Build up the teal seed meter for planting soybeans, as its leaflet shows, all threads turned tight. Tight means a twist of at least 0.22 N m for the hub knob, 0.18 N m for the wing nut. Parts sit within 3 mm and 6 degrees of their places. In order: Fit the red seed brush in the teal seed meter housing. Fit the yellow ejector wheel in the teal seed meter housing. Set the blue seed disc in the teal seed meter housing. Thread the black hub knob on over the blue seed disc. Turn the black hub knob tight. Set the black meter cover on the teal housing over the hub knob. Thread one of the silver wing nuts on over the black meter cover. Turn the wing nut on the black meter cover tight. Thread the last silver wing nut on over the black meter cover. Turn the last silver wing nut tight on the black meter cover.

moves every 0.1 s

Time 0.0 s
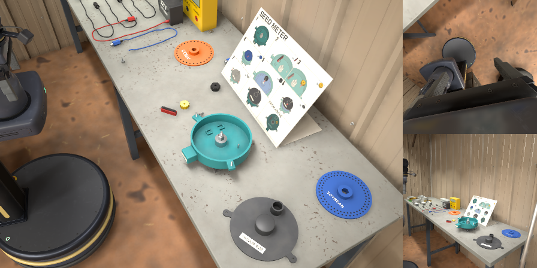C551 R381666426500600500526500403110e320609485

hold
B501498500
B504494502
B508487504
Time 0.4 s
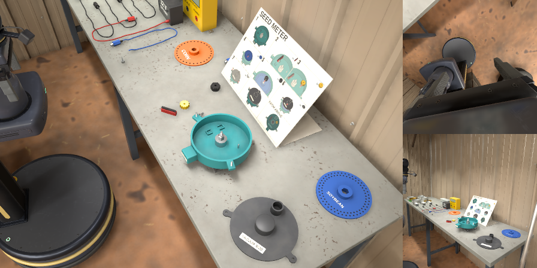C551 R382666425500600500526499403110e321609484

B512481505
B516475507
B519469509
B522463511
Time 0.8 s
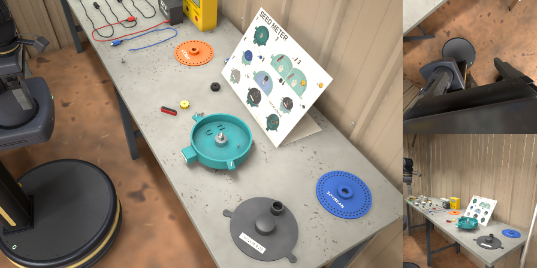C551 R393666417500600499528499404110e330609476

B525458512
B529454513
B531451514
B533447515
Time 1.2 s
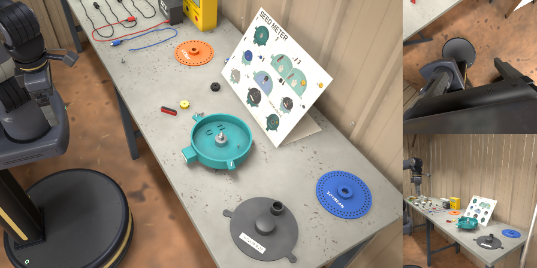C551 R413666404500600500532500405110e347609461

B536443516
B537441516
B537441517
B539439518
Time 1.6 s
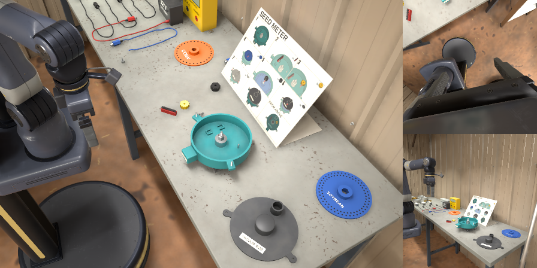C551 R439666389500600500537500407110e369609442

B539438518
B538439517
B537441516
B536443516
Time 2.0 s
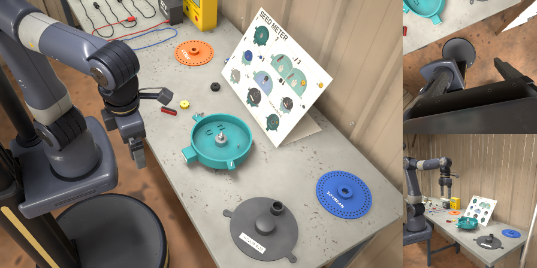C551 R466666374500600500542500409110e394609424

B534446516
B532449515
B530452513
B528455512
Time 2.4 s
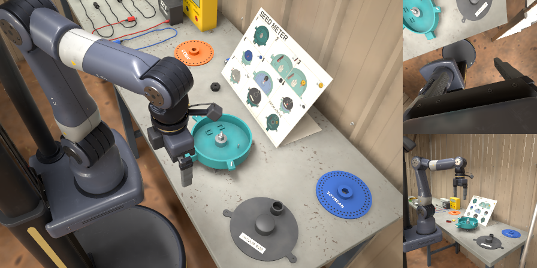C551 R490666363500600500545500411110e416609410

B524461511
B521466510
B518471508
B514478506
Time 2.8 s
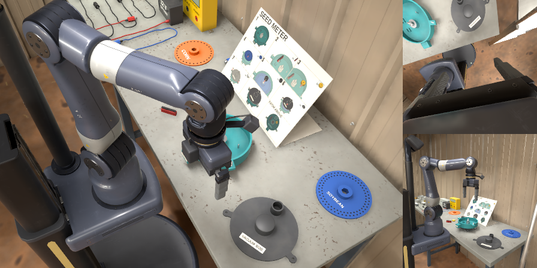C551 R505666357500600500548500412110e431609401

B510484505
B506491503
hold
hold
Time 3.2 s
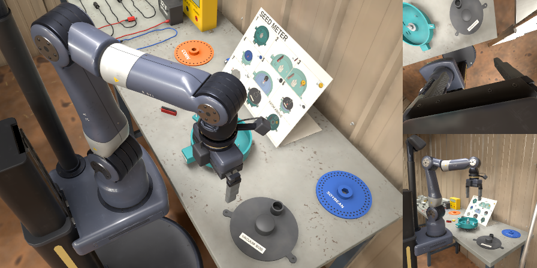C551 R508666356500600500549500413110e435609398

hold
hold
R500501501500500500460
R499503510500502500460
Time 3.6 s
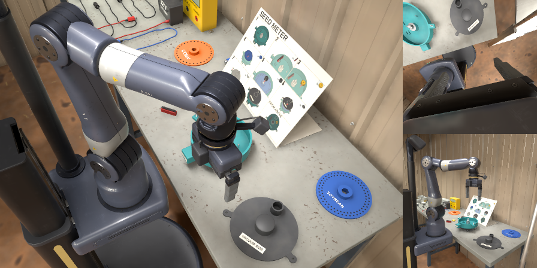C551 R508666357500600500548500412105e435609398

R498506521500504500460
R496511534500506500460
R496514544500508500460
R495516549500509500460
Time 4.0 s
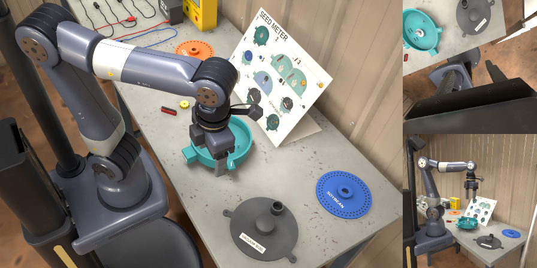C551 R506671372500600499539499408069e428610399

R495516549501509500467
R495516551501509500500
R495516551501509500500
R495517551501510500500
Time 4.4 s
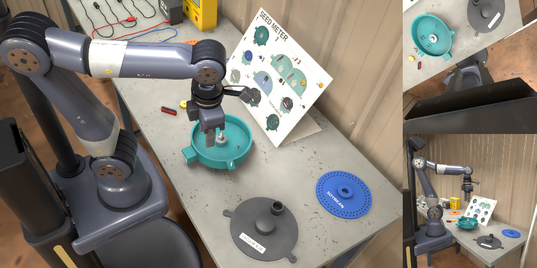C551 R504678394500600499526499404040e420611394

R494517551501510500500
R493517551501509500500
R492517550501509500500
R490517550501510500500
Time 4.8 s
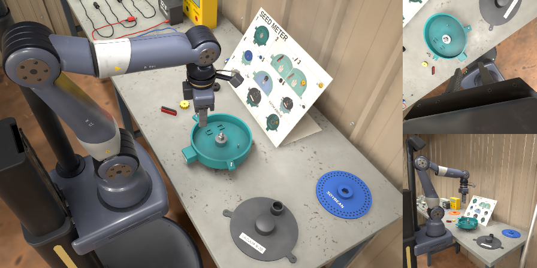C551 R500686416500600499512499401040e423611386

R488517549501510500500
R486517548501510500500
R485518547501510500500
R483518548501510500500
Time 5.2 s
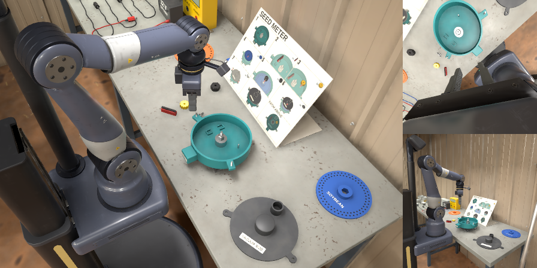C551 R493693437501600499497499400040e432609384

R481518548501510501500
R480517546501510501500
R479518545501510500500
R478519545501510500500
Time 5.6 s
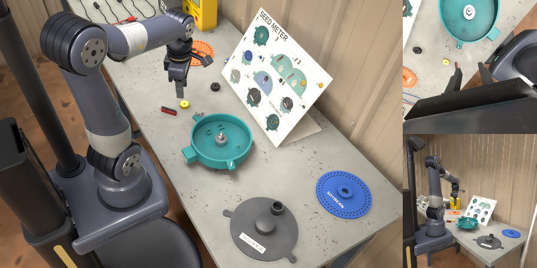C551 R484701456500600499482499402040e442608391

R479519544501510500500
R480523542501509500500
R481528538501508500500
R484533534501508501500
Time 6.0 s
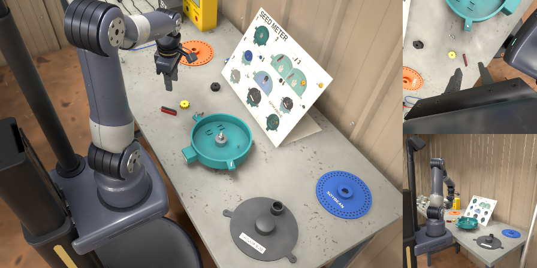C551 R475712474501600499470499405040e449609405

R487536528501506501500
R490541522501505500500
R492542516501504500500
R495543509
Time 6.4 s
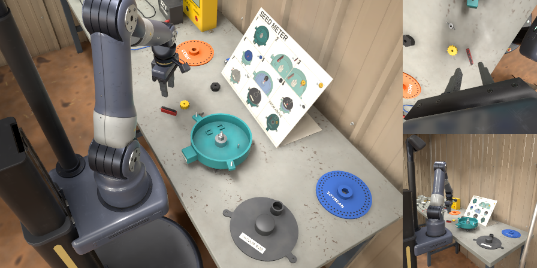C551 R471730483500600499463499407040e453613422

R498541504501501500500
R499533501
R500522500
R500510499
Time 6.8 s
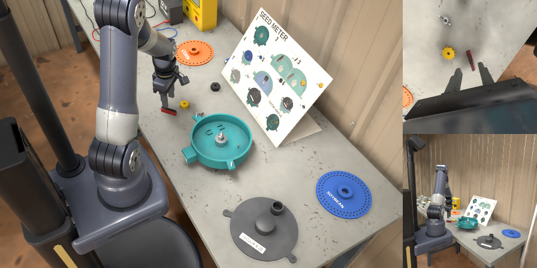C551 R470743484500600499463500407040e456618433

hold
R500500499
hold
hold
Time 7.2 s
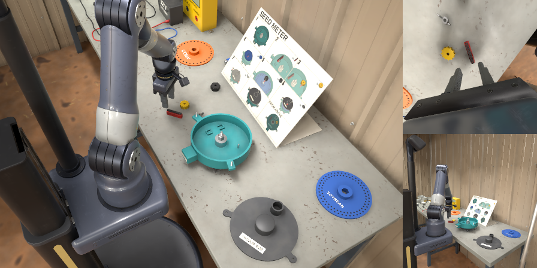C551 R470743484500600500463500407040e456618433

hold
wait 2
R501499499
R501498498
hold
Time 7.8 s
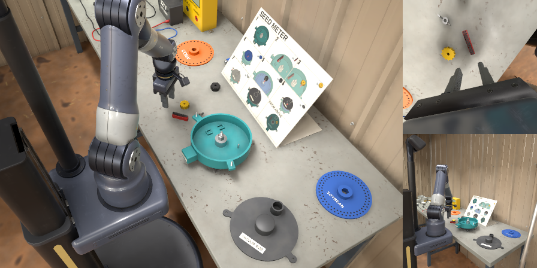C551 R470743484500600500463500407040e456618433

hold
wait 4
R506499495500499500500
R512498490500498500500
R518497486500497500500
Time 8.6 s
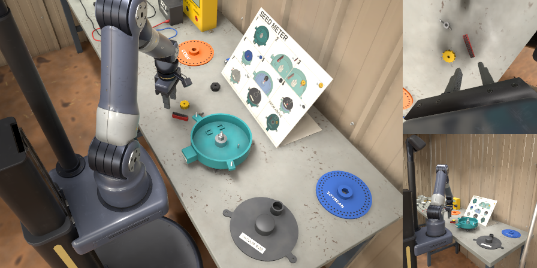C551 R473742482500600500464500407040e457618432

R520496485500496500500
R517497487500497500500
R512498490500498500500
R507499494
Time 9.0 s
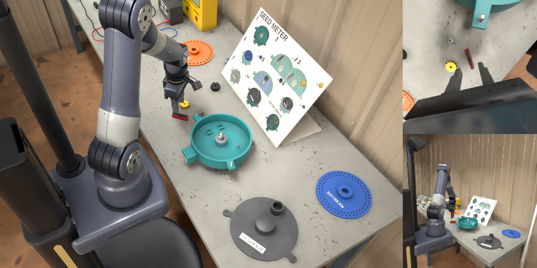C551 R480741476500600500468500405040e460617429

hold
hold
hold
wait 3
R500507499501500500485
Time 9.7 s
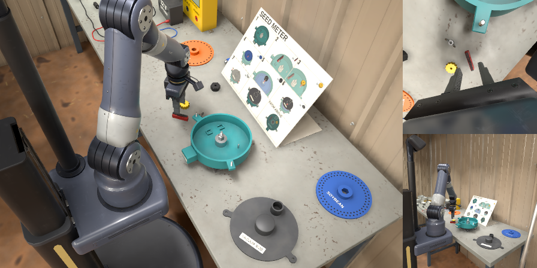C551 R481741476500600500468500405040e460617428

R500514499
R500518499500500500500
R500519499
R500518499
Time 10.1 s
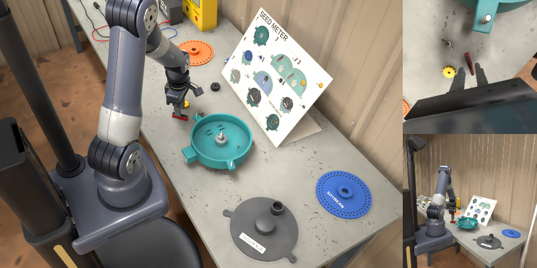C551 R481749476500600500469500405025e462620434

R500516499
R500512499
R500510499
R500506499
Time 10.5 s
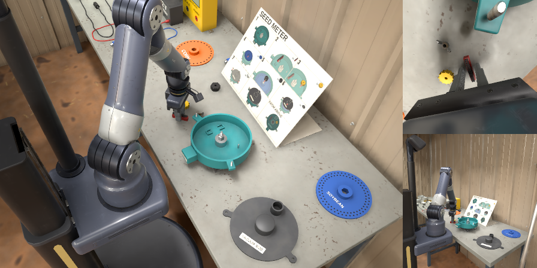C551 R481755476500600500469500405025e464623438

hold
hold
R500499499500500500475
hold
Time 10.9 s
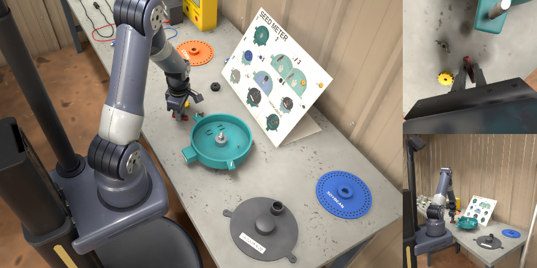C551 R481755476500600500469500405017e465623439

hold
hold
hold
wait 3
R500490499
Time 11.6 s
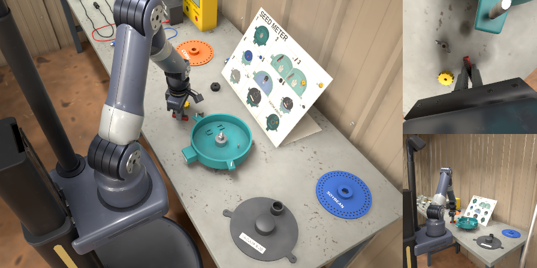C551 R481755476500600500469500405011e464623439

R500479499
R501467498500499500500
R503459497500497500500
R508455494500494500500
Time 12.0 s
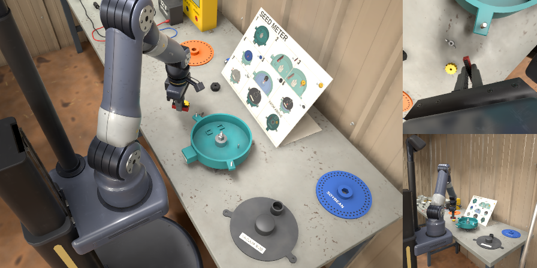C551 R482740475500600500472500404011e460617429

R513456490500491500500
R521462484500485500500
R528470479500479500500
R534481475500474500500
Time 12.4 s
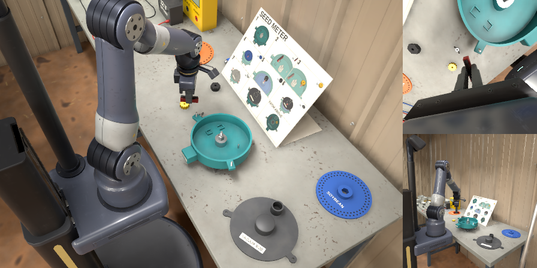C551 R492724468500600501497501400011e457612415

R538491472499472500500
R540498470499470500500
R539503470500470499500
R531513476500477499500
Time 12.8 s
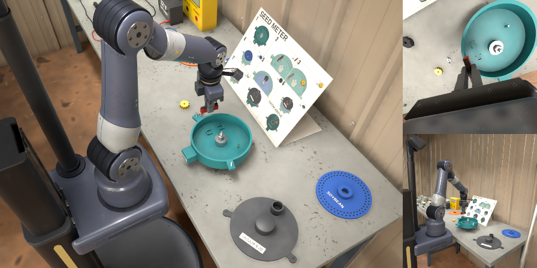C551 R508724456500600501539501408011e461611411

R521523484499485499500
R511525492499492500500
R503519497500497500500
R500510499
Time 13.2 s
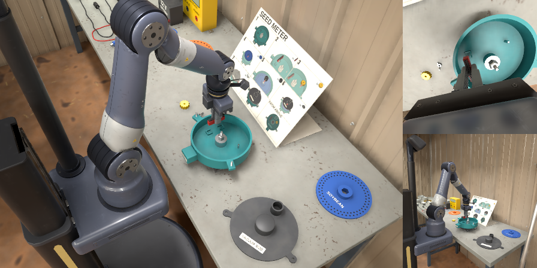C551 R513733453500600500549500413011e469614415

R499503499
hold
hold
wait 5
R499508498
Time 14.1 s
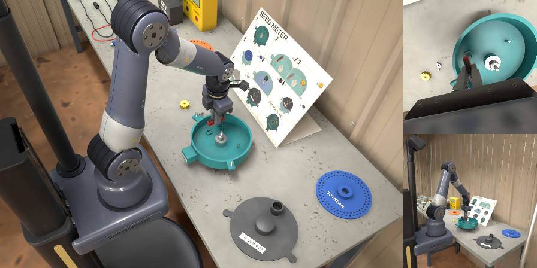C551 R512734453500600500548500413011e469614415

R499515497500500499500
R499517498
R499513499
R500510499
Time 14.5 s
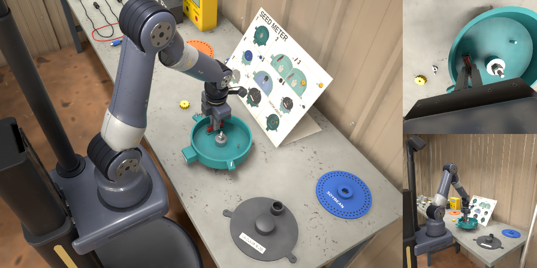C551 R512741453501600500548499413011e472616418

R500507499
R499507499
R500507499
R500504499
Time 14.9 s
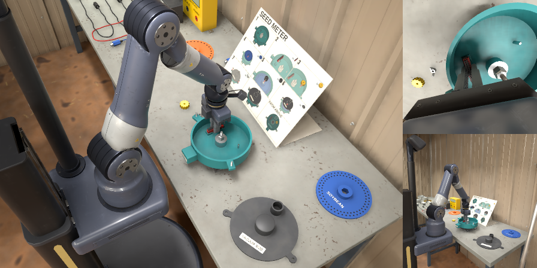C551 R512744453501600500549500413011e474617420

hold
hold
R500501499500500500510
hold
hold
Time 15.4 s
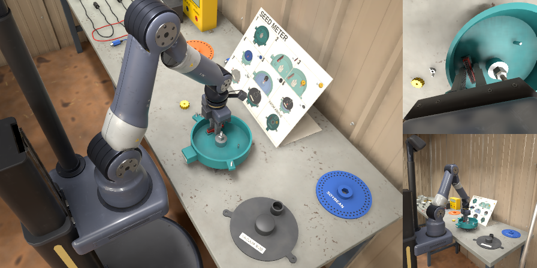C551 R512744453501600500549500413021e475618420

hold
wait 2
R500492500
R500484500
R500474499
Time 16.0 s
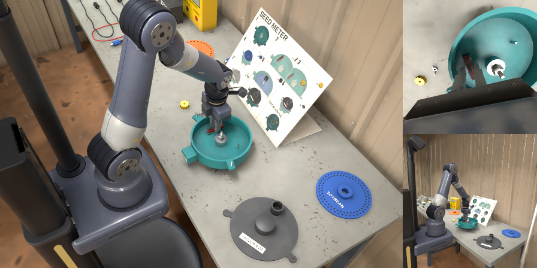C551 R512740453501600500548499413021e473616418

R500468499
R500466500
R500469500500500500539
R500476499
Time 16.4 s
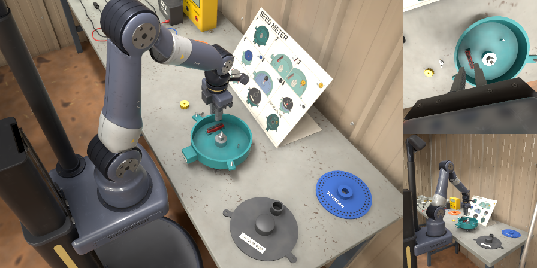C551 R512726453501600500548500413027e465612411

R500484499
R500492499
hold
hold
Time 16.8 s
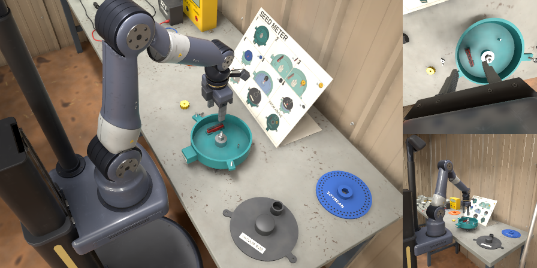C551 R512723453501600500548499413060e462611409

hold
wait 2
B500498500
B501493501
B502490501
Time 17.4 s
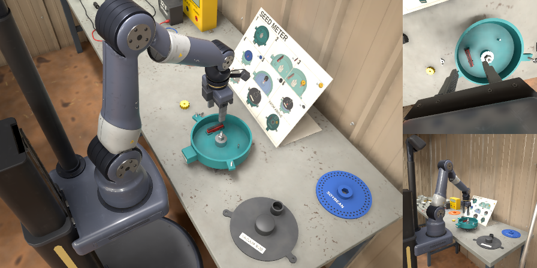C551 R513723452501600500549499413060e463611408

hold
hold
hold
R499499500
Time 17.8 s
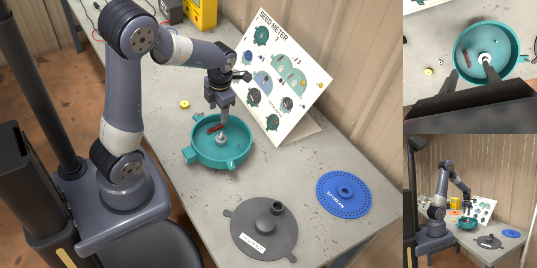C551 R514723451501600500549499413060e464611407

hold
hold
hold
R494500508500503500500
R486500518500506500500
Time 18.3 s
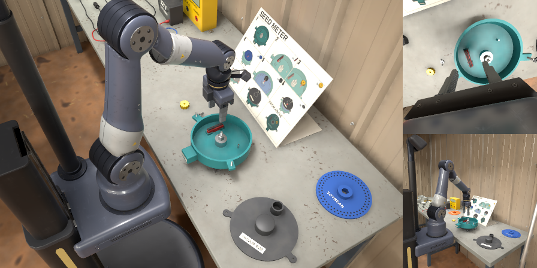C551 R512723453501600500546499411060e464611408

R478500530500509500500
R474500537500512500500
R471500541500513500500
R469501543501513500500
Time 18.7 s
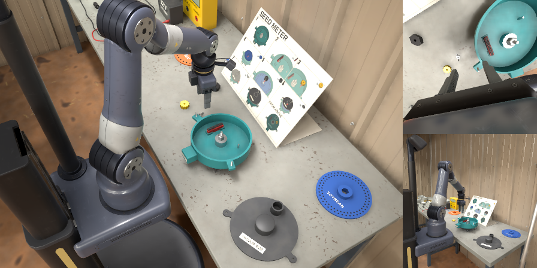C551 R500723470501600499530499405060e462612414

R469505542501513501500
R471511540501513501500
R475519535501512500500
R478527531501510500500
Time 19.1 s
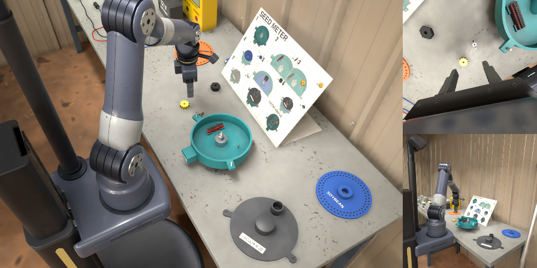C551 R488729486501600500512499401060e462616425

R484534522501507501500
R490537514501505501500
R495532506
R498523501
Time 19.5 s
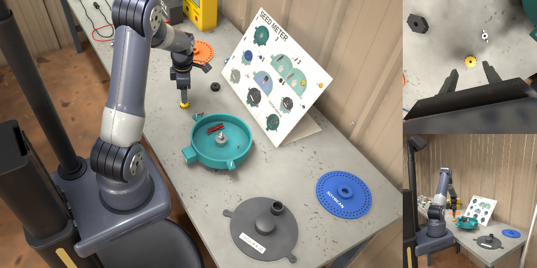C551 R484744492500600500506500400060e464623437

R500512498
hold
R500499499
hold
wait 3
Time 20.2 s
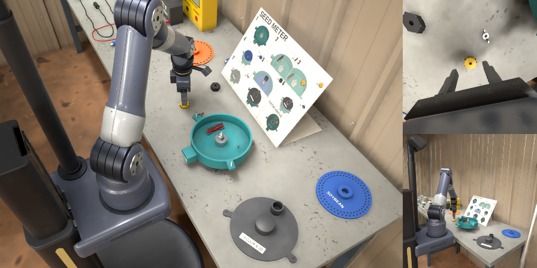C551 R484746492500600500506500400060e464624439

R500506498500500500489
R500513498
R500516499
R500516498
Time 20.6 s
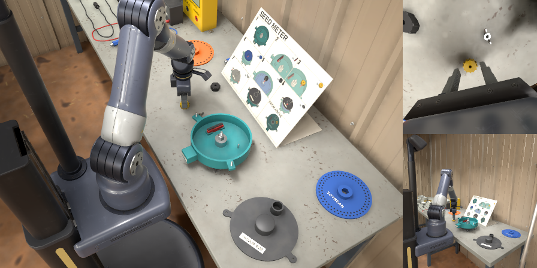C551 R484751492500600500506500400049e466626442

R500513498
R500510498
R500505499
R500501499
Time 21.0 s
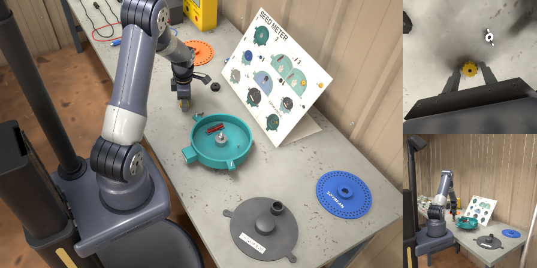C551 R484755492500600500506500400049e467628445

hold
R500499499500500500460
R500499499500500500460
R500500499500500500460
R500500499500500500464
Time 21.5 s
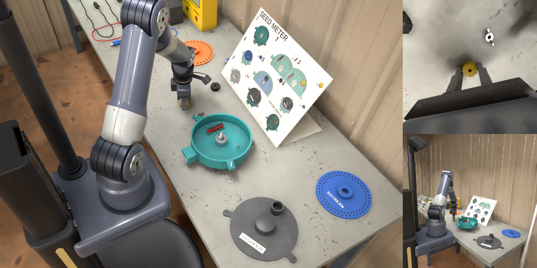C551 R484755492500600500506500400035e467628445

hold
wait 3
R500488499
R500475499
R502461497
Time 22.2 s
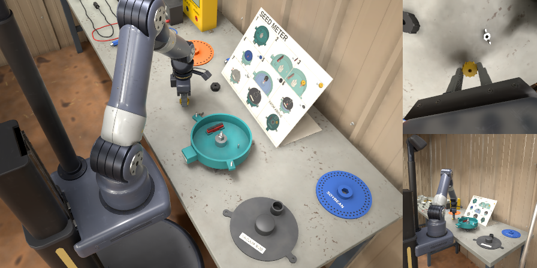C551 R484748491500600500506500400035e465626442

R504453494
R510450488500501500500
R515455480500502500500
R523463471500502500500
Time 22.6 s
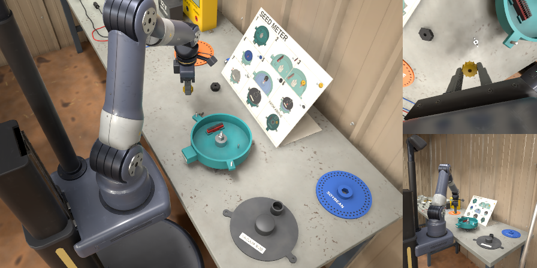C551 R489728485500600501504501400035e462617427

R528473464499502500500
R532484459499503500500
R534491456500503500500
R535496455500503500500
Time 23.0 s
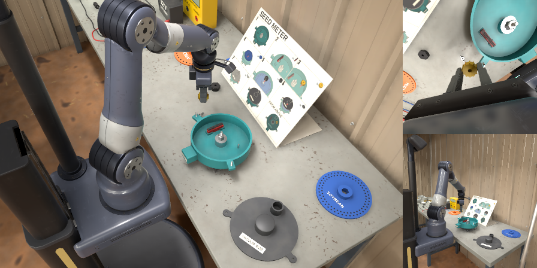C551 R504721467499600501500501400035e463613414

R535499456499503499500
R535501456499503499500
R535500455500503499500
R535500455500503500500
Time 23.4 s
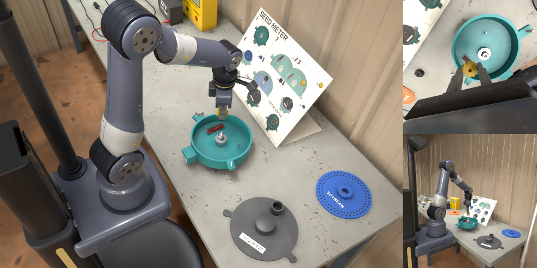C551 R519721449500600501496501400035e466612407

R534502456499503500500
R529512463
R522521472499501499500
R512525484
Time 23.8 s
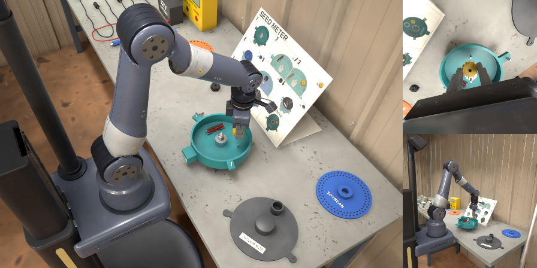C551 R530727434500600500493500400035e473613405

R504521494500501499500
R500512499
R499504500500500500500
hold
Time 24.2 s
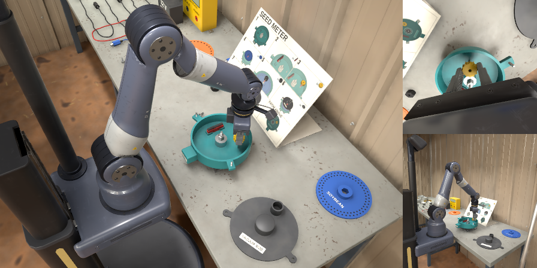C551 R531732434500600500492500400035e477615406

hold
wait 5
R501508499
R502515500
R501515500
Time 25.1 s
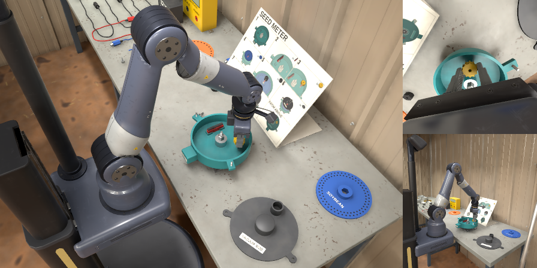C551 R531736434500600500492500400035e479616408

R500510499
R499508499
R500507499
R500508499
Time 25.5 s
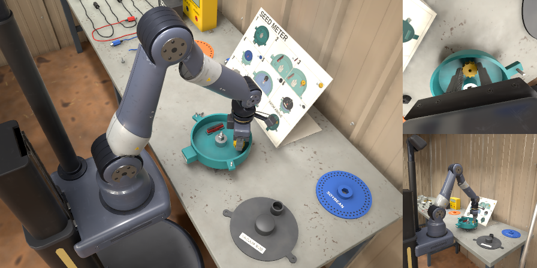C551 R531740434500600500492500400035e482617409

R499509499
R500510499
R500509500
R500505500
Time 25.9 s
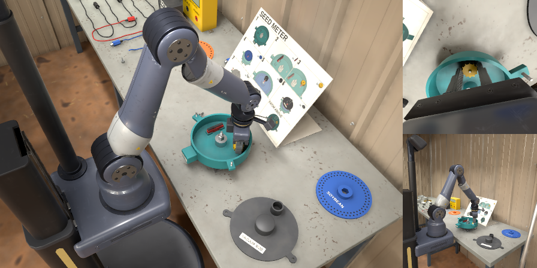C551 R531744434500600500492500400035e485619410

hold
hold
R500502499500500500510
R500502499500500500509
hold
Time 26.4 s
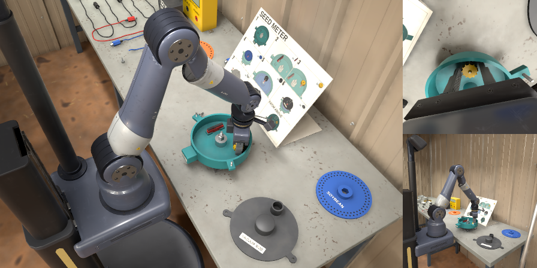C551 R531744434500600500492500400044e485619411

hold
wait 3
R500489500
R500477500
R502465499
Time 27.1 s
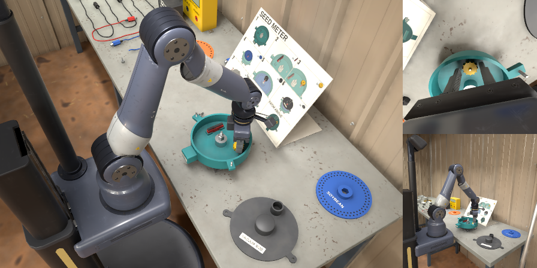C551 R531739434500600500492500400044e482617409

R506459496500499500500
R518463491500495500500
R531471485500492500526
R542485481500490500500
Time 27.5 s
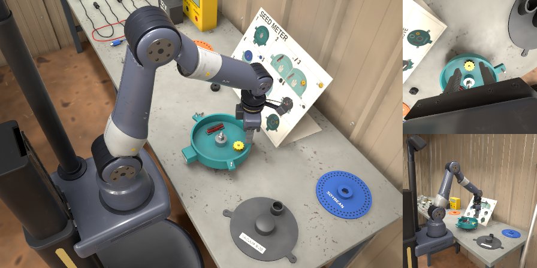C551 R539724431501600500499500400048e477615404

R546495479500489500500
R548500477500488500500
R547500478500489500500
R548500477500489500500
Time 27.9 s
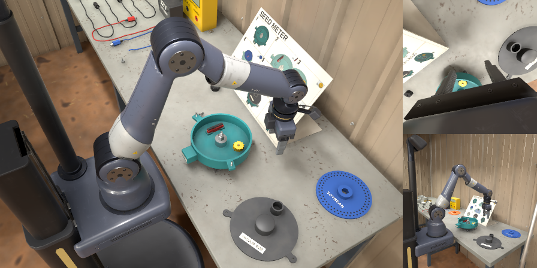C551 R560723422500600500516500401070e490620403

R547500478500488499500
R547501478500488499500
R546500478500489499500
R548501477500489499500
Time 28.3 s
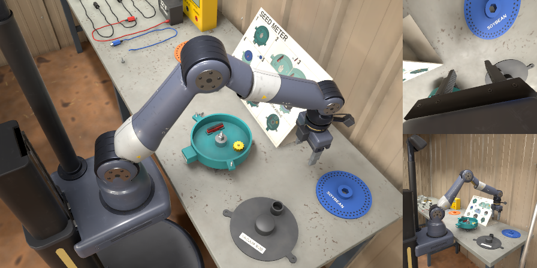C551 R580723412500600501533501406070e504630400

R547502478500489500500
R545505479499489500500
R543510479499489499500
R539517482500490499500
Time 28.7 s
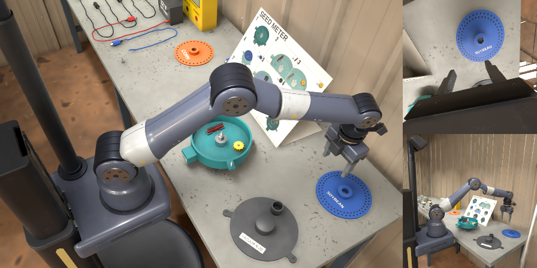C551 R600725403499600500548500413070e519646396

R534525484500492499500
R525532489500494499500
R516536492500496499500
R507530496
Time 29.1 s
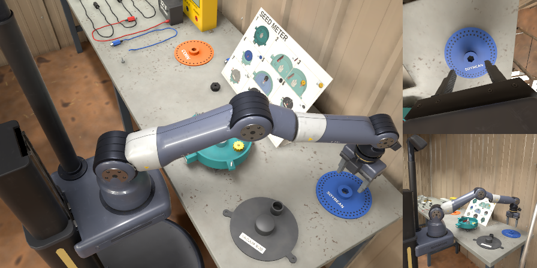C551 R612738398499600500557500418070e530664394

R502521499500499499500
R500510500
hold
hold
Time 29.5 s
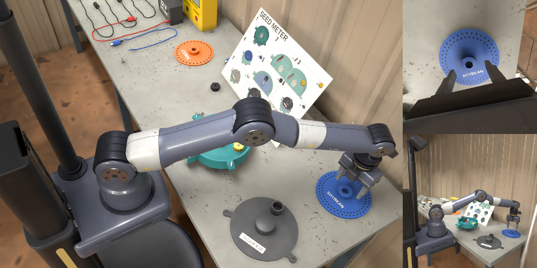C551 R613745398500600500558500418070e531667394

hold
hold
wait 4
R498499501
hold
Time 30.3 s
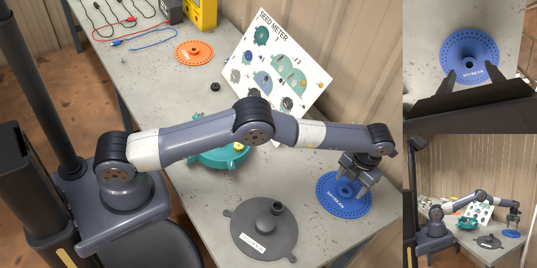C551 R613744398500600500557500418070e531666394

hold
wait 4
R498506500500500500487
R497512500
R497516500
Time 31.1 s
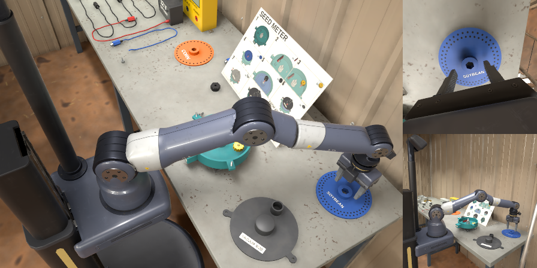C551 R612747398500600500557500418061e531667394

R499514500
R499513499
R499510499
R498506500
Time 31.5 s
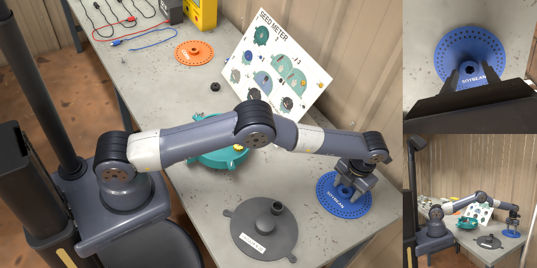C551 R612753398500600500557500418057e532669394

hold
hold
R500499500500500500460
R500499499500500500460
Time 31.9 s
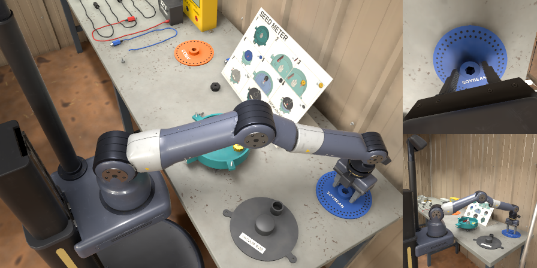C551 R612754398500600500557500418057e532669394

R499499499500500500460
R499499500500500500460
R499499500500500500461
hold
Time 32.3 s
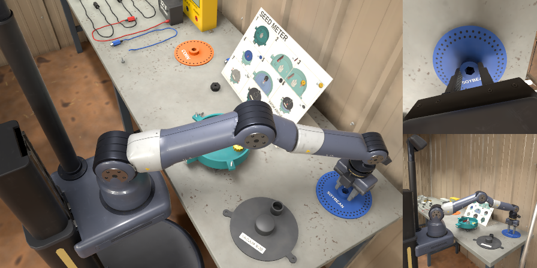C551 R612754398500600500558500418038e532670394

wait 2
R499488500
R499474500
R497460501
R492453503
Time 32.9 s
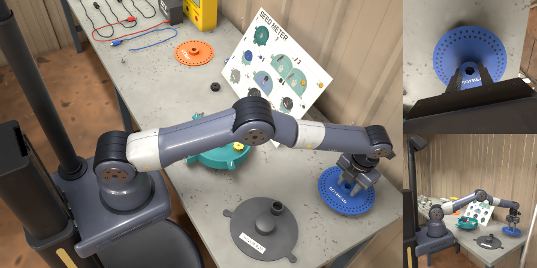C551 R612744398500600500557500418038e530665394

R485451507
R476454510500501500500
R466462515
R458471518500502500500
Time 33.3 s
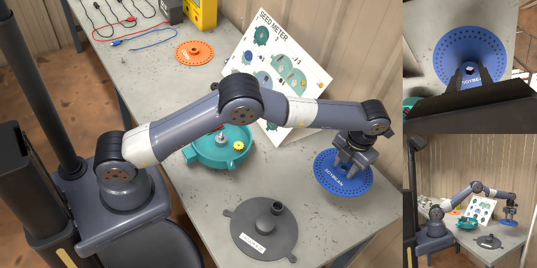C551 R602725402500600500557500418038e520647396

R452482521
R449490522500502500500
R448496522
R449498522500501501500
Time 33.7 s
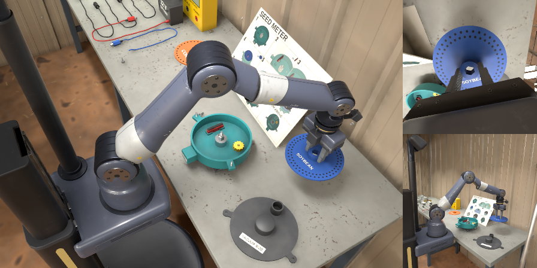C551 R581721412501600500554499416038e504629400

R449498522501502501500
R448498522
R448498522500501500500
R448499522500502501500
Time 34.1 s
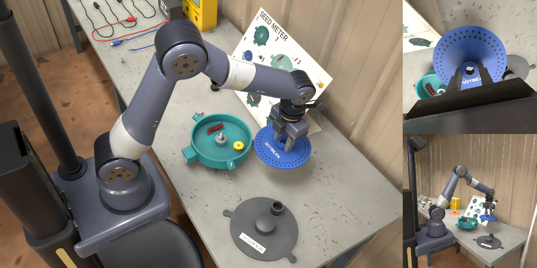C551 R559721421501600500553500415038e488619402

R449499522500502501500
R449499522
R449498522500501500500
R449499522501502500500
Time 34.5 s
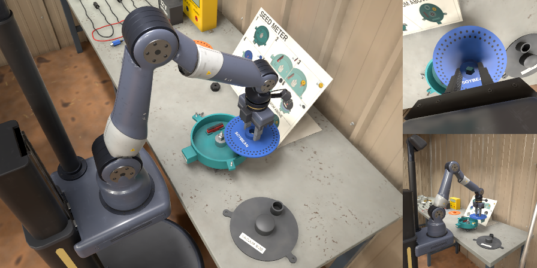C551 R536721431501600500551499414038e473613403

R450500521501502501500
R456503518
R470508513500501501500
R484512507
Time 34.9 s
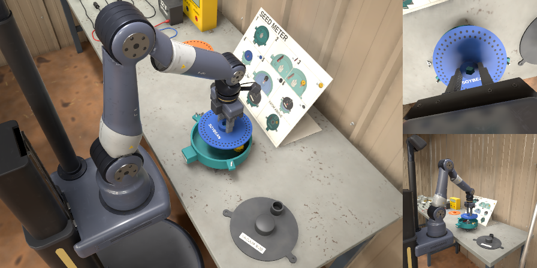C551 R518723439501600500549500413038e464611403

R494509502
hold
hold
hold
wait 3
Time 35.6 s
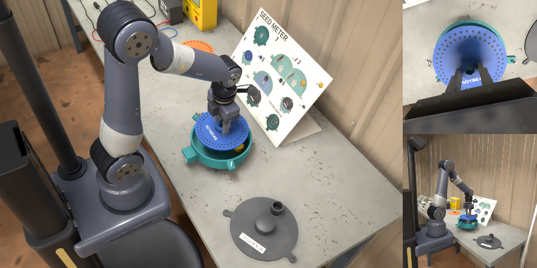C551 R517725439500600500548500413038e464611404

hold
hold
hold
hold
R501500499
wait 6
R499507499
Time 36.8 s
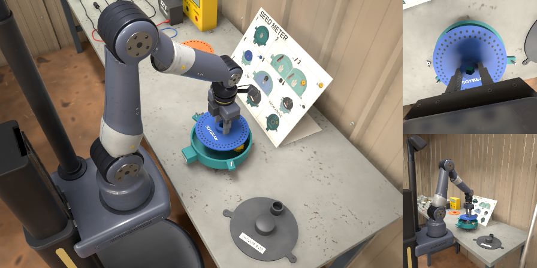C551 R517725439500600500548500413038e465611404

R498513499
R499514499
R499510499
R500508499
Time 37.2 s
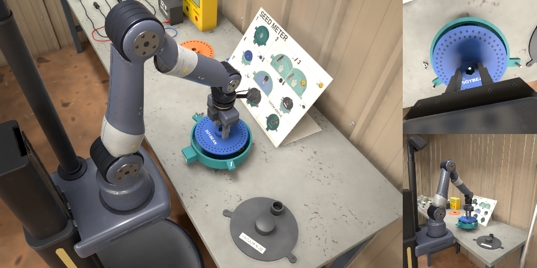C551 R516731439500600500548500413038e468612406

R500506500
R500507499
R499509499
R500510499
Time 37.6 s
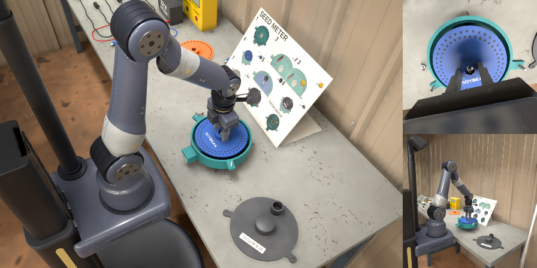C551 R516735439500600500548500413038e470613407

R500509499
R500505499
hold
hold
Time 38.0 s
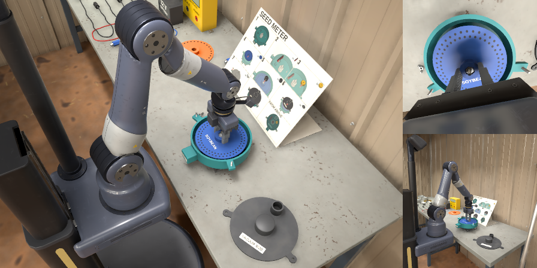C551 R517737439500600500548500413038e472614408

R499501499500500499518
hold
R500501500500500500500
R500500500
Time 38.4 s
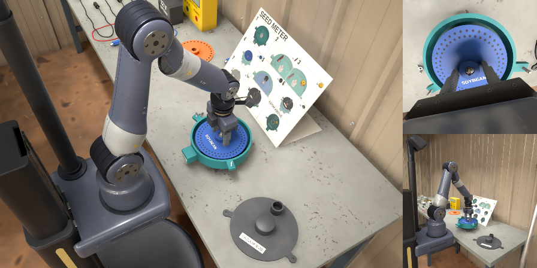C551 R516737439501600500548500413056e472614409

hold
hold
R500488500
R500477503500498500500
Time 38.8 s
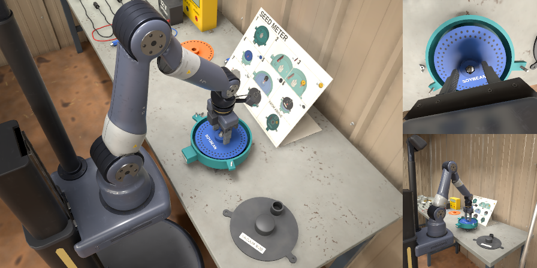C551 R517734439501600500549500413056e471613408

R500469513500492500500
R500468525500484500504
R499478538500476500500
R498491548500470500500
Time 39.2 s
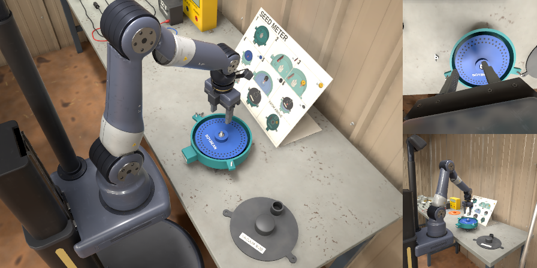C551 R516723453501600500571499430056e466612407

R499498553500467500500
R499500553500467501500
R499500553500467501500
R499501553501467500500
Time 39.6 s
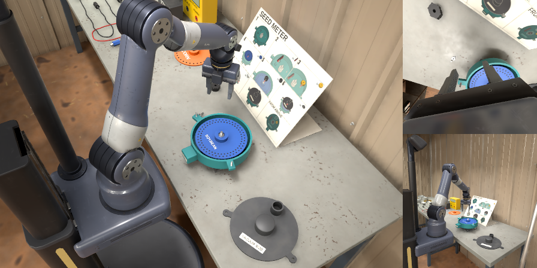C551 R515723476500600499596500473060e471616420

R499501552501467500500
R498501553501467500500
R498505552500468500500
R499510549500469500500
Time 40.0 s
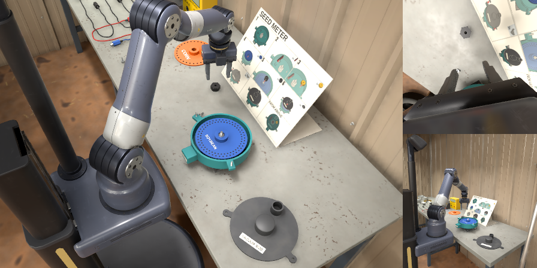C551 R514724499500600499598500521060e474624435

R499519544501472500500
R499526538501476500500
R499534527501482500500
R500537517501489500500
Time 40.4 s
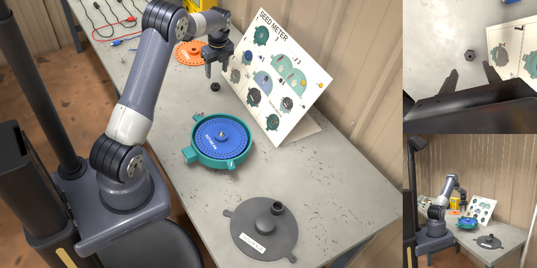C551 R514737514500600499586500552060e478636448

R500531507501495500500
R500522502
R499511499
hold
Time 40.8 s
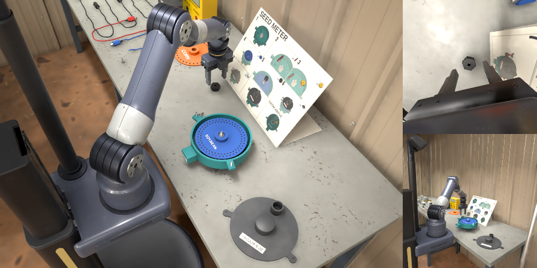C551 R514745516500600500584500554060e480642453

hold
hold
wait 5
R500498498
hold
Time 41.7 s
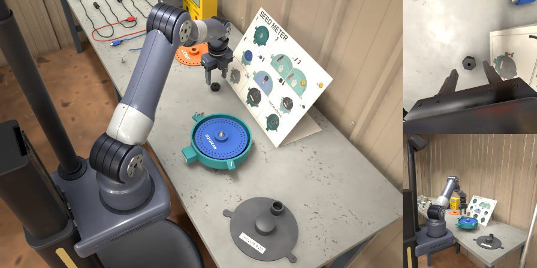C551 R514745515500600500584500554060e480641453

hold
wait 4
R499506498500499500488
R498513498
R499517498
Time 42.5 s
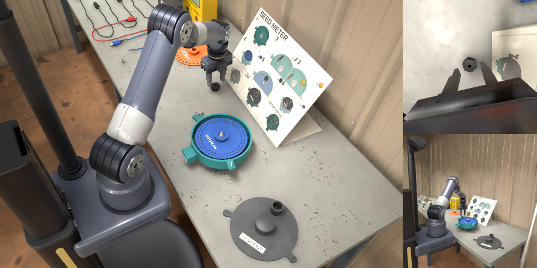C551 R513749515500600500584500555048e480643454

R499515498
R500513498
R499510499
R500506499
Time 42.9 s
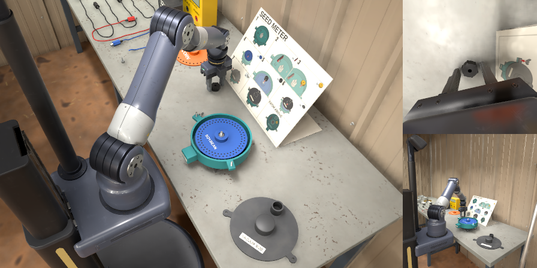C551 R513755515500600500584500555048e481645455

hold
R500499499
R499499499500499500460
R499499499500499500460
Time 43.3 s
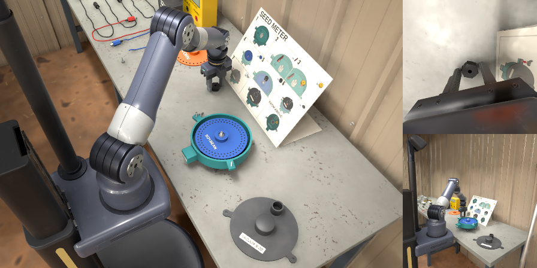C551 R513755515500600500583500555041e481646456

R500499499500500500460
R500499499500500500463
hold
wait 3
R500488499
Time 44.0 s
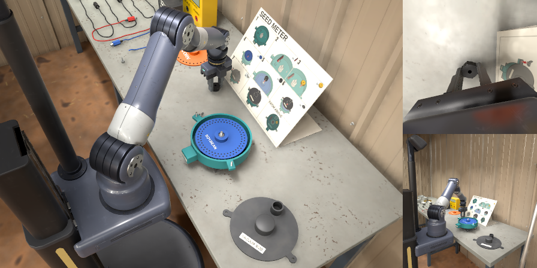C551 R513755515500600499583500555034e481646456

R500475498
R500462496501499500500
R500455493500498500500
R500452485500494500500
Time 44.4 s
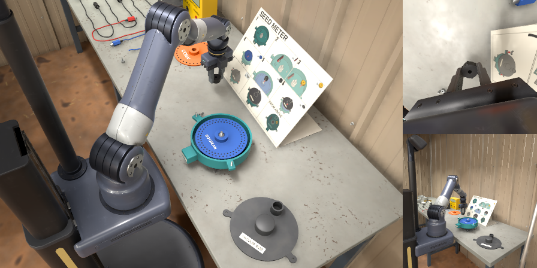C551 R513741514500600500583500556034e479638450

R500454477500490500500
R501462466500486500500
R501471457500482500500
R501481451500479500500
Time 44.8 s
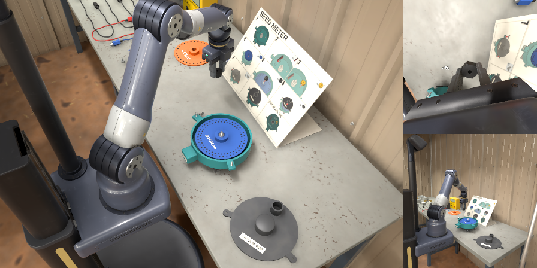C551 R514724500500600501569499572034e475626437

R501489447499477500500
R502495445499476500500
R502498444499476500500
R502499444500476500500
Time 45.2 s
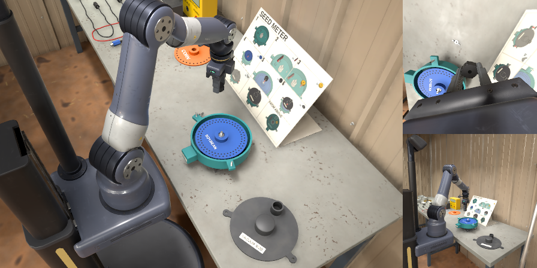C551 R515722478500600500540500592034e471617422

R502499444500476500500
R501499444499476500500
R501500446499476500500
R502501448500477500500
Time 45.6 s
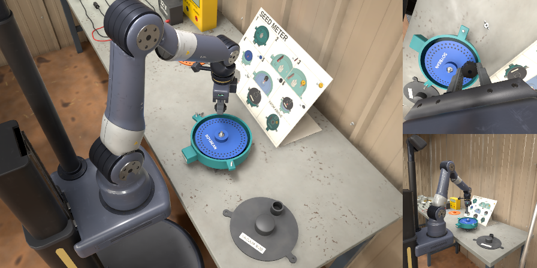C551 R516722454500600500505500600034e466612409

R502503453500480500500
R501508467499486500500
R500512484499492500500
R500510494
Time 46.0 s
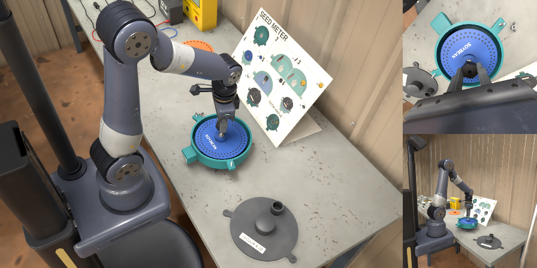C551 R517725439500600500483500599034e464611404

hold
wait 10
R500500500
hold
hold
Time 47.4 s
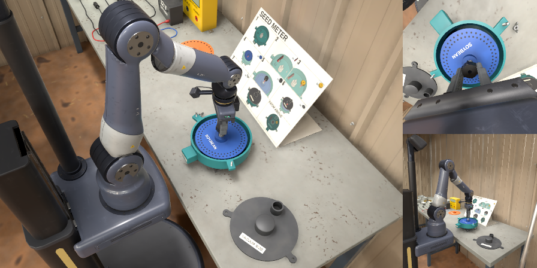C551 R517726439500600500483500598034e465611404

R500500499
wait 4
R500504499500500499500
R500508499
R500508499
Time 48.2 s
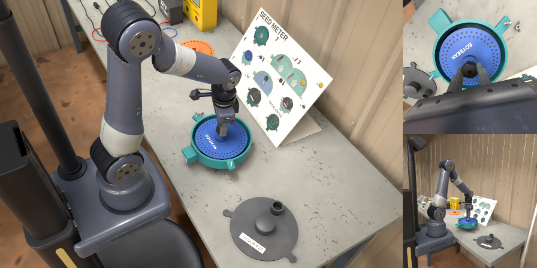C551 R517728439501600500483500598034e466611405

R500507499
R500508499
R500509500
R500506500
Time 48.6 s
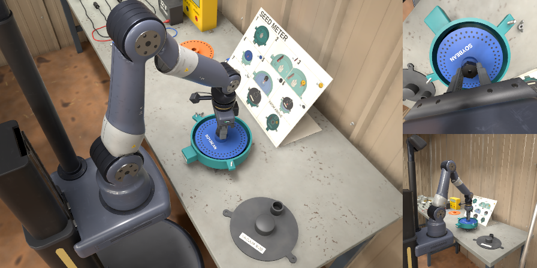C551 R517731439501600500483500598034e468612406

hold
hold
R500502499500524500500
R500502499500549500500
R500502499500559500500
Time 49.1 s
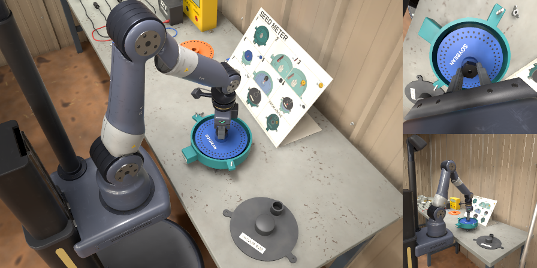C551 R517731439501600500517500598034e468612406

R500502499501560500500
R500502499501561500500
R500502499501561500500
R500502499501560500500
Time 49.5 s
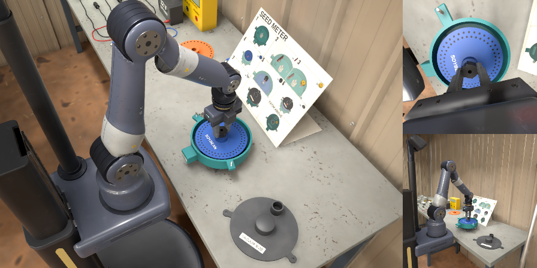C551 R517732439500600500587500549034e469612406

R500502499501560500500
R500502499501560500500
R500502499500560499500
R500502499500561499500
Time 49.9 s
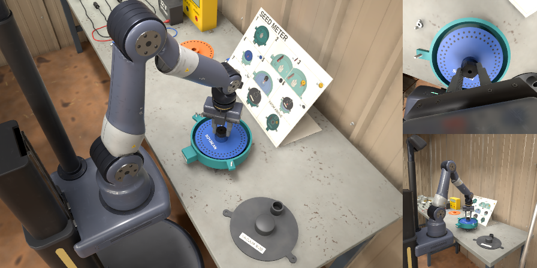C551 R517732439500600500593500463034e469612406

R500501499501560499500
R500501499500560499500
R500501499500560499500
R500501499500561499500
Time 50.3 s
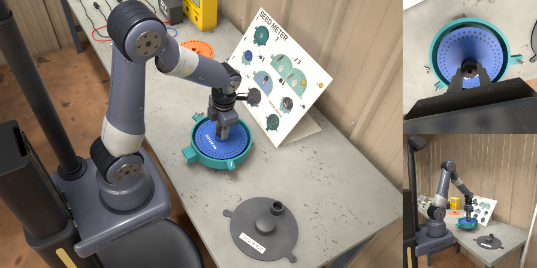C551 R517732439500600500530500405034e469612406

R500501499500560500500
R500501499500560500500
R500501499500560500500
R500501499500560500500
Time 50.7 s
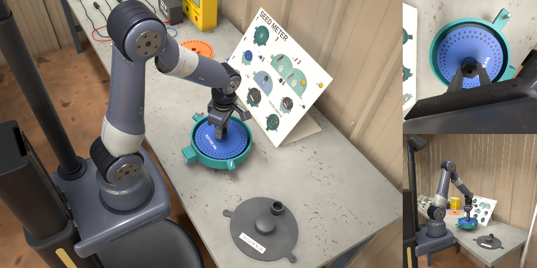C551 R517732439500600500445501416034e469612406

R500501499500561500500
R500501499500560500500
R500500499500560500500
R500500499500560500500
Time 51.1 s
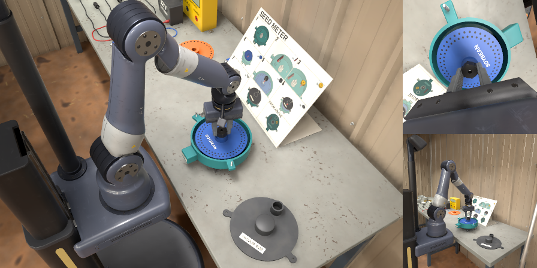C551 R517732439501600500400501492034e468612406

R500500499500557500500
R500500499500548500500
R500500499500535500500
R500500499500519500500
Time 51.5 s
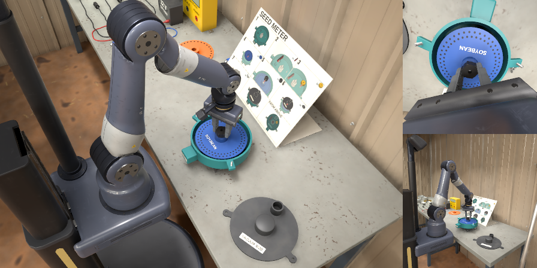C551 R517732439501600500418501557034e468612406

R500500499500507500513
hold
hold
hold
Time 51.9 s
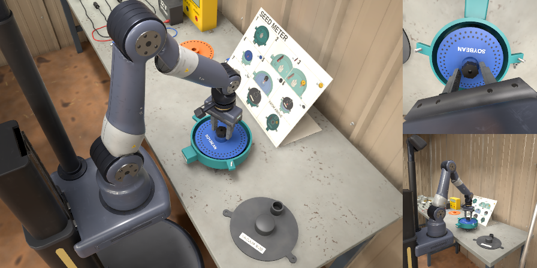C551 R517732439501600500422501562047e469612406

hold
hold
R500500500500476500500
R500500500500451500500
R500500499500442500500
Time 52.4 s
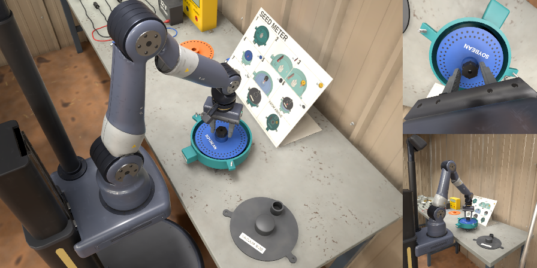C551 R517732439501600500402501521047e469612406

R500499499500442500500
R500499499500442500500
R500499500500442500500
R500500499500441500500
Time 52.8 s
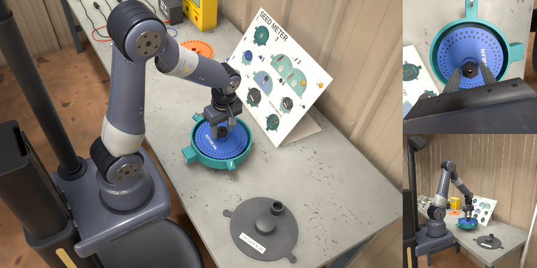C551 R517732439501600500421501439047e468612406

R500500499500442500500
R500500499500442500500
R500499500500443500500
R500499500500441500500
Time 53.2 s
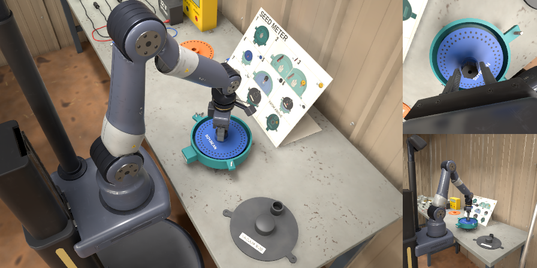C551 R517732439501600500496500400047e469612406

R499500499500441500500
R499500499500442500500
R500499499500441500500
R500499500500442500500
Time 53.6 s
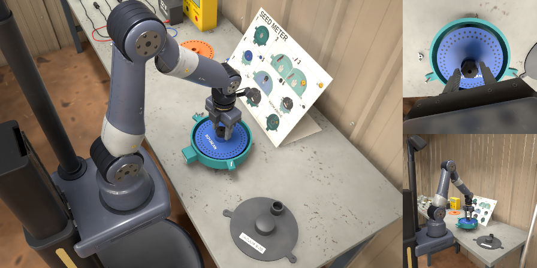C551 R517732439500600501574500433047e468612406

R500500499500441499500
R500500499500442499500
R500499499499442500500
R500499500499443500500
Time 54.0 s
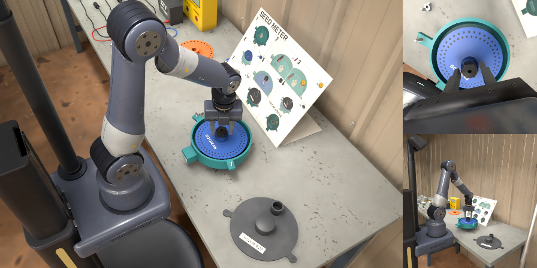C551 R517732439500600500599500514047e468612406

R500500500500442500500
R500500499500441500500
R500500499500441500500
R500500499500441500500
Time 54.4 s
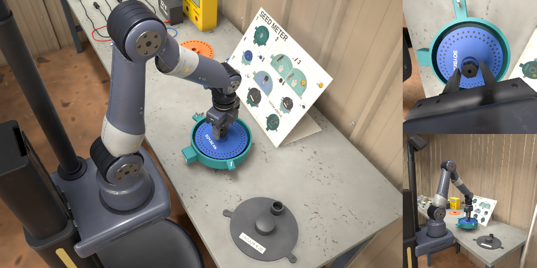C551 R517732439500600500552500585047e469612406

R500499499500446500460
R500499499500467500460
R500500500500488500460
R499500500500498500463
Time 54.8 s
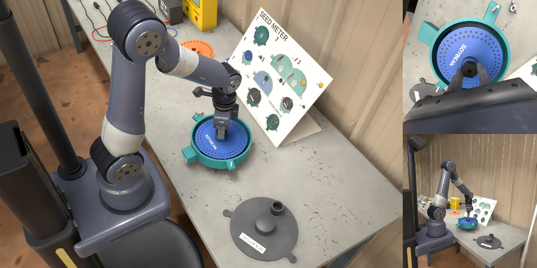C551 R517732439500600500514500599034e469612406

hold
hold
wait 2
R499500499500524500500
R499500499500547500500
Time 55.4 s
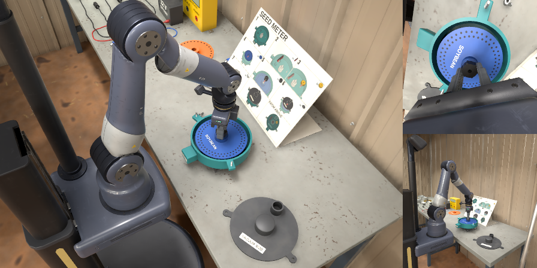C551 R517732439500600500537500593034e468612406

R499500499500556500500
R499500500500555500500
R500500500500556500500
R500500500500555500500
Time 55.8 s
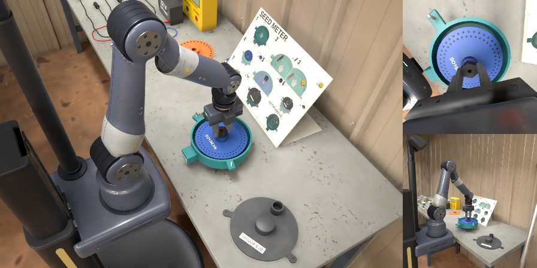C551 R517732439500600500593500536034e469612406

R500500500500555500500
R500500500500556500500
R500500500500557500500
R500500500500556500500
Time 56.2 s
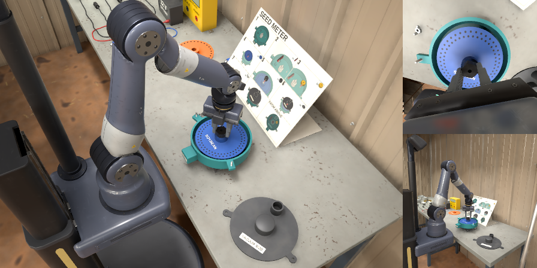C551 R517732439500600500589500454034e468612406

R501500500500555500500
R501500500500556500500
R501500500500556499500
R501500500500556499500
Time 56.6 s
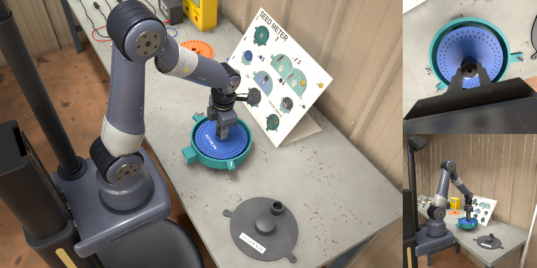C551 R517732439500600500526500403034e468612406

R501500500500556500500
R501500499500555500500
R501500499500555499500
R501500499500556499500
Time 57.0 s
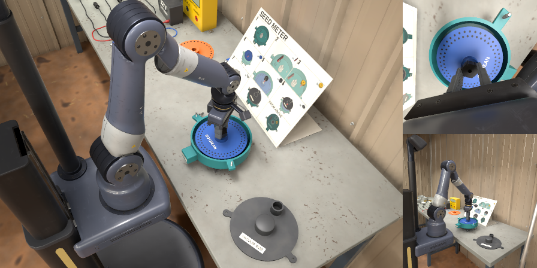C551 R517732439500600500446500416034e468612406

R501500499500556500500
R501500499500556500500
R501500499500555500500
R501500498500555500500
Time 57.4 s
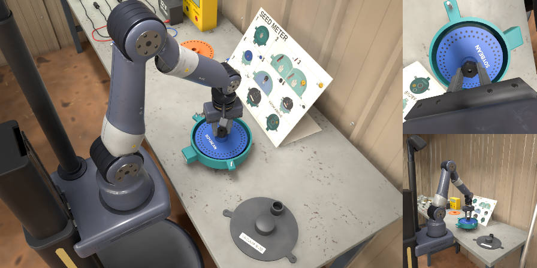C551 R517732439500600500401500483034e469612406

R500500498500555500500
R500500498500555500500
R500500498500545500500
R500500498500534500500
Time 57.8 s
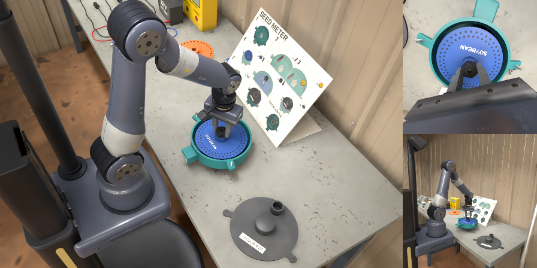C551 R517732439500600500416500554034e469612406

R500500498500518500500
R500500498500506500513
hold
hold
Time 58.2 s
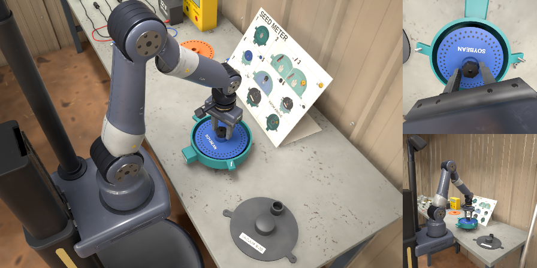C551 R517732439500600500422500562047e469612406

hold
hold
hold
R500500500500476500500
R500500500500452500500
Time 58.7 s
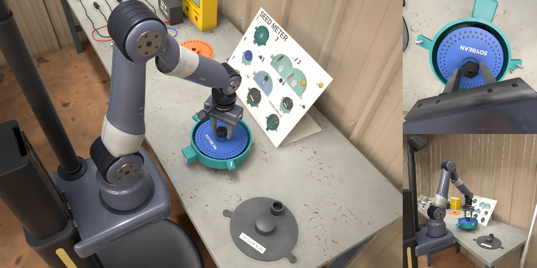C551 R517732439500600500409500542047e469612406

R499500500500442500500
R499499499500441500500
R500499499500442500500
R500500499500443500500
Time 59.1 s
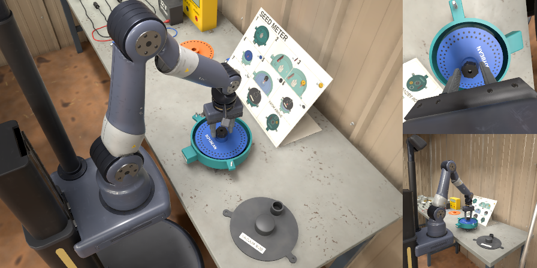C551 R517732439500600500410500457047e469612406

R500500499500441500500
R500500500500442500500
R500499500500442500500
R500500499500441500500
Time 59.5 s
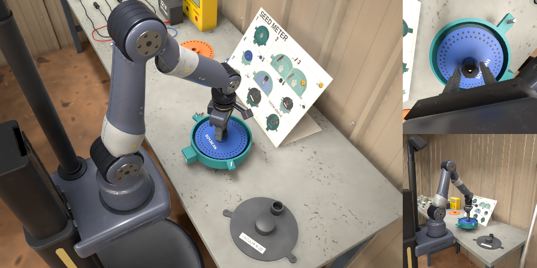C551 R517732439501600500475500403047e469612406

R500500499500441500500
R500500499500442500500
R500499500500442500500
R500499499500441500500
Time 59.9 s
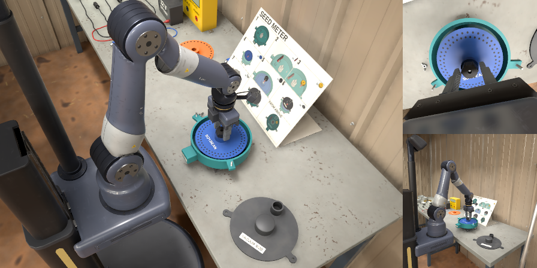C551 R517732439501600500558500419047e469612406

R500500499500442500500
R499500499500443500500
R499500500500441500500
R500499500500442500500
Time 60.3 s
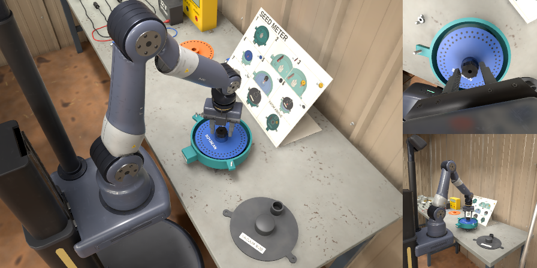C551 R517732439500600501600500492047e469612406

R500499499500442500500
R500500499500442499500
R500500499500441499500
R500500499499442500500
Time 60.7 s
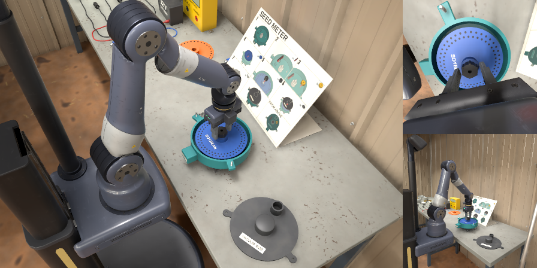C551 R517732439501600500570499571047e469612406

R500499499499441500500
R500500500500446500460
R500500500500466500460
R500500499500488500460
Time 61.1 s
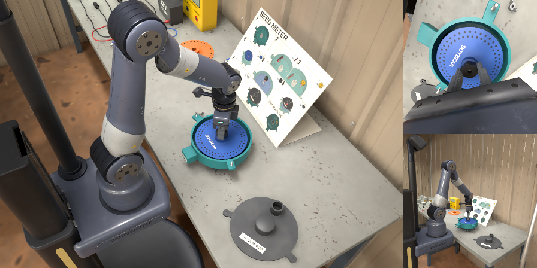C551 R517732439501600500515500599034e469612407

R500499499500498500465
hold
hold
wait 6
R500499499501523500500
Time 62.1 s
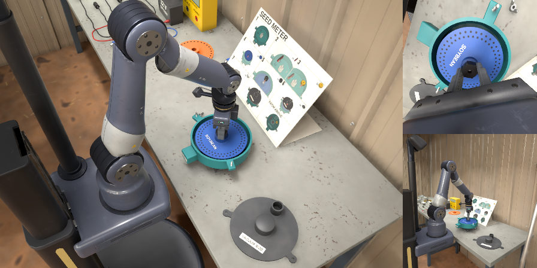C551 R517732439500600500518500598034e469612407

R500499499501547500500
R500499499501556500500
R500499499501555500500
R500499499500556500500
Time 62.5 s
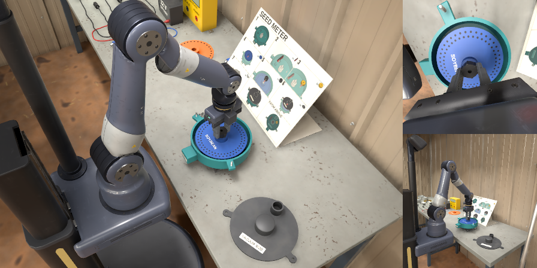C551 R517732439500600500584500554034e469612406

R500499499500556499500
R500499499501556499500
R500499499500556500500
R500499499500555500500
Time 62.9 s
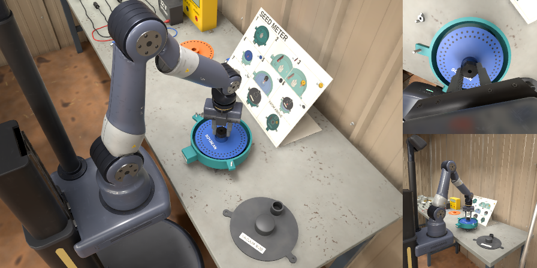C551 R517732439500600500596500473034e469612406

R500499499500555499500
R501499499500556499500
R501499499500556499500
R501499499500556499500
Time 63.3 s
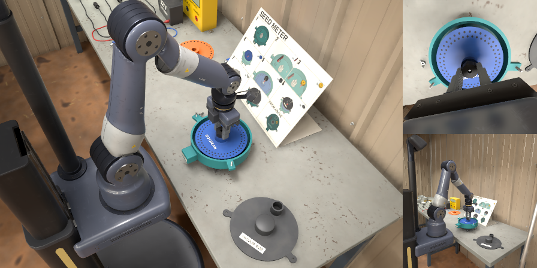C551 R517732439500600500545500411034e469612406

R501499499500556499500
R501499499500555500500
R501499499500555500500
R501499499500555499500
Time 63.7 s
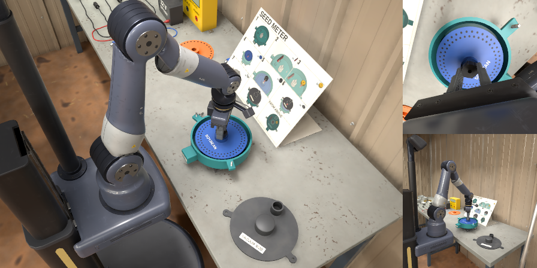C551 R517732439500600500464500407034e469612406

R501499499500556499500
R501499498500555500500
R501499498500555500500
R501499498500556500500
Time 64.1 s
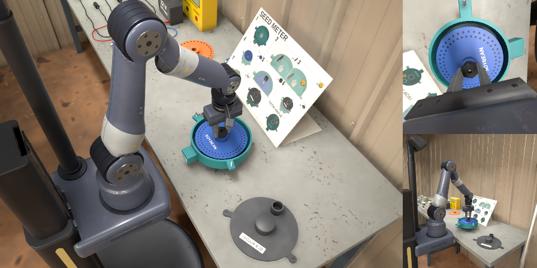C551 R517732439500600500406501465034e469612406

R501499498500555500500
R500499498500555500500
R500499498500554500500
R500499498500545500500
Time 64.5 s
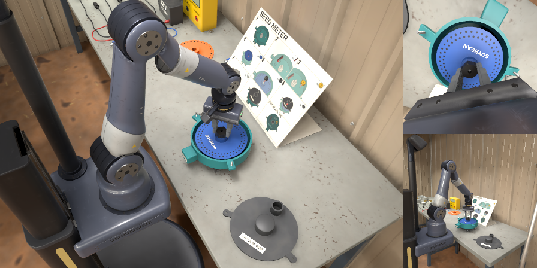C551 R517732439501600500409501542034e469612406

R500499498500534500500
R500499498500519500500
R500499498500506500513
hold
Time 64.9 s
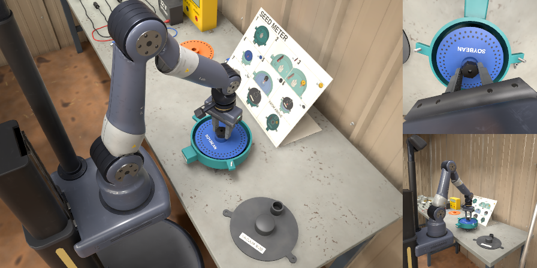C551 R517732439501600500422500563042e469612406

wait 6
R500500500
hold
hold
hold
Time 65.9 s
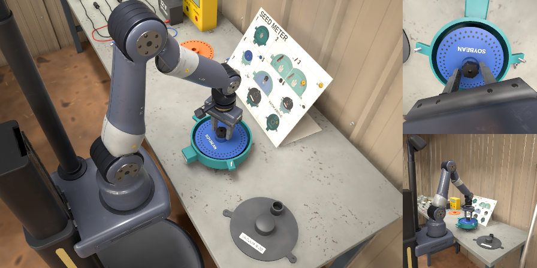C551 R517732439501600500422500562047e469612406

R499500500500476500500
R499500500500452500500
R500499499500443500500
R500499499500443500500
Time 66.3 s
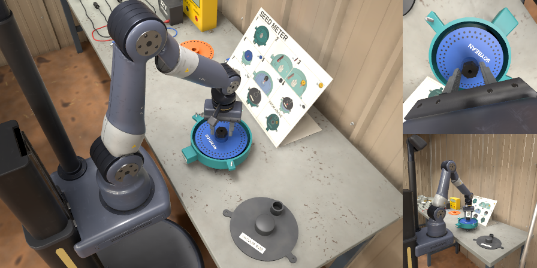C551 R517732439501600500400501499047e469612407

R500500499500442500500
R500500499500442500500
R500500499500441500500
R500499500500441500500
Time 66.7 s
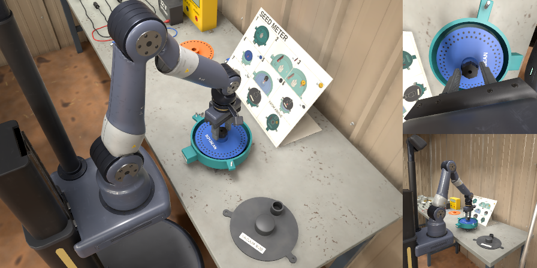C551 R517732439501600500436501423047e469612406

R500499500500442500500
R500500499500442500500
R500500499500442500500
R499500499500442500500
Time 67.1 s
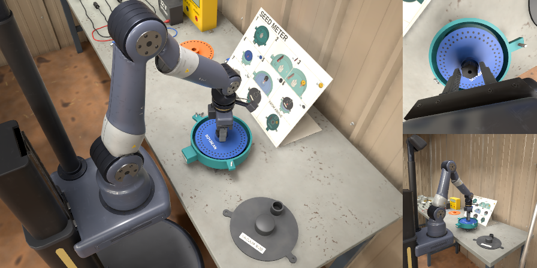C551 R517732439501600500518500402047e469612406

R500499499500442500500
R500499499500442500500
R500500500500441500500
R500500500500443499500
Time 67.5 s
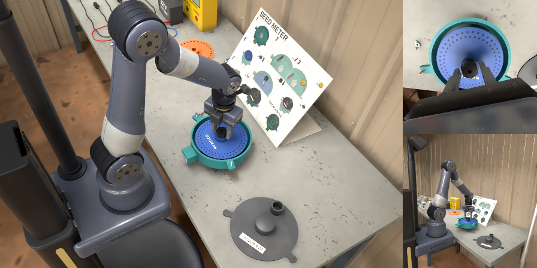C551 R517732439500600501587500451047e469612406

R500500499500443499500
R499499499499442500500
R500500499499441500500
R500500500500442500500
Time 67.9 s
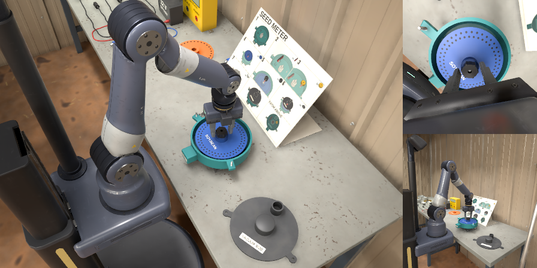C551 R517732439501600500594499535047e469612407

R500500499500442500500
R500499499500441500500
R500499499500441500500
R500499500500446500460
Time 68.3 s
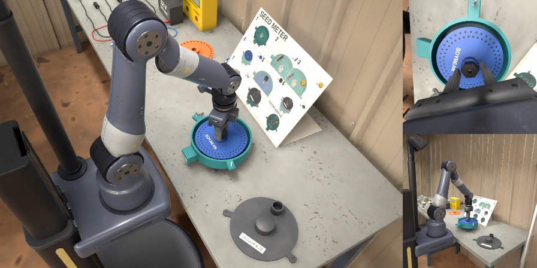C551 R517732439500600500534500594047e469612406

R500500500500467500460
R500500499500488500460
R499500499500498500464
hold
hold
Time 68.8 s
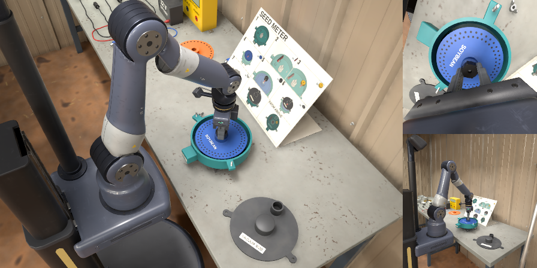C551 R517732439500600500515500599034e469612407

hold
hold
R500500499500523500500
R500500499500547500500
R500500499500555500500
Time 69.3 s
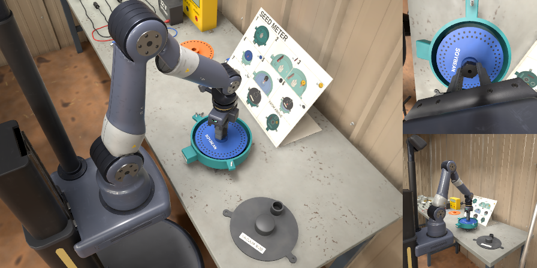C551 R517732439500600500555500583034e469612407

R500500500500556500500
R500500500500556499500
R500500500500556499500
R500500500500555499500
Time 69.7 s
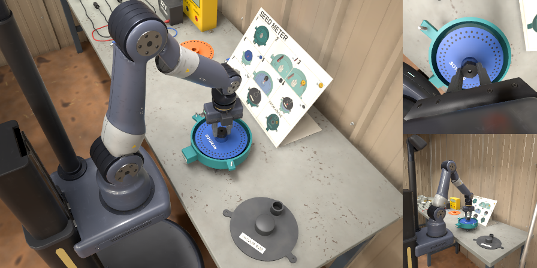C551 R517732439500600500599500515034e469612407

R500500500500555499500
R500500500500557499500
R500500500500557499500
R500500500500555499500
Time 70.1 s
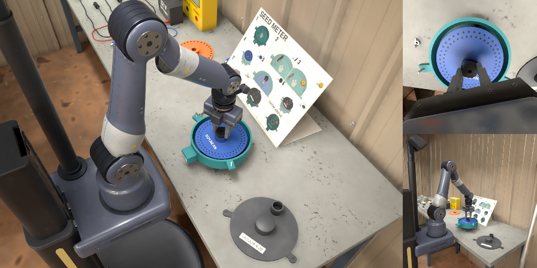C551 R517732439500600500577500436034e469612407

R500500500500556499500
R500500500500555499500
R500500499500556500500
R500500499500556500500
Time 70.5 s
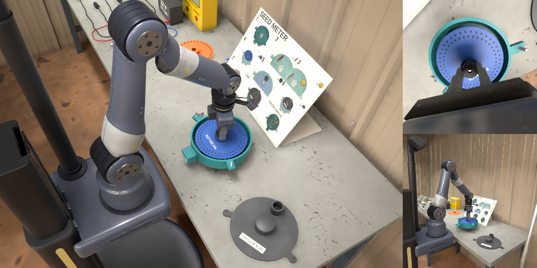C551 R517732439500600500505500400034e469612407

R500500499500555500500
R500500499500556500500
R500500499500555500500
R500500499500556500500
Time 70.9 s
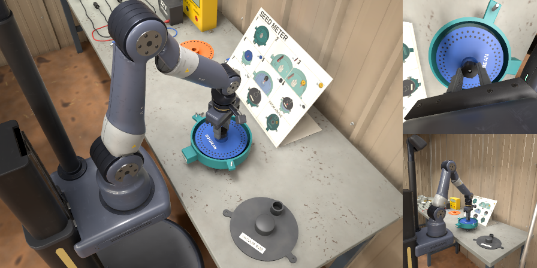C551 R517732439500600500430501429034e469612407

R500500499500556500500
R500500499500557500500
R500500499500556500500
R500500499500555500500
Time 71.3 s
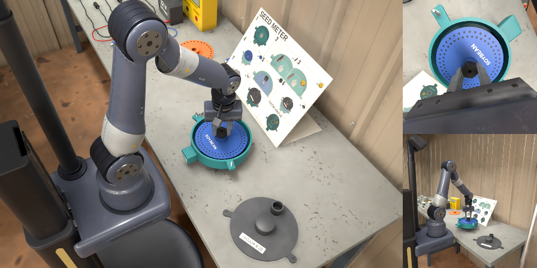C551 R517732439501600500400501505034e469612407

R500500499500553500500
R500500499500545500500
R500500499500534500500
R500500499500519500500
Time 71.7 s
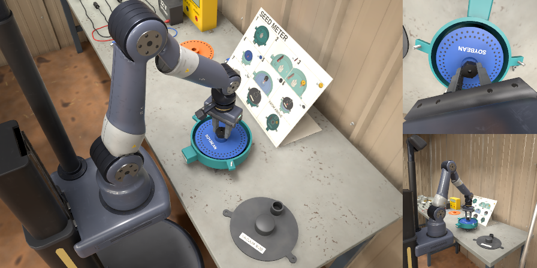C551 R517732439501600500420500560034e469612407

R500500499500507500513
hold
hold
hold
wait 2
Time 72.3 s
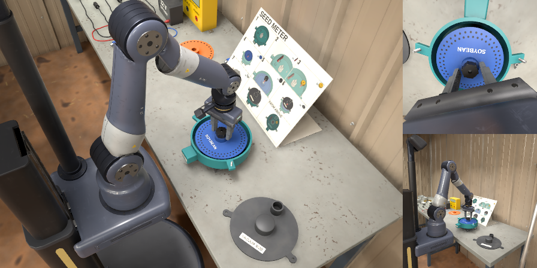C551 R517733439501600500422500563047e469612407

R500499499500475500500
R500499499500451500500
R500500500500443500500
R500500500500442500500
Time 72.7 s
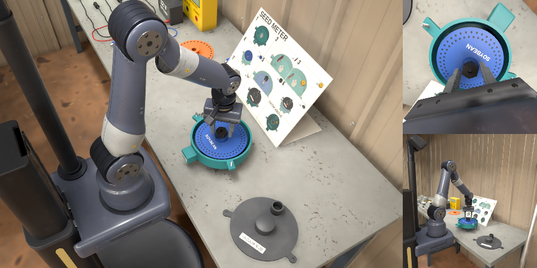C551 R517733439501600500401501511047e469612407

R500500499500442500500
R499499499500441500500
R499499499500441500500
R500500500500442500500
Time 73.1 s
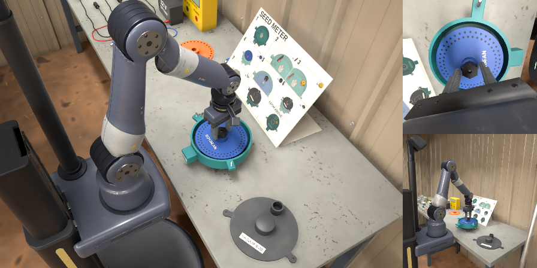C551 R517732439501600500428501430047e469612407

R500500500500442500500
R500500499500443500500
R500500499500443500500
R500500499500443500500
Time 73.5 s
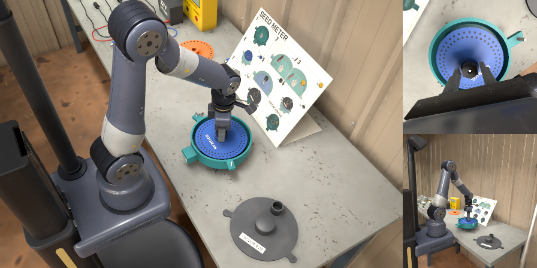C551 R517733439501600500507500400047e469612407

R500499499500442500500
R500499499499442500500
R500500500499441500500
R500500500500441500500
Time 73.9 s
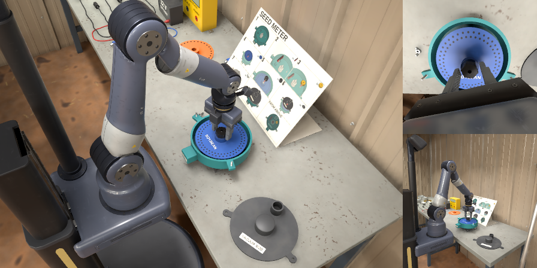C551 R517733439501600500581499441047e469612407

R500499499500442500500
R499499499500441500500
R499500500500442500500
R500500500500441500500
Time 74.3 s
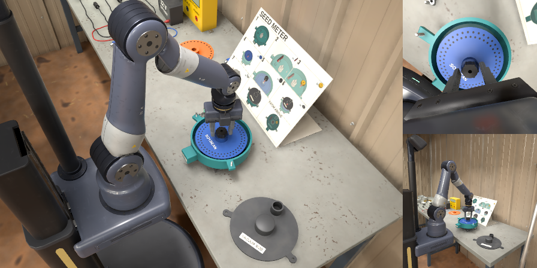C551 R517732439500600500597499525047e469612407

R500500499500442500500
R500500499500443500500
R500500499500443500500
R500499499500446500460
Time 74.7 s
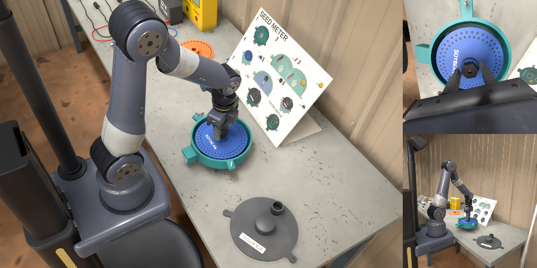C551 R517733439500600500544500590047e469613407

R500499499500466500460
R500499500500488499460
R500500499500498500465
hold
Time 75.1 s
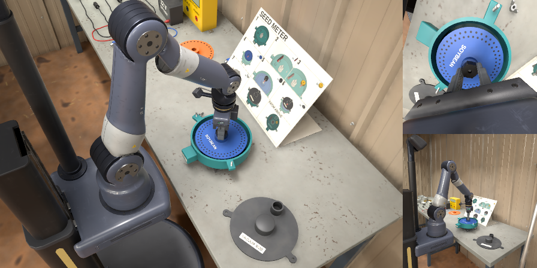C551 R517732439500600500514500599034e469612407

hold
hold
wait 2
R500500499500523500500
R500500499500545500500
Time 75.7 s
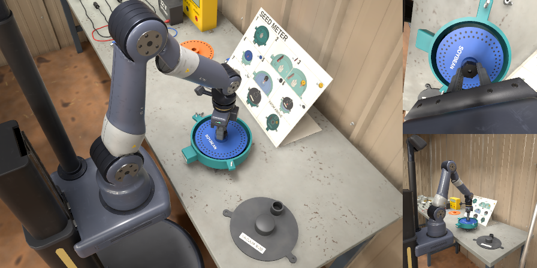C551 R517732439500600500537500593034e469612407

R500500499500553500500
R500500500500555500500
R500500500500555500500
R500500500500555500500
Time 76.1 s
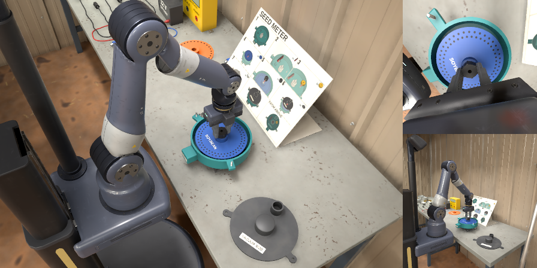C551 R517733439500600500593500537034e469613407

R500500500500554500500
R500500500500555499500
R500500500500555499500
R500500500500554499500
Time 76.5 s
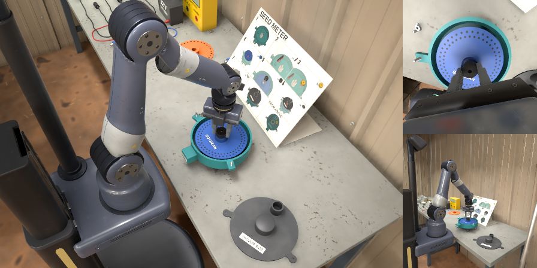C551 R517733439500600500591500458034e469612407

R500500500500555500500
R500500500500555500500
R500500500500555499500
R500500499500555499500
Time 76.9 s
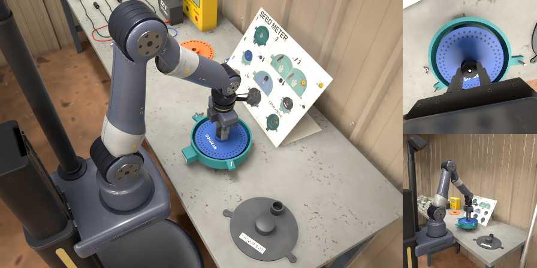C551 R517733439500600500531500405034e469612407

R500500499500555500500
R500500499500554500500
R500500499500554500500
R500500499500554500500
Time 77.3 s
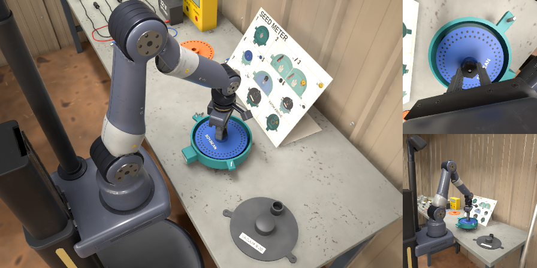C551 R517733439500600500452500412034e469612407

R500500499500555500500
R500500499500552500500
R500500499500544500500
R500500499500535500500
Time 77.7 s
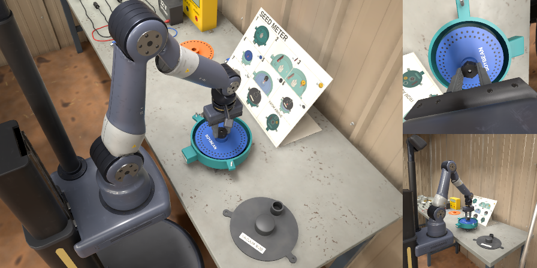C551 R517733439500600500407500464034e469612407

R500500499500520500500
hold
hold
R500500499500503500513
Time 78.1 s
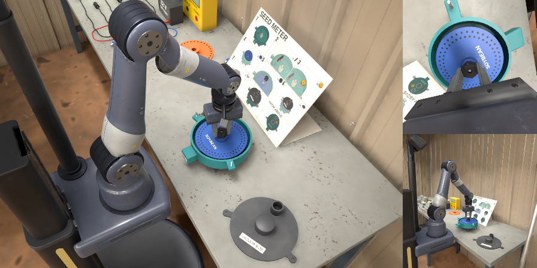C551 R517733439500600500404500473034e469613407

hold
hold
hold
hold
hold
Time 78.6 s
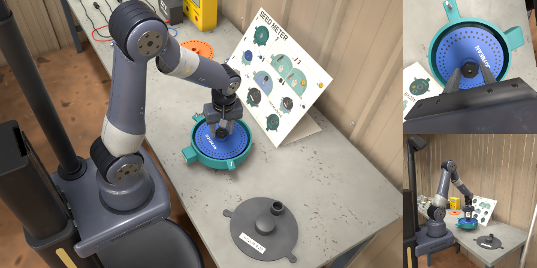C551 R517733439500600500403500475047e469613407

R501489497500498500500
R503478493500494500500
R508476481500483500500
R513480468500471500535
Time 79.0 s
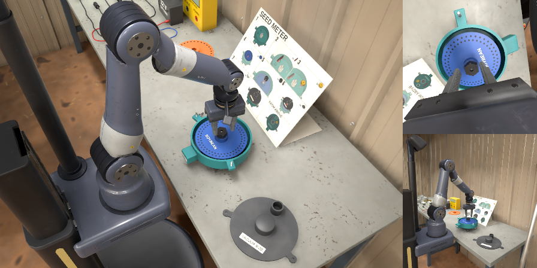C551 R519726435500600500407501463047e465611403

R516488460500464500500
R518495456500461500500
R519500455500459500500
R519501455499458499500
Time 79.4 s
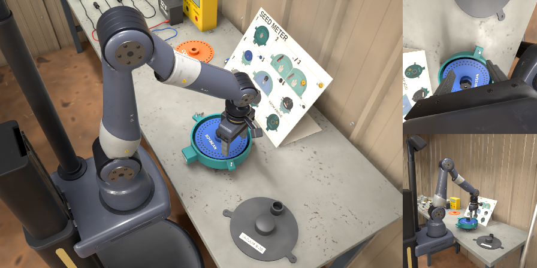C551 R526723417500600501442501419080e465610397

R519500456499460499500
R519500456499460500500
R519501454499459500500
R519501455499459499500
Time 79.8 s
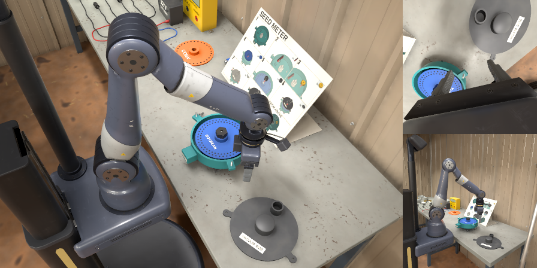C551 R535723398500600501498501400082e469611393

R518502456499459499500
R518505456499460500500
R518511457499461500500
R517519460499463500500
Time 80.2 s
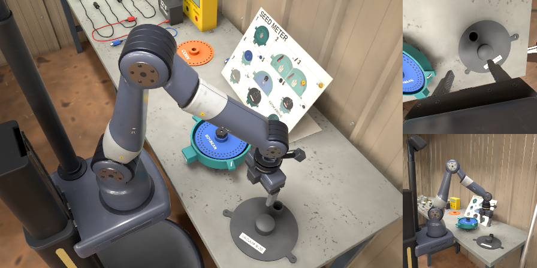C551 R543725380500600501555500416082e477614387

R513529468499471499500
R509535478500480499500
R505531489500489500500
R502523496499496500500
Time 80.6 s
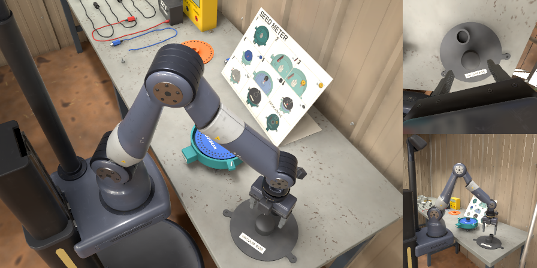C551 R547738369500600501579501438082e489620381

R500511500
R499503500
R499500500
hold
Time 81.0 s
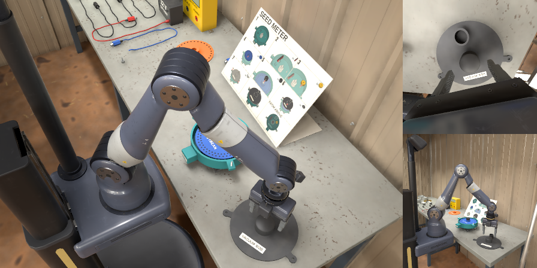C551 R547741369500600500579500439082e491621381

hold
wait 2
R500509500500500500487
R500518500
R500521501
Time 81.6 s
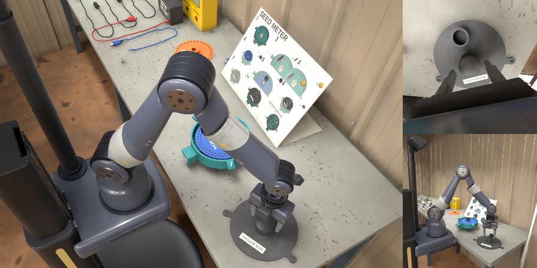C551 R548746369500600500579500439069e494623380

R500519501
R499517500
R499514500
R499509500
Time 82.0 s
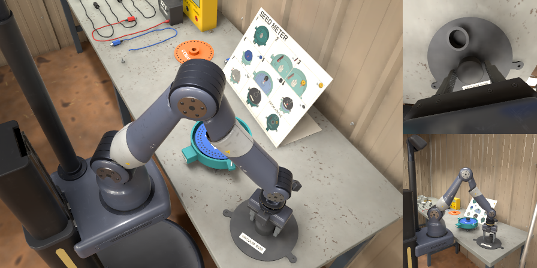C551 R548753369500600500579500439069e499626379

hold
hold
R500499500500500500460
R500499500500500500460
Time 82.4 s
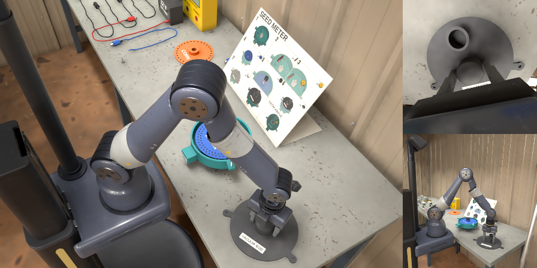C551 R548754369500600500579500439061e500627379

R499500500500500500460
R499500500500500500460
R499500500500500500490
R499500500500500500490
R499500500500500500490
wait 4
R500488500
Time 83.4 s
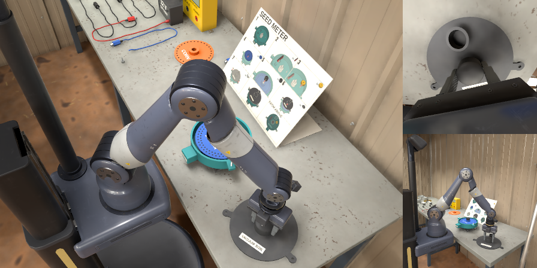C551 R548754369500600500579500439056e499627379

R500475500
R500461500
R499452501
R497448506500501500500
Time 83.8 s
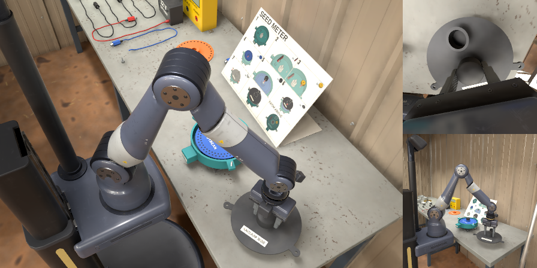C551 R548739369500600500579500439056e490620381

R494451515500502500500
R488461528500504500500
R483472539500506500500
R480484547500508500500
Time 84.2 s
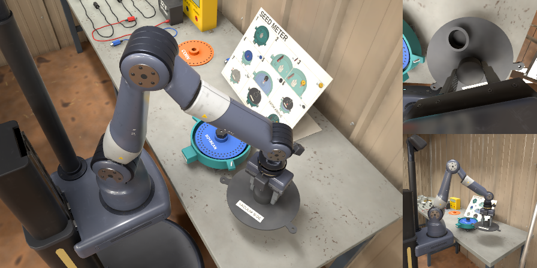C551 R543722381501600500575499434056e475613388

R478494550501509500500
R478499551501509500500
R477500552501509500500
R477500551501508500500
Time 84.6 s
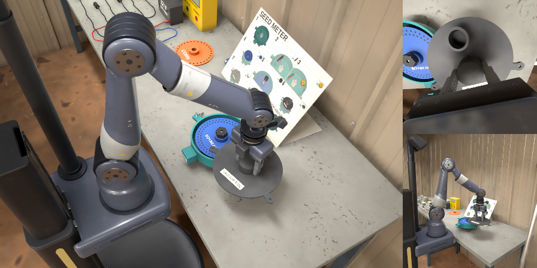C551 R533720403501600500566499425056e466610394

R478499551501508500500
R478499552501509500500
R478500552501509501500
R479502549501508501500
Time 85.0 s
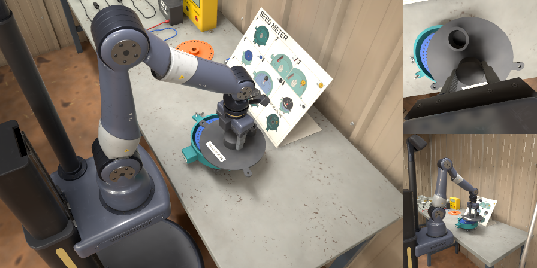C551 R523720425501600500555499417056e462610398

R481504545501507500500
R487509531501505500500
R493513517501503500500
R497510506
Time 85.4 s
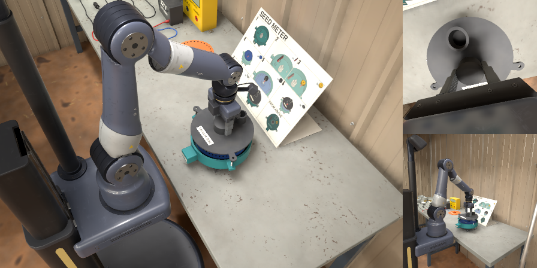C551 R517724439501600500549500413056e463611403

hold
hold
hold
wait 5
R500504499
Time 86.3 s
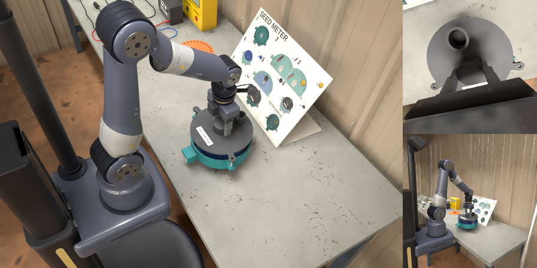C551 R517725439501600501549500413056e464611403

R501508499
R501508499
R500506499
R499508499
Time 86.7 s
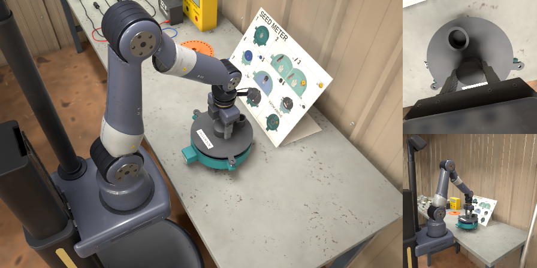C551 R517729439501600501549500413056e466611405

R500510499
R500511499
R500509499
R500505499
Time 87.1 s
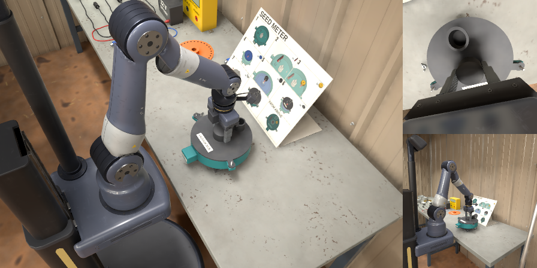C551 R517733439501600501549500413056e469613407

hold
hold
R500501499500500500514
hold
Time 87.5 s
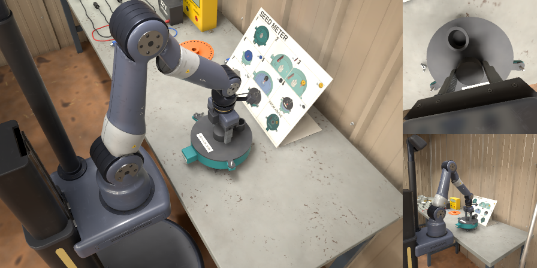C551 R517734439501600501549500413065e470613407

hold
hold
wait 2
R499489500
R499478503500498500500
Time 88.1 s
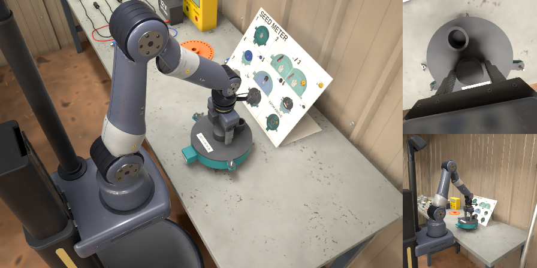C551 R517732439501600501549500413070e468612406

R495470511500490500500
R491468521500480500500
R486478532500470500500
R483492538500464500500
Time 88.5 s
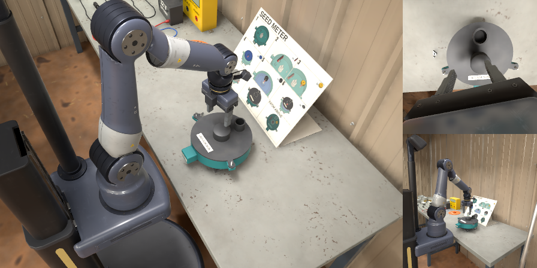C551 R513720448501600501571500429070e462610404

R482499540500462500500
R482501541500462500500
R482507540500462500500
R483514538500463500486
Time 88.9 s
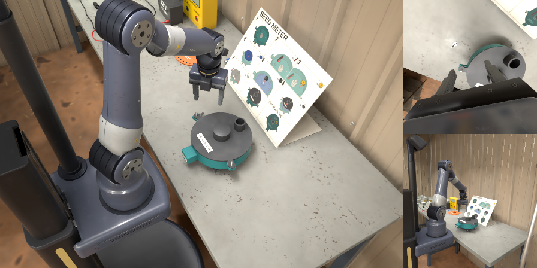C551 R505721466501600500598499480070e463612412

R485524532500469501500
R488533526500475501500
R492539518501482500500
R495538510501490500500
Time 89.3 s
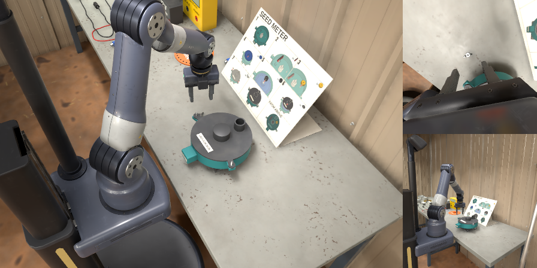C551 R500734478501600500598499519056e467618426

R497532503501496500500
R499522500
R500510499500500500500
hold
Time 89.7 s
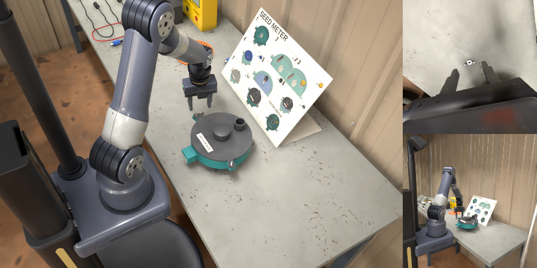C551 R499745479501600500597499523056e471622432

hold
hold
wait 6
R501499498
hold
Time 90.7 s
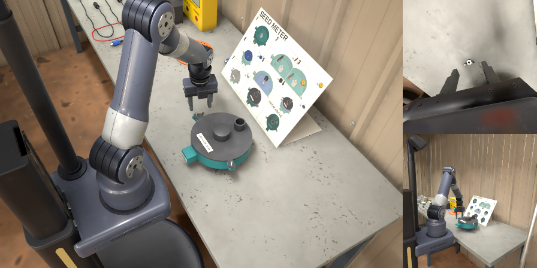C551 R499744479501600500597500523056e471622432

hold
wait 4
R499507500501500500489
R498515500
R498517499500500500500
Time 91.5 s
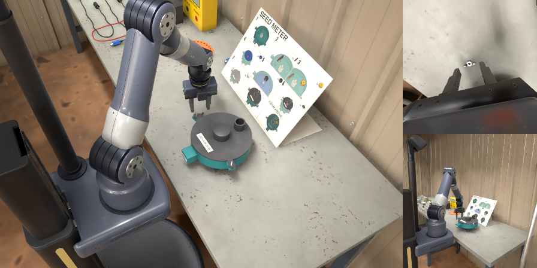C551 R499748479501600501597499523045e472623434

R499516499
R499515499
R500511499
R500506499
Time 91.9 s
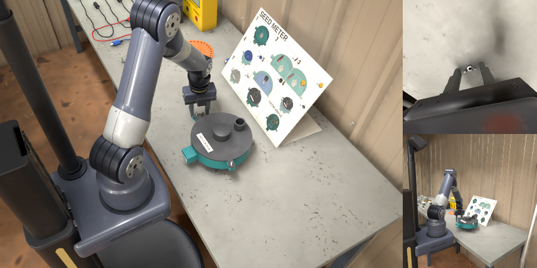C551 R498754479501600500597499523045e474626438

hold
hold
R500499498500500500460
R500499498500500500460
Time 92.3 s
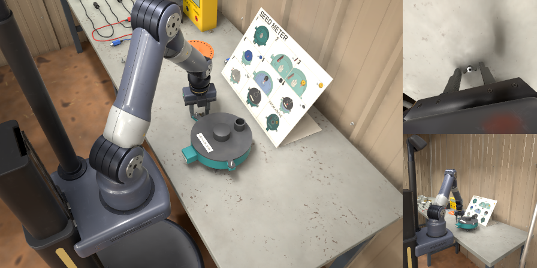C551 R499755479501600500597499523040e474626438

R500499499500500500460
hold
hold
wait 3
R500488499
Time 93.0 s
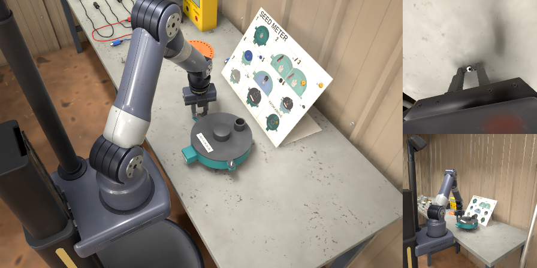C551 R499755479501600500597499523030e474626438

R500476499
R500463499
R500454498500499500500
R499449496500498500500
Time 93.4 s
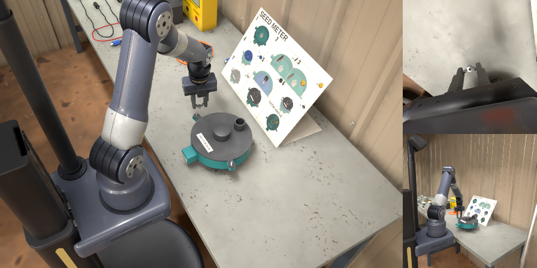C551 R499740479501600500597499523030e469620429

R499449492500496500500
R498453482500490500500
R497462471500484500500
R496483463499480500500
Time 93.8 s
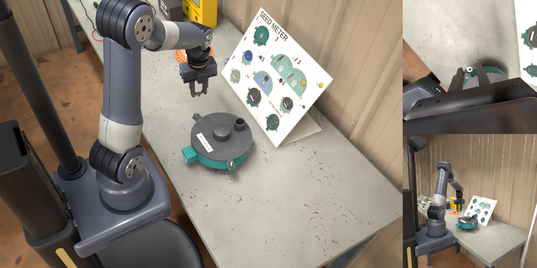C551 R498720472501600501593499537030e460612414

R495505461499479500500
R497517473499486500500
R499517488500494500500
R500511496
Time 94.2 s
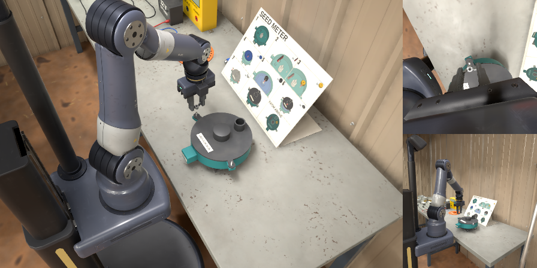C551 R496725460501600500583499556030e459611409

R500504499
hold
hold
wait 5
R500503499
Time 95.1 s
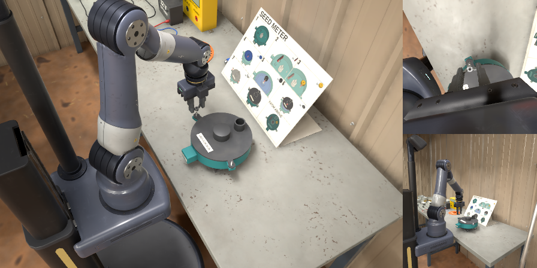C551 R496726460501600500583499556030e459611409

R499507499
R499508499
R500506499
R500506499
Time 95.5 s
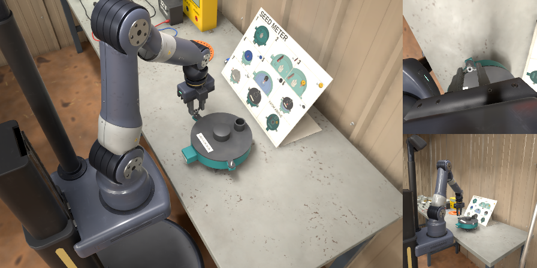C551 R496729460501600500583499556030e460612411

R500507499
R500508499
R500508499
hold
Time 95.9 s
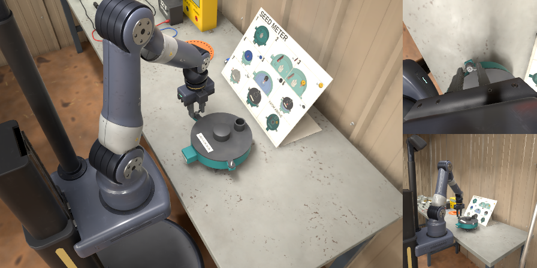C551 R496732460501600501583499556030e462612413

R500502498
hold
hold
R500502498500524500500
R500502498500547501500
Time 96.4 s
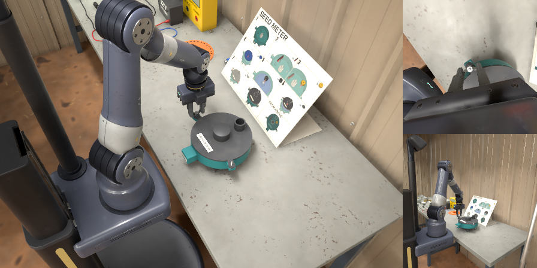C551 R496732460501600501594499535030e462612413

R500502498500556501500
R500502498500558500500
R500502498500557500500
R500502498500558501500
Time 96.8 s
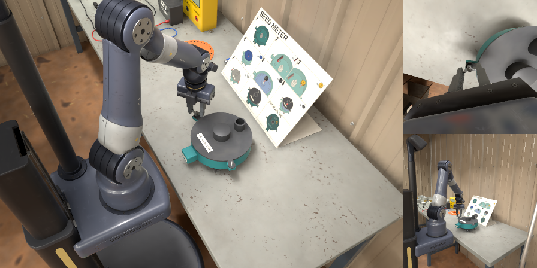C551 R496732460501600501588499453030e462612413

R500502499500557501500
R500502499500557500500
R500502499500557500500
R500501499500557500500
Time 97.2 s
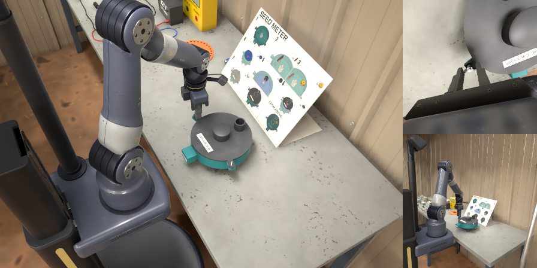C551 R496732461501600500522500403030e462612413

R500501499500558500500
R500501499500557500500
R500501499501558500500
R500501499501558500500
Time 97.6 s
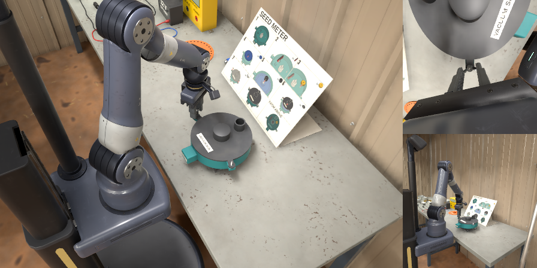C551 R496732461501600500441500419030e462612413

R500501499500558500500
R500501499500557500500
R500501498500558500500
R500501498500556500500
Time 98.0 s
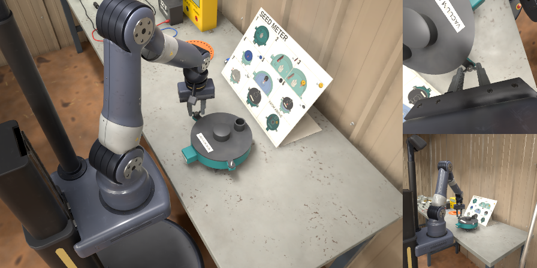C551 R496732461500600500400500491030e462612414

R500501498500546500500
R500501498500534500500
R500501498500519500500
R500501498500507500511
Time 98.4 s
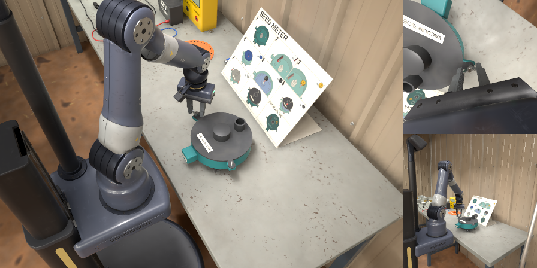C551 R496732461500600500405500532031e462612414

hold
hold
hold
R500499500500496500500
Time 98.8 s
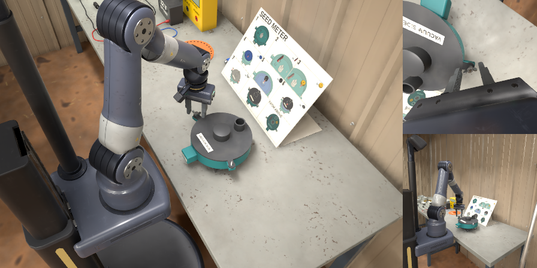C551 R496733460500600500405500532041e462612414

R500499500500477500500
R500499499500455500500
R500500499500445500500
R500500499500443500500
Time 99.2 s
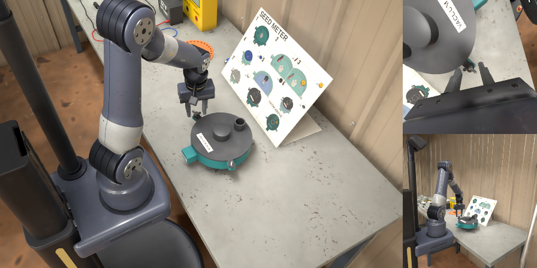C551 R496733460500600500406500467041e462612414

R500500499500442500500
R500499499500443500500
R500500499500443500500
R500500500500444500500
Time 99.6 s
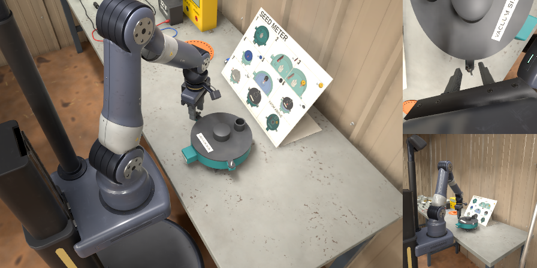C551 R496733460501600500464500407041e462612414

R500500499500444500500
R500500499500444500500
R500500499500443500500
R500500499500443500500
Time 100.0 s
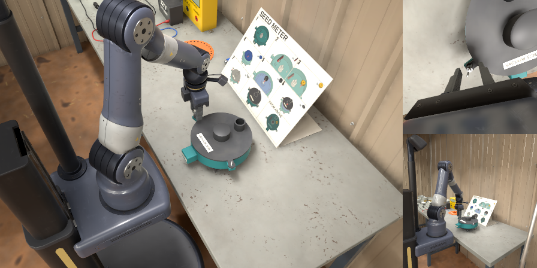C551 R496733460501600500546500411041e462612414

R500499499500443500500
R500499499500444500500
R500500500499442500500
R500500500499442500500
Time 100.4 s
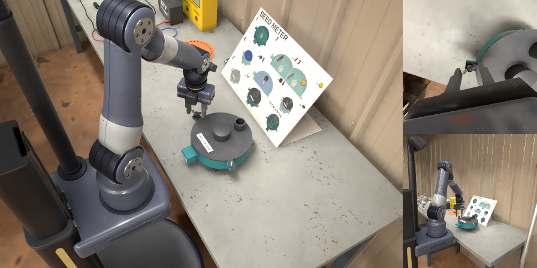C551 R496733461501600500597499477041e462612414

R500500499500443500500
R501500499500444500500
R500500499500443500500
R500499499500443500500
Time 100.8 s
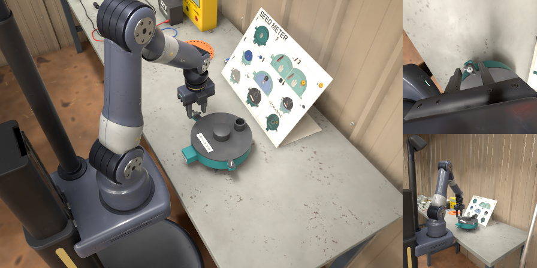C551 R496733460500600500581500558041e462613414

R500499499500444500500
R500500499500447500460
R500500499500466500500
R500500499500488500500
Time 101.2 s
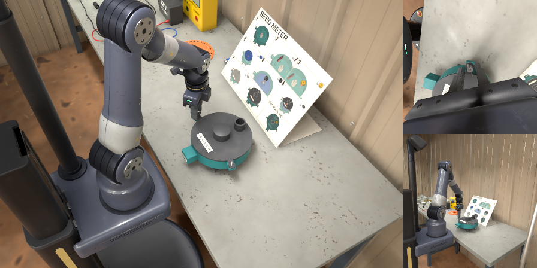C551 R496733460500600500533500594024e462613414

hold
hold
R500499499
hold
hold
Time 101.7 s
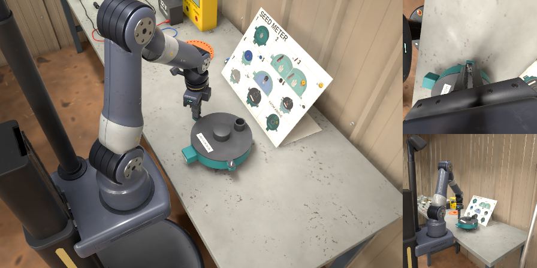C551 R496733460500600500533500594013e462613414

R500499499500523500500
R500499499500545500500
R500499499500553500500
R500499499500554500500
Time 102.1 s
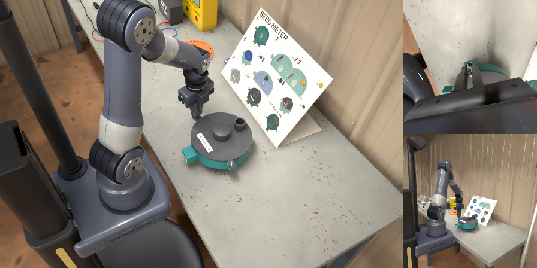C551 R496733460500600500582500557013e462613414

R500499499501554500500
R500499499501555500500
R500499499500555500500
R500500499500555500500
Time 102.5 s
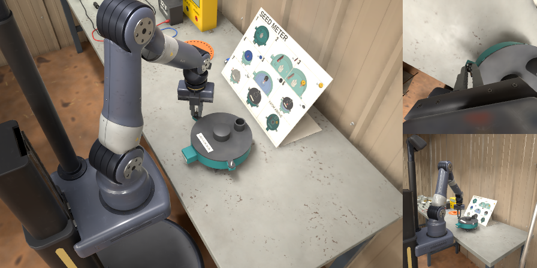C551 R496733460501600500598500479013e462612414

R500500499500555500500
R501500499500554500500
R501500499500553500500
R501500499500554500500
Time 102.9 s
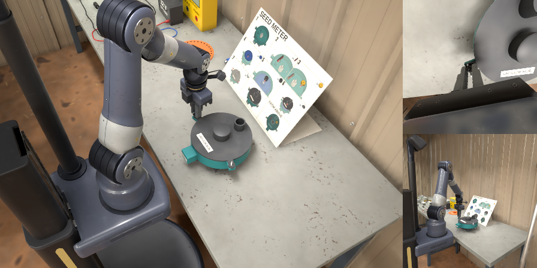C551 R496733460500600500552500415013e462613414

R501500499500554500500
R501500499500555500500
R501500499500555500500
R501500499500554500500
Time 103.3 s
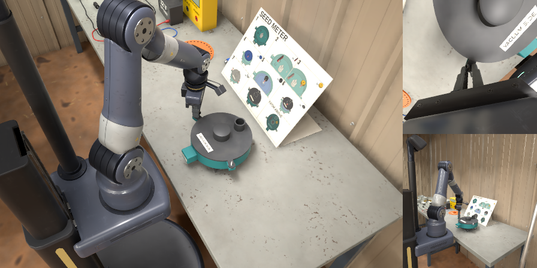C551 R496733461500600500473500404013e463613414

R501500499500554499500
R501500499500554499500
R501500498500555500500
R501500498500555500500
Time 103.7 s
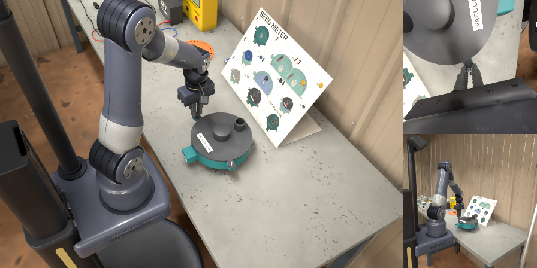C551 R496733461500600500412500453013e463613414

R501500498500554500500
R500500498500553500500
R500500498500545499500
R500500498500533500500
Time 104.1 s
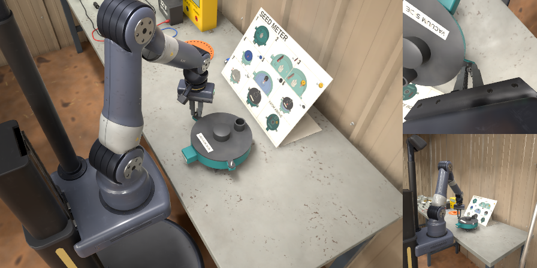C551 R496733461500600500402500522013e463613414

R500500498500518500500
R500500498500507500528
hold
hold
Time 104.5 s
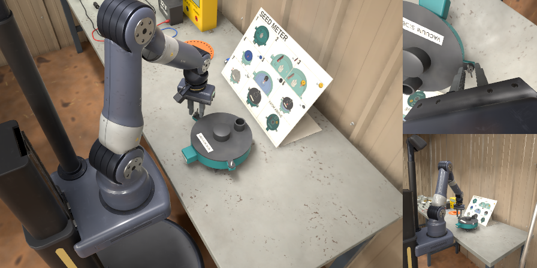C551 R496733460500600501406500533030e463613414

hold
hold
hold
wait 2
R500499499500476500500
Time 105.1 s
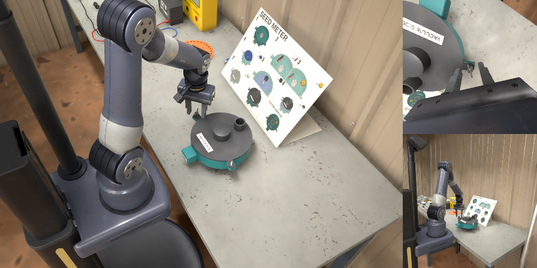C551 R496733460500600500405500533041e463613414

R500499499500452500500
R500499500500444500500
R500500500500443500500
R500500499500442500500
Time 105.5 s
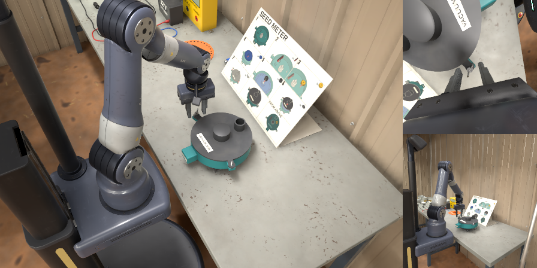C551 R496733460500600500409500458041e463613414

R500500499500442500500
R500499499500443500500
R500499499500444500500
R500500499500442500500
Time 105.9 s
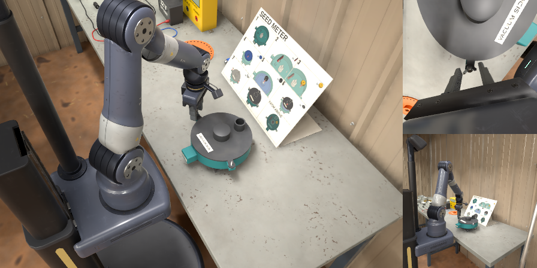C551 R496733460500600500473500404041e462613414

R500500499500442500500
R500500499500444500500
R500499499500443500500
R500499499500443500500
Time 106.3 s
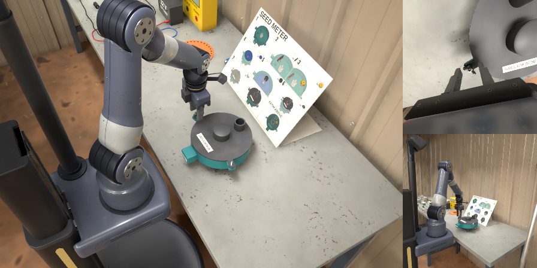C551 R496733460501600500556500417041e462613414

R500500500500443500500
R500500500500443500500
R500500499500442500500
R500499499500444500500
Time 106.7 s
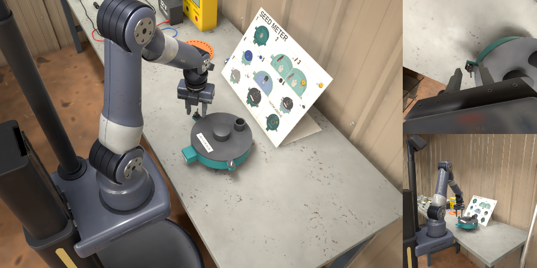C551 R496733460500600500599500488041e462613414

R500499499500444500500
R500500499500443500500
R501500499500443500500
R501500499500443500500
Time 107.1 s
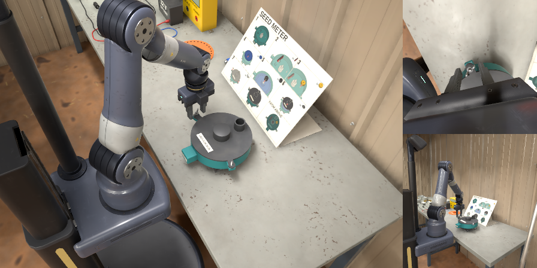C551 R496733460500600500574500567041e463613414

R500499499500447499460
R500499499500467499500
R500500499500488500500
R500500499
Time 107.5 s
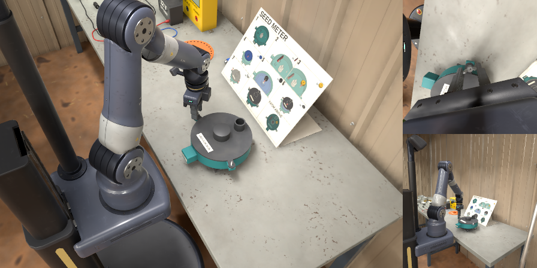C551 R496733460501600500532499595031e462613414

hold
hold
R500500499500523500500
R500500499500546500500
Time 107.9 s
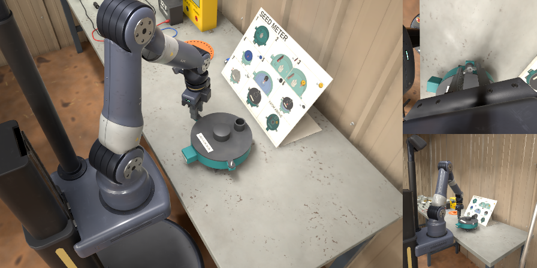C551 R496733460501600500553499585030e462613414

R500500499500554500500
R500500499500554500500
R500500499500554500500
R500500499500554500500
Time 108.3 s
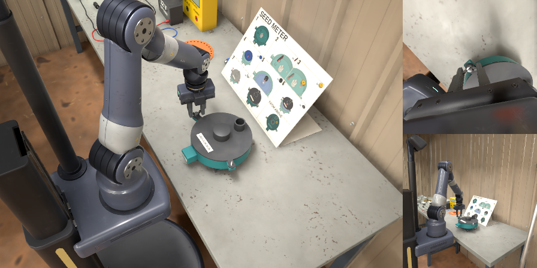C551 R496733460501600500598499520030e462613414

R500500500501555500500
R500500500501554500500
R500500500500554500500
R501500499500555500500
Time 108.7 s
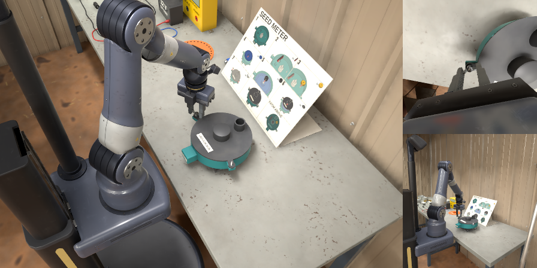C551 R496733460501600500582499442030e462613414

R501500499501554500500
R501500499500554500500
R501500499500555500500
R501500499500555500500
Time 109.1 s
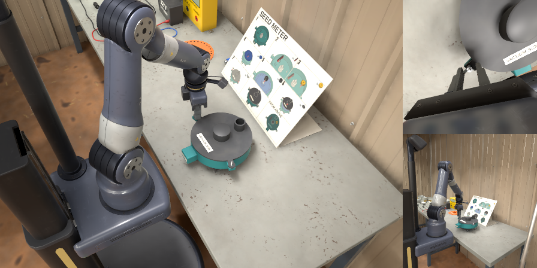C551 R496733460500600500514500401030e463613414

R501500499500553499500
R501500499500554499500
R501500499500555500500
R501500498501555500500
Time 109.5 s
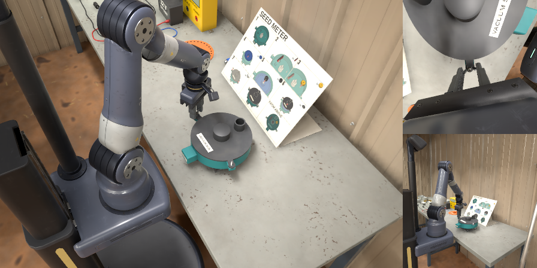C551 R496733461500600500438500422030e463613414

R501501498500554500500
R501501498500555499500
R501501498500554499500
R501501498500552500500
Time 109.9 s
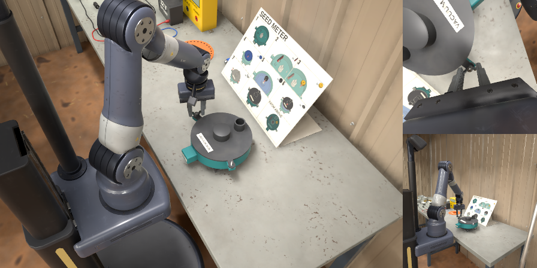C551 R496733461500600500400500491030e463613414

R500501498500544500500
R500500498500534500500
R500500498500519500500
R500500498500506500511
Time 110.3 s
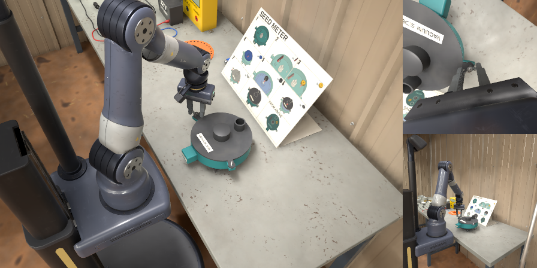C551 R496733461500600500405500532030e463613414

hold
hold
R500500499
hold
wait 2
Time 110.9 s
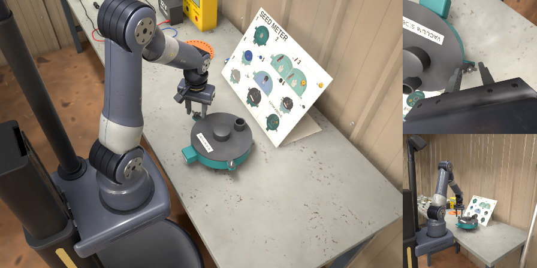C551 R496733460500600500405500532041e463613414

R500500499500476500500
R500500499500452500500
R500499499500443500500
R500499499500443500500
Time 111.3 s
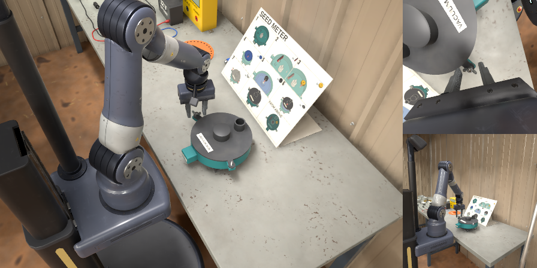C551 R496733460500600500406500467041e463613414

R500499500500443500500
R500500500500442500500
R500500499500442500500
R500500499500442500500
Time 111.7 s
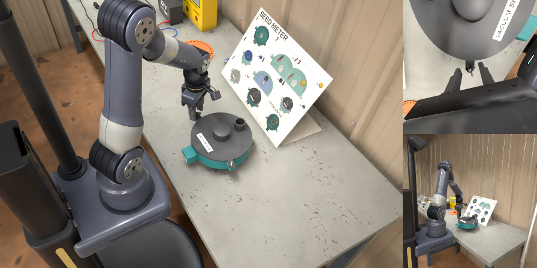C551 R496733460501600500464500407041e463613414

R500499499500442500500
R500499499500442500500
R500500499500442500500
R500500499500443500500
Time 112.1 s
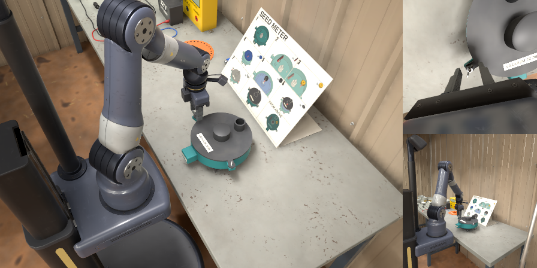C551 R496733460501600500548500412041e463613414

R500500499500443500500
R500499499500442500500
R500500499500442500500
R500500499500443500500
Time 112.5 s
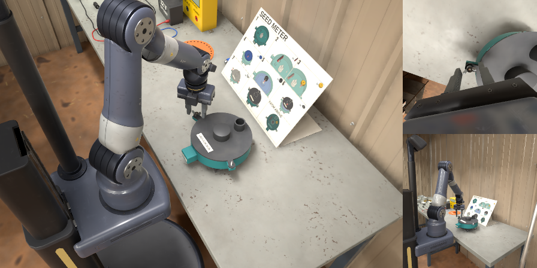C551 R496733460501600501598500479041e463613414

R500500499500442500500
R500499499500442500500
R500499499500443500500
R500500499500442499500
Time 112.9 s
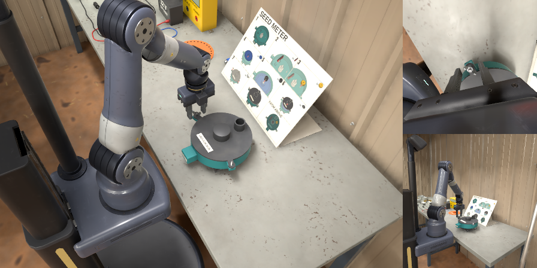C551 R496733460500600501579500561041e463613414

R500500500500442499500
R500499500500447500460
R500499499500466500500
R500500499500488500500
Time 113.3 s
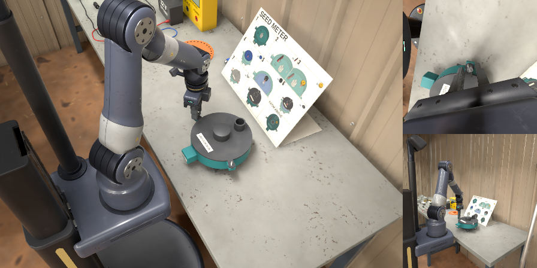C551 R496733460500600501528499596024e463613414

R500500499
hold
hold
R500499499500500500500
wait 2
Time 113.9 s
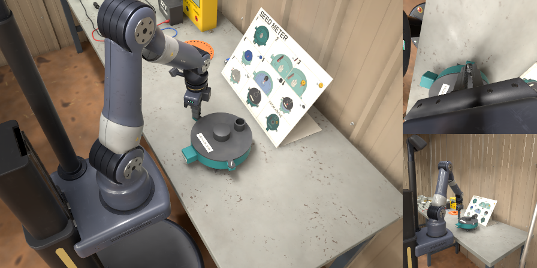C551 R496733461500600500528500596013e463613414

R500499499500523500500
R500499499500546500500
R500500499500554500500
R500500499500555500500
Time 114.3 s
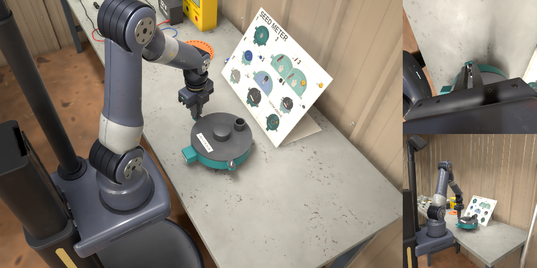C551 R496733461500600500580499560013e463613414

R500500499500554500500
R500500499500555500500
R500500499500555500500
R500500499500555500500
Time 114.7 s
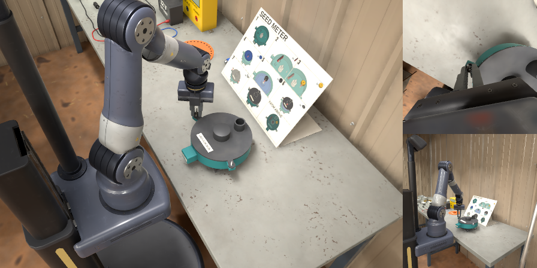C551 R496733461501600500598500482013e463613414

R500500499500554500500
R500500499500555500500
R500500499500556500500
R500500499500556500500
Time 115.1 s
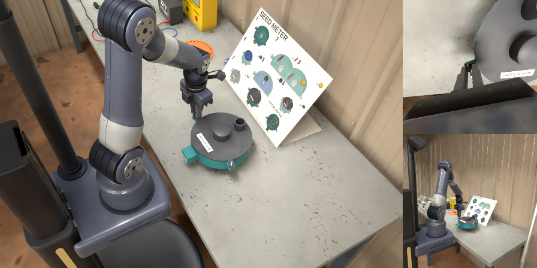C551 R496733461500600500554500416013e463613414

R500500499500555500500
R500500499500555500500
R500500499500555500500
R500500499500555500500
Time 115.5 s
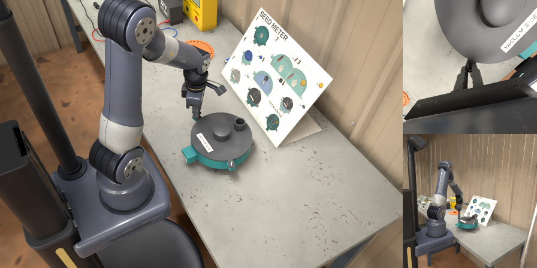C551 R496733461500600500476500403013e463613414

R500500499500556500500
R500500499500555500500
R500500499500555500500
R500500499500555500500
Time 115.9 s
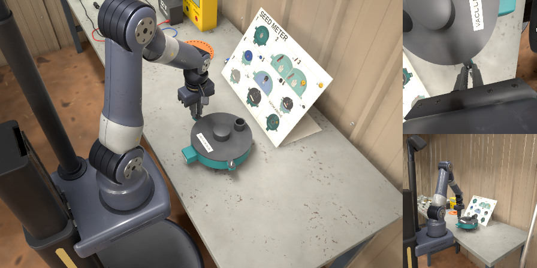C551 R496734461500600500412500452013e463613414

R500500499500555500500
R500500499500554500500
R500500499500544500500
R500500499500533500500
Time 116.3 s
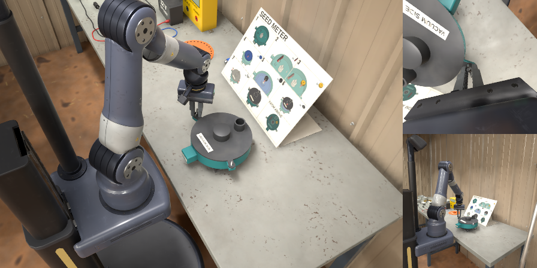C551 R496734461500600500402500522013e463613414

R500500499500518500500
R500500499500506500528
R500500499500501500500
hold
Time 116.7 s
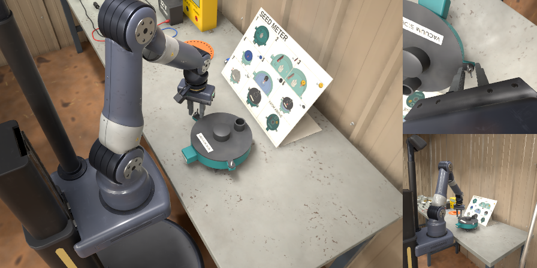C551 R496734460500600500405500532031e463613414

hold
hold
hold
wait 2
R500499499500476500500
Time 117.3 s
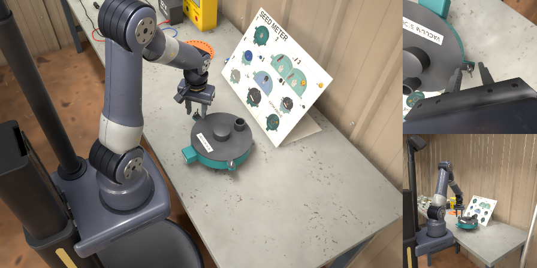C551 R496734460500600500404500528041e463613414

R500499499500453500500
R500500499500444500500
R500500499500442500500
R500500499500443500500
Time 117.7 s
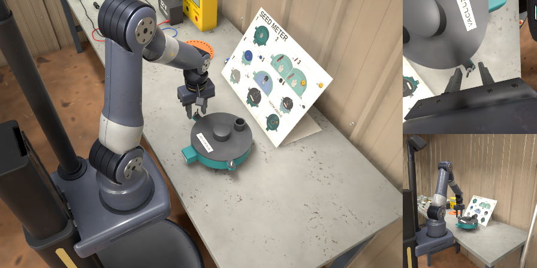C551 R496734460500600500415500448041e463613414

R500499499500443500500
R500499499500443500500
R500500499500443500500
R500500499500443500500
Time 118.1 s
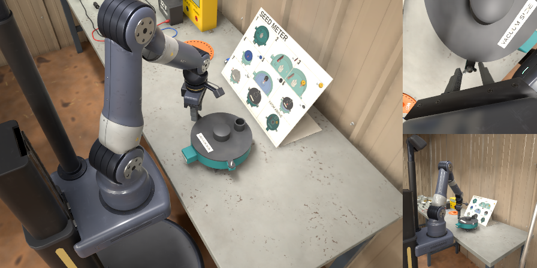C551 R496734460501600500483500401041e463613414

R500500499500443500500
R500499499500443500500
R500499499500443500500
R500500499500443500500
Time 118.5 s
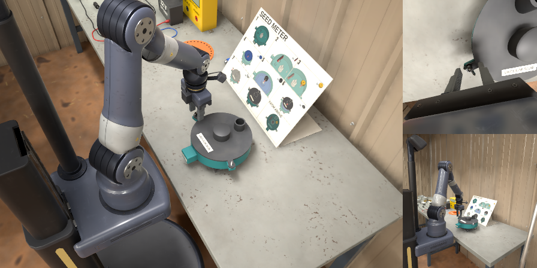C551 R496733460501600501563500423041e463613414

R500500499500442500500
R500500499499443500500
R500499500499443500500
R500499500500443500500
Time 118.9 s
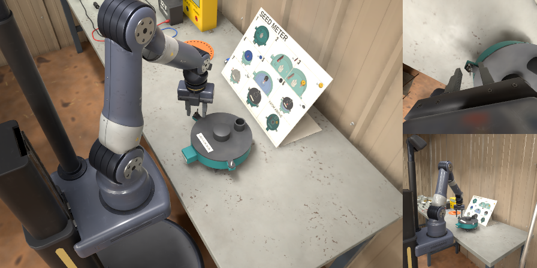C551 R496734461501600500600499498041e463613414

R500500499500443500500
R500500499500444500500
R500500499500444500500
R500499499500442500500
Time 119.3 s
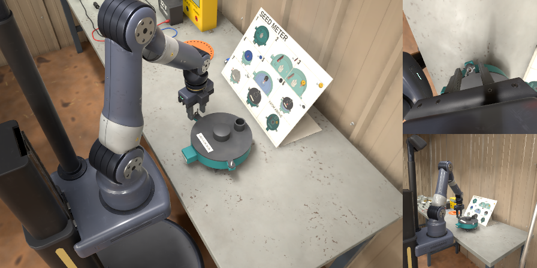C551 R496734460500600500568499574041e463613414

R500499499500447500460
R500499499500467500500
R500500499500489500500
R500500499
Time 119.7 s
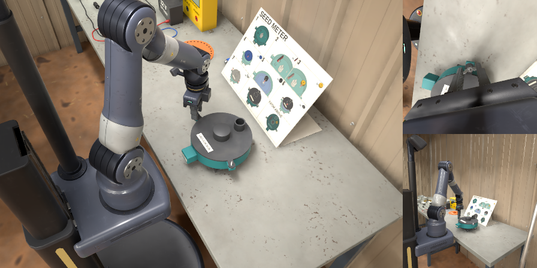C551 R496733461500600500533499594030e463613414

R500500499500500500500
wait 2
R500500499500523500500
R500500499500545500500
R500500499500554500500
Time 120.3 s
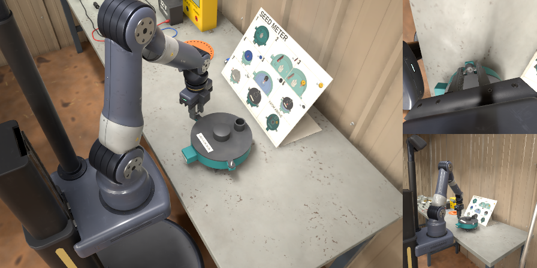C551 R496734460500600500569499572030e463613414

R500500499500553500500
R500500499500554500500
R500500499500555500500
R500500499500555500500
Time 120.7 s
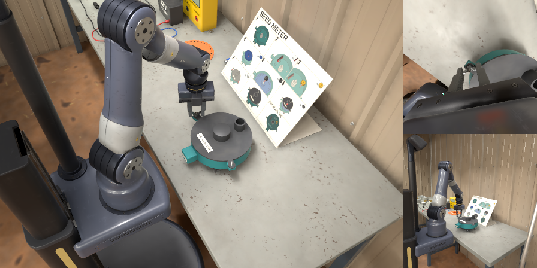C551 R496734460501600500600500498030e463613414

R500500499500554500500
R500500499500553500500
R500500499500553500500
R501500499500554500500
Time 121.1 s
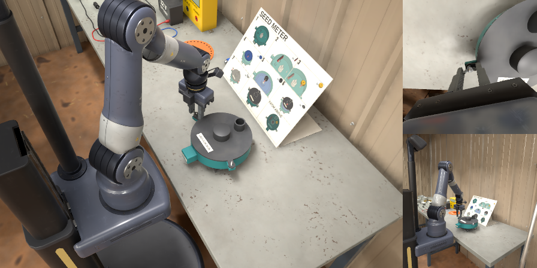C551 R496734460500600500569500427030e463613414

R501500499500555500500
R501500499500555500500
R501500499500555499500
R501500499500554499500
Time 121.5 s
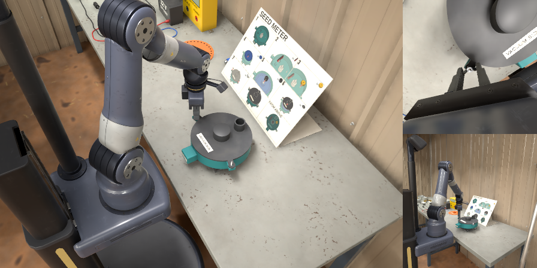C551 R496734461501600500493500400030e463613414

R501500499500554500500
R501500499500555500500
R501500499500555500500
R501500499500555499500
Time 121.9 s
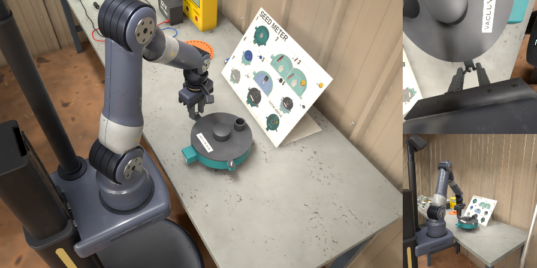C551 R496734461500600500423500436030e463613415

R501500498500554499500
R500500498500554500500
R500500498501552500500
R500500498500544500500
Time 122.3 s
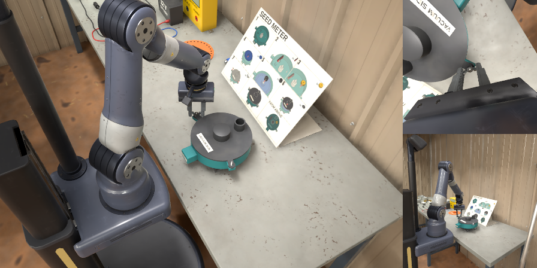C551 R496734461500600501400500509030e463613414

R500500498500533500500
R500500498500519500500
R500500498500507500511
hold
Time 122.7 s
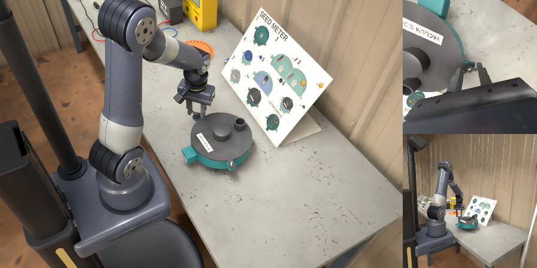C551 R496734460500600500405500533039e463613414

hold
hold
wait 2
R500500500500476500500
R500500500500452500500
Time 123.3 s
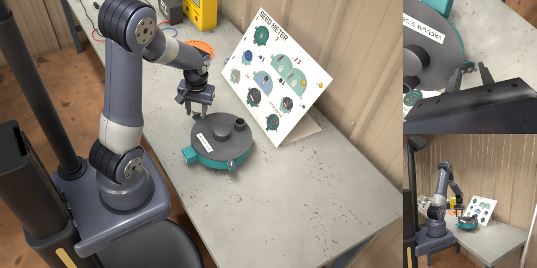C551 R496734460500600500402500519041e463613414

R500500499500443500500
R500499499500441500500
R500499499500442500500
R500499499500441500500
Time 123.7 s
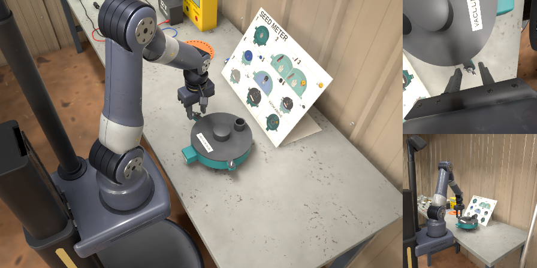C551 R496734460500600500422500437041e463613415

R500500499500443500500
R500500499500442500500
R500500499500442500500
R500500499500442500500
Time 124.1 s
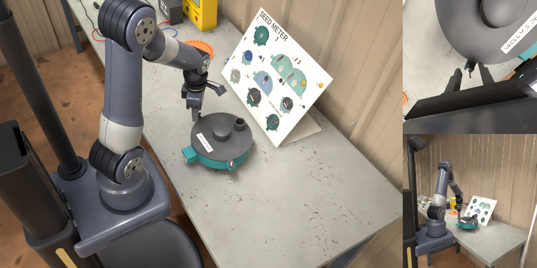C551 R496734460501600500499500400041e463613414

R500499499500442500500
R500499499500442500500
R500500499500441500500
R500500500500442500500
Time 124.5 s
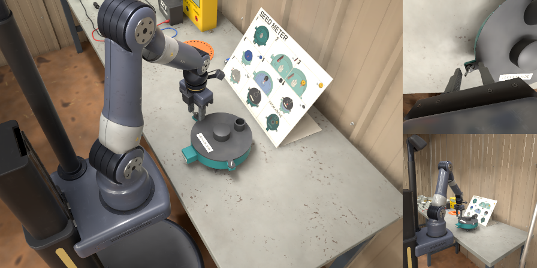C551 R496734460501600500576500435041e463613414

R500500500500442500500
R500499499500441500500
R500499499500442500500
R500500499500443500500
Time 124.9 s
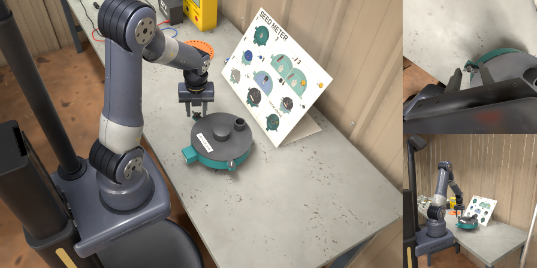C551 R496734460500600501599500515041e463613414

R500500499500441500500
R500500499500447500460
R500499499500466499500
R500499499500488499500
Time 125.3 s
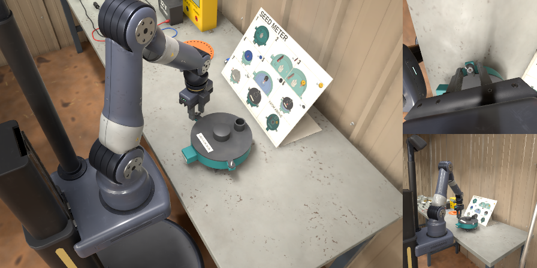C551 R496734460500600501564499577031e463613414

R500499499500498500500
hold
R500500499
hold
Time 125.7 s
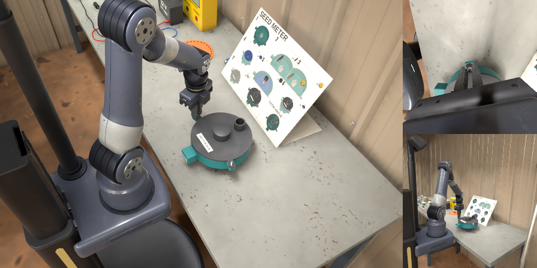C551 R496734460500600500562499578012e463613414

hold
R500500499500523500500
R500500499500546500500
R500500499500556500500
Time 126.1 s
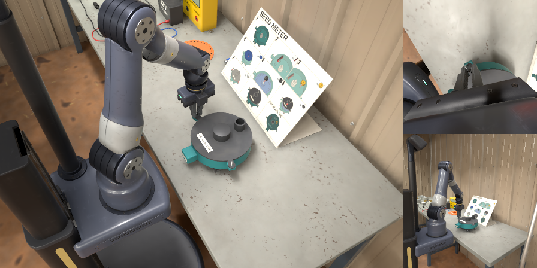C551 R496734460501600500589499545012e463613414

R500500499500555500500
R500500499500556500500
R500500499500555500500
R500500499500555500500
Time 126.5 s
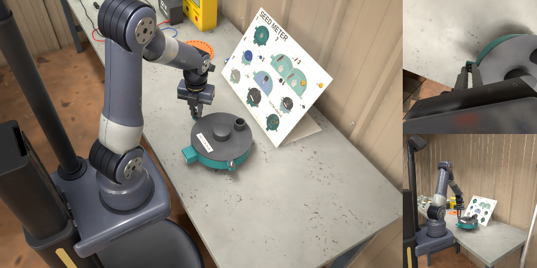C551 R496734460501600500593500463012e463613414

R500500499500555500500
R501500499500555500500
R501500499500555500500
R501500499500556500500
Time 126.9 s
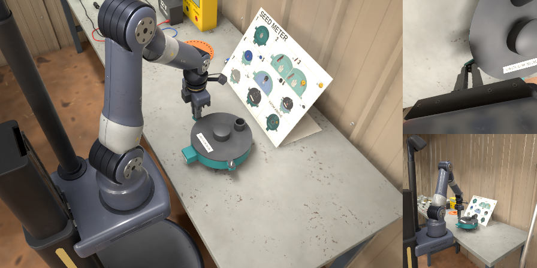C551 R496734461500600500536500407012e463613415

R501500499500556500500
R501500499500555499500
R501500499500554499500
R500500499500546500500
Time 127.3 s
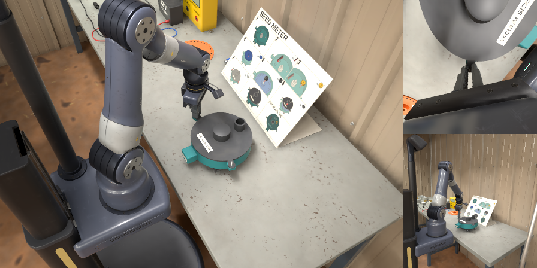C551 R496734461500600500459500409012e463613415

R500500499500535500500
R500500499500520500500
hold
hold
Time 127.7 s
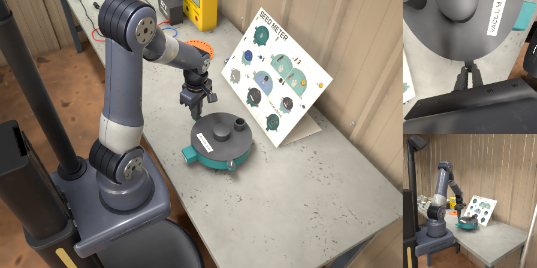C551 R496734461500600500440500420012e463613415

R500500499500502500529
hold
hold
R501500499
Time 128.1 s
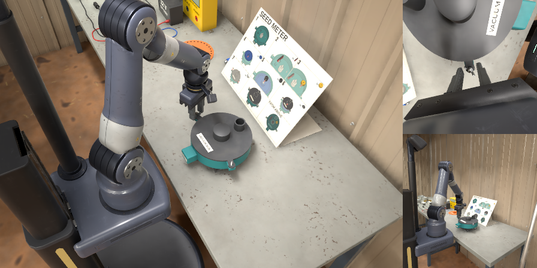C551 R496734460500600500438500421037e463613415

hold
hold
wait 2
R499489500
R497477502500499500500
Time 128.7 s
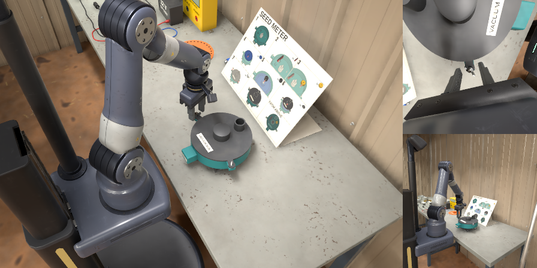C551 R496732461500600500438500421041e462612414

R491470510501496500500
R483469521500493500515
R474479531500490500500
R468491537500488500500
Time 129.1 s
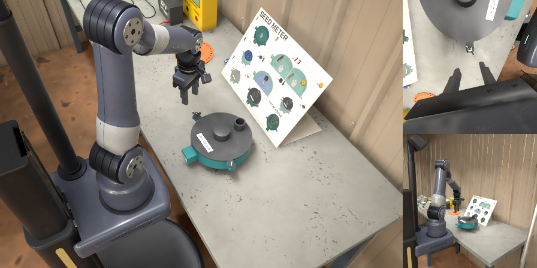C551 R489721469501600500446501416050e456611410

R466498540500487500500
R466500542500487500500
R466501542500487501500
R465501542500487501500
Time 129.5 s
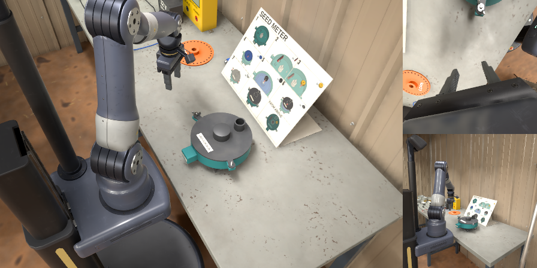C551 R474720487501600500464500407056e454613421

R466501541501487500500
R466500540501487500500
R466500540500487501500
R466500541500487501500
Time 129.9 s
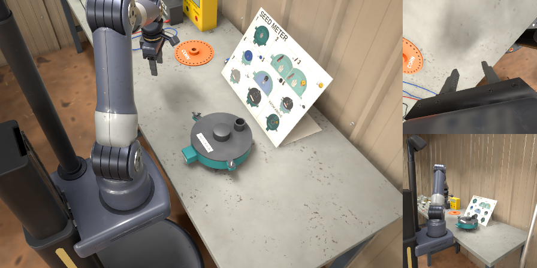C551 R459720505501600499483500402056e450618433

R466500541501487501500
R466500541501487500500
R466500541500487500500
R466500541500487500500
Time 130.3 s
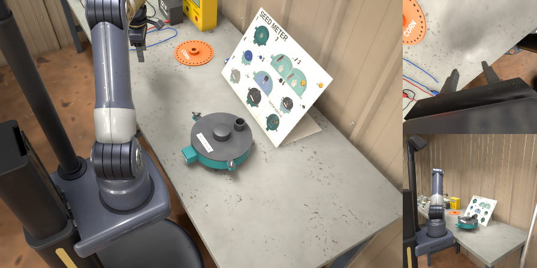C551 R443720523501600499502499400056e445627446

R466501541501487501500
R467503540501487501500
R468507539501487500500
R469514537501488500500
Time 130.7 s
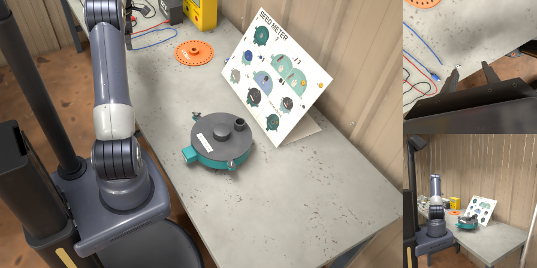C551 R429722541501600500522500402056e438640460

R473523531500490500500
R478531526500492501500
R485537518501494501500
R491538510501496500500
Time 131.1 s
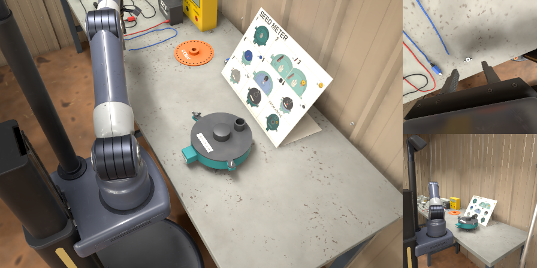C551 R419735553501600500534499406056e433658471

R496532504
R499523501
R501511499
hold
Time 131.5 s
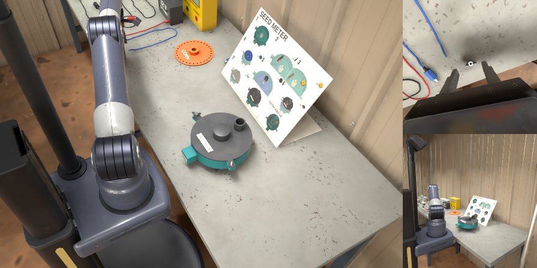C551 R417745554501600500536500407056e432664474

R500499499
hold
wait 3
R500505498500500500489
R499512497
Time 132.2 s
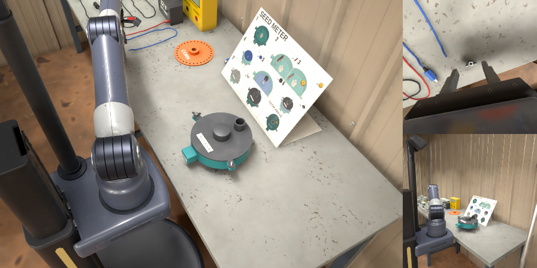C551 R417746554501600500536500407053e432664474

R498515497
R499513498
R500512498
R501510499
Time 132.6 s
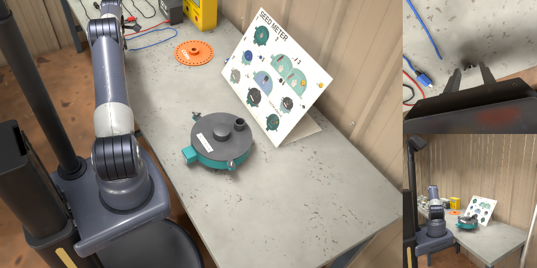C551 R417752553501600500536500407045e431666475

R500506499
R500501499
hold
R501499499500501500460
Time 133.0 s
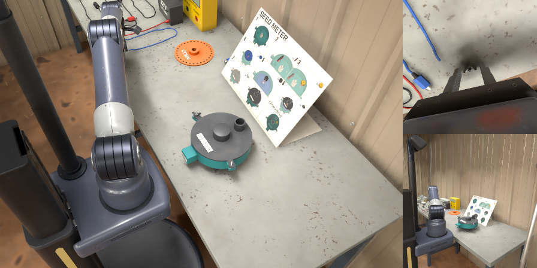C551 R417754553501600500536500407045e431667475

R501499499500501500460
R500499499500500500460
hold
hold
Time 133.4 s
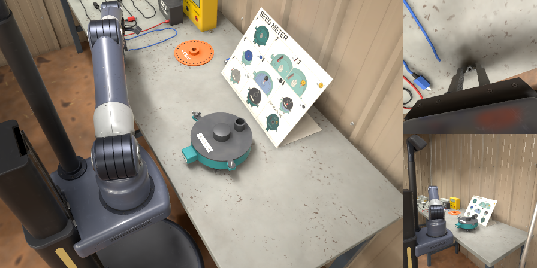C551 R417754553501600500535499406030e431667475

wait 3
R501488499
R501475499
R501462498
R502455496
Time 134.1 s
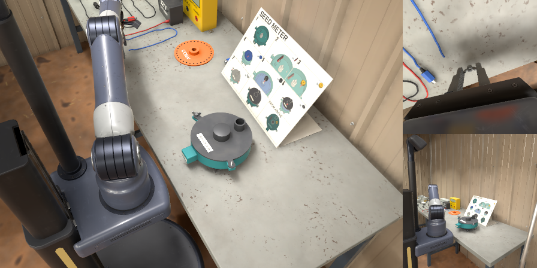C551 R417745553501600500535500406030e431662473

R507451490500499500500
R512452484
R518459475500498500500
R523468467500497500500
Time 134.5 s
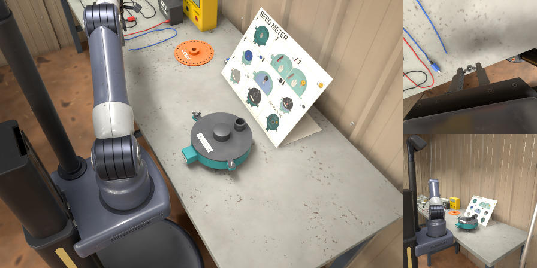C551 R422725547501600500537500407030e435647465

R528477461500497500500
R530486458500497500500
R531494456499496500500
R532497455499496500500
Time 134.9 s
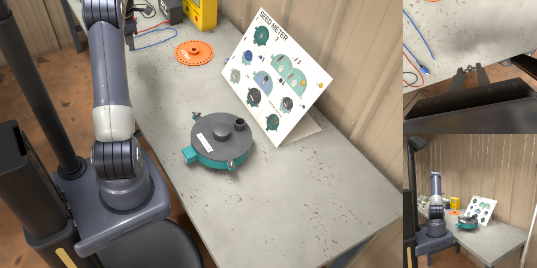C551 R435719529501600501542500409030e441630450

R532499455499497500500
R532499455500497500500
R532499456500496500500
R533498455499496500500
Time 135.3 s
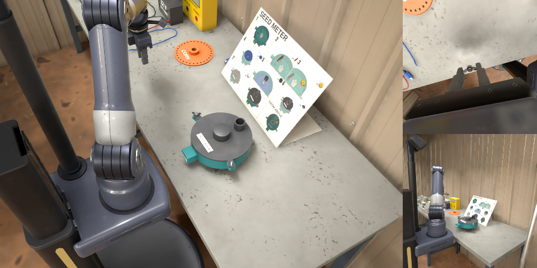C551 R449719510500600501547501412030e447620436

R532499455499497499500
R532499454500497499500
R532499456500496500500
R532499456499496500500
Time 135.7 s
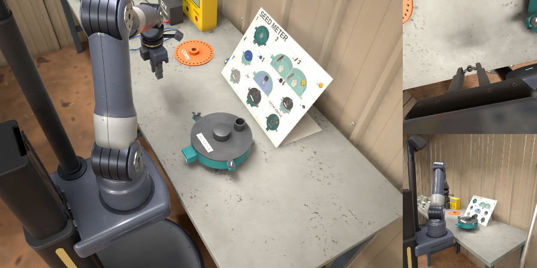C551 R463719491500600501551501414030e451613422

R532499456499497500500
R533499455500497499500
R533499455500496499500
R532499456500496500500
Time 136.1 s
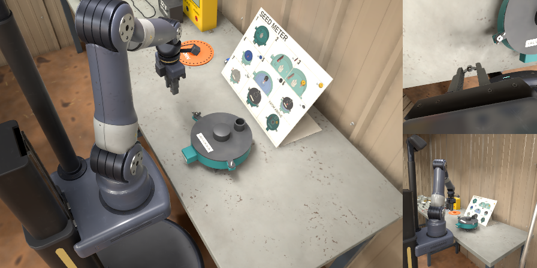C551 R477719472501600501556500417030e453610409

R532499455499496500500
R532499455499497499500
R532499456499497499500
R533500456500496500500
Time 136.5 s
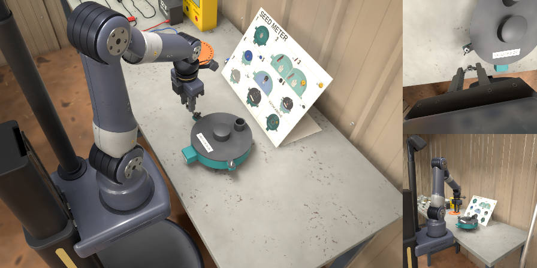C551 R491719453500600501560500420030e452609399

R533500456500496500500
R534499455499496499500
R533499456499497499500
R533500456499497499500
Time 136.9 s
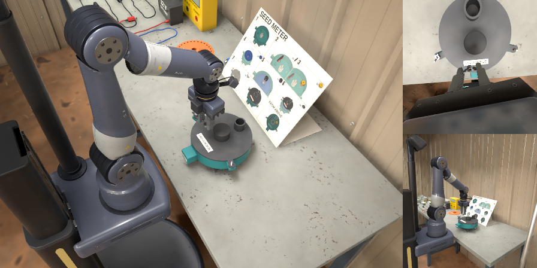C551 R506719435500600501565501424030e452608395

R534500456499496499500
R533501457499496500500
R530506460499497500500
R526512465499497499500
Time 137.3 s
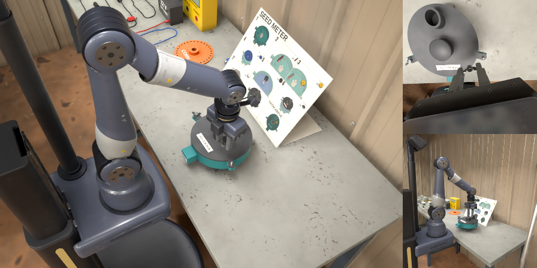C551 R519720416500600501569501427030e457609395

R517517478
R508518491
R503511498
R501504499
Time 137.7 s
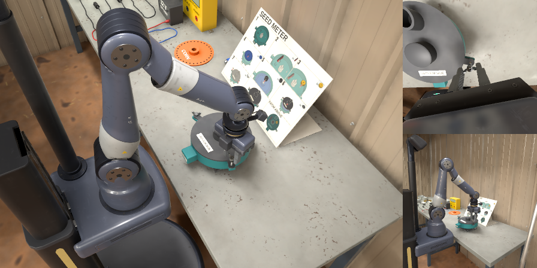C551 R524726411501600500570499428030e464610395

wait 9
R500500500
hold
hold
hold
hold
hold
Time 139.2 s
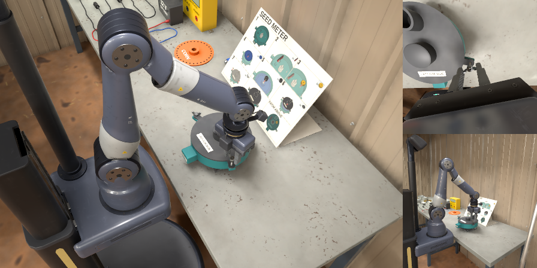C551 R524727411501600500570499428030e464610396

R500503500
R500507500
R500508499
R499507499
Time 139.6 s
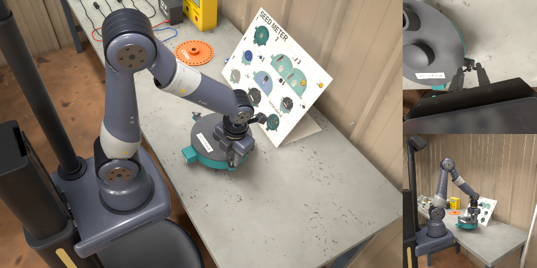C551 R524729411501600500570499428030e466610396

R500508500
R500509500
R499507500
R499502500
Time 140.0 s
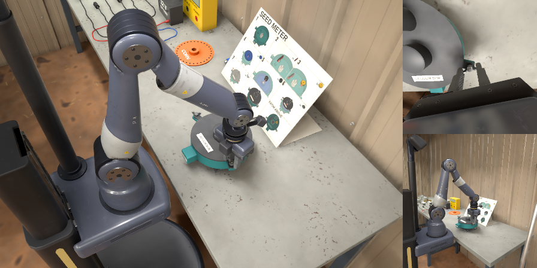C551 R524732410501600500570499428030e469611397

hold
hold
R499502500500522501500
R499502500501544501500
R499501500501552500500
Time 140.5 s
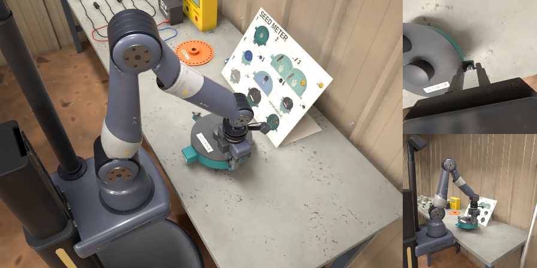C551 R524732410501600500535500406030e469611397

R499501500500553500500
R499501500500553501500
R499501500501552501500
R499501500500553500500
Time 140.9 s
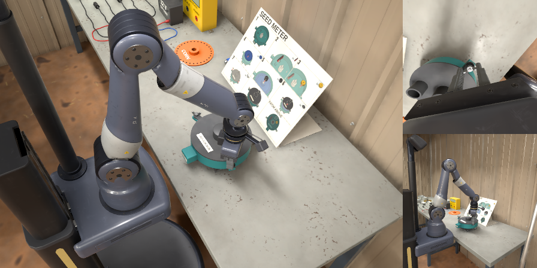C551 R524732410500600500460500409030e469611397

R499501500500552500500
R499501500501553500500
R499501500500554500500
R499501500500554500500
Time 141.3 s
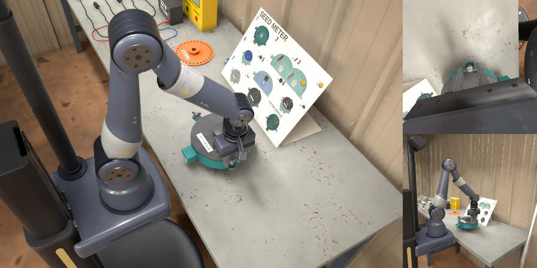C551 R524732410500600499407500465030e469611397

R499501500500554500500
R499501500501552500500
R499501500501552500500
R499500500500554500500
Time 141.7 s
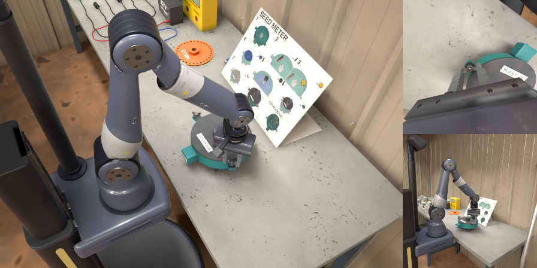C551 R524732411500600500409500541030e469611397

R499500500500552500500
R499500500500543500500
R499500500500533500500
R499500500500519501500
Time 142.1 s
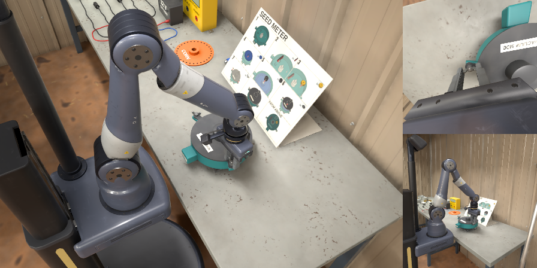C551 R524732411500600500446500584030e469611397

R499500500500507501511
hold
hold
hold
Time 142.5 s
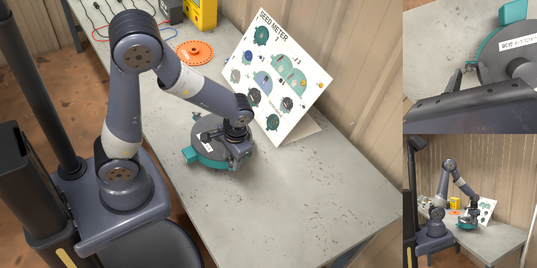C551 R524732411500600500448500585041e469611397

R500500500500496500500
R500500500500476499500
R500500499500455499500
R500500499500445500500
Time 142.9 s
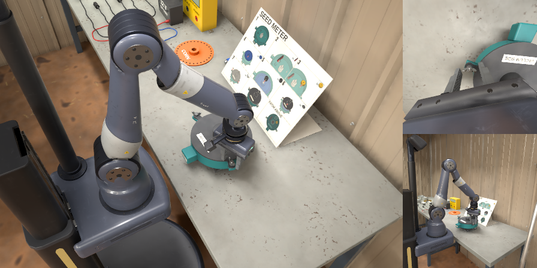C551 R524732411500600500416500554041e469611397

R500500499500444500500
R500500500501443500500
R499500500500444500500
R500500499500443500500
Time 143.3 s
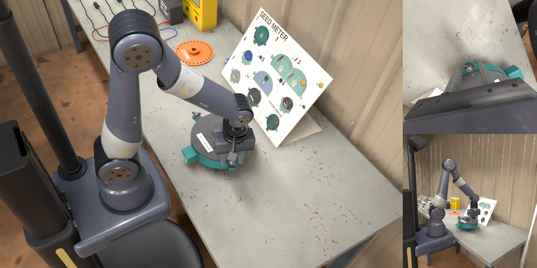C551 R524732411500600500404500472041e469611397

R500500499500442500500
R500500500500444500500
R499500500500443500500
R500500500500442500500
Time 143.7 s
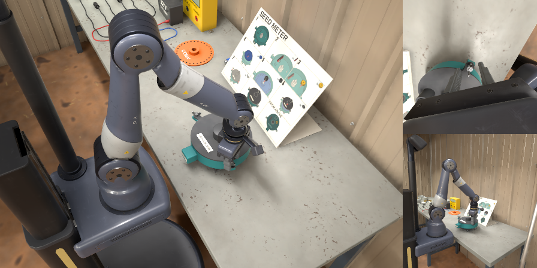C551 R524733411500600500459500409041e469611397

R500500499500443500500
R500500499500443500500
R500500500500444500500
R500500500500442500500
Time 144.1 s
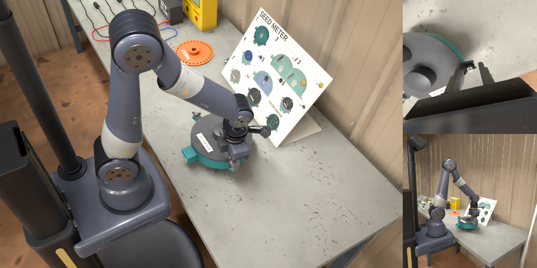C551 R524733411500600500542500409041e469611397

R500500500500443500500
R499500499500443500500
R499500499500444500500
R500500500500443500500
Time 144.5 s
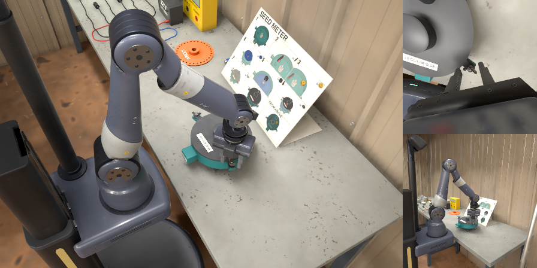C551 R524733411500600500596500472041e469611397

R500500500500443500500
R500500500500444500500
R500500499500447500460
R500500499500467500500
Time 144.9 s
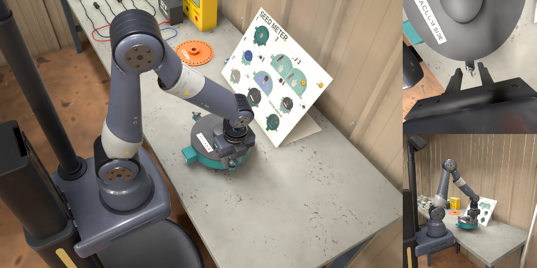C551 R524733411500600500588500548035e470611397

R500499499500488500500
hold
R500500500
hold
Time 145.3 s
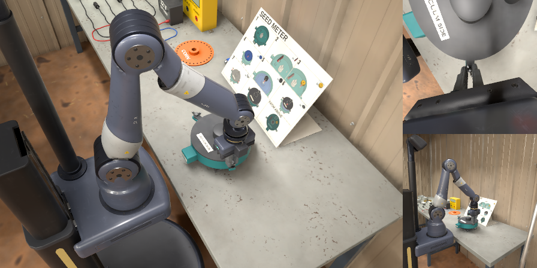C551 R524733411500600500586500552013e470611397

hold
hold
R499500500500522500500
R499500500500545500500
R499500500500554500500
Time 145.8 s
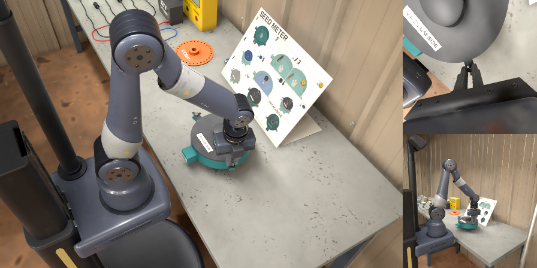C551 R524733411500600500599500511013e469611397

R499500500500554500500
R499500500500554500500
R499500500500555500500
R499500500500554500500
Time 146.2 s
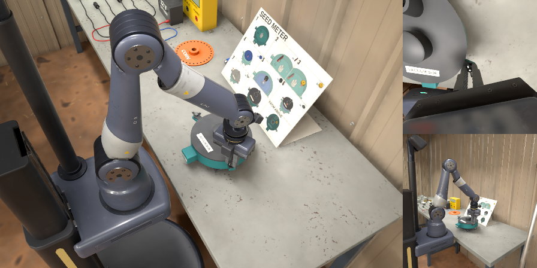C551 R524733411500600500576500436013e469611397

R499500500500554500500
R499500500500554500500
R499500500500555500500
R499500500500554500500
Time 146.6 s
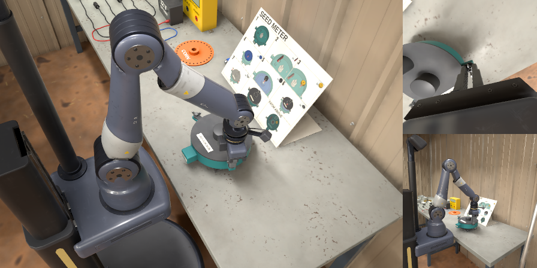C551 R524733411500600500506500400013e469611397

R499500500500554500500
R499500500500555500500
R499500500500555500500
R499501500500554500500
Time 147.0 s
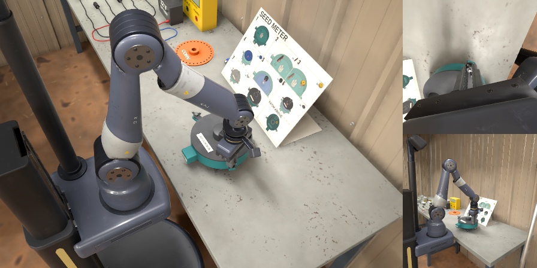C551 R524733410501600500431500427013e469611397

R499501500500554500500
R499501500500555500500
R499501500500554500500
R499501500501554500500
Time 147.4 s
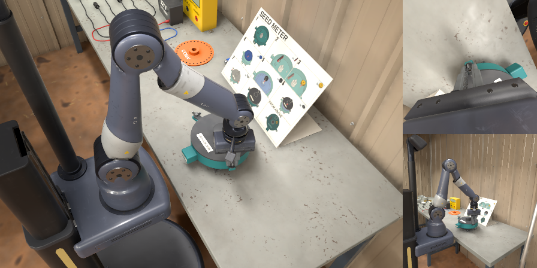C551 R524733410501600500400501501013e469611397

R499501500501555500500
R499501500500554501500
R499501500500553501500
R499501500500545500500
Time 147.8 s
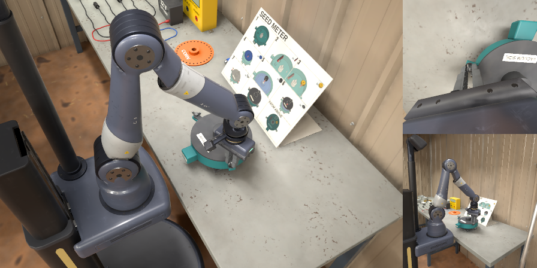C551 R524733410500600500430500571013e470611397

R499501500500534500500
R499501500500518500500
R499501500500506500528
hold
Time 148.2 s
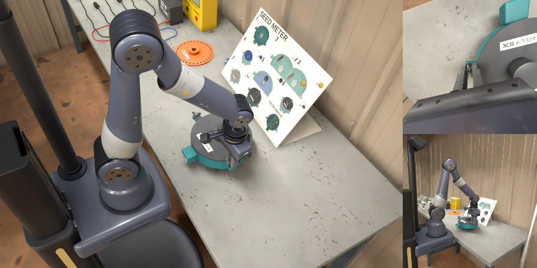C551 R524733411500600500448500586019e469611397

hold
hold
hold
hold
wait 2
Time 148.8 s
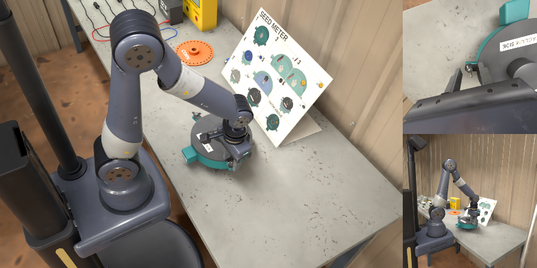C551 R524733411500600500448500585041e470611397

R500499500500476500500
R500499500500452500500
R500500499500444500500
R500500499500443500500
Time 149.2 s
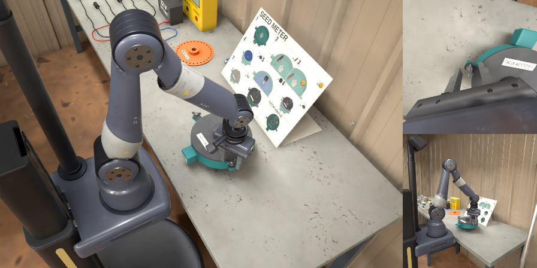C551 R524733411500600500411500545041e470611397

R500500500500443500500
R500499500500443500500
R500500499500443500500
R500500499500442500500
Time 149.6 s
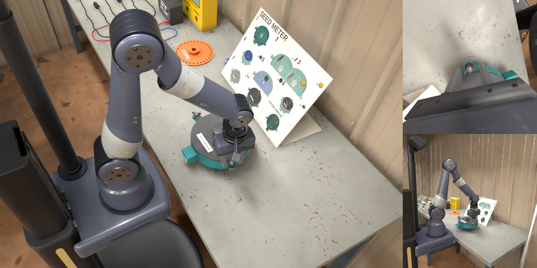C551 R524733411501600500408500461041e470611397

R499500500500443500500
R499499500500443500500
R500500500500443500500
R500500499500442500500
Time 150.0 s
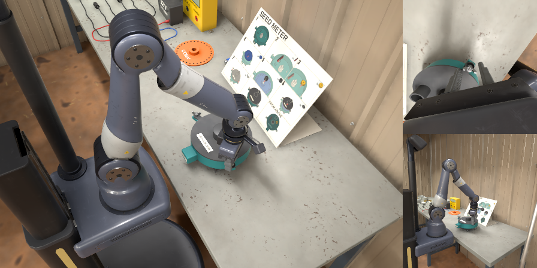C551 R524733411501600500469500405041e469611397

R500500499500442500500
R500499500500442500500
R500500500500444500500
R500500500500443500500
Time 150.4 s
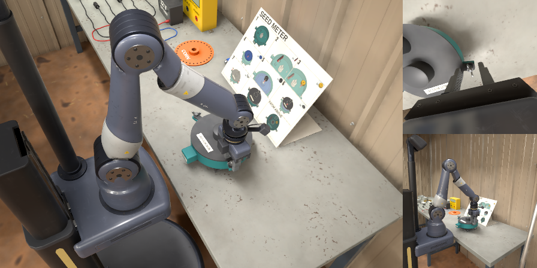C551 R524733411501600500552500415041e470611397

R500500499500443500500
R500500499500443500500
R499500499500443500500
R499499500500443500500
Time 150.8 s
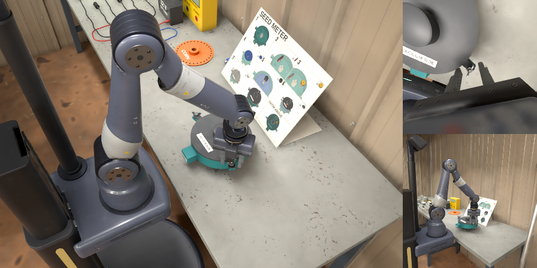C551 R524733411500600500599500484041e470611397

R500499500500443500500
R500500500500446499460
R500500499500467499500
R500500499500487500500
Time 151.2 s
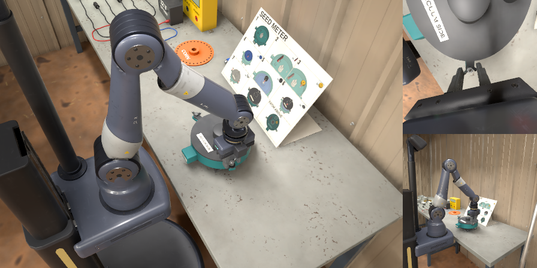C551 R524733411501600500585499552031e470611397

hold
hold
hold
R500500499500523500500
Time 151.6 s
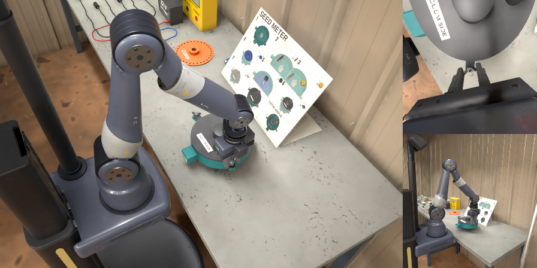C551 R524733411500600501587499550030e470611397

R500500499500546500500
R499500499500554500500
R499500499500555500500
R499500499500554501500
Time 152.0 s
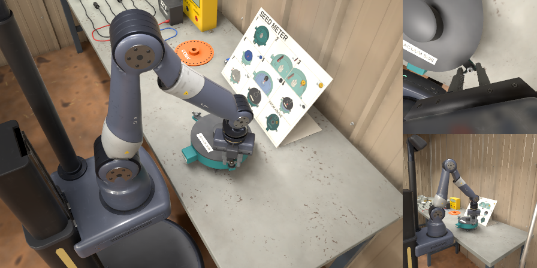C551 R524733411501600500596499473030e470611397

R499500499500555501500
R499500499500555501500
R499500499500555501500
R499500499500554500500
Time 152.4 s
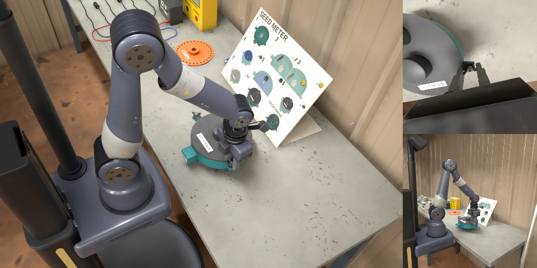C551 R524733411501600500546500411030e470611397

R499500500500555500500
R498500500500555501500
R498500500501555500500
R498500500501555500500
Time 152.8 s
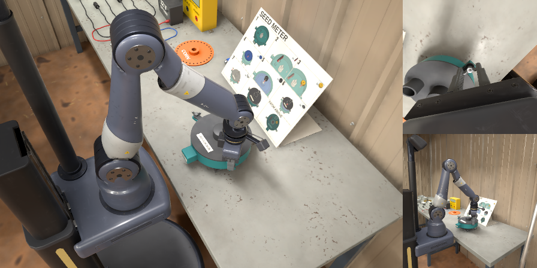C551 R524733410501600500466500406030e470611397

R498500500501555501500
R498500500501554501500
R499500500500555500500
R499500500500555500500
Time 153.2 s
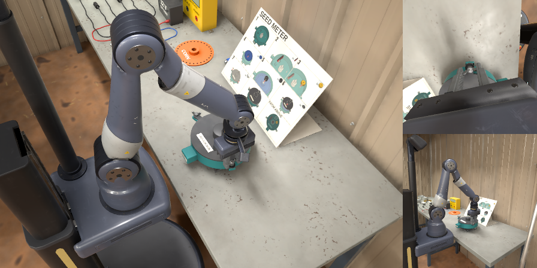C551 R524733410500600500409500460030e470611397

R499500501500555500500
R499500501500555500500
R499500501501555500500
R499500501501554500500
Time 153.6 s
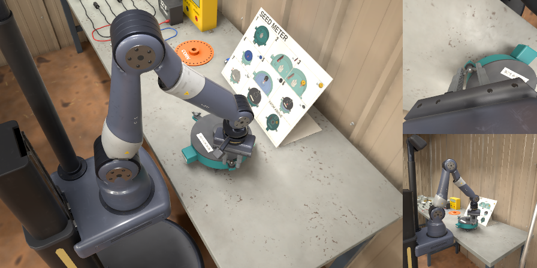C551 R524733410500600500408500540030e470611397

R499500501500554500500
R499500501500544500500
R500500500500534500500
R500500500500519500500
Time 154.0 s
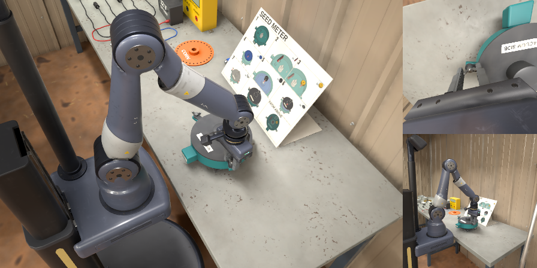C551 R524733410500600500446500584030e470611397

R500500500500507500511
hold
hold
hold
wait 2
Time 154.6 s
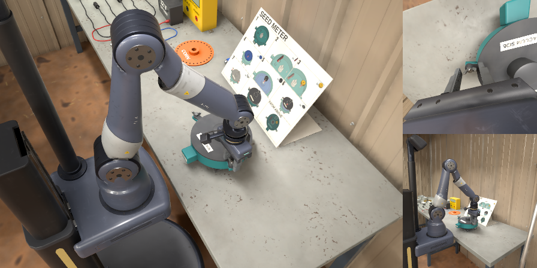C551 R524733411500600500448500585041e470612397

R500499500500476500500
R500499500500452500500
R499500500500442500500
R499500500500442500500
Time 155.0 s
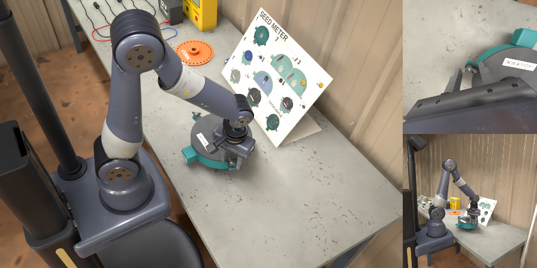C551 R524733411500600500410500544041e470611397

R500500499501442500500
R500500499501442500500
R500500499500442500500
R500500500500441500500
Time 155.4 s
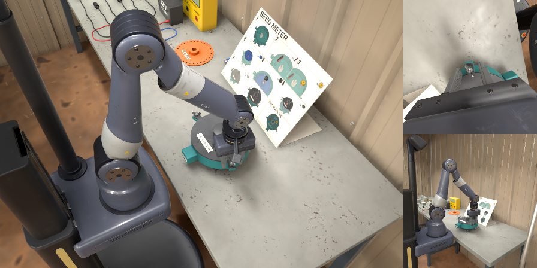C551 R524733410500600500408500460041e470611397

R500500500500442500500
R500499500500441500500
R499499500500442500500
R500500499500442500500
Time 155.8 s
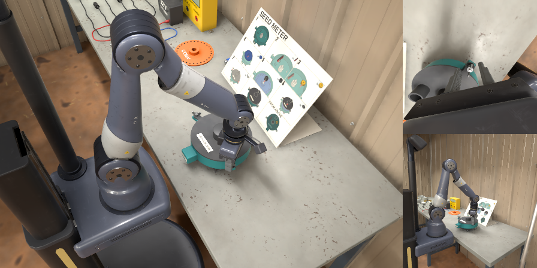C551 R524733411500600500471500404041e470611397

R500500499500442500500
R500500500500442500500
R500500500500442500500
R500500499500442500500
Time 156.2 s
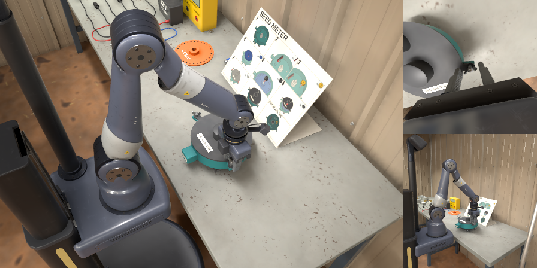C551 R524733411500600500555500416041e470612397

R500499499500442500500
R499499500500443500500
R499500500500443500500
R500500500500443500500
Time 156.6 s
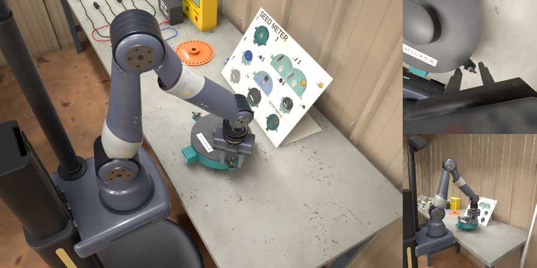C551 R524733411500600500599500488041e470611397

R500500499500442500500
R500500499501446500460
R500500500501466500500
R500499500500488500500
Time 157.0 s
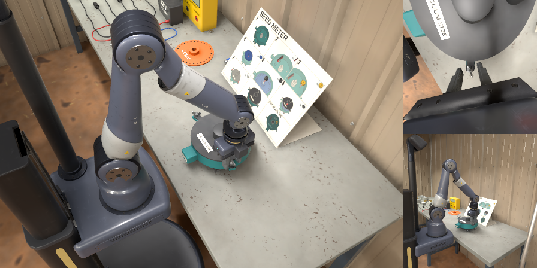C551 R524733411500600501583500556031e470612397

hold
hold
hold
hold
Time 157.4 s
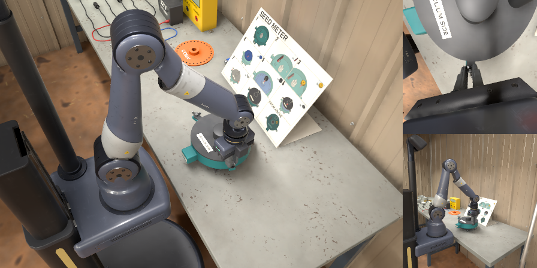C551 R524733411500600500582500557013e470612397

hold
R500500499500523500500
R500500499500546500500
R500500499500554500500
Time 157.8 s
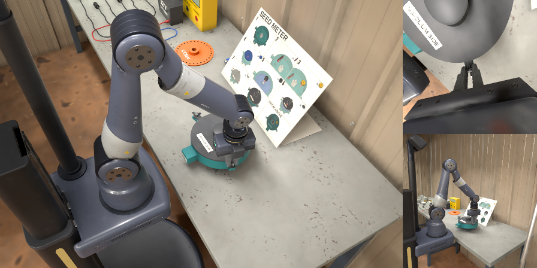C551 R524733411500600500598500518013e470611397

R499500499500554500500
R499500499500556500500
R499500499500556500500
R499500499500556500500
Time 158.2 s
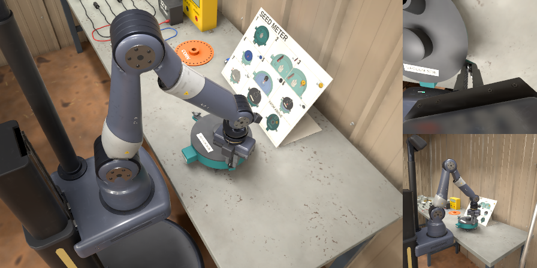C551 R524733411501600500579500439013e470611397

R499500499500555501500
R499500499500555501500
R499500500500555500500
R499500500500555500500
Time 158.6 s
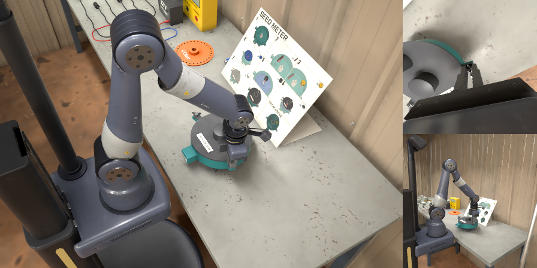C551 R524733411501600500510500400013e470611397

R498500500500555500500
R498500500500556501500
R498500500501555501500
R498500500501556500500
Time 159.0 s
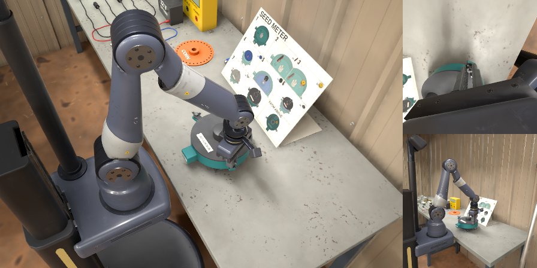C551 R524733410501600500433500426013e470611397

R499500500500555500500
R499500500500555501500
R499501501500555500500
R499501501500556500500
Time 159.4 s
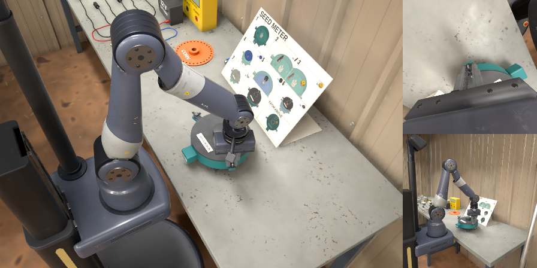C551 R524733410501600499400501499013e470611397

R499501501501555500500
R499501501501555500500
R499501501500554500500
R499501501500545500500
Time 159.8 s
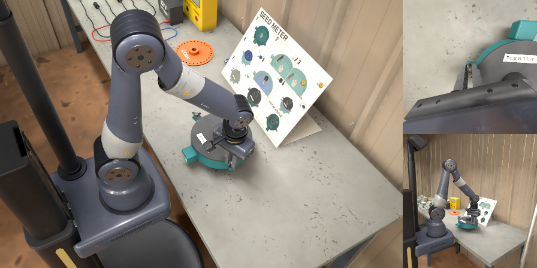C551 R524733410500600500430501571013e470611397

R500500500500533500500
R500500500501519500500
R500500500501506500528
hold
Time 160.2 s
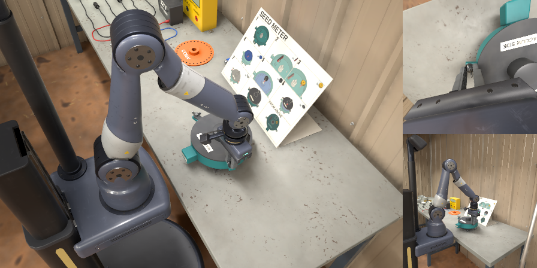C551 R524733410500600500448500585022e470612397

R500500500500500500500
R500500500
hold
hold
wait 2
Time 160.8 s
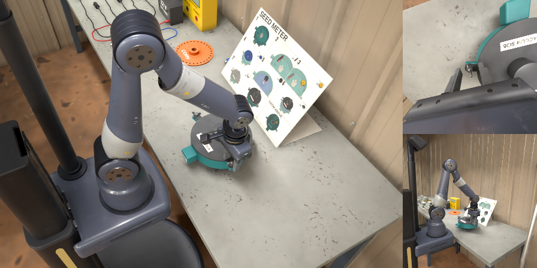C551 R524734411500600500448500585041e470612397

R499500500500476500500
R499500500500452500500
R500500499500443500500
R500500499500443500500
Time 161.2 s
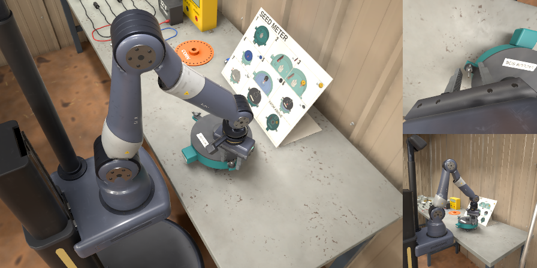C551 R524734411500600500411500545041e470612397

R500500500500443500500
R500499500500443500500
R500499499500444500500
R500500499500443500500
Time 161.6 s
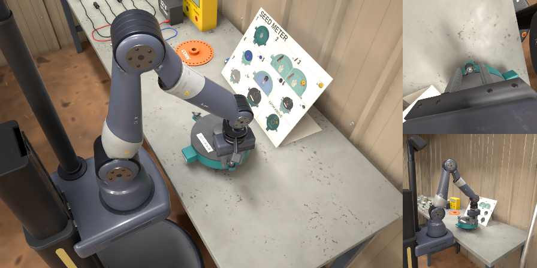C551 R524734411500600500407500462041e470612397

R500500500500443500500
R500500500500443500500
R500500500500443500500
R499500499500442500500
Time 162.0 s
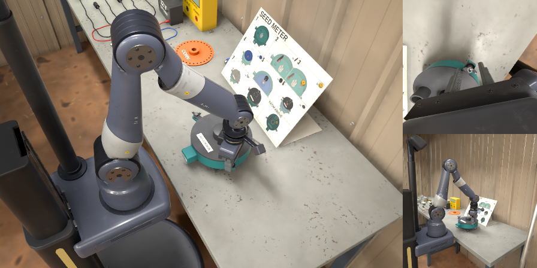C551 R524734411501600500467500406041e470612397

R499499499500442500500
R500499500500443500500
R500500500500443500500
R500500500500444500500
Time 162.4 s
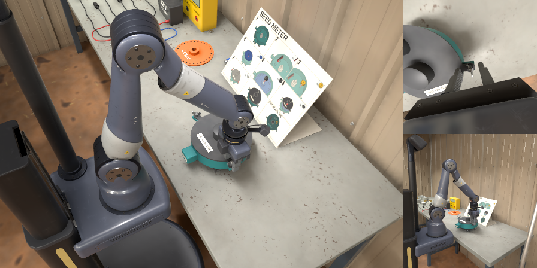C551 R524734411501600500550500414041e470612397

R500500499500443500500
R500500499500443500500
R500500500500444500500
R500499500500443500500
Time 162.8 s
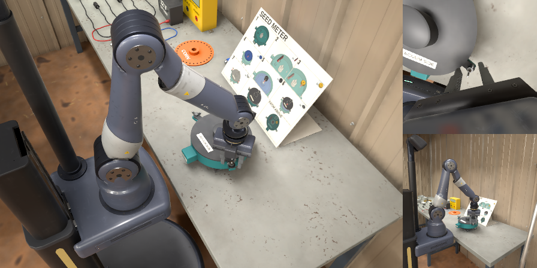C551 R524734411500600500598500481041e470612397

R499499500500443500500
R499500499500446500460
R500500499500466500500
hold
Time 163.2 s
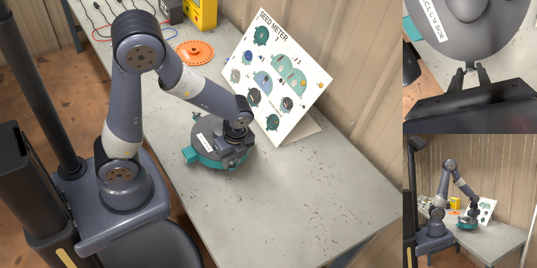C551 R524734411500600500587500550031e470612397

hold
hold
hold
R499500500500522500500
R499500500500545500500
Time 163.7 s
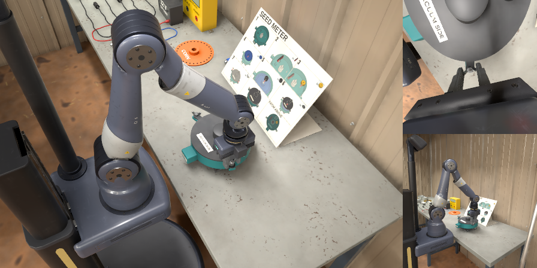C551 R524734411500600500592500540030e470612397

R499500499500554500500
R499500499500554500500
R499500499500555500500
R499500499500555500500
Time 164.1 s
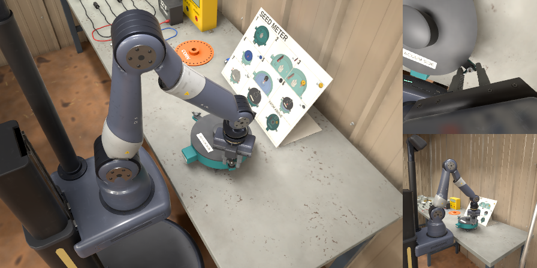C551 R524734411500600500592500461030e470612397

R499500499500555500500
R499500499500554500500
R499500500500555500500
R499500500500553500500
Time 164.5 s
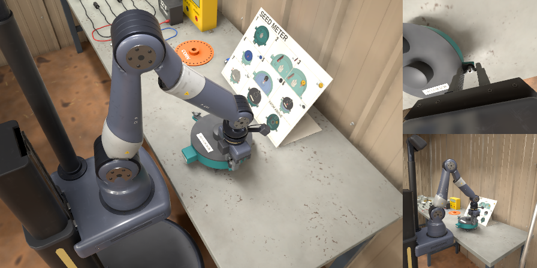C551 R524734411501600500535500406030e470612397

R499500500500554501500
R499500500500555501500
R499500500500555500500
R499500500500554500500
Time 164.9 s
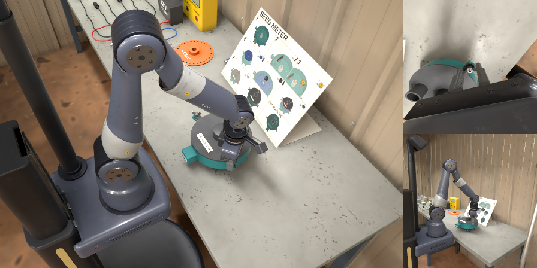C551 R524734410500600500456500410030e470612397

R499500500500555500500
R499500500500555500500
R499500500500555500500
R499500500500554500500
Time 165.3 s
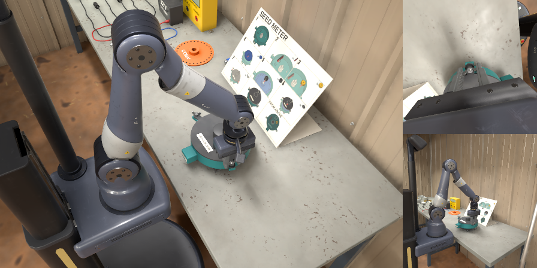C551 R524734410500600500404500471030e470612397

R499500500500554500500
R499500501500554500500
R499500501500555500500
R499500501500553500500
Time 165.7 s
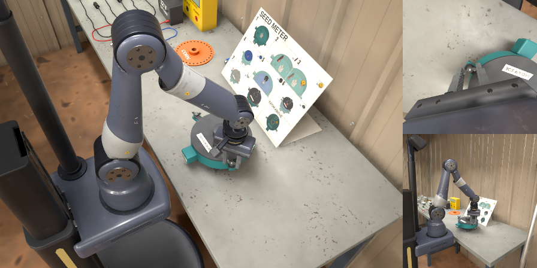C551 R524734410500600500413500549030e470612397

R499500500500545500500
R500500500500533500500
R500500500500518500500
R500500500500506500511
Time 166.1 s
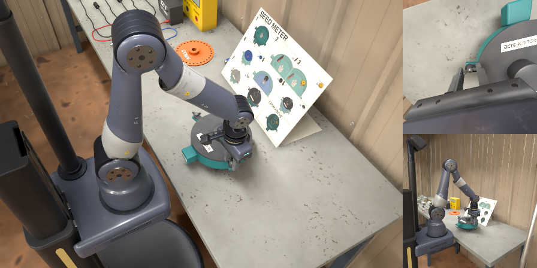C551 R524734410500600500447500585030e470612397

hold
hold
hold
hold
hold
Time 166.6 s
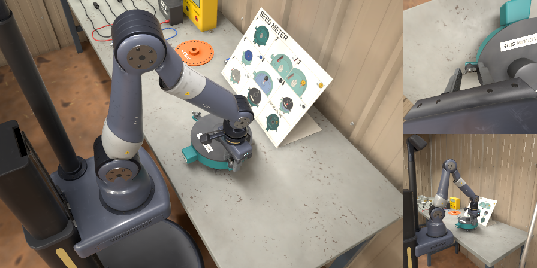C551 R524734411500600500448500585041e471612397

R499500500500476500500
R499500500500451500500
R500500500501442500500
R500499499501442500500
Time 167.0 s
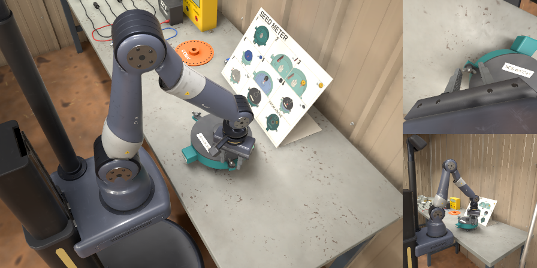C551 R524734411500600500406500533041e471612397

R500499499500441500500
R500500500500441499500
R500500500500441500500
R500500499500442500500
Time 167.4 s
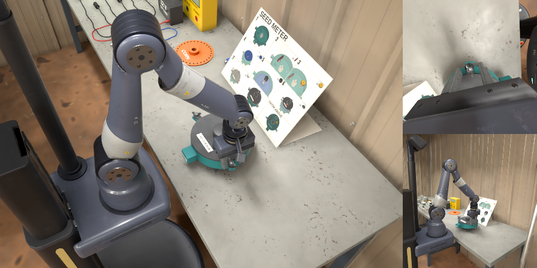C551 R524734411500600500414500448041e470612397

R500500500500442500500
R499500500500442500500
R499500500500441500500
R500499499500442500500
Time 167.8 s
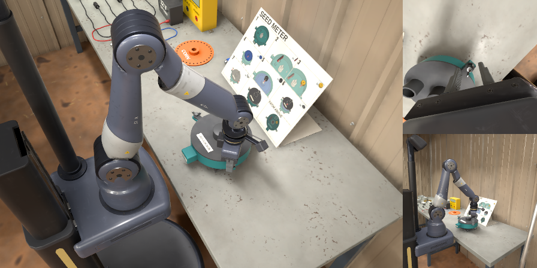C551 R524734411501600500485500401041e470612397

R500499499500442500500
R500500499500441500500
R500500500500442500500
R500500500500442500500
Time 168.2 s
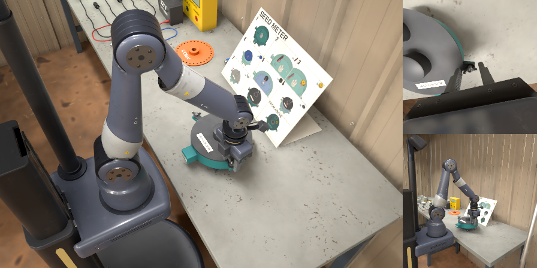C551 R524734411501600500566500425041e470612397

R500500500500442500500
R500500499500441500500
R500500499500441500500
R500499500500445500460
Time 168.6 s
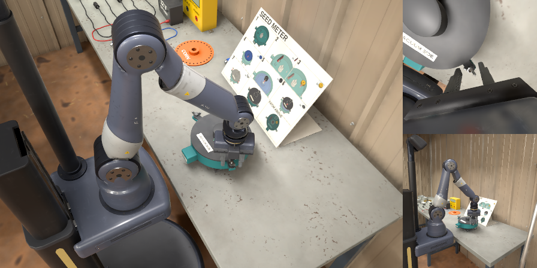C551 R524734411500600500600500503041e470612397

R499499500500466500500
hold
R500500499
hold
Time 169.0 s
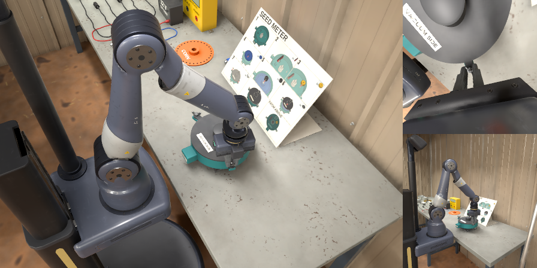C551 R524734411500600500597500523013e470612397

R500500500500500500500
hold
hold
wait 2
R499500499500522500500
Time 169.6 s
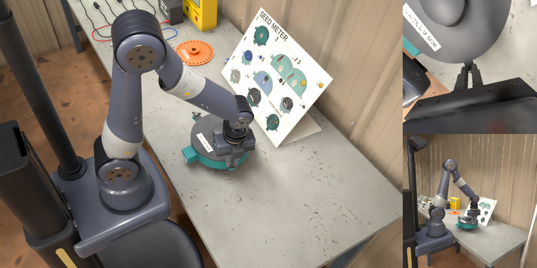C551 R524734411500600500598500519012e470612397

R499500499500545500500
R499500499500552500500
R499500499500553500500
R499500500500553500500
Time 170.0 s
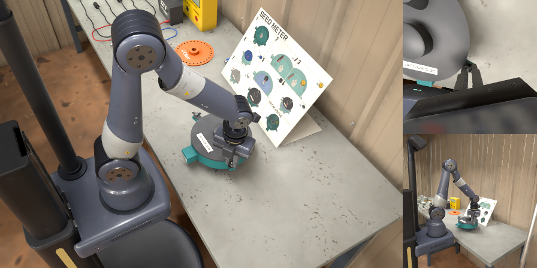C551 R524734411501600500583500444012e470612397

R499500500500553500500
R499500500500553500500
R499500500500554501500
R499500500500554500500
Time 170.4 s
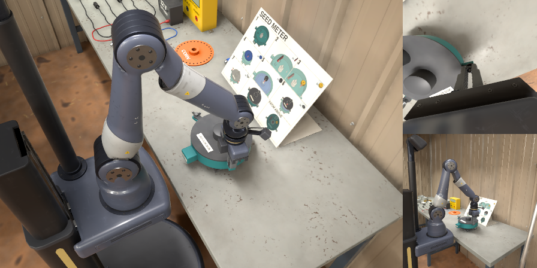C551 R524734411500600500518500402012e470612397

R499500500500554500500
R499500500501553500500
R499500500501554500500
R499500500500553500500
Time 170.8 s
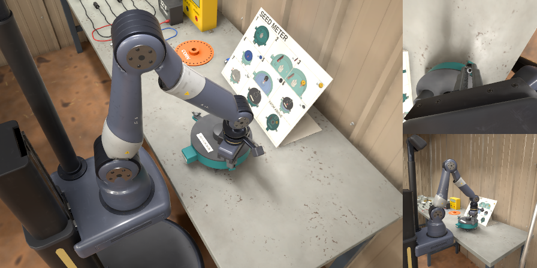C551 R524734410501600500442500419012e470612397

R499500500500553500500
R499500500501553500500
R499500500501554500500
R499500500500554500500
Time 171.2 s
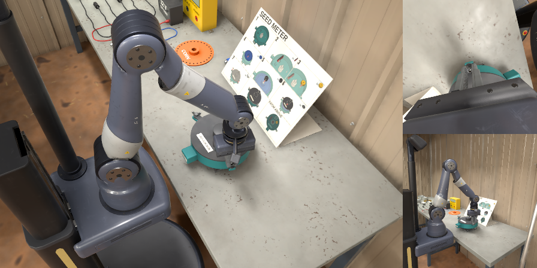C551 R524734410501600500401501485012e470612397

R499500500500553501500
R499500500500544500500
R499500500500534500500
R499500500500520500500
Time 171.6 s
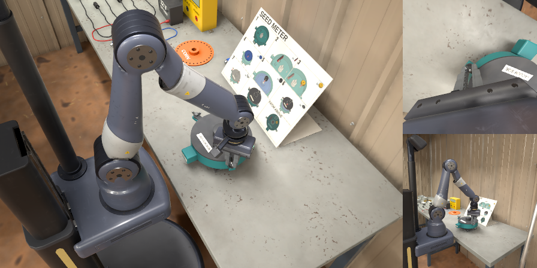C551 R524734410500600500409500541012e470612397

hold
hold
R499500500501502500529
hold
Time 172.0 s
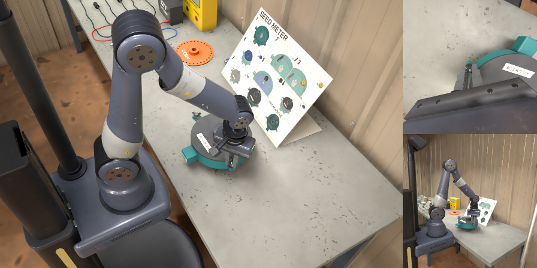C551 R524734410500600500410500543012e470612397

hold
hold
R499500500500501500500
hold
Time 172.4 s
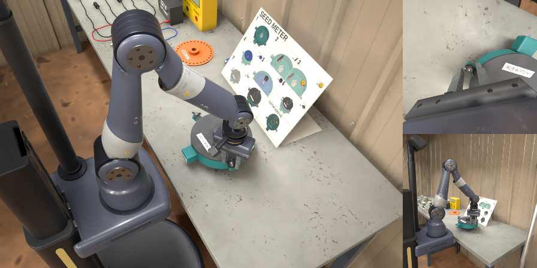C551 R524734411500600500410500544036e470612397

hold
hold
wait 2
R500489500
R500477500
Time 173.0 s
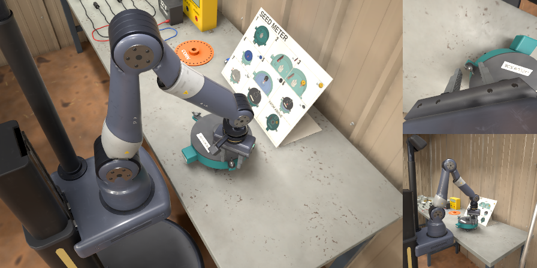C551 R524731411500600500410500544041e469611397

R499465499
R497458499500500500529
R493455498
R490458497
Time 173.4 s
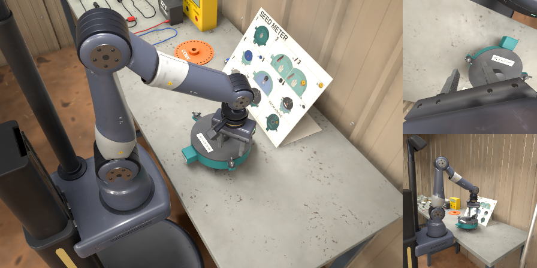C551 R522713410501600500410501544058e455609393

R489468497
R490479497
R494490498
hold
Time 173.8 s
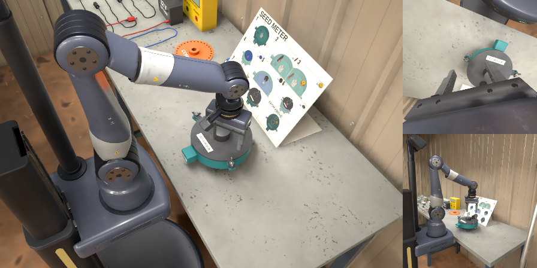C551 R518705409501600500410501544070e445608391

hold
hold
R500500500
hold
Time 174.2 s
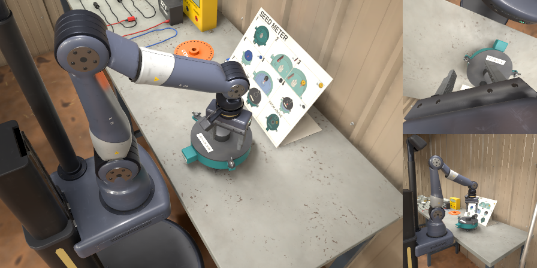C551 R518705409500600500410500544070e446608391

hold
hold
hold
hold
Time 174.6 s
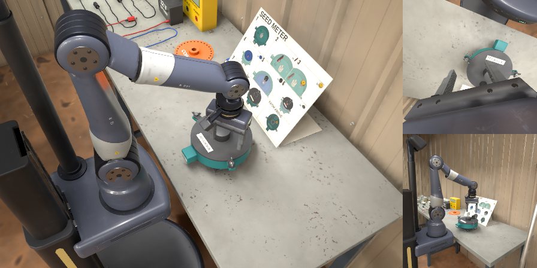C551 R518705409500600500410500544070e446608391

done
